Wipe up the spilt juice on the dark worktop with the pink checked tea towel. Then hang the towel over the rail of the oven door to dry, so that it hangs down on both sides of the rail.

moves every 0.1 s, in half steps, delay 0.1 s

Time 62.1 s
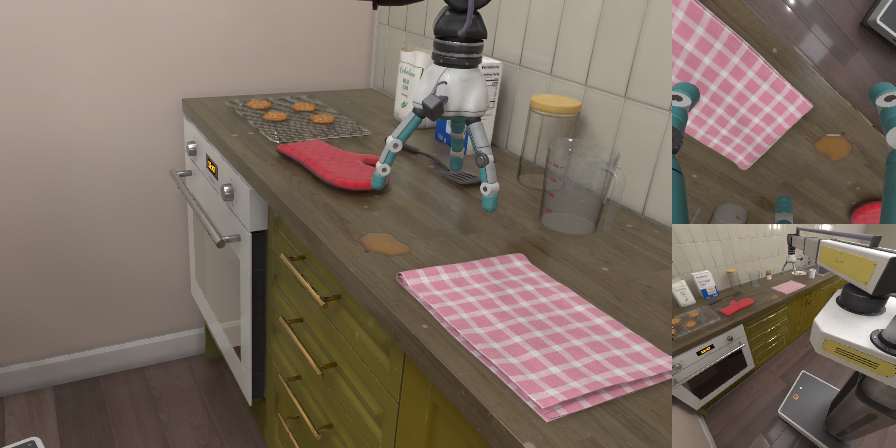C524 R536572449499600500440500580142t500418647i571541647m429541647e512510453

hold
R504500500500502500500t500504500i497498500m503498500
R511500500502504499500t500507500i494497500m506497500
R521500499504510499500t500510500i491495500m509495500
R533500496506516498500t500510500i491495500m509495500
R546500498507522495500t500509500i491495500m509495500
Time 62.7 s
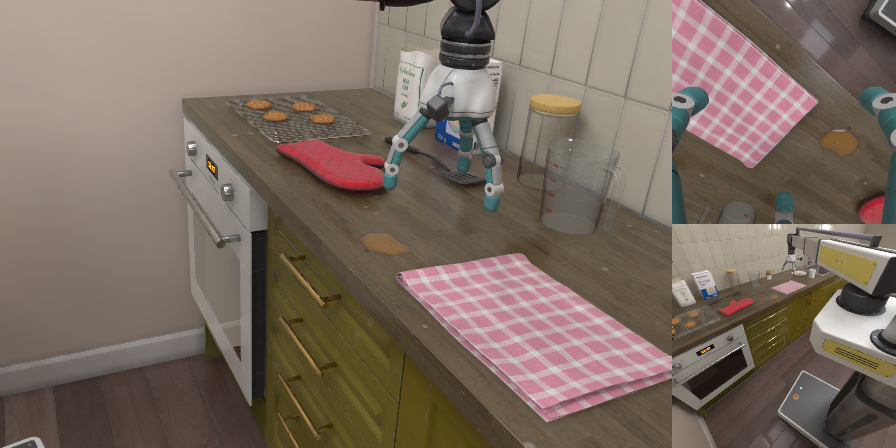C524 R540572449500600502445499583131t500427647i563537647m437537647e514510452

R559500498509528495500t500507500i491495500m509495500
R565498497509532495500t500505500i497498500m503498500
R571498497508532493500t500505500i497498500m503498500
R570498498509532490500t500498500i496497500m504497500
R567496497509532490500t500508501i482490500m518490500
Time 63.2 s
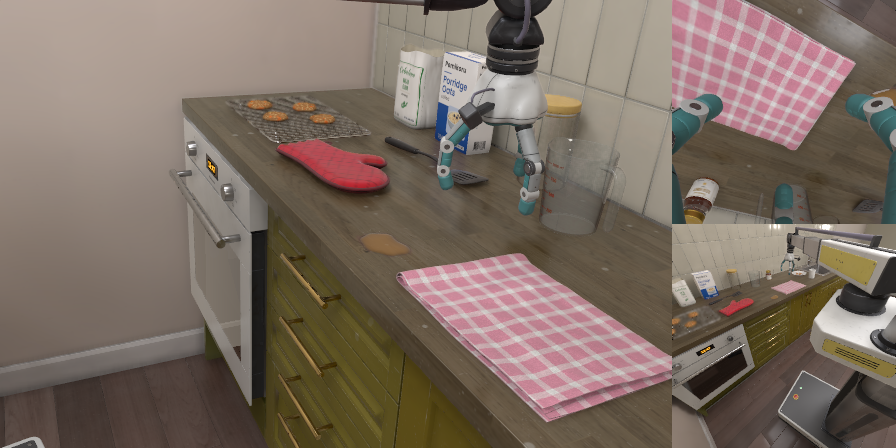C524 R557571449507599508469495595111t500437647i555532647m445532647e527510448

R557496498508528493500t500499500i499500500m501500500
R546496498504522494500t500502499
R533498498502518495500t500499499
R523498500503512497500i504502499m496502499
R515498501501506497500
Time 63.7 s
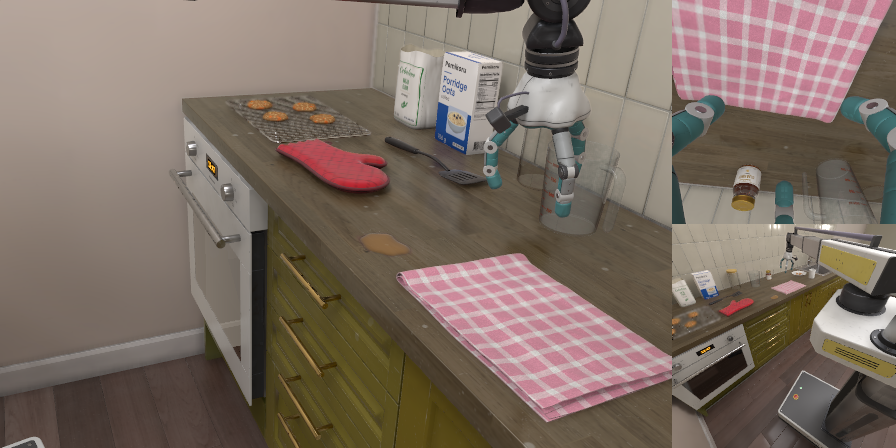C524 R570571448515598511490491599106t500439647i552531647m448530647e536510446

hold
hold
R500500500500500500500
R500500500
R500502500
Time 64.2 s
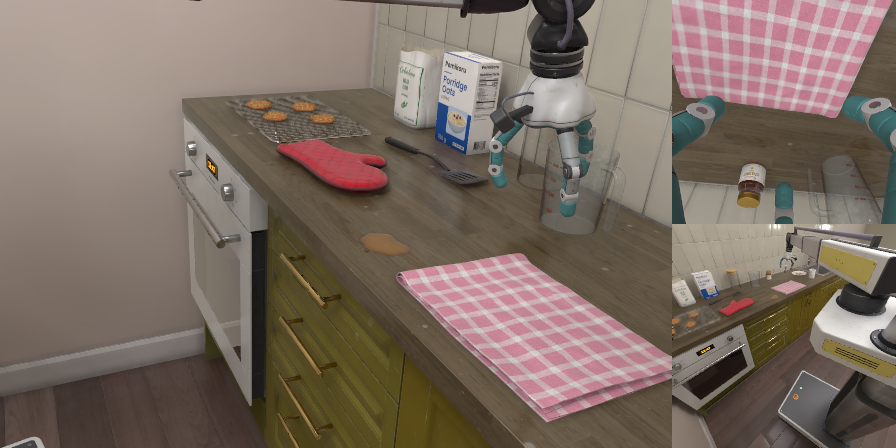C524 R571571448516598511491491599107t500439647i553531647m447531647e537510446

R498512501e499512498
R500526500e499526498
R500540500e500538500
R500552500e502544499
R500558500e503546501
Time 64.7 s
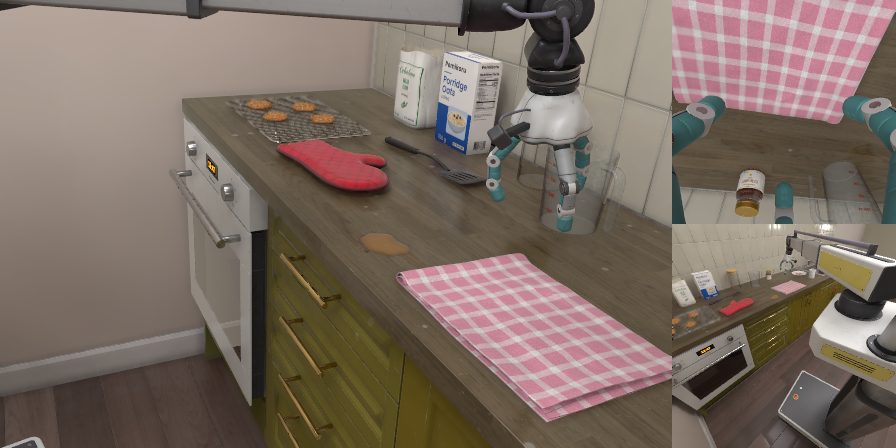C524 R571576448516598511491491599107t500439647i553531647m447531647e537515446

R500558500e503544501
R500558500e502544499
R500556500e500544500
R500556500e500544500
R500556500e500544500
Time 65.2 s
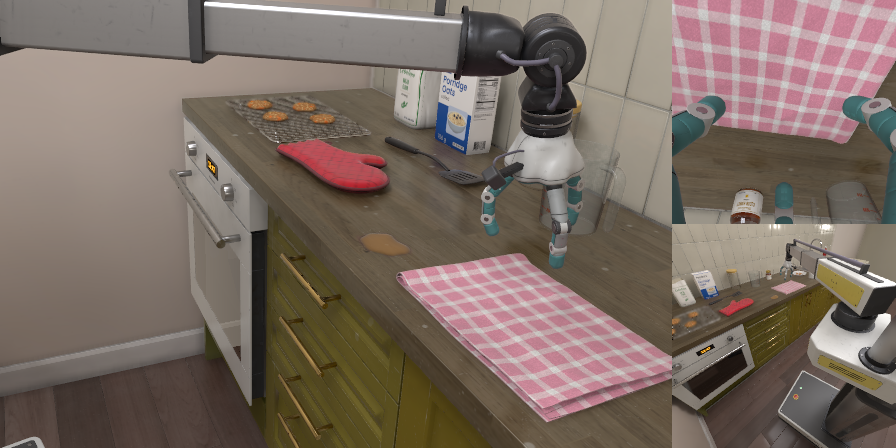C524 R571590448515598510491491599107t500439647i553531647m447531647e537528446

R500556500e500544500
R500556500e500544500
R500550500e497544499
R500536500e495538498
R500518500e497520497
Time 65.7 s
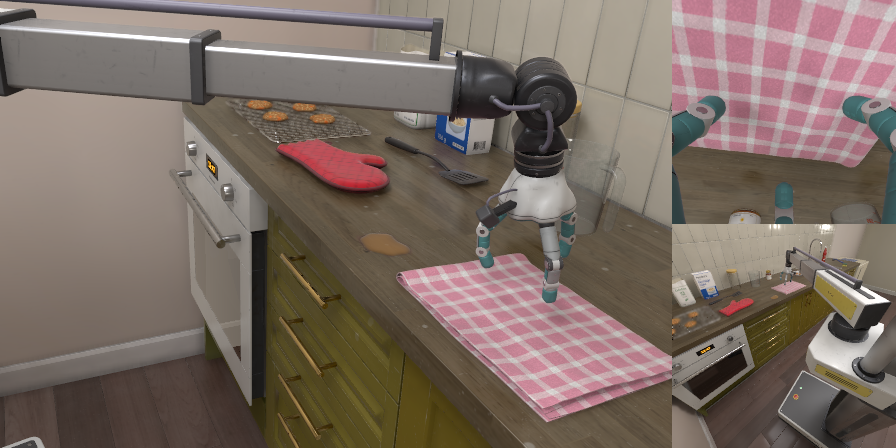C524 R571602448515598510491491599107t500439647i553531647m447531647e537540446

hold
hold
hold
hold
R500504500
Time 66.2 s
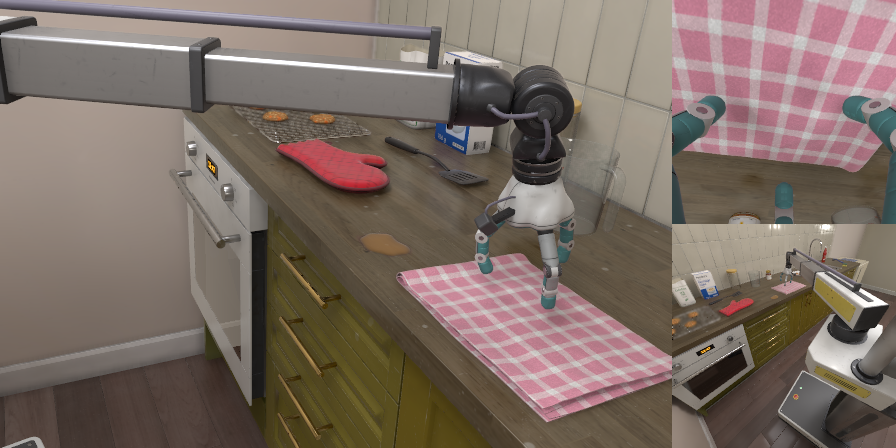C524 R571603448516598511491491599107t500439647i553531647m447531647e537543446

R500516500e499516498
R500532500e497532499
R500542500e497542499
R500538500e497540499
R498524501e498526501
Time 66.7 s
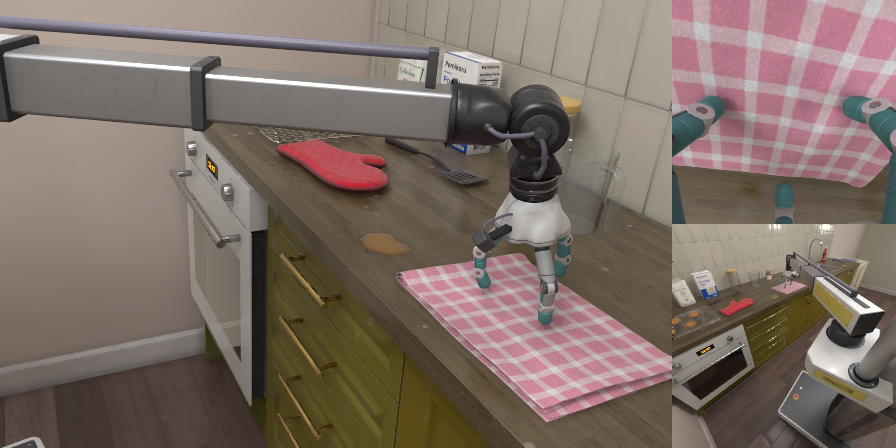C524 R571609448516598511491491599107t500439647i553531647m447531647e537548446

hold
R500500500
hold
Ri502500501
hold
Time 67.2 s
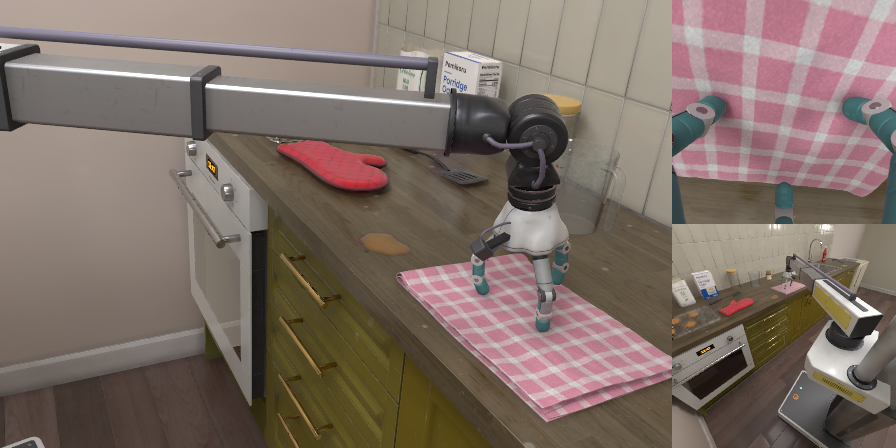C524 R571612448515598511491491599106t500439647i552531646m447531647e537551446

R500502500
R500506500
hold
R503506501i503499500
Ri504499500
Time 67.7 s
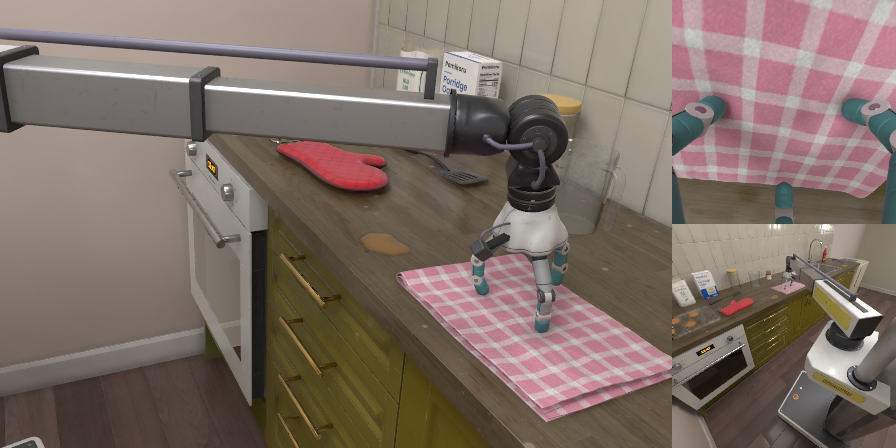C524 R571612448515598511491491599106t500439646i551531646m447531647e538552445

Rt500499500i505498501
hold
hold
Ri506498502
Rt500500501
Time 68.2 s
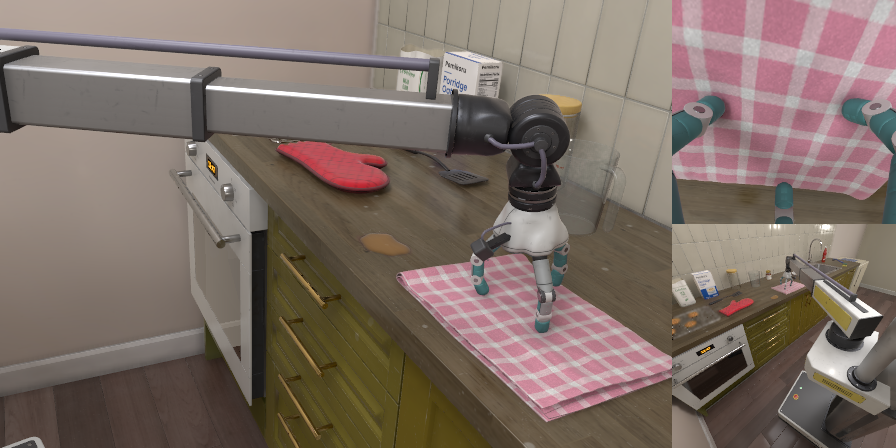C524 R571612448514599510491491599106t500438646i551531646m447531647e538552446

R502502499i507498502
hold
Ri508498501
Rt500500501
Ri509498501
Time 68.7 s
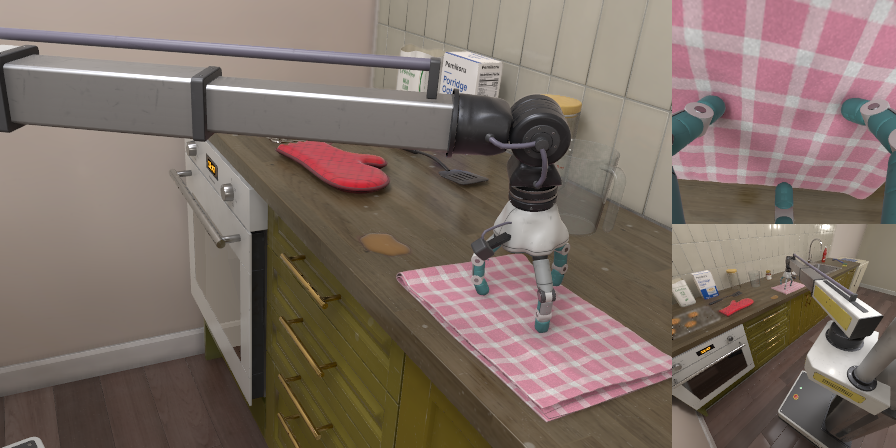C524 R571612448513599510491491599106t500439646i551531647m447531647e538552446

hold
Rt500502500i502497500m502499500
R500504500501502497500i501498500
R499504498499502498500t500511500i488491500m513492500
R497504497498500501500t500521499i476484498m524486498
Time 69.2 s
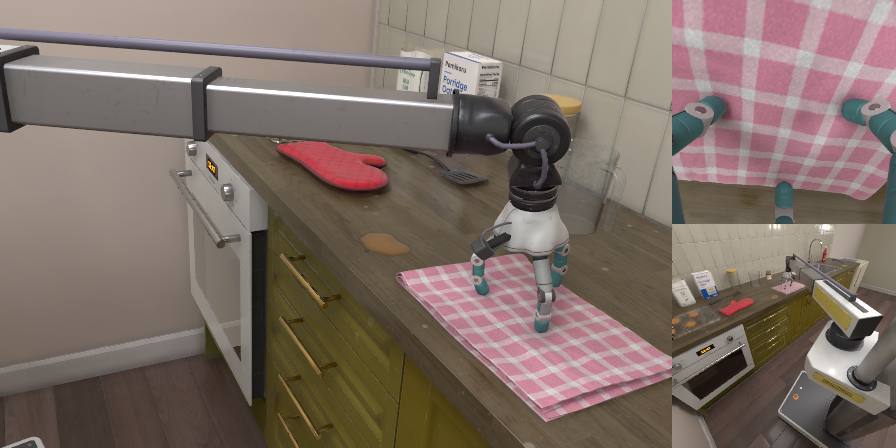C524 R571612448513599509492492599104t500439646i550531646m449530647e539552446

R497504497498500501500t500524498i473481496m527484496
R499504498498500501500t500518499i481486498m517490497
R498502501501500502500t500514499i489492498m509495498
R496500500500500504500t500510500i496497500m503498500
R496502500500500504500t500507500i499499501m500500501
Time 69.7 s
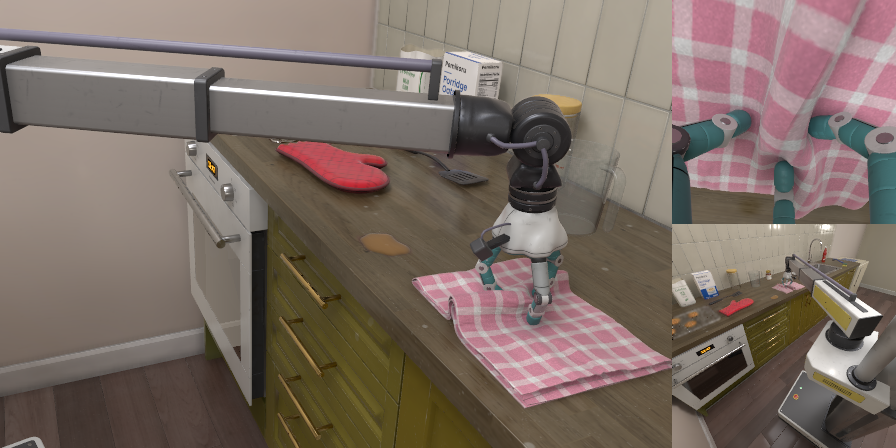C524 R569613447510599506492495600048t500463645i525515643m475515644e539552447

R496502500500500504500t500504501i501500502
R496500500500500504500t500501501m498501502
Ri502500501
Ri502500501
R499502503
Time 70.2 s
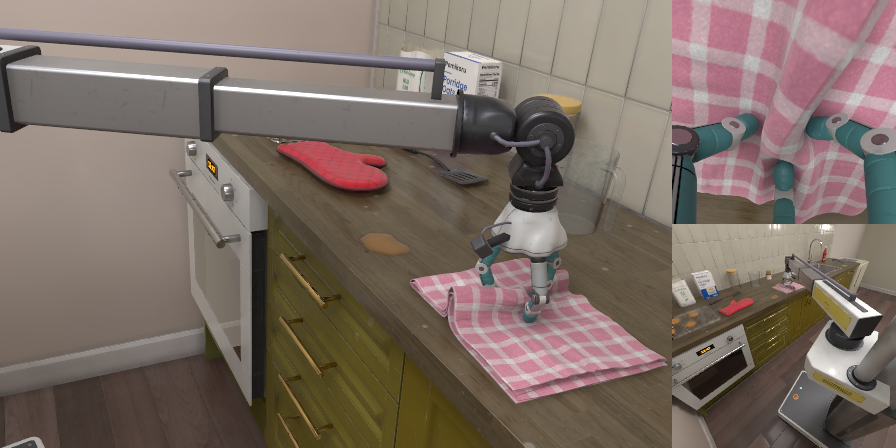C524 R569613446508600504492496600045t500468645i524515645m474515645e540552447

Rt500499501i503500501
Rm499501500
Ri503501502m498501501
R498500501502500499500t500499501i504501502
R498500501506502493500t500494501i508503502m494504501
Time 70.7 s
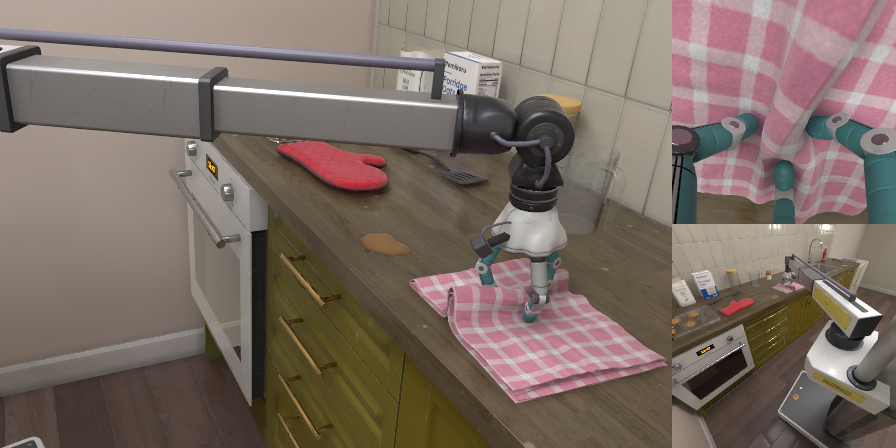C524 R569613446508600504492496600046t500468645i524515645m473516646e540552447

R496498500510502488500t500485502i516508502m487507501
R495492498518500479500t500481501i520511501m483510500
R494486496522500473500t500481501i520510501
R493480494521498471500t500483500i517509500
R494478496516494473500t500502500i499498500m504498500
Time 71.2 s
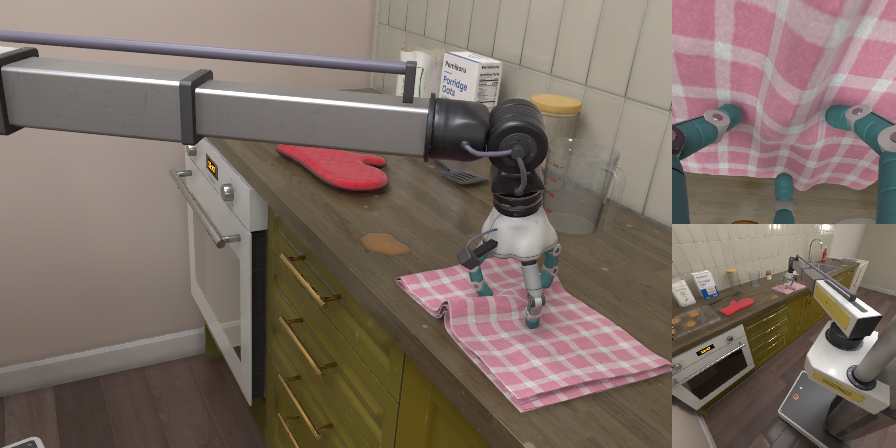C524 R568611446524596517490485598084t500450647i543525647m457525647e530552442

R495482498505484479500t500511500i492495500m509495500
R496490500496476484500t500512500i490494500m510494500
R494496502490470489500t500505500i495498500m504498500
R494500500488468490500t500504500i496498500m504498500
R496500500488470492500t500505500i495498500m504497500
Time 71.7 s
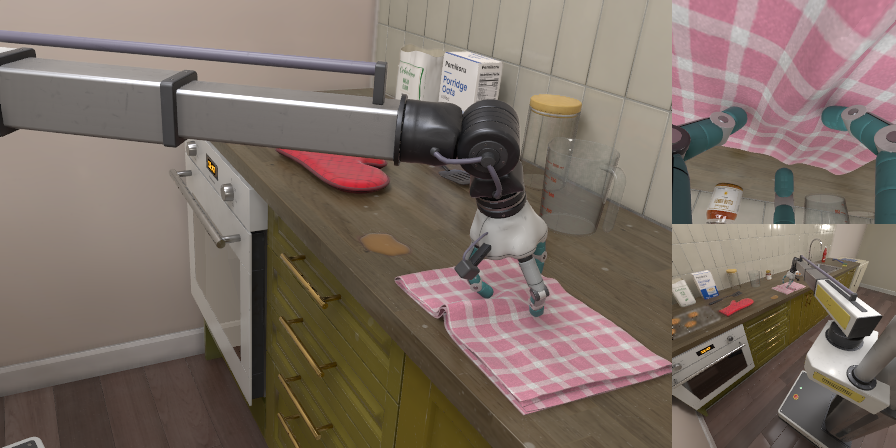C524 R567608446535591523469488594069t500457647i538522647m464521647e521552437

R496500501490476495500i496497500
R498502501491486499500t500505500i496497500m504497500
R500504500494496502500t500505500i495497500m505497500
R500506500495500504500t500505500
R501506502496500506500t500505500i495497500m505498500
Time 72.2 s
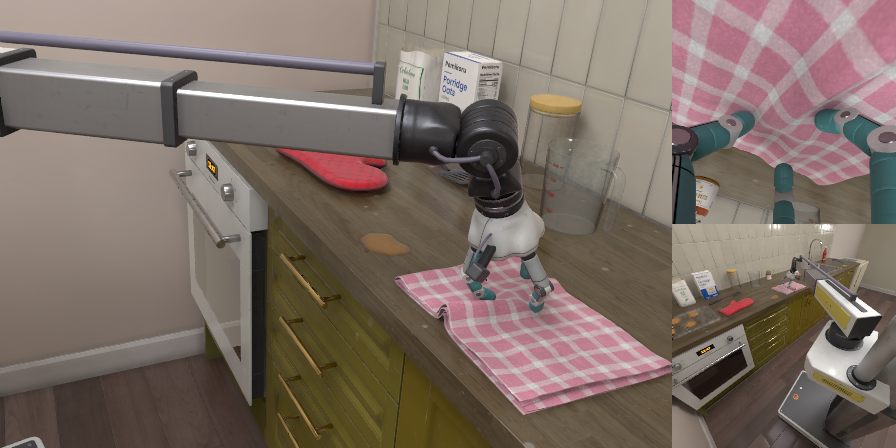C524 R566609446533592521455496589055t500465647i532518647m470517647e521552438

R501504502496500506500t500505500i495497500m505498500
R500504500496500506500t500505500i495497500m505498500
R500504500496500506500t500505500i495497500m504497500
R500504500496500506500t500505500i495497500m504497500
R500504500496500506500t500505500i495497500m504497500
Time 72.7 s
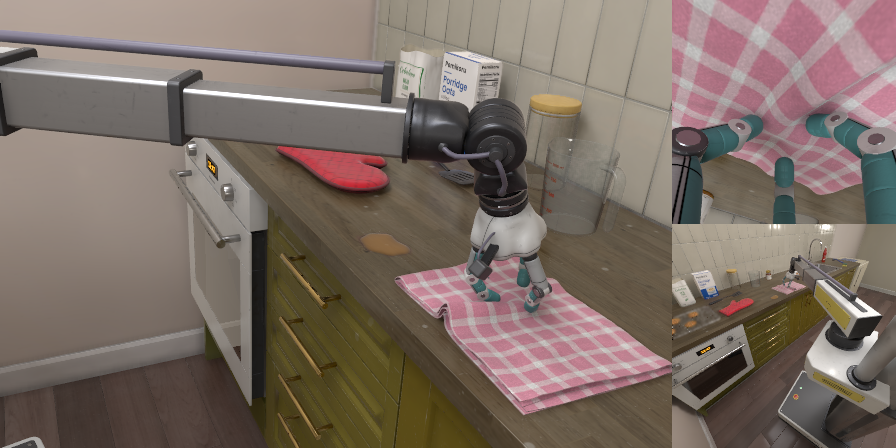C524 R566610446529594517455497589040t500472647i525514647m476514647e524552440

R500504500496500506500t500505500i495497500m505497500
R501504502496500506500t500505500i495497500m505497500
R501504502494502507500t500505500i495497500m505497500
R500504500494502507500t500505500i495497500m505497500
R500502500495500504500t500505500i495497500m505497500
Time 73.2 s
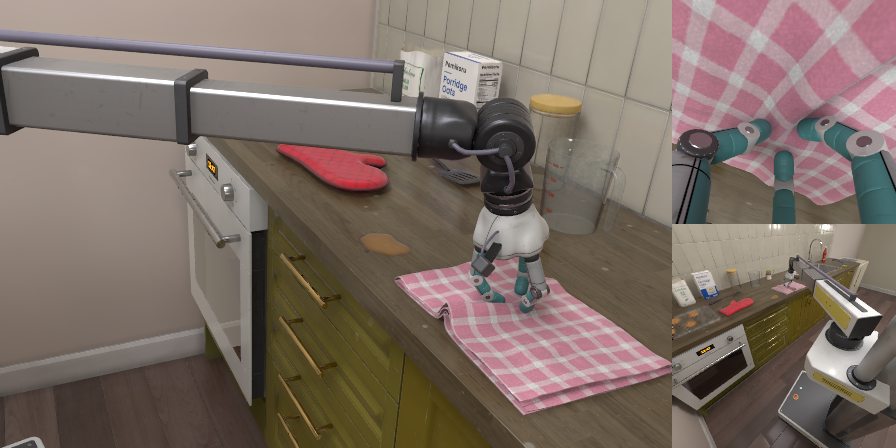C524 R566611446523596513456499590025t500480647i518510647m483510647e527552442

R503502501495500504500t500505500i495497500m505497500
R501502502t500505500i495497500m505497500
R501502502497500503500t500505500i495497500m505497500
Rt500505500i495497500m505497500
Rt500505500i494497500m505497500
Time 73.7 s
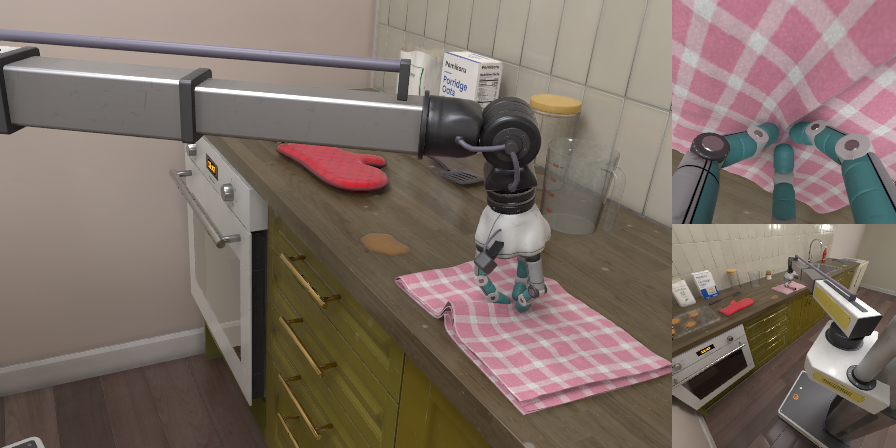C524 R566612446521597510456500590011t500486647i512507647m489506647e529552444

Rt500506500i494496499m506497499
Rt500506500i493496499m506497500
Rt500507499i493495498m506497499
Rt500503498i493495498m506496499
Rt500507497i494495496m505497497
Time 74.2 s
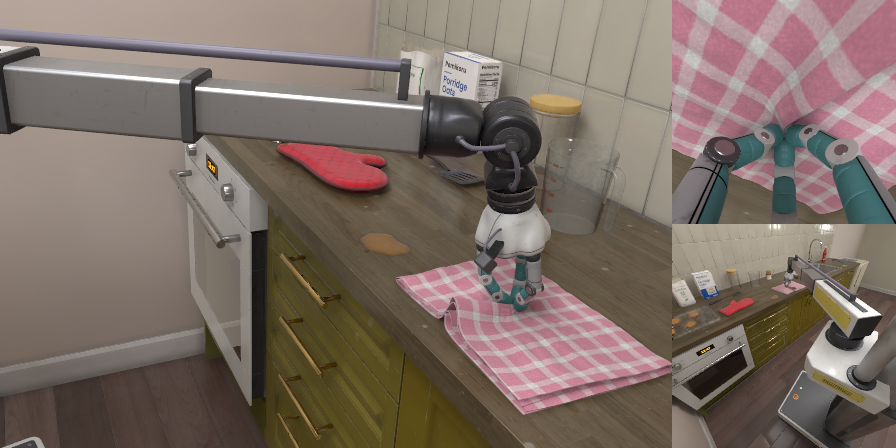C524 R566612446520597509456500590001t500491649i507505649m495504648e529552444

Rt500509496i490493494m509495495
Rt500488504i509504502m489506503
Rt500450505i543523505m461522507
Rt500431500i562534499m438536500
Rt500438494i564536495
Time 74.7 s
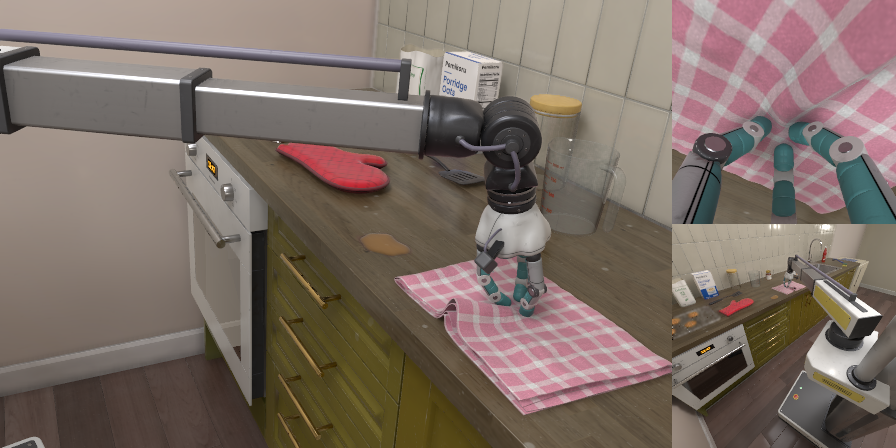C524 R566612446521597510456501590033t500469654i514508650m477513654e529552445

Rt500451486i569540487m463522492
Rt500484494i573540479m483510494
Rt500498499i577540472
R506508500500500500500t500511504i569532476m507496499
Rt500521502i558522480m514492499
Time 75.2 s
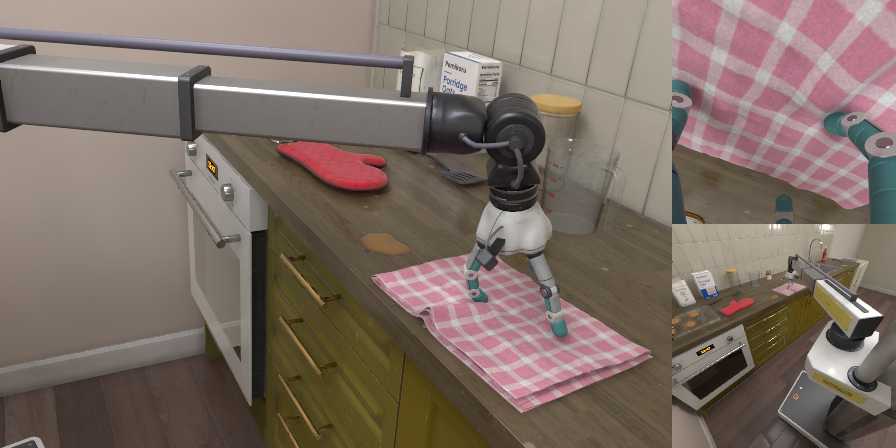C524 R566611446519598510456499590125t500413645i533528650m430540647e531552444

Rt500517501i549512481m515491499
Rt500512499i518497490m508495499
Rt500511500i501492500
R502498499t500506500i496492502
Rt500503500i490489505
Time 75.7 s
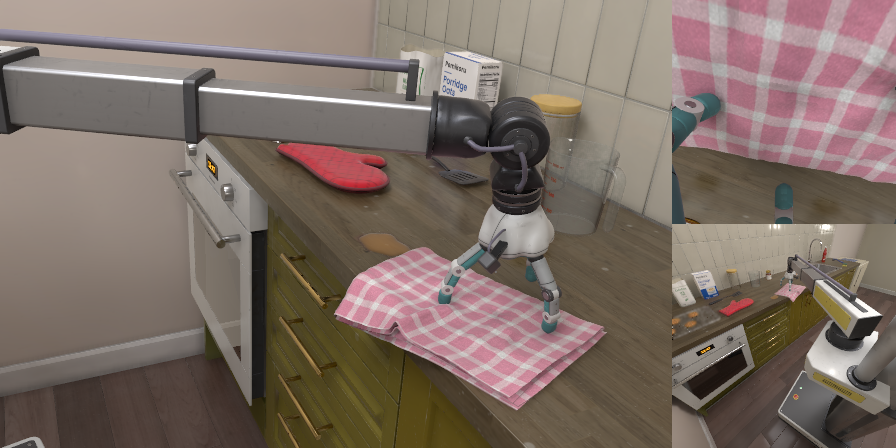C524 R566612446517598510457498590132t500436647i584546636m445531647e532552444

Ri485488506
Ri480486507
Ri476485508
Ri473485508
Ri471484508
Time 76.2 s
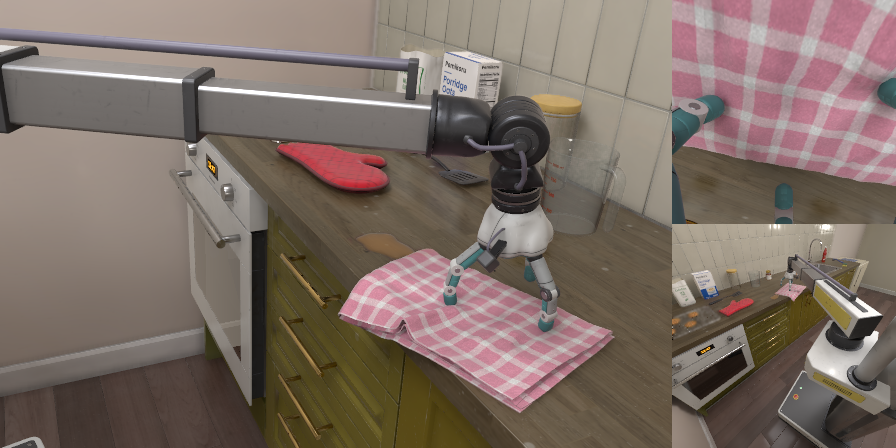C524 R566612446516598510457498590125t500438647i576540638m445531647e532552444

R508500499i470484507
Ri471484506
Ri472484506
Ri476485505
hold
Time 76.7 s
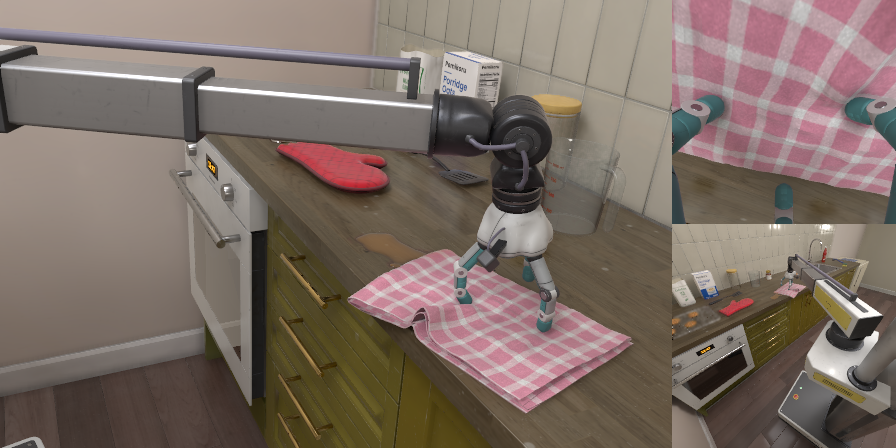C524 R565612446515598511456497590107t500438647i551531645m445531647e532552443

Ri488489503
R511500500498500490500i496492503
Ri502495503
Ri508498503
R506502500i512500503
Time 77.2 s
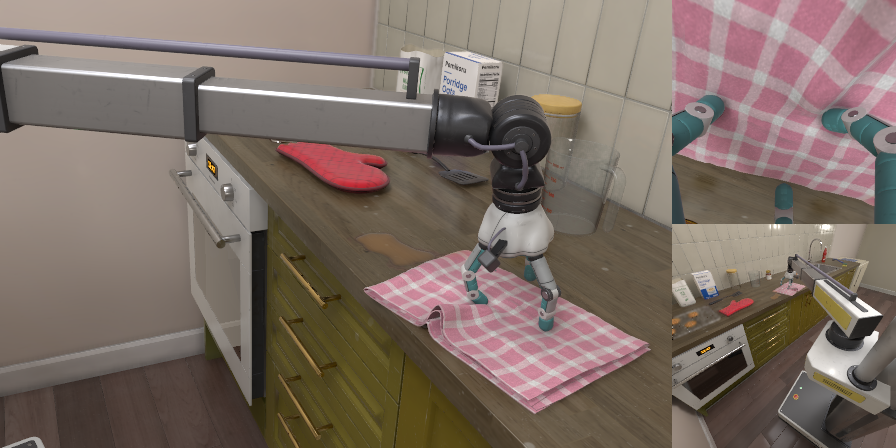C524 R566612446516598511456498590096t500438647i536523647m445531647e532552444

Ri515502503
Ri519504502
Ri523506501
Ri526508500
Ri529509500
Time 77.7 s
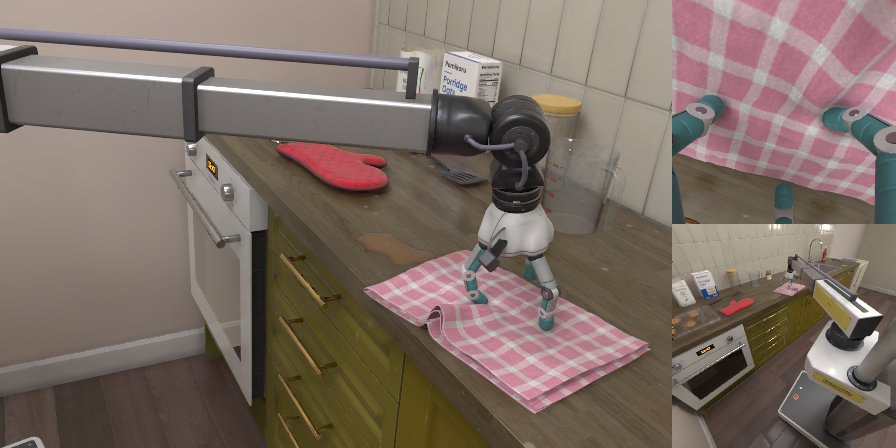C524 R566612446516598511456498590097t500438647i537523647m445531647e532552444

Ri532511499
Ri535512498
Ri538513496
Ri540515495
Ri541515494
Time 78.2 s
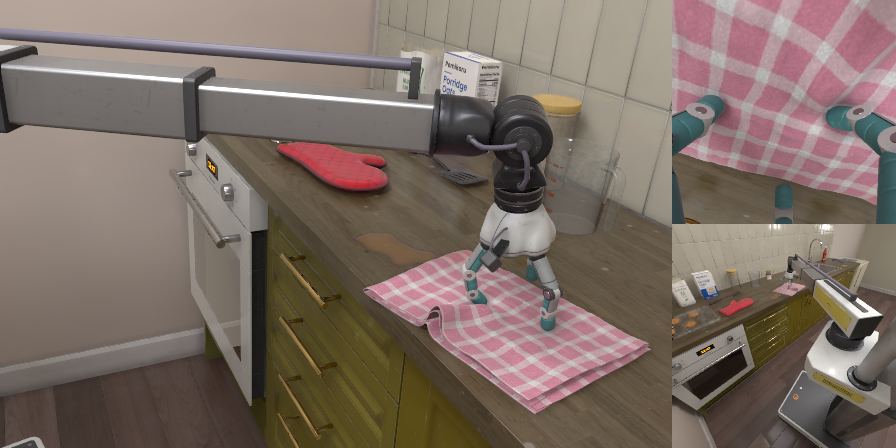C524 R567612446516598511456497590100t500438647i541525646m445531647e533552444

Ri541514493
Ri539513493
Ri539513492
hold
hold
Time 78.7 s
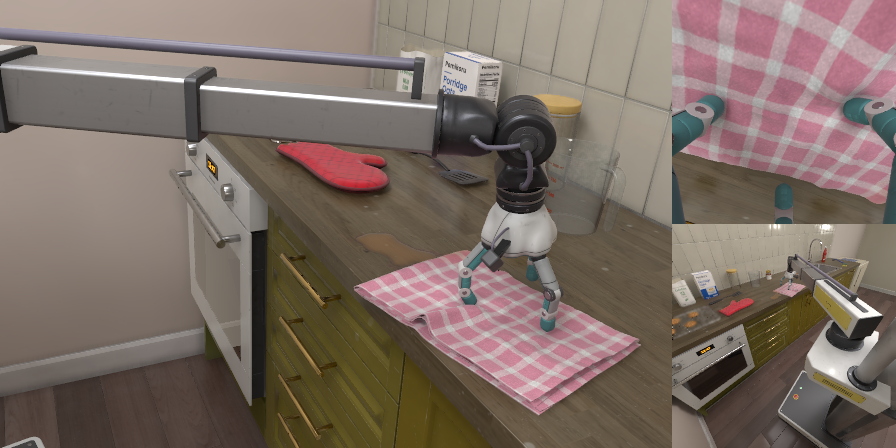C524 R566612446514598511456496590111t500438647i556534644m445531647e534552443

Ri522504495
Ri505497500
Rt500505500i487494508m503498500
Rt500511500i472488511m511494500
Rt500519499i460481511m522487499
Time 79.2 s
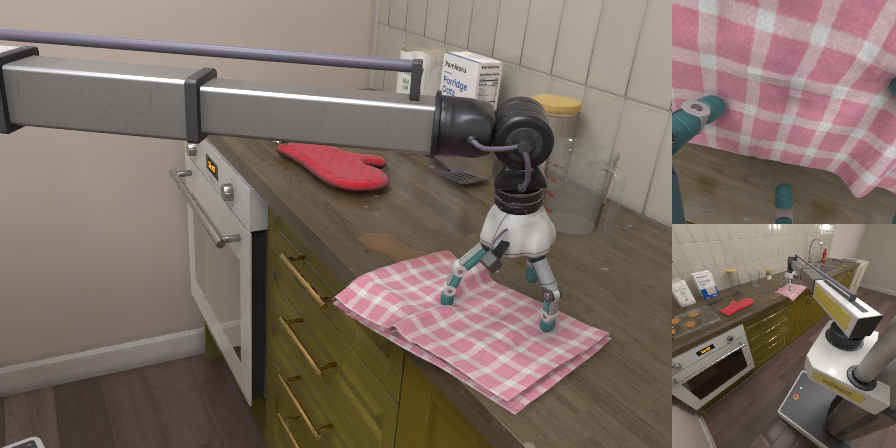C524 R566612446515598510456497590127t500440647i582543638m447531647e533552444

Rt500498501i476489510m508496501
Rt500505501i463480509m517490498
Rt500486500i481489504m485509500
R511500502i478487504
Ri478485504
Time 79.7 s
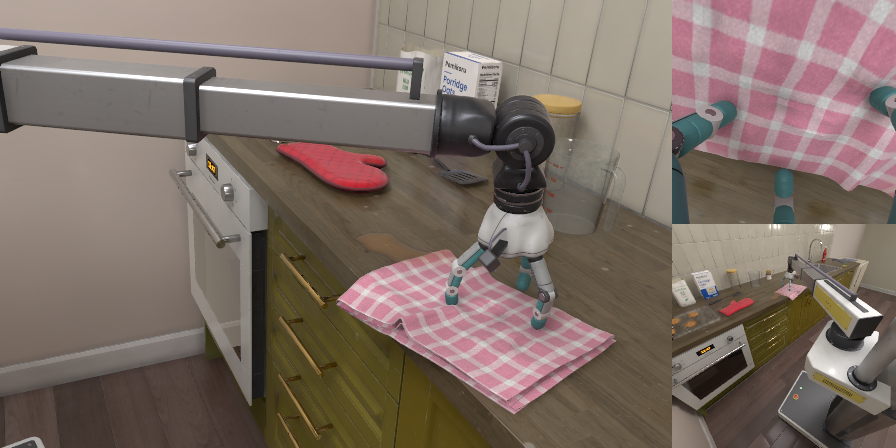C524 R565612445513599511456496590101t500448648i569541643m463521647e533552443

Ri477484504
Ri476483505
Ri476482504
Ri479483504
R511500500i482484503
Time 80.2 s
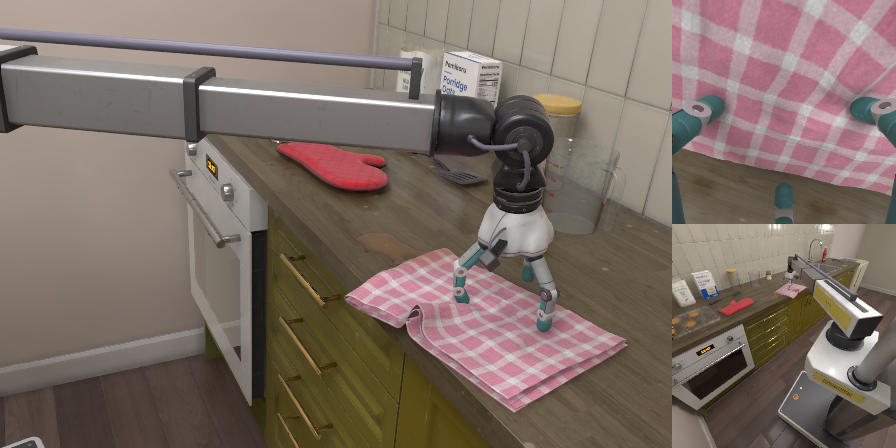C524 R565612446514598511456496590109t500438647i553534644m446531647e533552443

Ri486486503
Ri493489503
Ri498491504
Ri503494504
Ri507496504
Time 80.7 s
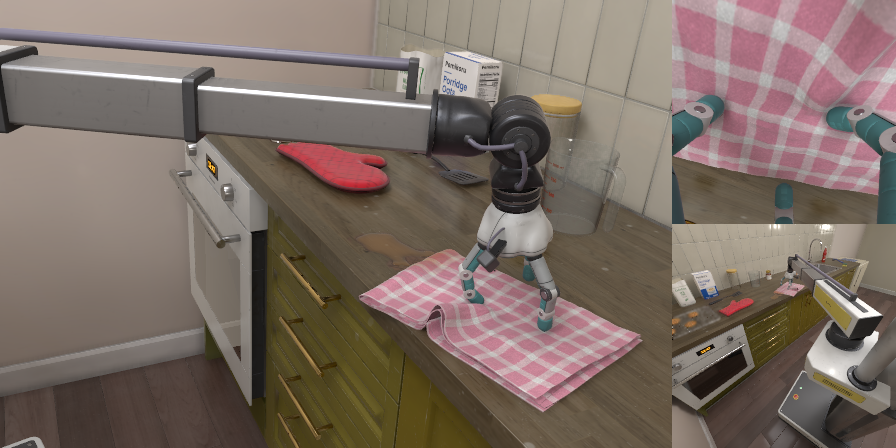C524 R565612446516598511456497590098t500438647i539525646m446531647e532552444

Ri510498503
Ri514499502
Ri517500502
Ri519502502
Ri522503501
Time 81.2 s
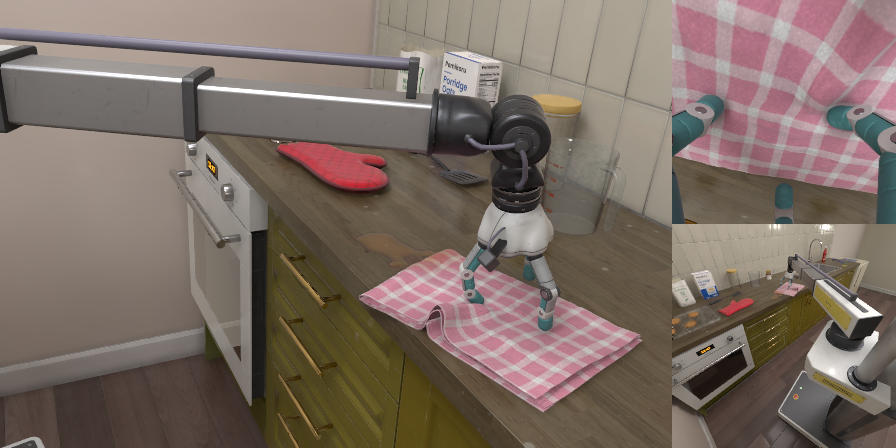C524 R566612446516598511456497590099t500438647i540525647m446531647e532552444

Ri524504500
Ri527505500
Ri529506499
Ri531507498
Ri533508497
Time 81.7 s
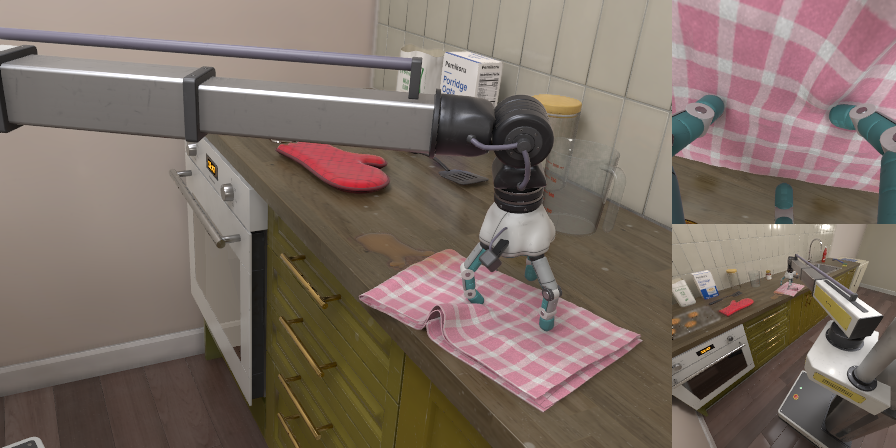C524 R566612446515598511456497590100t500438647i542526647m446531647e533552443

Ri535509496
Ri536509496
Ri537509495
Ri537509495
Ri537509494
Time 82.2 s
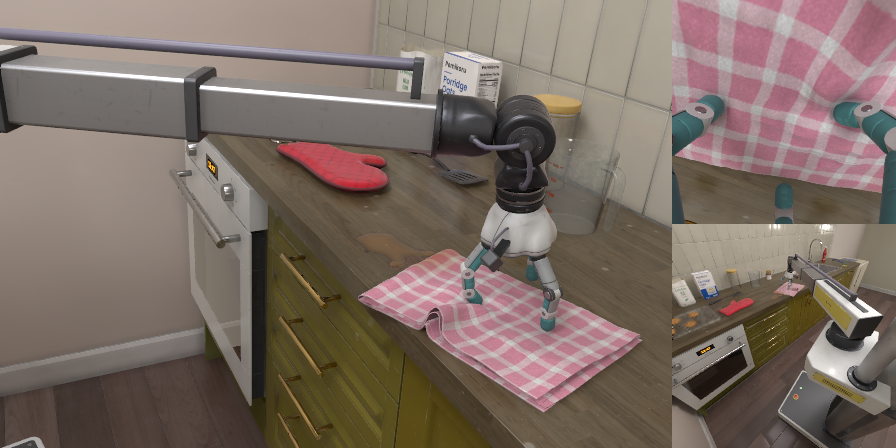C524 R567612446515598511457496590103t500438647i545527646m446531647e534552443

Ri537510494
Ri538510493
hold
Ri538510493
Ri535509493
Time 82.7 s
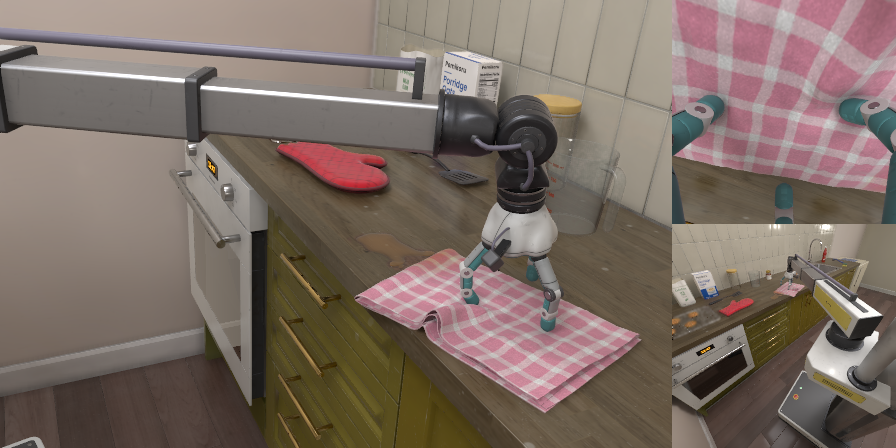C524 R567612446514598511457496590106t500438647i550529645m446531647e534552443

hold
Ri517501496
Ri501496502
R497486499i491493506e473490501
R499474498i485491508e477476502
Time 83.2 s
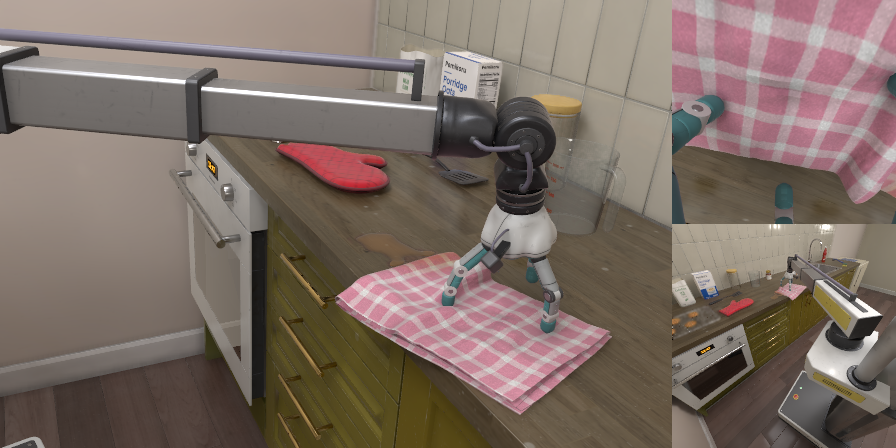C524 R567612446515598510457497590129t500438647i583540638m446531647e533552444

R500466500i481490508e481468501
R498470501i480493505e487472500
R500484500i484498502e494486500
Ri489500500
R500500500
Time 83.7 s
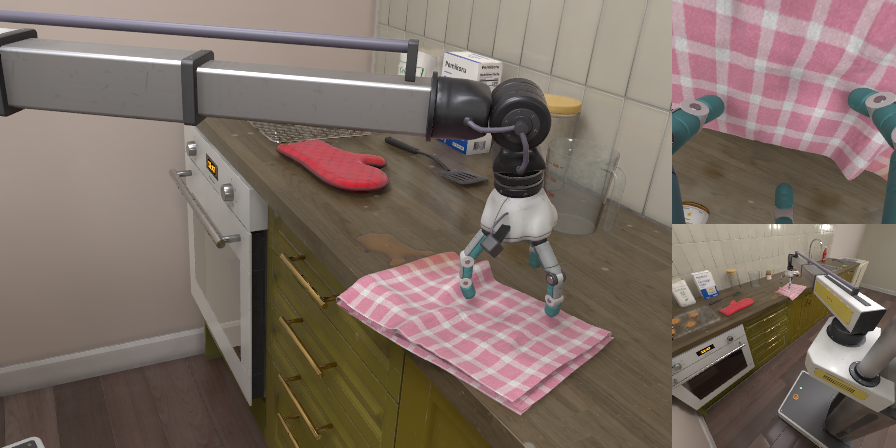C524 R567606446519598510456499590111t500438647i558531647m446531647e531546444

hold
hold
R494498507504504499500t500496500i503502500m497502500
R485498512508508499500t500493500i506504500m494503500
R472494521516512496500t500490500i508505500m491505500
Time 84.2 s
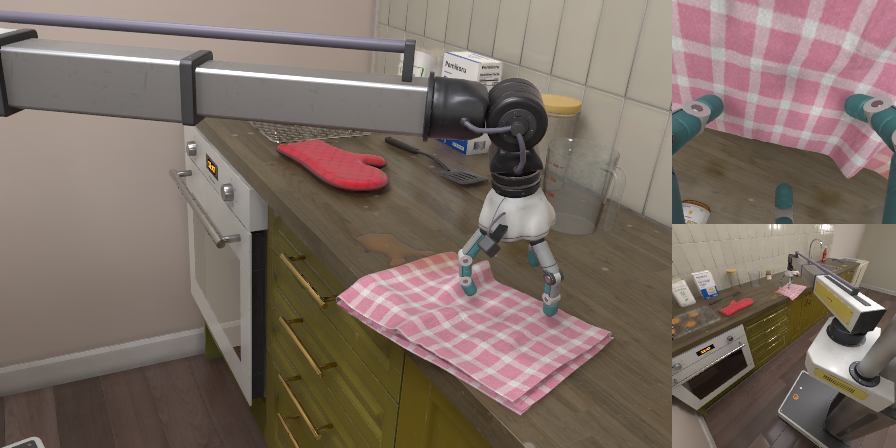C524 R566606447520597511458498591112t500436647i555532646m445532647e530546444

R460490530521518494500t500491500i508505500m492505500
R453488534523520494500
R457486533521520494500
R467488525517516494500
R478492516511510496500
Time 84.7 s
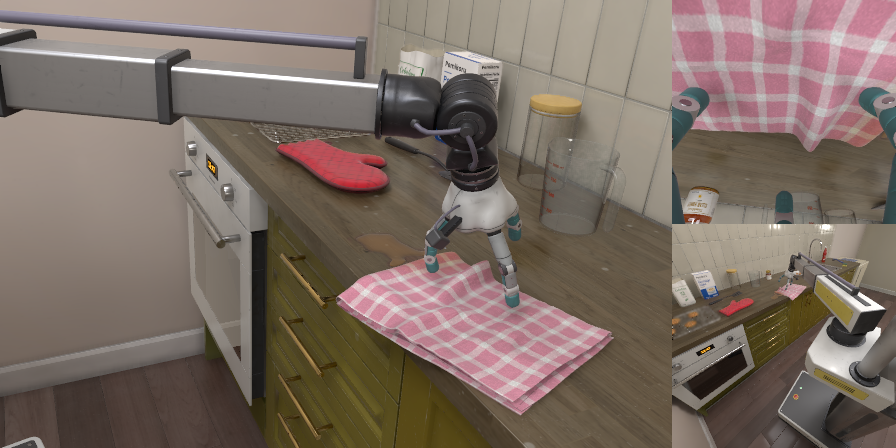C524 R557604454527593524471484594133t500426647i564537646m436537647e516546444

R490496508506504498500
hold
hold
hold
R500510500e499510498
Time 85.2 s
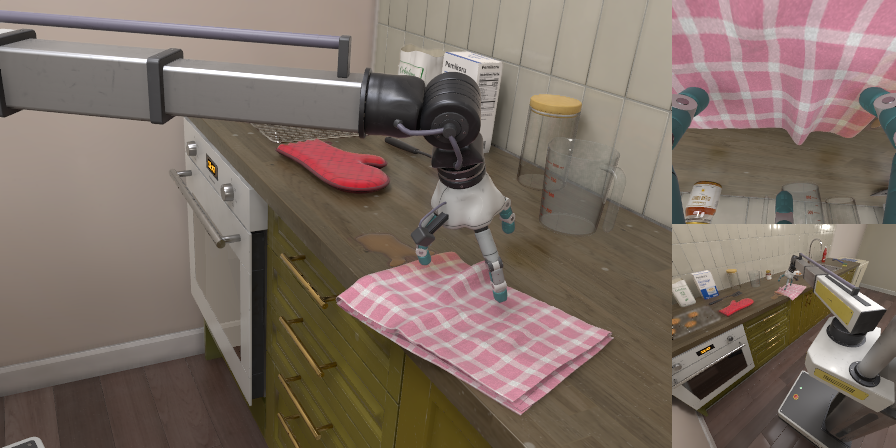C524 R554603457530591527475480595133t500426647i565537646m436537647e511546444

R500526500e499526498
R500536500e499536498
R500534500e500534500
R500522500e500522500
hold
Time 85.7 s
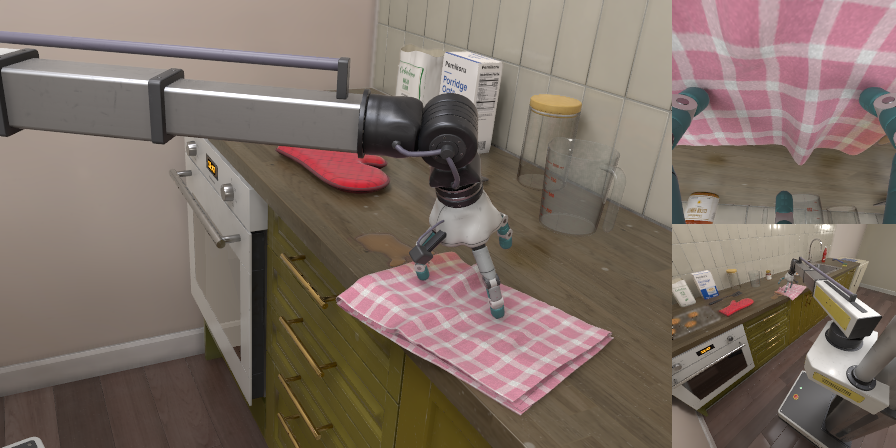C524 R554610456530591527475480595133t500426647i565537646m436537647e511553444

R500500500
hold
hold
hold
R503502501501502502500i501499501
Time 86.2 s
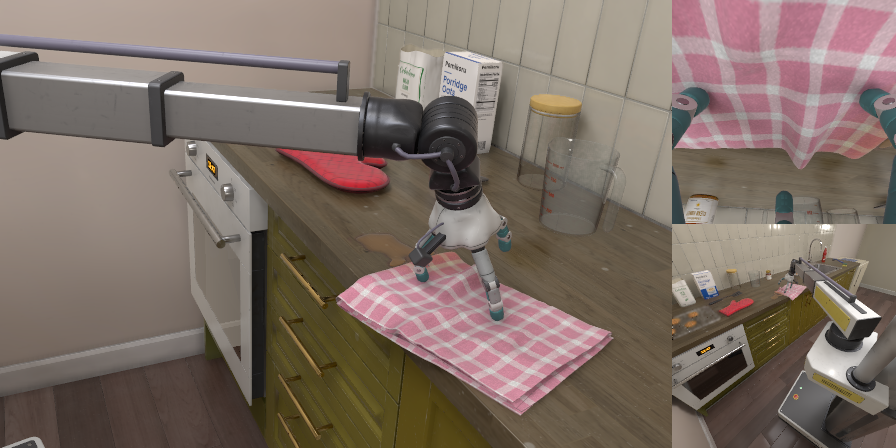C524 R554610456530592527475480595133t500426647i564538646m436537647e511554444

R514502503499506503500
R527502505499510503500t500499500i501498501
R543502507500516500500
R553502506501518497500i497497501
R558502506503520497500i495496502
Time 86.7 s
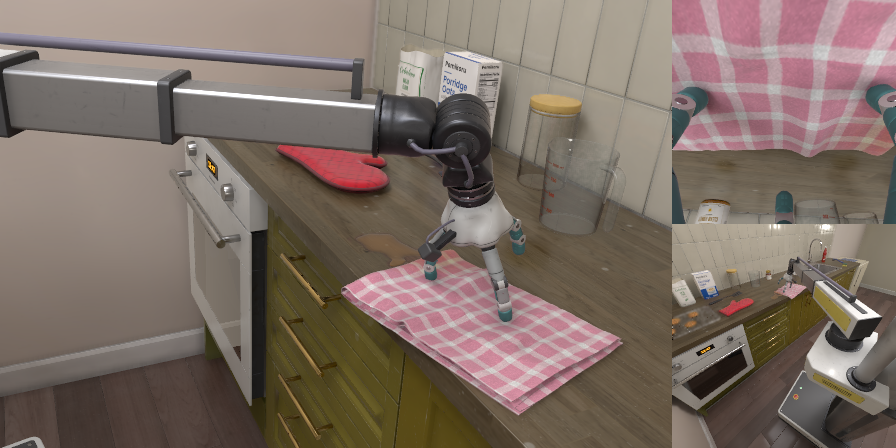C524 R559610457530593522484482597138t500424646i570540645m436537647e516553447

R558500506503520497500i493495503
R551500507503518497500t500502501i492494503
R543500506503514497500i490493503
R529500504503508497500t500505502i491495503m504498501
Rt500509502i488493504m509495502
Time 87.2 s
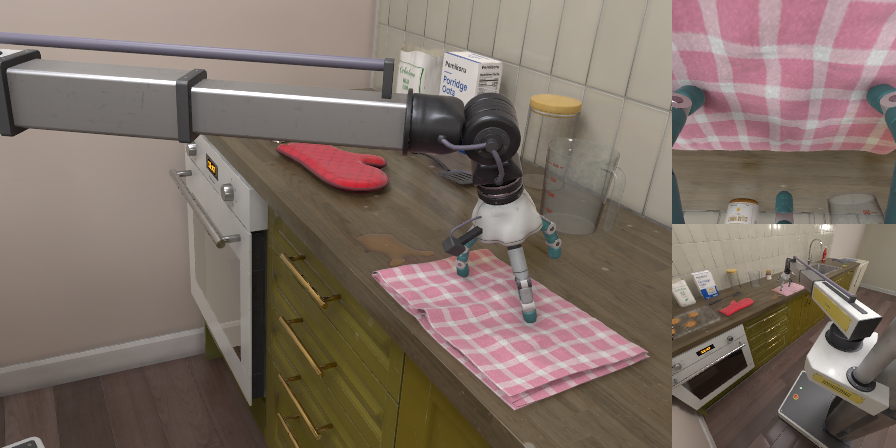C524 R570610458532593517499482598138t500422646i569539645m436537647e525554450

Rt500510502i488493504m509494502
Ri489493504
Rt500507502i491493503m502498500
Rt500505501i494494502m499501499
Rt500506502i492493503m500501500
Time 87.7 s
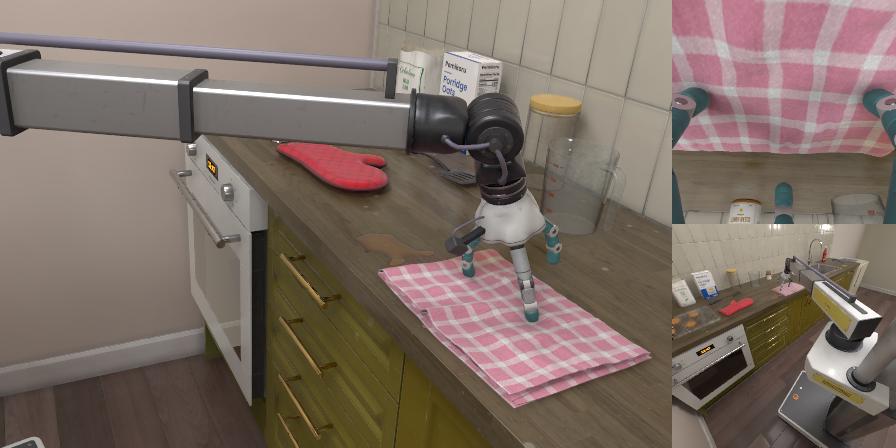C524 R570610457532593517500482598127t500426646i565540646m445532649e526554451

R508502504503500497500t500514502i483488503m509495500
R505502502502500499500t500521502i475483503m518489500
R503504501501500502500t500519502i477484503m516490500
R502506499501500502500t500514501i485487502m508495500
R500506500501500502500t500509500i494491500m501500499
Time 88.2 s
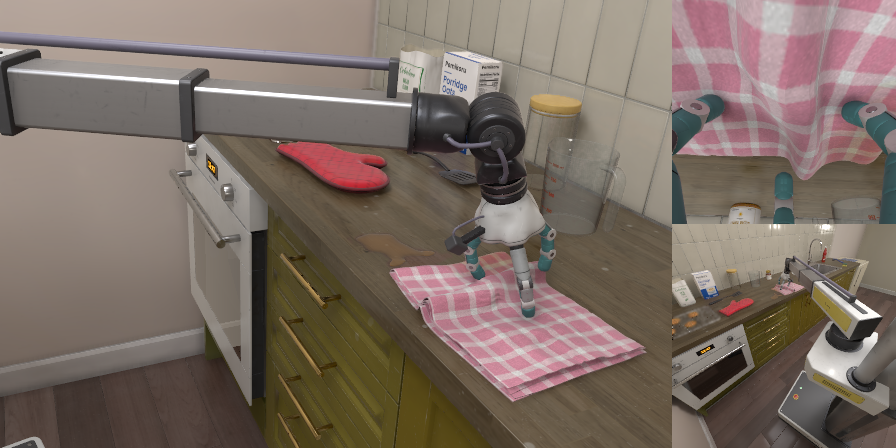C524 R570611457531594516500484599098t500438647i549533648m458524648e527554451

R498506501501500504500t500507499i498493499m498501498
R497508499501500504500t500506499
R497508497501500504500t500506500m499500499
R497506497500500506500t500506500i501493500m501500499
R497506497500502506500t500505501m502499500
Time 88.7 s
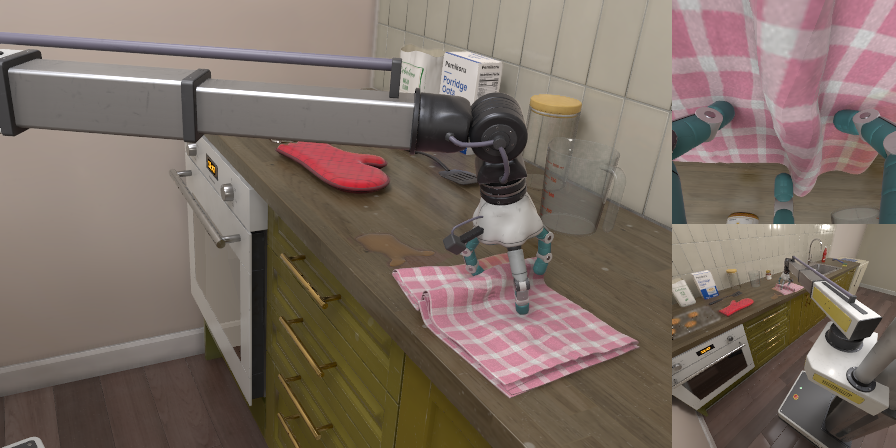C524 R568612457526596513500487599085t500447646i540532646m458524647e528554452

R497506497501502504500i502493501
R495506498501500504500t500503501
Rt500502501i503493501
R499506498t500502501m501499500
Ri504493501
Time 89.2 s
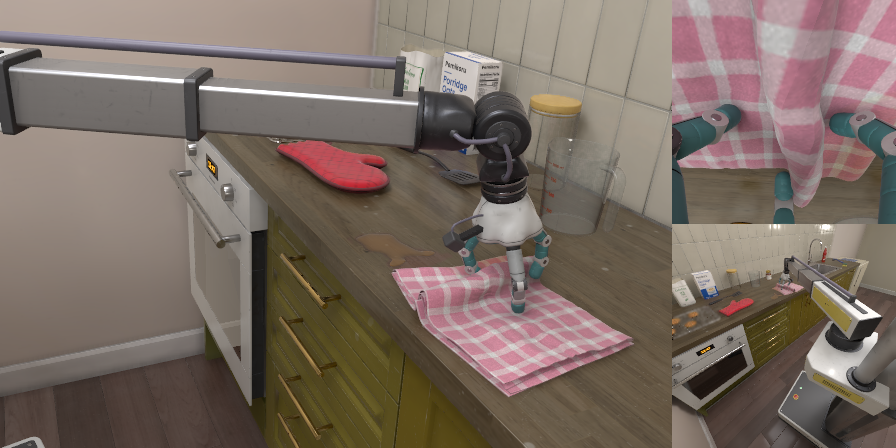C524 R567612456523597511501489599078t500452646i536530645m460523647e529553453

hold
Rt500501501m501500500
hold
R502504499504502499500t500503501i501492501m504498500
R500500500503504490500t500511499i491486499m514492497
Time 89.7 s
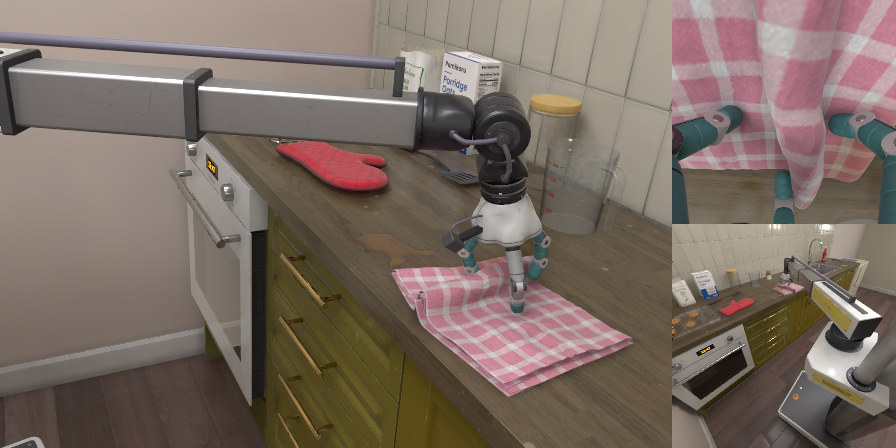C524 R567613456523597510501489599076t500454645i536530645m461523647e529554453

R498496501503508484500t500521496i479479494m526485492
R496494501500514483500t500526494i473476491m530483488
R494490500497520486500t500518496i481485494m519489493
R490492502497524492500t500491504i513506506m486508506
R491498499497526499500t500481506i526514509m473516510
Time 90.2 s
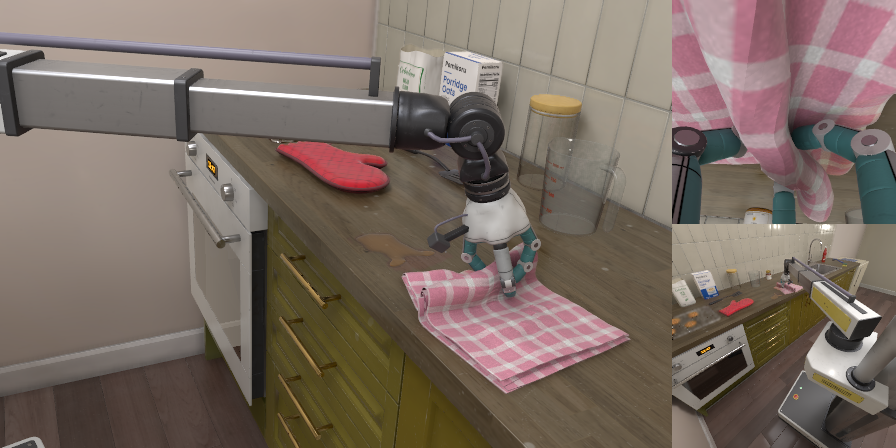C524 R566612456534594505512490599016t500480641i513507639m489506638e521554455

R491500499498526501500t500481505i528516507m471517508
Ri513507501m486508502
Ri510505501m497502500
Ri508503501m502499499
R500500500500500500500i509504502
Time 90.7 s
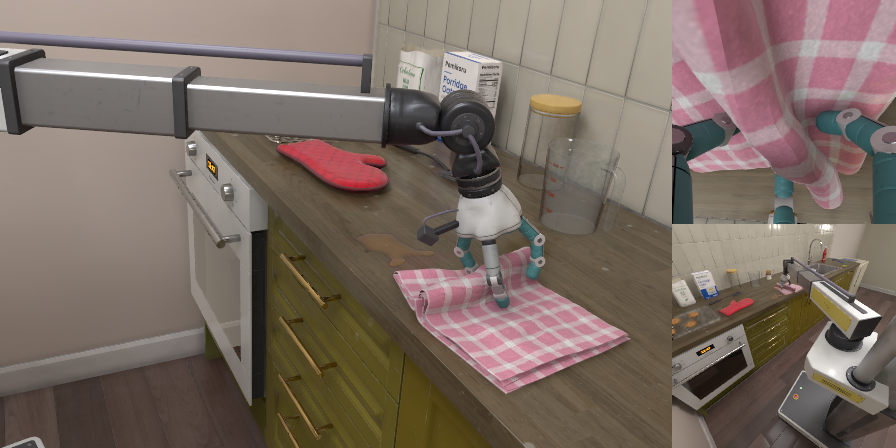C524 R564611455534594500526491596066t500459647i532520646m462522647e519554458

Ri510504502
hold
Ri511503502
hold
R501500502500502500500t500504500i501499501m502498500
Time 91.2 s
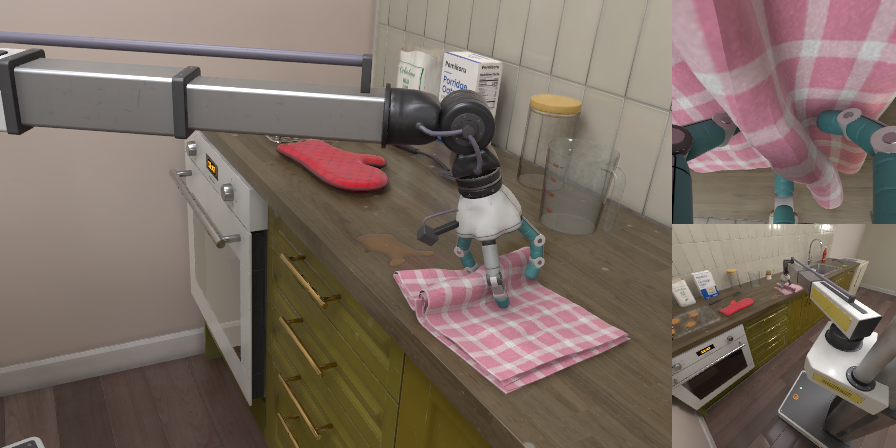C524 R564611455534594500526491596065t500459647i533520646m464521646e519554458

R498502501500508500500t500505500i498497501m504498500
R496502500500512500500t500506500i497497501m504498500
R495500498500518500500t500506500i497497501m504498500
R496500495500520500500t500506500i497497501m504498500
R496500495500520500500t500506500i497497500m504497500
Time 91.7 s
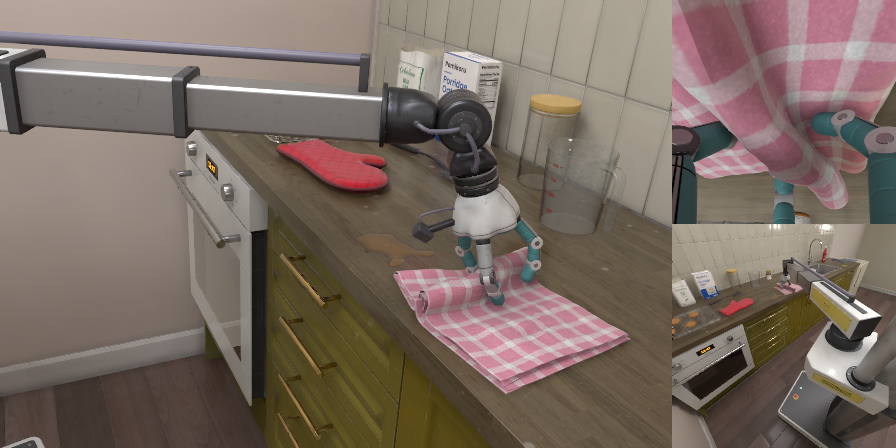C524 R563611455534594497536490593054t500466647i529517646m468519646e518554459

R496502495501514502500t500506500i496497500m504497500
R497502499501506502500t500506500i496497500m504498500
R500500500501502502500t500506500m504498500
R500500500t500506500i497497500m504498500
R500502500t500506500i496497500m504498500
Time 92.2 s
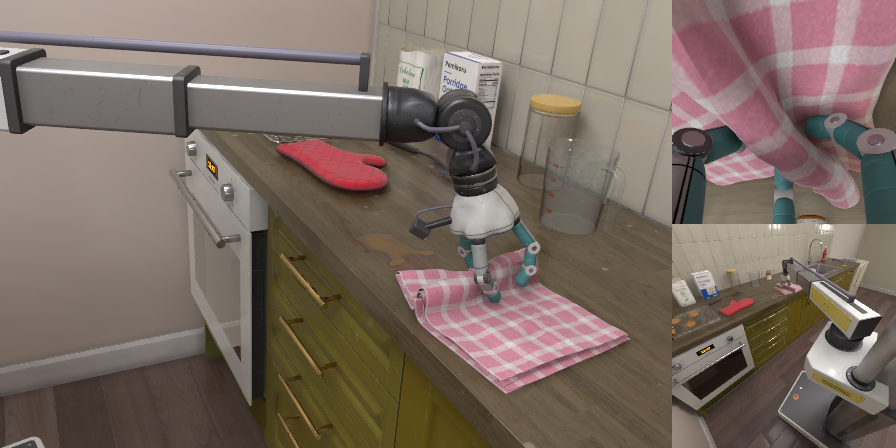C524 R563612455532595495544490589040t500475647i524515647m474515646e518554460

R498502501501500502500t500506500i496497500m504498500
Rt500506500i496497500m504498500
Rt500506499i496497500m504498500
R500502500501500502500t500506499i496497500m504497500
Rt500506500i496497500m504497500
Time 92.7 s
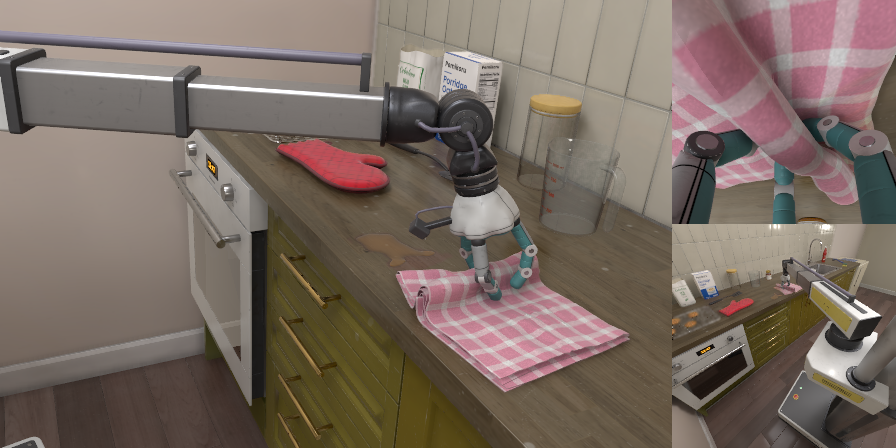C524 R562612455531595495545490589026t500483647i519512647m479512646e518554460

R498502501t500505500i496497500m504497500
R498502501499500503500t500505500i496497500m504498500
Rt500507499i495496499m504498500
R501502502m504498500
R501502502501500502500t500501499i500498499m505498500
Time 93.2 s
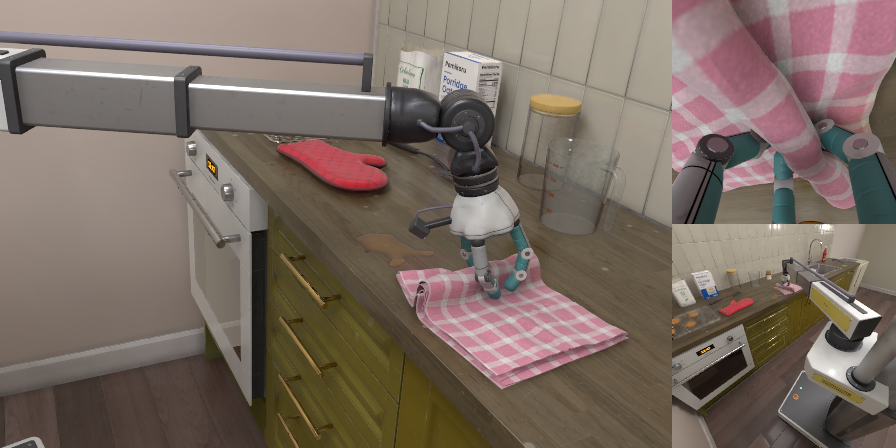C524 R562612455529595495545491589016t500489648i515511647m484509647e519554460

Rm505497500
Rm505497500
Ri501498500m505497500
Rm506497499
Rm507497499
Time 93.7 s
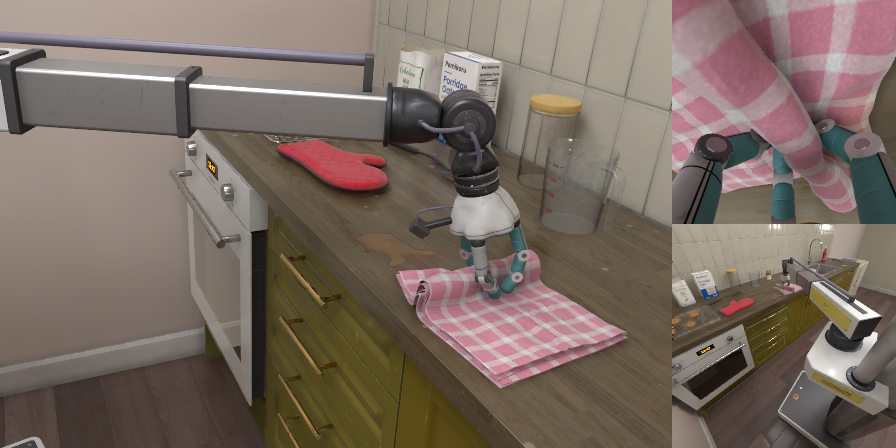C524 R562612455529596495545491589014t500489647i515511646m488506648e519554460

R501500502m507497499
Rm507497499
Rm508496498
Rm509496498
Rt500510495i490492494m515492490
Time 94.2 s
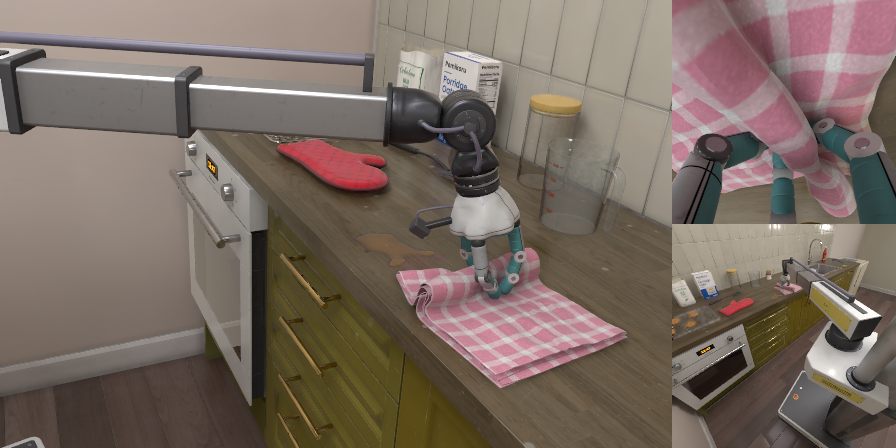C524 R562612455529596495545491589010t500488647i516511646m492503649e519554460

Rt500519489i478486486m526487479
Rt500525484i470482478m532483469
Rt500523485m530484472
Ri472484480
hold
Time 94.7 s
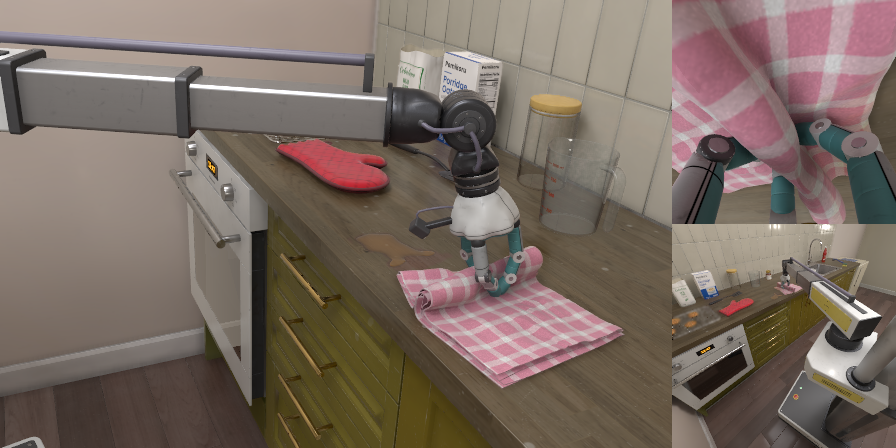C524 R562613455529596495545491589003t500492645i513508644m496501646e519554460

R495500510
R487500524
R477500541
R468500557501500502500
R461500568
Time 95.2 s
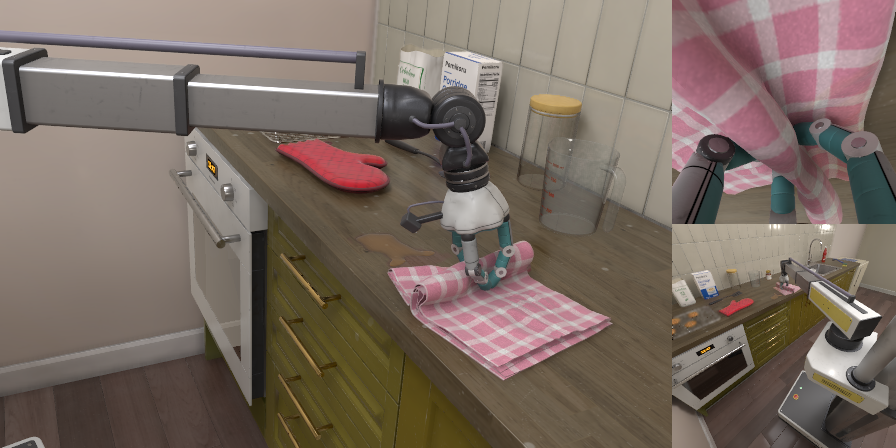C524 R559613459529596495545491589003t500492645i513508644m496501646e517554464

R459500568
R459500568
R459500568501500502500
R458500571
R460502570
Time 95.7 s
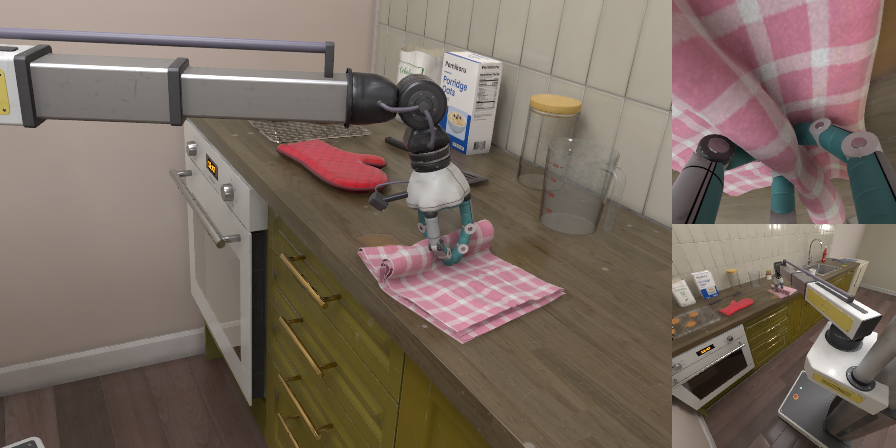C524 R548613479528596495545491589003t500492645i513507644m496501646e507554480

R459502568501500502500
R459502568
R460500570
R461500572
R459502568501500502500
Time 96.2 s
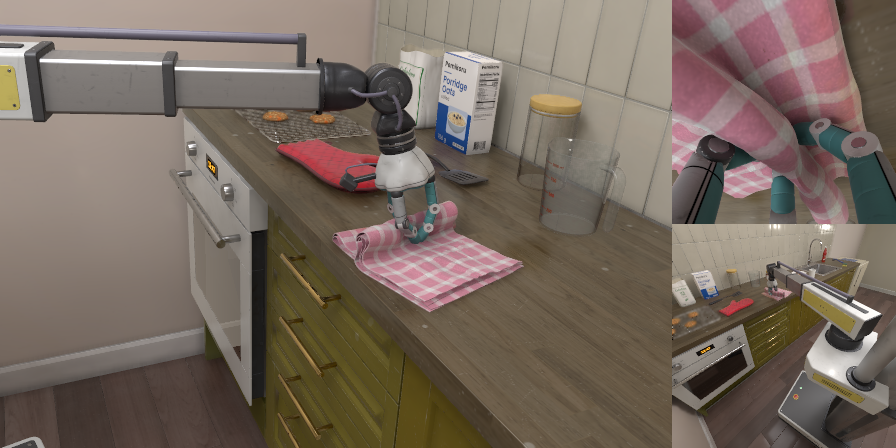C524 R538613495528596495545491589003t500492645i513507644m496501646e496554496

R459502562
R462502548
R467502527
R476502498
R489502470
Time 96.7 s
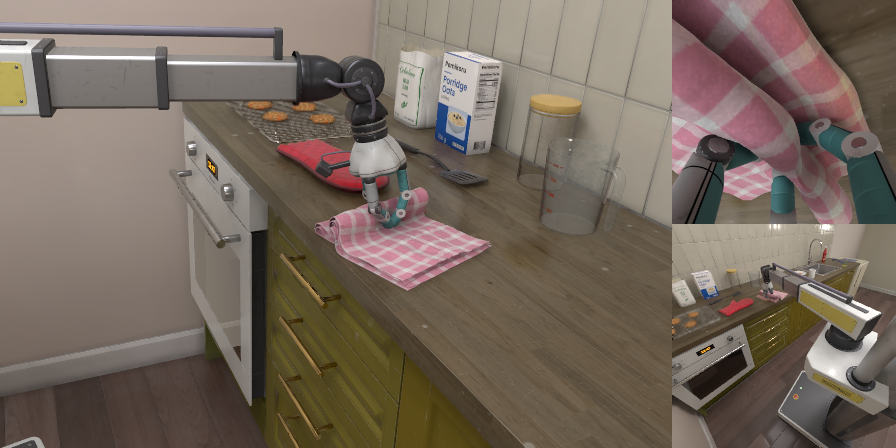C524 R527613509527596495545492589003t500492645i513507644m496501646e487554507

R506500447
R521500430
R532500426
R541500432
R541500451
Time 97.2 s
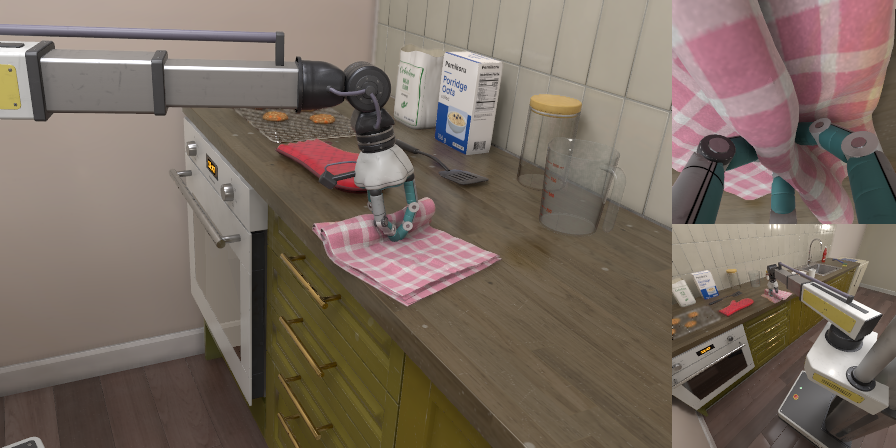C524 R531613495527596496545491589002t500492645i513507644m496501646e488554496

R538500475
R525500504
R511500530
R497500555
R481500569
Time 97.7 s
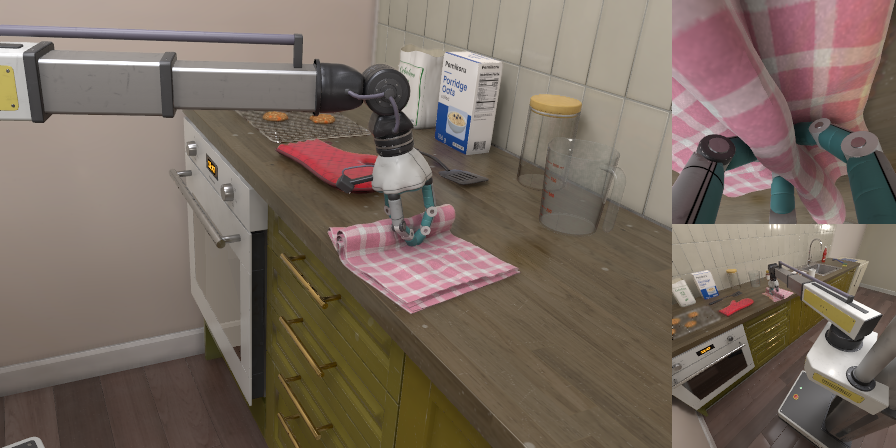C524 R536613493527596496545491589002t500492645i513507644m496501646e495554493

R469500571
R463500561
R465500543
R468500518
R481500488
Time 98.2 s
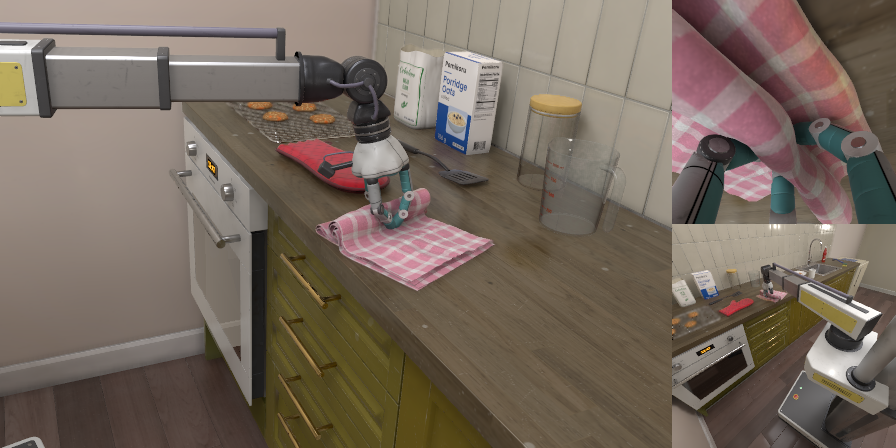C524 R528613509527596495545492589002t500492645i513507644m496501646e488554507

R496500461
R512500440
R524500427
R535500427
R543500437
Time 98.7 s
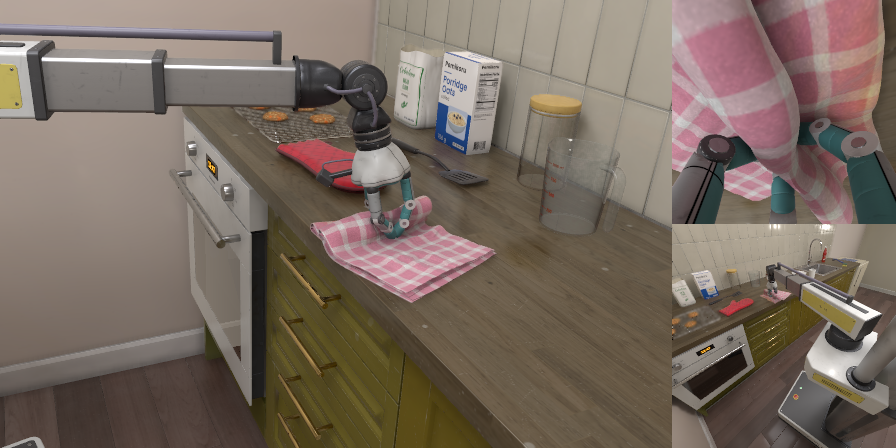C524 R529613497527596496545491589002t500492645i513507644m496501646e487554498

R539500456
R530500472
R519500487
R511500494
hold
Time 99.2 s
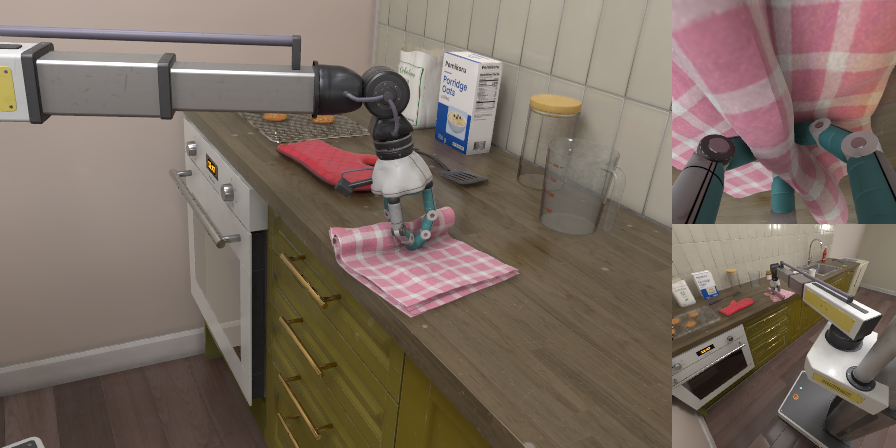C524 R536613489527596496545491589002t500492645i513507644m496501646e495554490

hold
hold
R503492497e501492497
R503480497e503478497
R503464497e502466499
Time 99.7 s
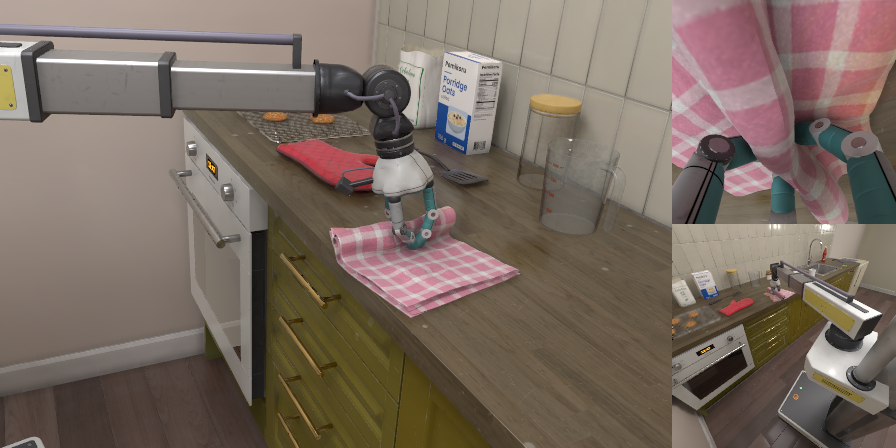C524 R536612489527596496545491589002t500492645i513507644m496501646e495553490

R502450499e498458501
R502440499e494454500
R500442500e494454500
R500442500e496456500
R500444500e498456501
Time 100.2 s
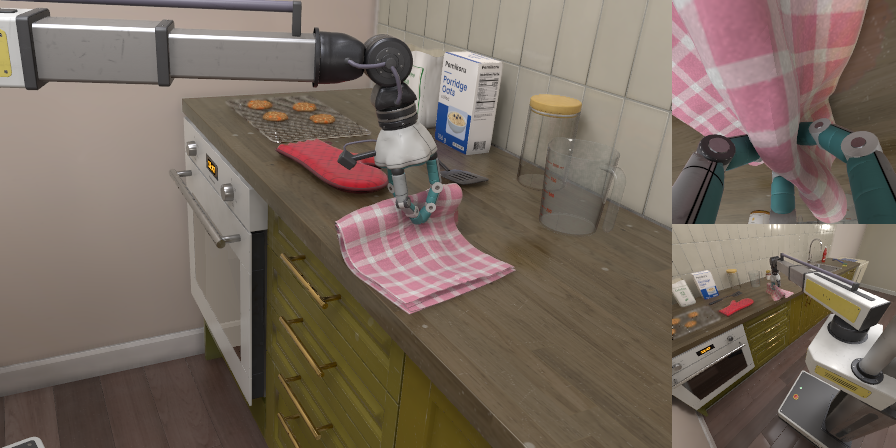C524 R537600489528596495545491589002t500492645i513507644m496501646e494542490

R500444500e500456500
R500444500e500456500
R500444500e497456499
R500448500e500456500
R500458500e506456498
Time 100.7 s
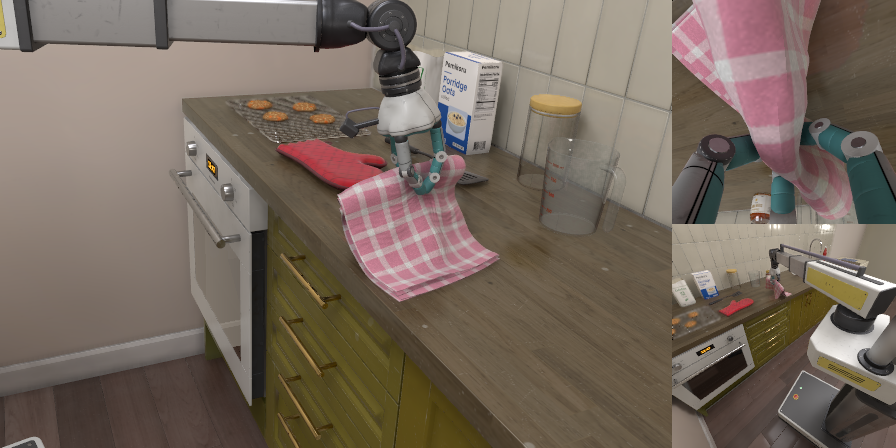C524 R537587489528596495545491589002t500492645i513507644m496501646e495529490

R500474500e504474499
hold
hold
hold
hold
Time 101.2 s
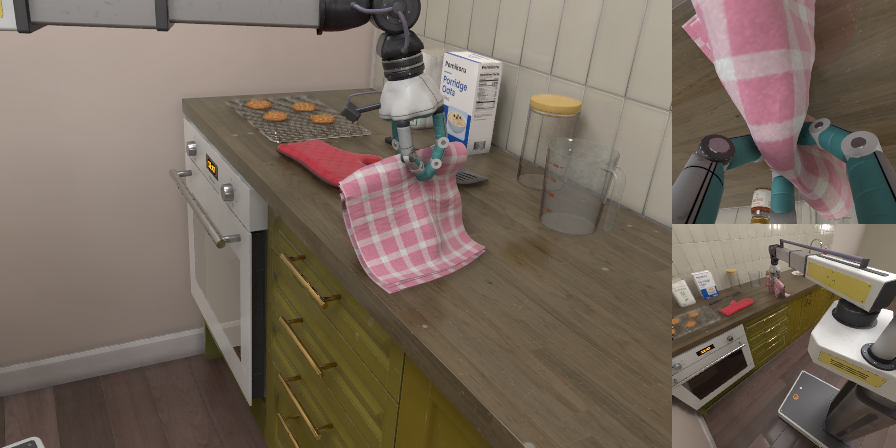C524 R537583489527596496545491589002t500492645i513507644m496501646e495523490

hold
hold
hold
hold
hold
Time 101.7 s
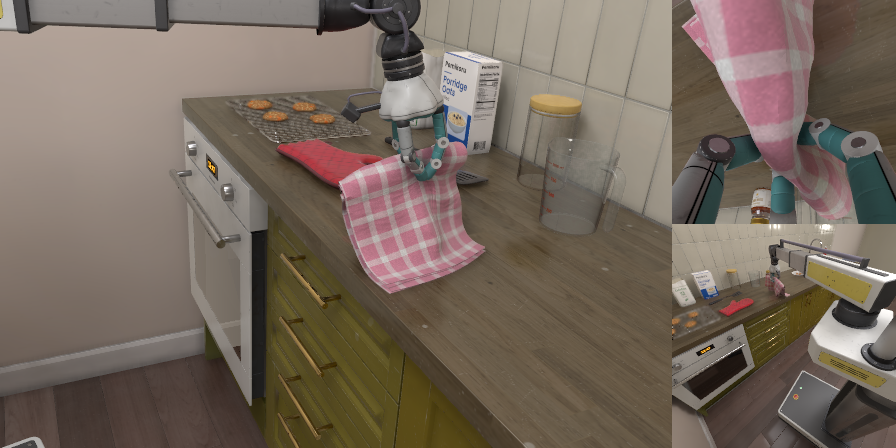C524 R537583489527596496545491589002t500492645i513507644m496501646e495524490

R490500502501502502500
R479502506503504501500
R461502510503508503500
R445502514505512502500
R426500519508516504500
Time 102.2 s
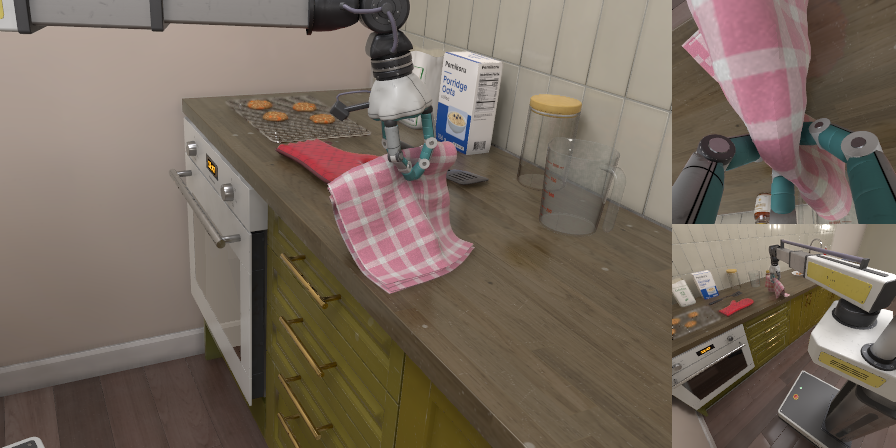C524 R532583490526597496548491587002t500492645i513507644m496501646e492524490

R412502522508520505500
R403502525511522507500
R399502527511522507500
R396502525511522507500
R397502527512522504500
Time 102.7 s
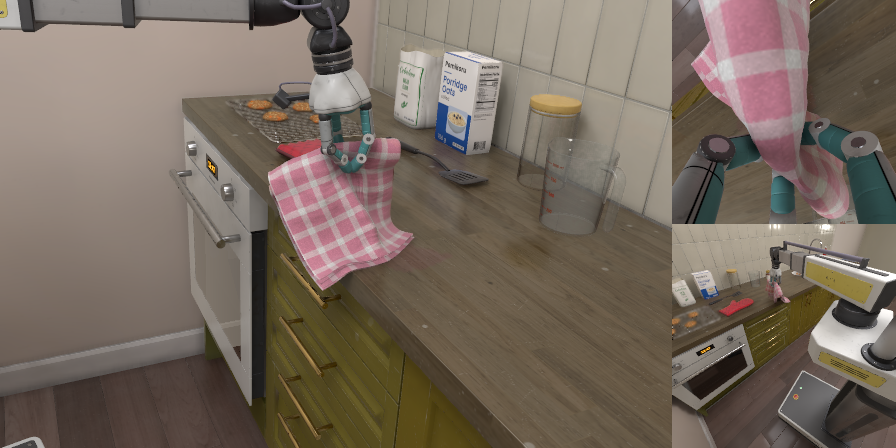C524 R509584496521598500563486576002t500492645i513507644m496501646e471523493

R399502527512522504500
R399500527512522504500
R404500533512524504500
R409500542510524503500
R418500556510522503500
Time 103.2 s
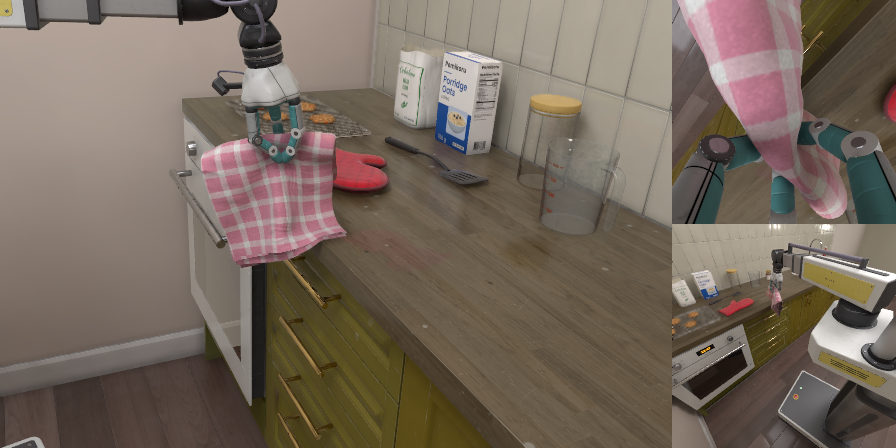C524 R479584505519598507580481557002t500492645i513507644m496501646e445523496

R428500565510522505500
R437500577510524505500
R445500587510524503500
R447498592508524504500
R449498593508524504500
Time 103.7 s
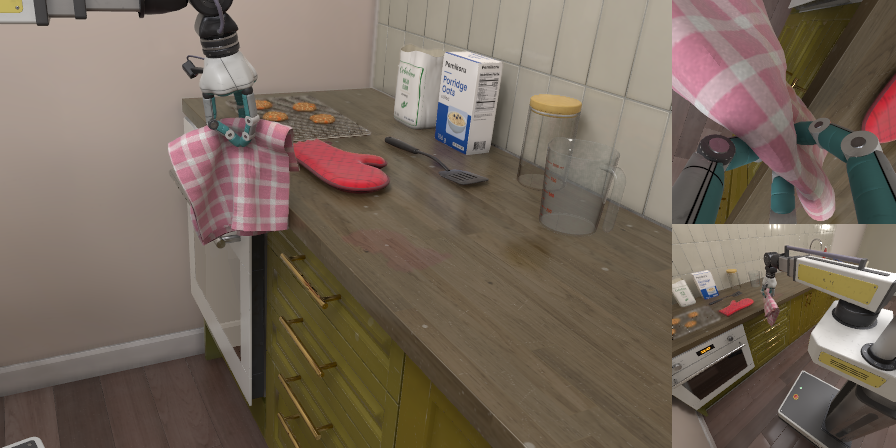C524 R461584525518598510591479537002t500492645i514507644m496501646e428524509

R449500593510524503500
R448500591510524503500
R447498592510524503500
R449496593510524503500
R449498593510524503500
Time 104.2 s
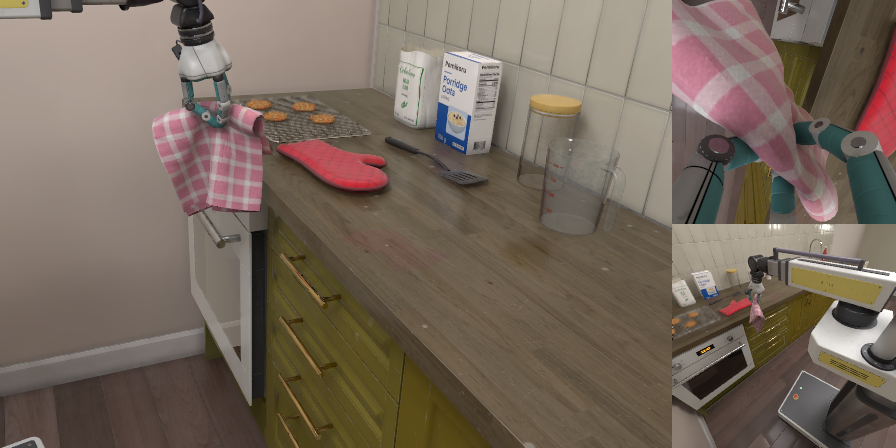C524 R449584548519597513596479516002t500492645i514507644m496501646e416524527

R448498591511524502500
R447496592511524500500
R447496592509524501500
R449498593509524501500
R449496593511524500500
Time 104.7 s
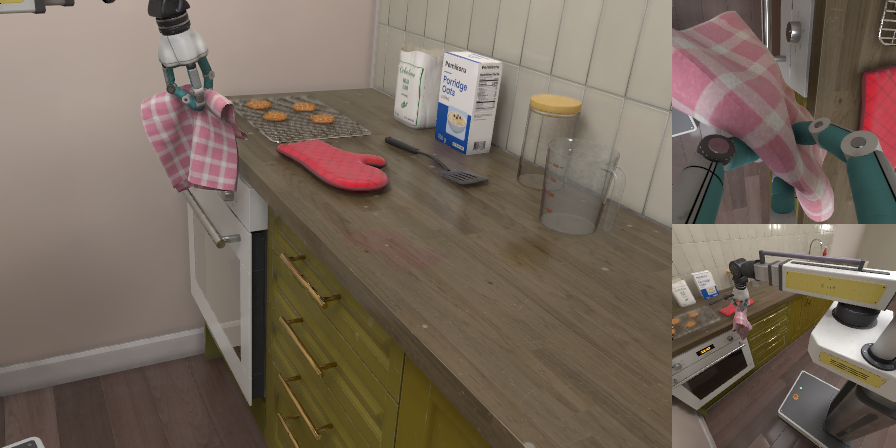C524 R434583576522596516597479490002t500492645i514507644m496501646e403524546

R447496592510524498500
R447496592508524499500
R449496593508524499500
R449496593510524498500
R447494592509524497500
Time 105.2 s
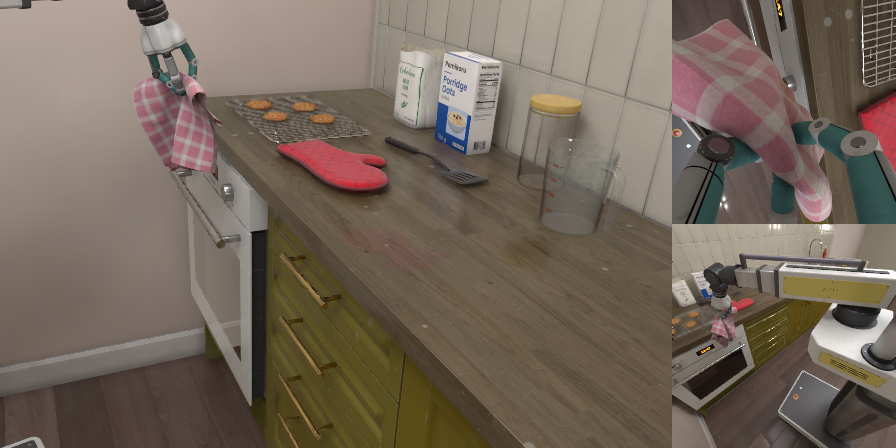C524 R420582601528594518592479467002t500492645i514506644m496501646e391524567

R447496592508524497500
R450496591508522497500
R455496585508522497500
R460496570508518497500
R468496557506514498500
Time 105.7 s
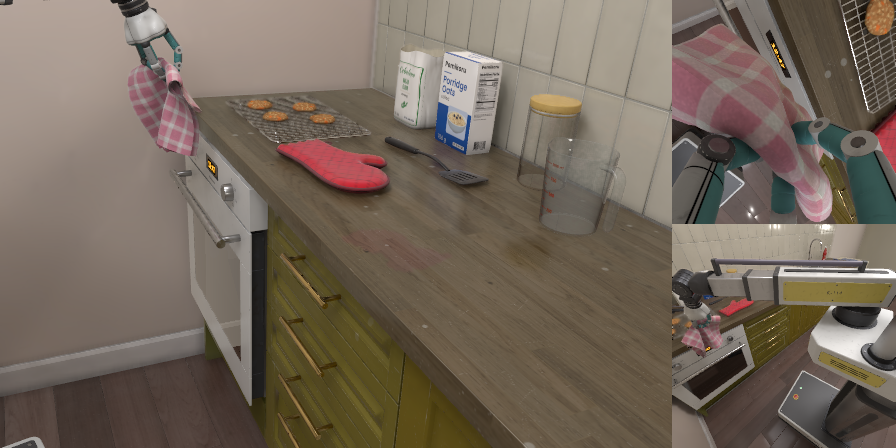C524 R407580625535592517582479447002t500492645i514506644m496501646e377524590

R478498538504510499500
R486498524502506499500
R493500511502504499500
hold
hold
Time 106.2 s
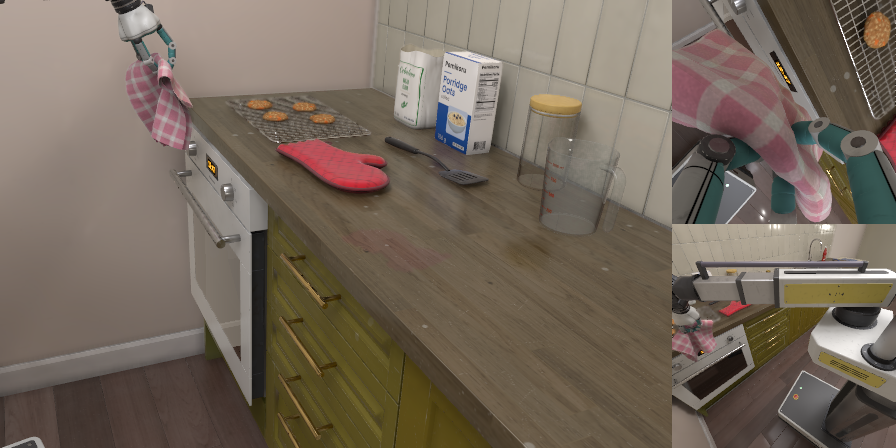C524 R403580633537591517578479441002t500492645i514506644m496501646e371524599

hold
hold
hold
hold
hold
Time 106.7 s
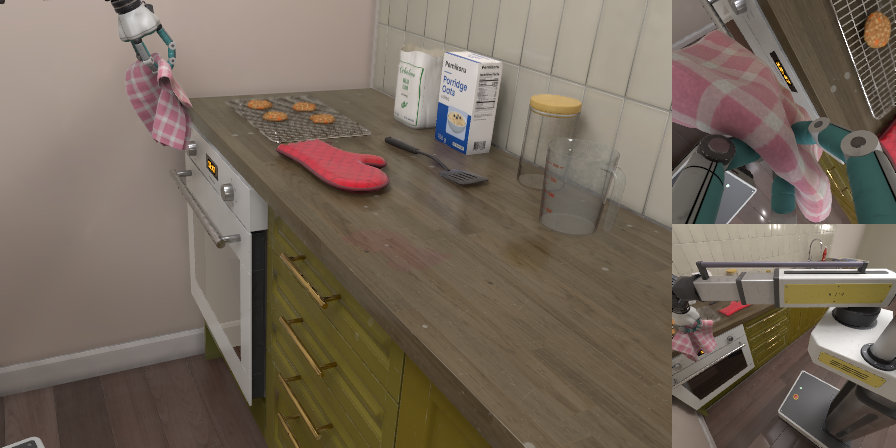C524 R403580633537591517578479441002t500492645i514506644m496501646e371524599

hold
R500506500e500508500
R500518500e500518500
R500532500e500532500
R500542500e500540500
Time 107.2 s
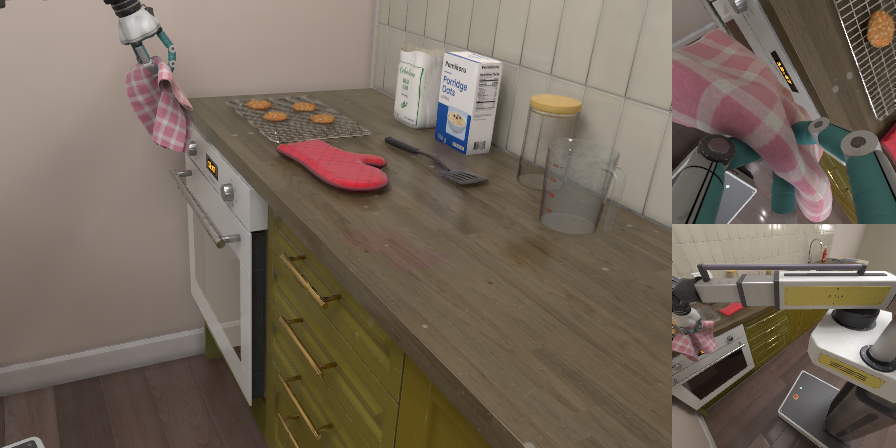C524 R403582633537591517578479441002t500492645i514506644m496501646e371525599

R500550500e503544501
R499558498e506546504
R499556498e505544502
R500556500e503544503
R500554500e503544501
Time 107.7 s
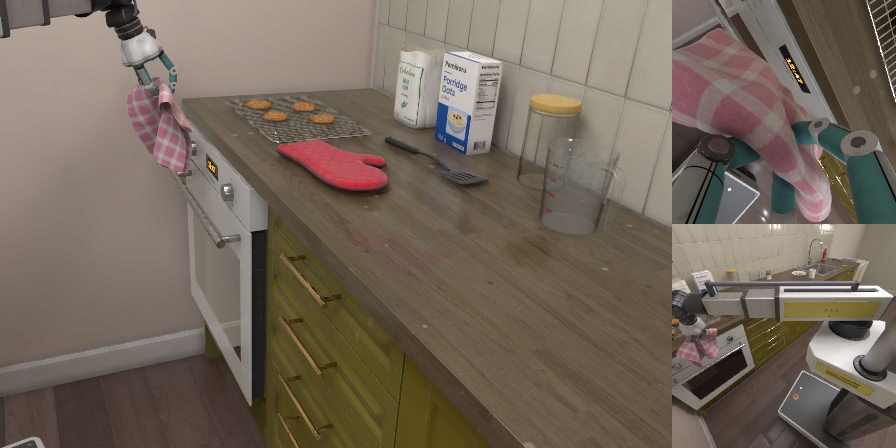C524 R403595633536592516578480441002t500492645i514506644m496501646e372537599

R500554500e502544499
R500556500e503544501
R500554500e503544501
R502554499e500544500
R500554500e502544499
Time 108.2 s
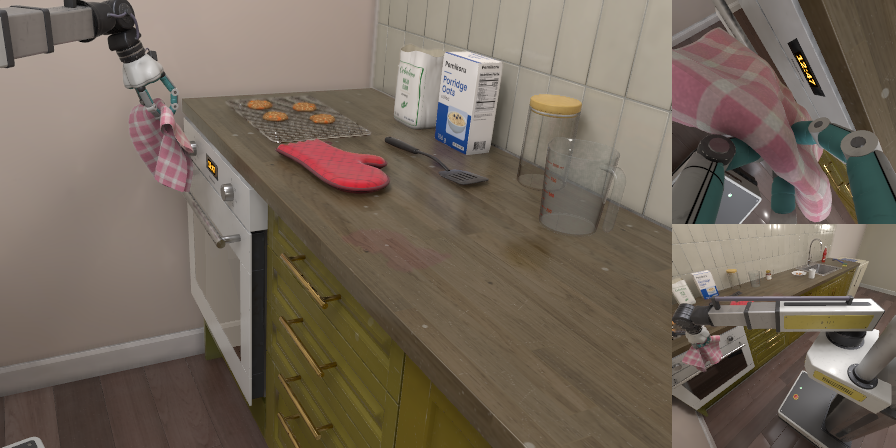C524 R403608633536592516578480441002t500492645i514506644m496501646e372550599

R500556500e503544501
R500554500e501544502
R500554500e500544500
R500554500e500544500
R500552500e500544500
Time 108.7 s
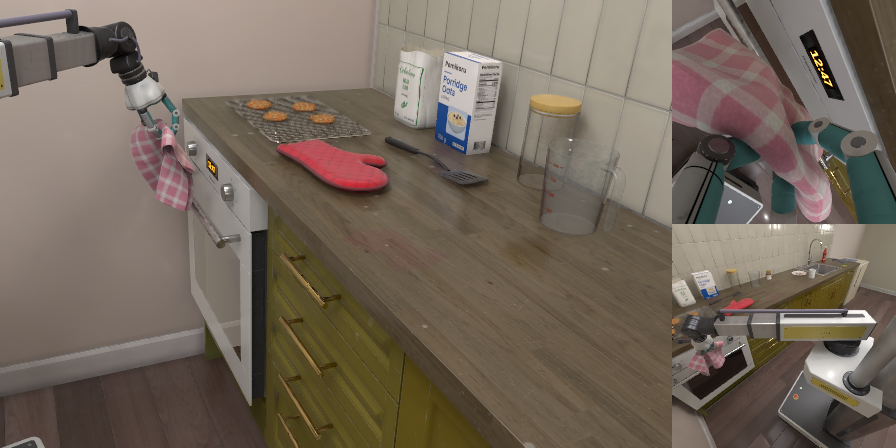C524 R403619633536592516578480441002t500492645i514506644m496501646e372562599

R499548498e497544499
R499538498e494542496
R500526500e497528499
hold
hold
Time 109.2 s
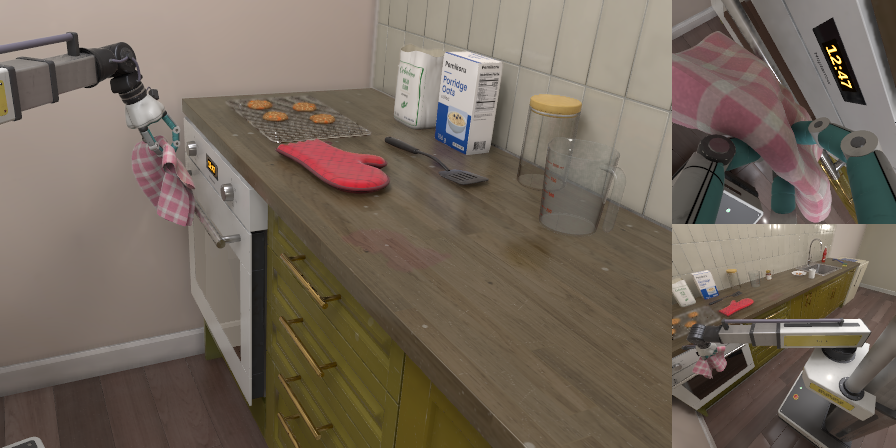C524 R403630633537591517578479441002t500492645i514506644m496501646e371573599

hold
hold
hold
hold
hold
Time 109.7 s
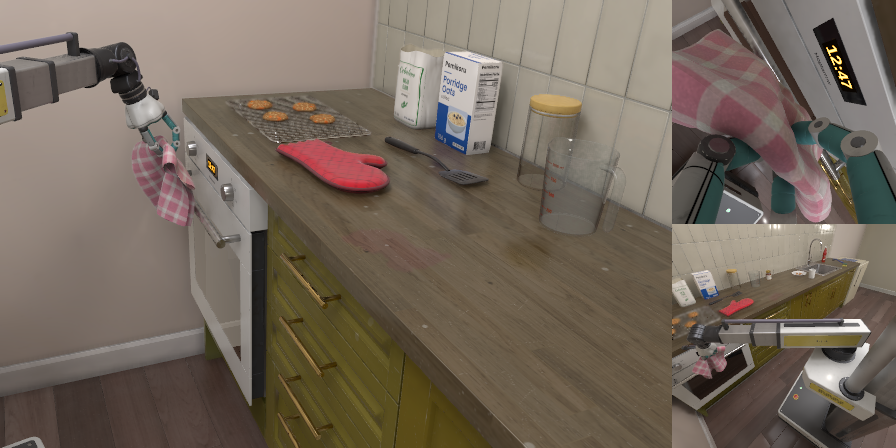C524 R403630633537591517578479441002t500492645i514506644m496501646e371573599

hold
hold
hold
hold
hold
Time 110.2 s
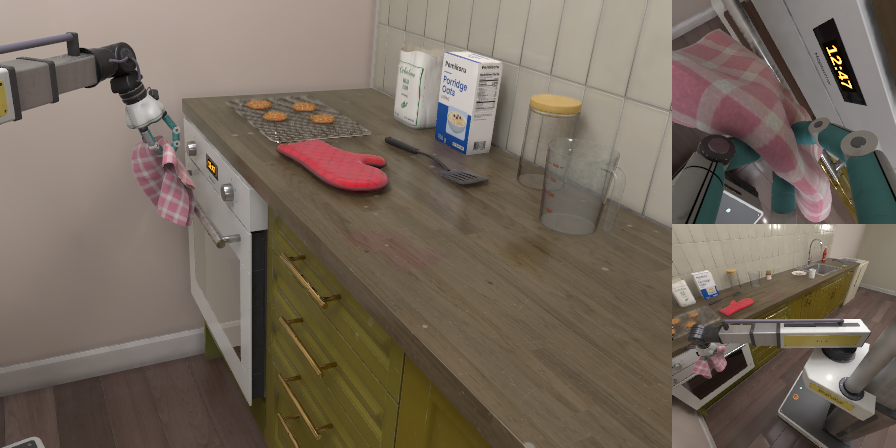C524 R403630633537591517578479441002t500492645i514506644m496501646e371573599

R500502500
R500512500e500512500
R500526500e500526500
R500530500e500532500
R500522500e500524500
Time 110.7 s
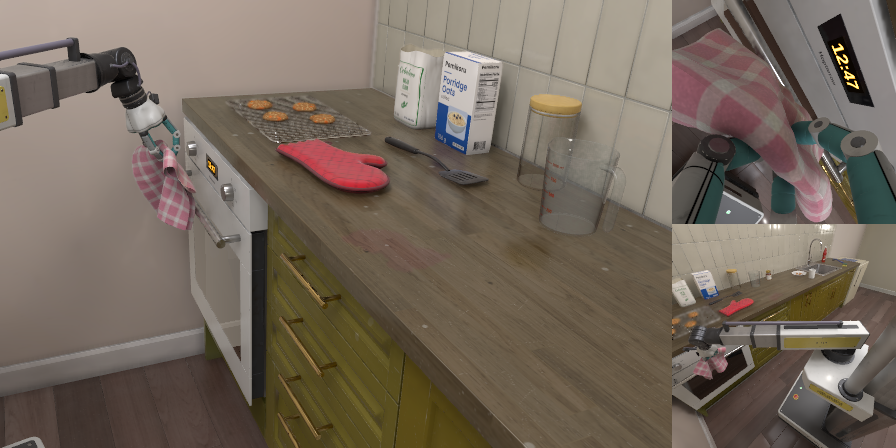C524 R403632633537591517578479441002t500492645i514506644m496501646e371576599

hold
hold
hold
hold
hold
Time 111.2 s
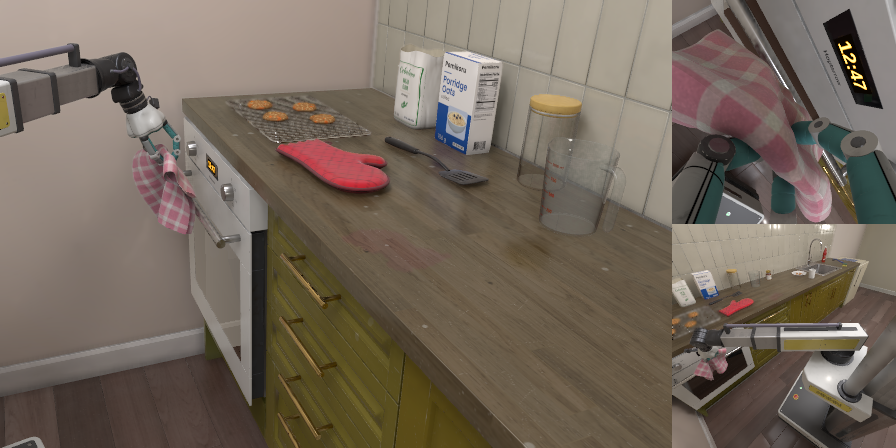C524 R403635633537591517578479441002t500492645i514506644m496501646e371579599

hold
hold
R506500500503500501500
R516500503505502502500
R530500506510506505500
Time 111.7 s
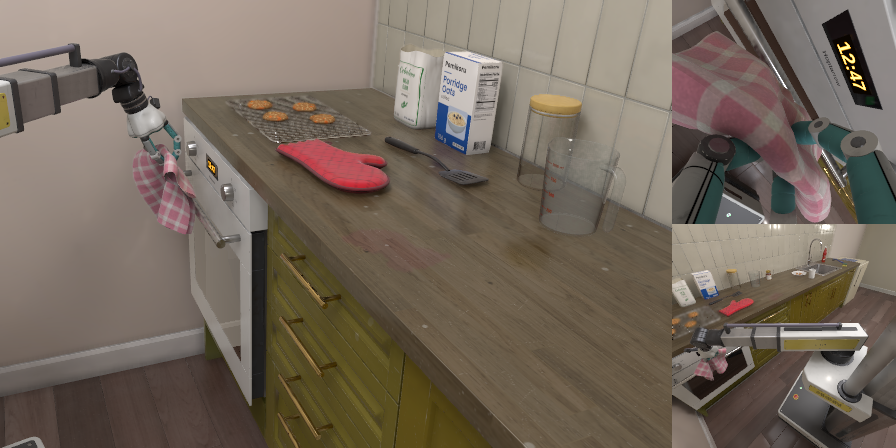C524 R404635633537591518578481440002t500492645i514506644m496501646e372579599

R540500509514508508500
R544498509515508507500
R542496510515508507500
R531496508512506504500
R521498505508504504500
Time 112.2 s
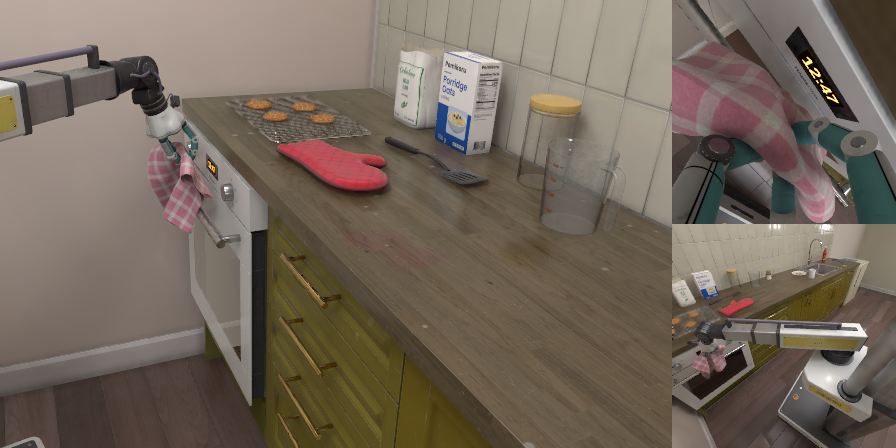C524 R414635635532591527574493434002t500492645i514506644m496501646e382579597

R510498503504502500500
hold
hold
hold
hold
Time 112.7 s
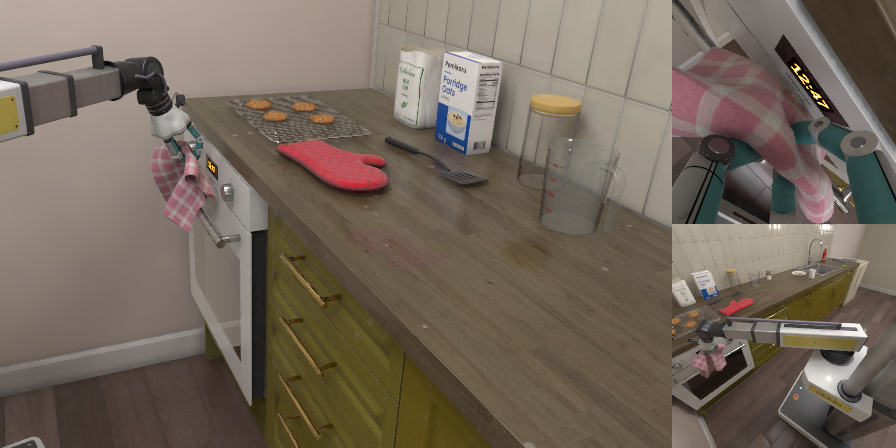C524 R416634636532590529574495433002t500493645i514506644m496501646e385579596

hold
hold
hold
hold
hold
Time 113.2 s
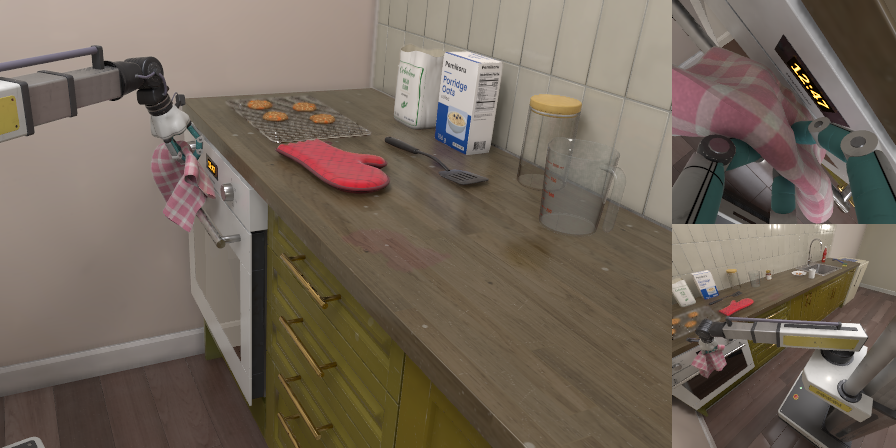C524 R416634636532590529574495433002t500493645i514506644m496501646e385579596

R500504500
R500514500e502514499
R500530500e502530499
R500546500e503540503
R500554500e506546504
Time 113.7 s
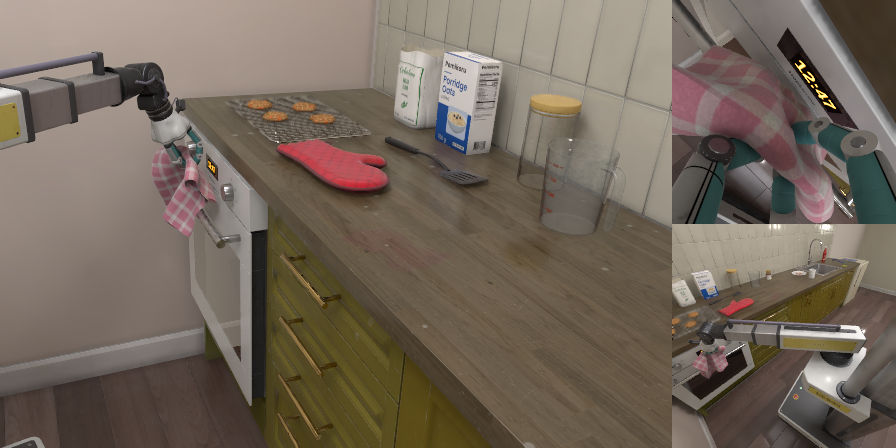C524 R416637636532590529574495433002t500493645i514506644m496501646e385582596

R500556500e506546504
R500552500e503544501
R500542500e499544496
R500524500e499526496
hold
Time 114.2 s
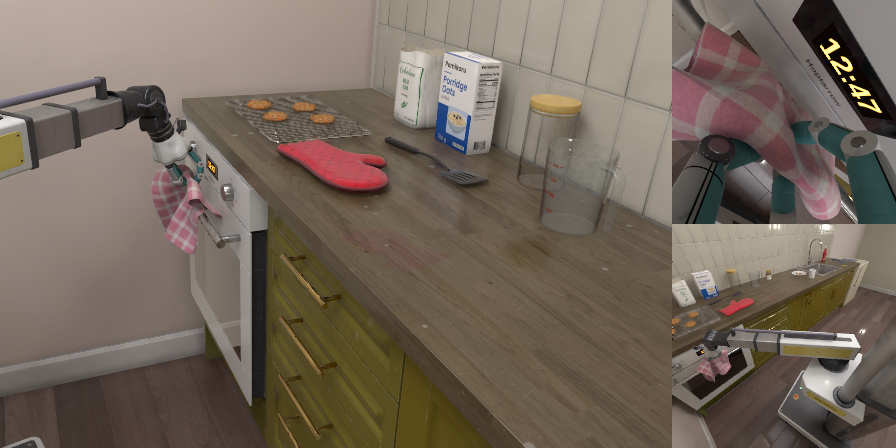C524 R416651636532590529574495433002t500493645i514506644m496501646e385595596

hold
hold
hold
hold
hold
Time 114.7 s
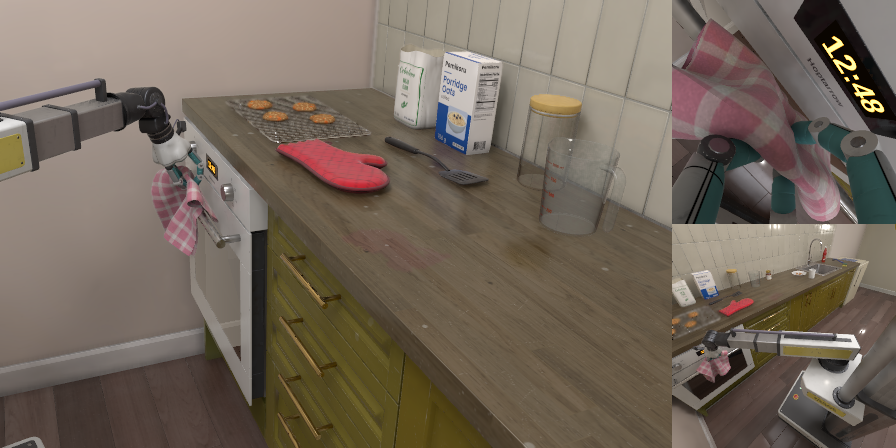C524 R416651636532590529574495433002t500493645i514506644m496501646e385596596

hold
hold
hold
hold
hold
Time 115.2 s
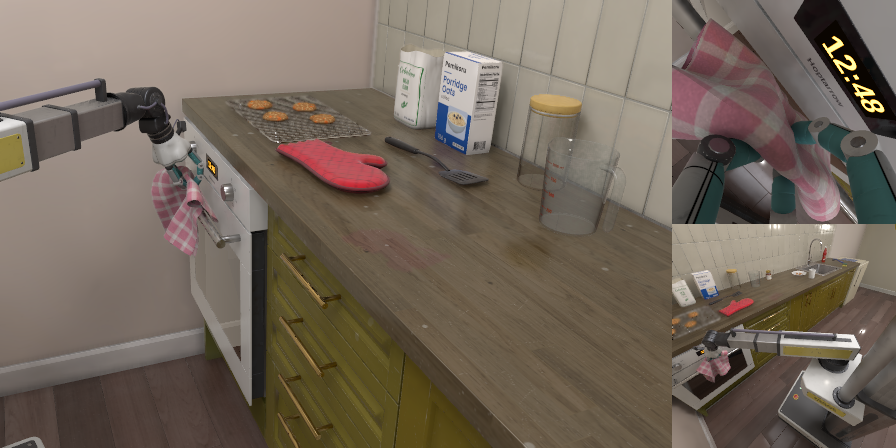C524 R416651636532590529574495433002t500493645i514506644m496501646e385596596

hold
hold
hold
hold
hold
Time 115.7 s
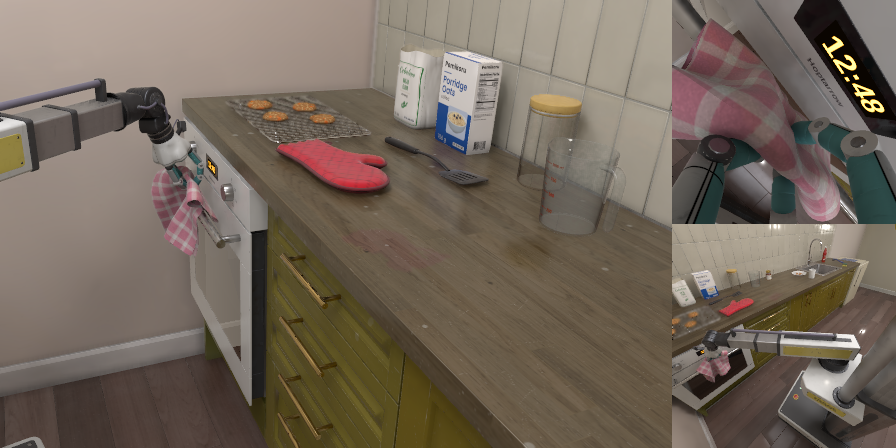C524 R416651636532590529574495433002t500493645i514506644m496501646e385596596

hold
R500508500e502508499
R500520500e502520499
R500530500e502530499
R500526500e502526499
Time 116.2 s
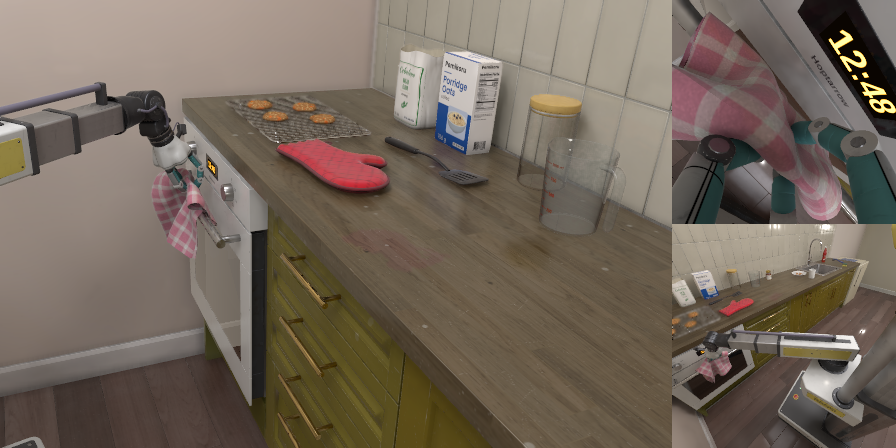C524 R416654636532590529574495433002t500493645i514506644m496501646e385597596

hold
hold
hold
hold
hold
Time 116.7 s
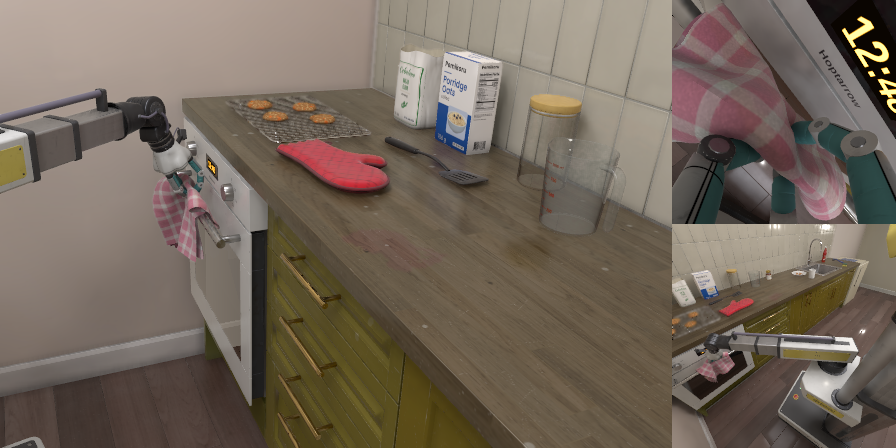C524 R416656636532590529574495433002t500493645i514506644m496501646e385601596

hold
hold
R507504502494500502500
R513508506491502503500t500521486i472486481m529484473
R516508509487502505500t500512492i480490488m519490483
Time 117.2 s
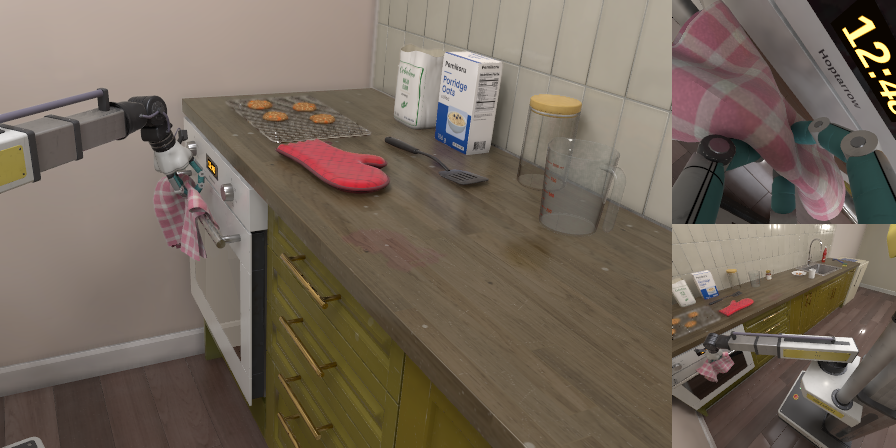C524 R416657636532591527574494433002t500492645i514506644m496501646e385601597

R514508508486502503500t500494499i497500498m497502496
Rt500484501i509507502m481512500
R497502499t500481502i511509503m479514501
R494500496t500480503i512509503m478515502
R494500496t500487501i506504501m490506501
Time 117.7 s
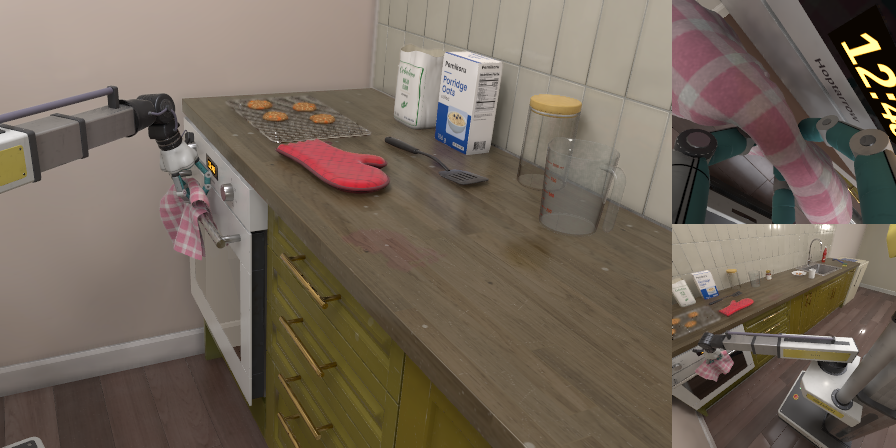C524 R418658637530593519573490432031t500477646i521512646m481511646e389601603

R495500498t500497500i502501500m498502500
R495500498t500502500i499499500
Rt500505499i495497498m504498499
R497500499t500509497i488493495m510494496
Rt500501500i499499500m500499500
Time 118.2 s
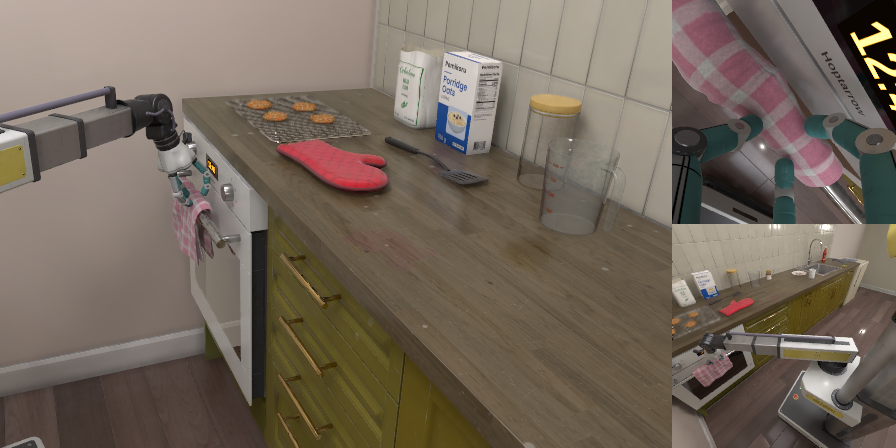C524 R417658637530593519573490432039t500472646i523513646m476514646e387601602

Ri503502501m498501501
hold
Ri504502501
hold
hold
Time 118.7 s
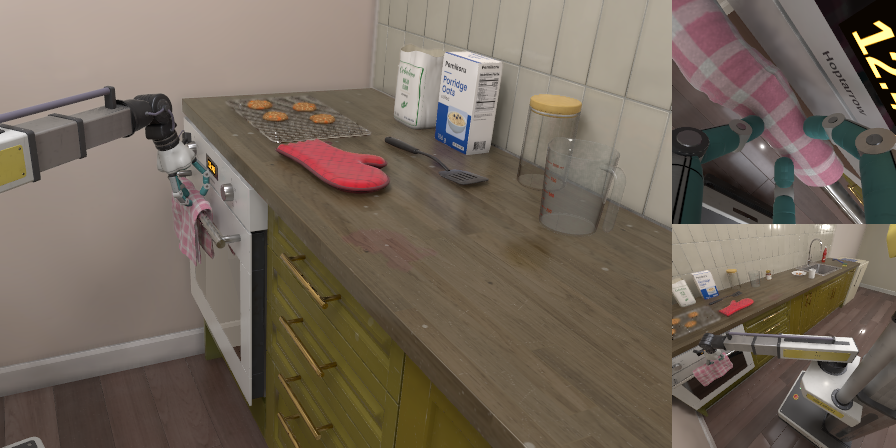C524 R417658637530593519573490432039t500473646i523514646m476514646e387601602

hold
hold
hold
hold
hold
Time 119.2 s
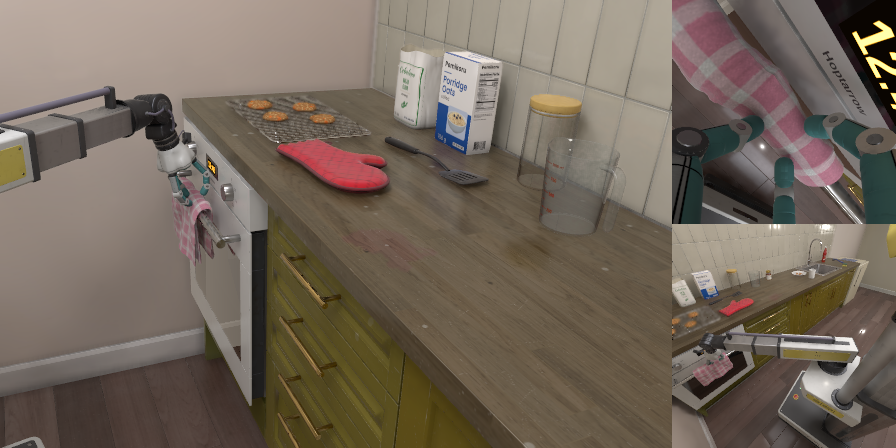C524 R417658637530593519573490432039t500473646i524514646m476514646e387601602

hold
hold
hold
hold
hold
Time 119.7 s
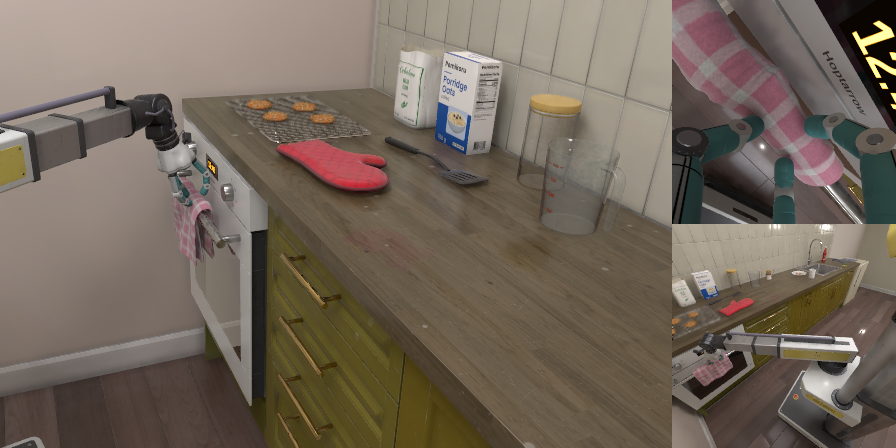C524 R417658637530593519573490432039t500473646i524514646m476514646e387601602

hold
hold
R500496500
R500486500e500486500
R500472500e500472500
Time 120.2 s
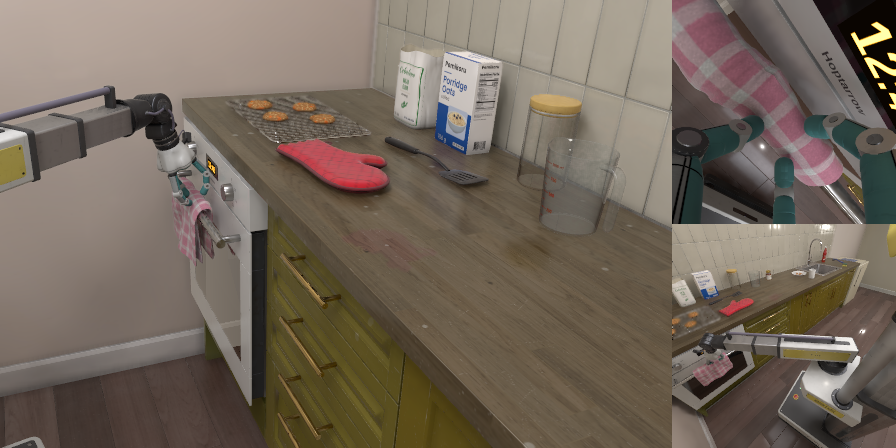C524 R417658637530593519573490432039t500473646i524514646m476514646e387600602

R500458500e500462500
R500446500e497456497
R500442500e494454496
R500442500e497456497
R500444500e499456498
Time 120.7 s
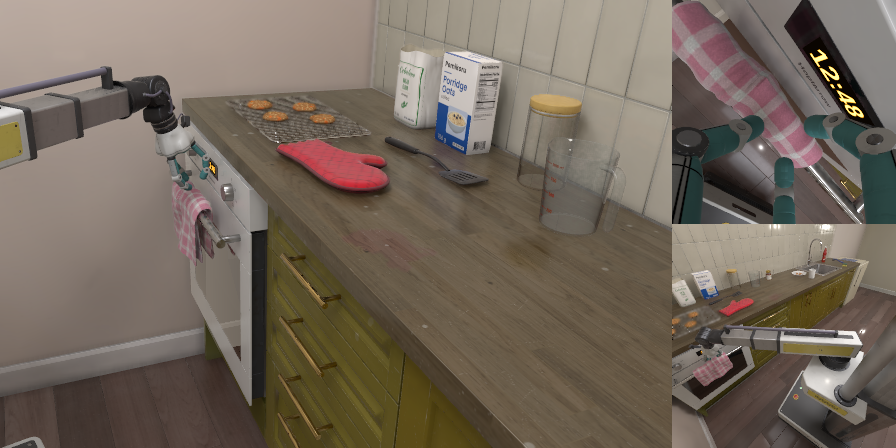C524 R417646637532593520573490432039t500473646i524514646m476514646e387590602

R500446500e500456500
R500446500e500456500
R500444500e500456500
R500444500e499456498
R500446500e500456500
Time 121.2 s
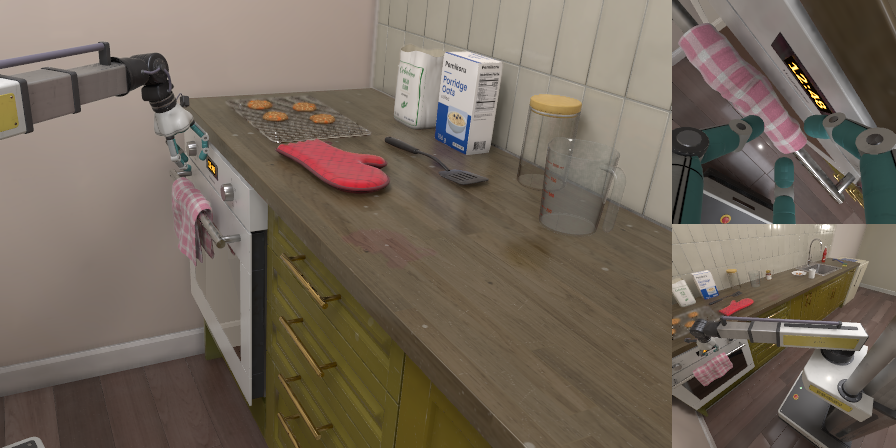C524 R417635637532593520573490432039t500473646i524514646m476514646e386578602

R500450500e503456501
R500460500e506458504
R502476499e505474502
hold
hold
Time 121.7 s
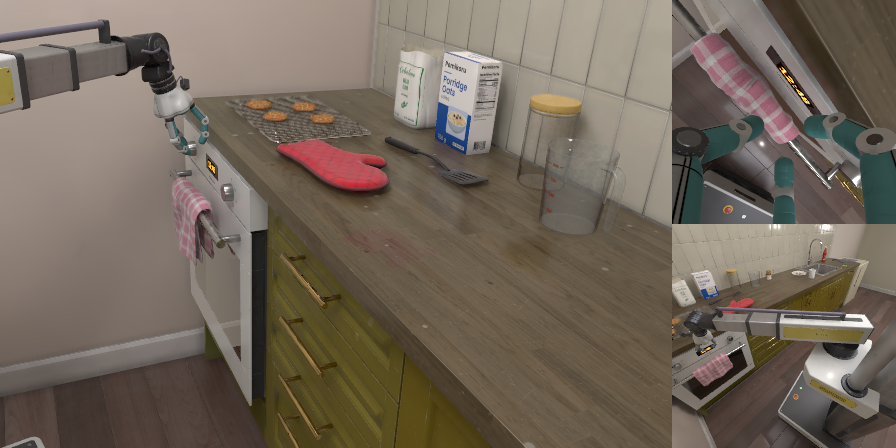C524 R417624637530593519573490432039t500473646i524514646m476514646e387567602

hold
hold
hold
hold
hold
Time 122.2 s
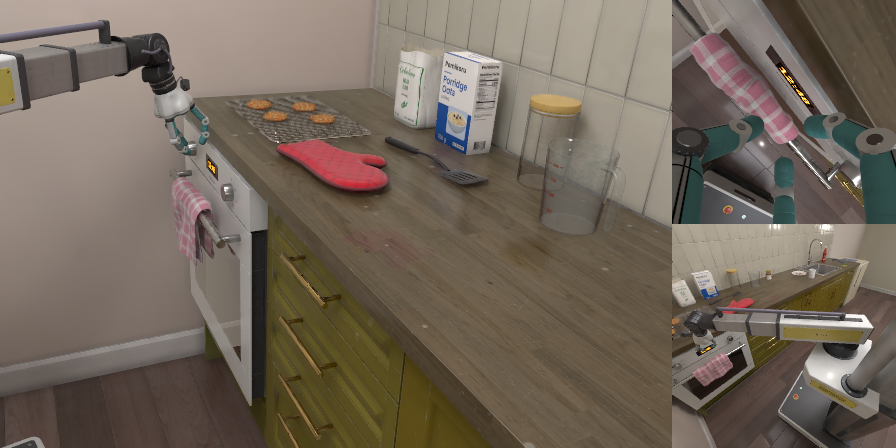C524 R417625637530593519573490432039t500473646i524514646m476514646e387567602

hold
hold
hold
hold
hold
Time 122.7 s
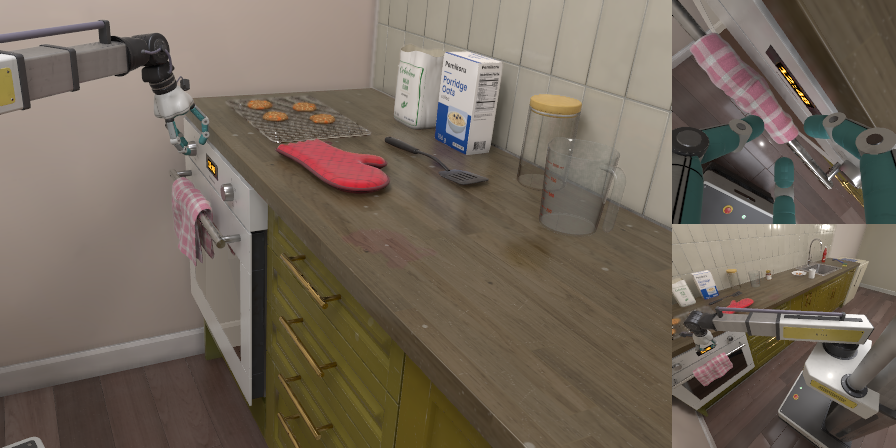C524 R417625637530593519573490432039t500473646i524514646m476514646e387567602

hold
hold
hold
hold
hold
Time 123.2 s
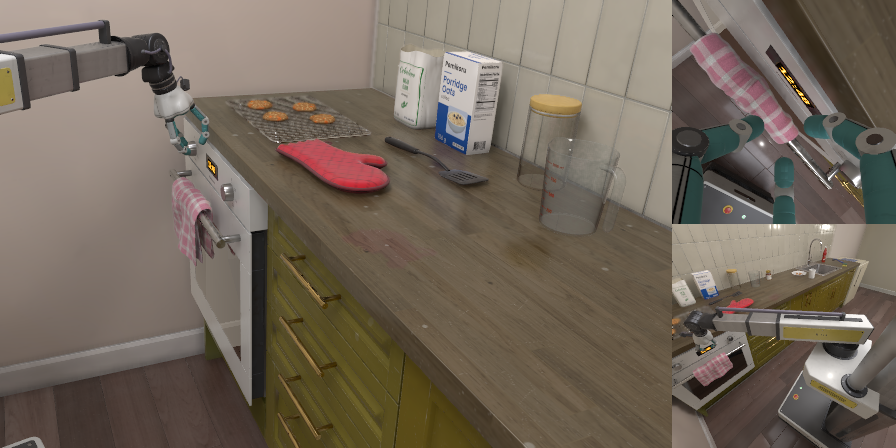C524 R417625637530593519573490432039t500473646i524514646m476514646e387567602

done
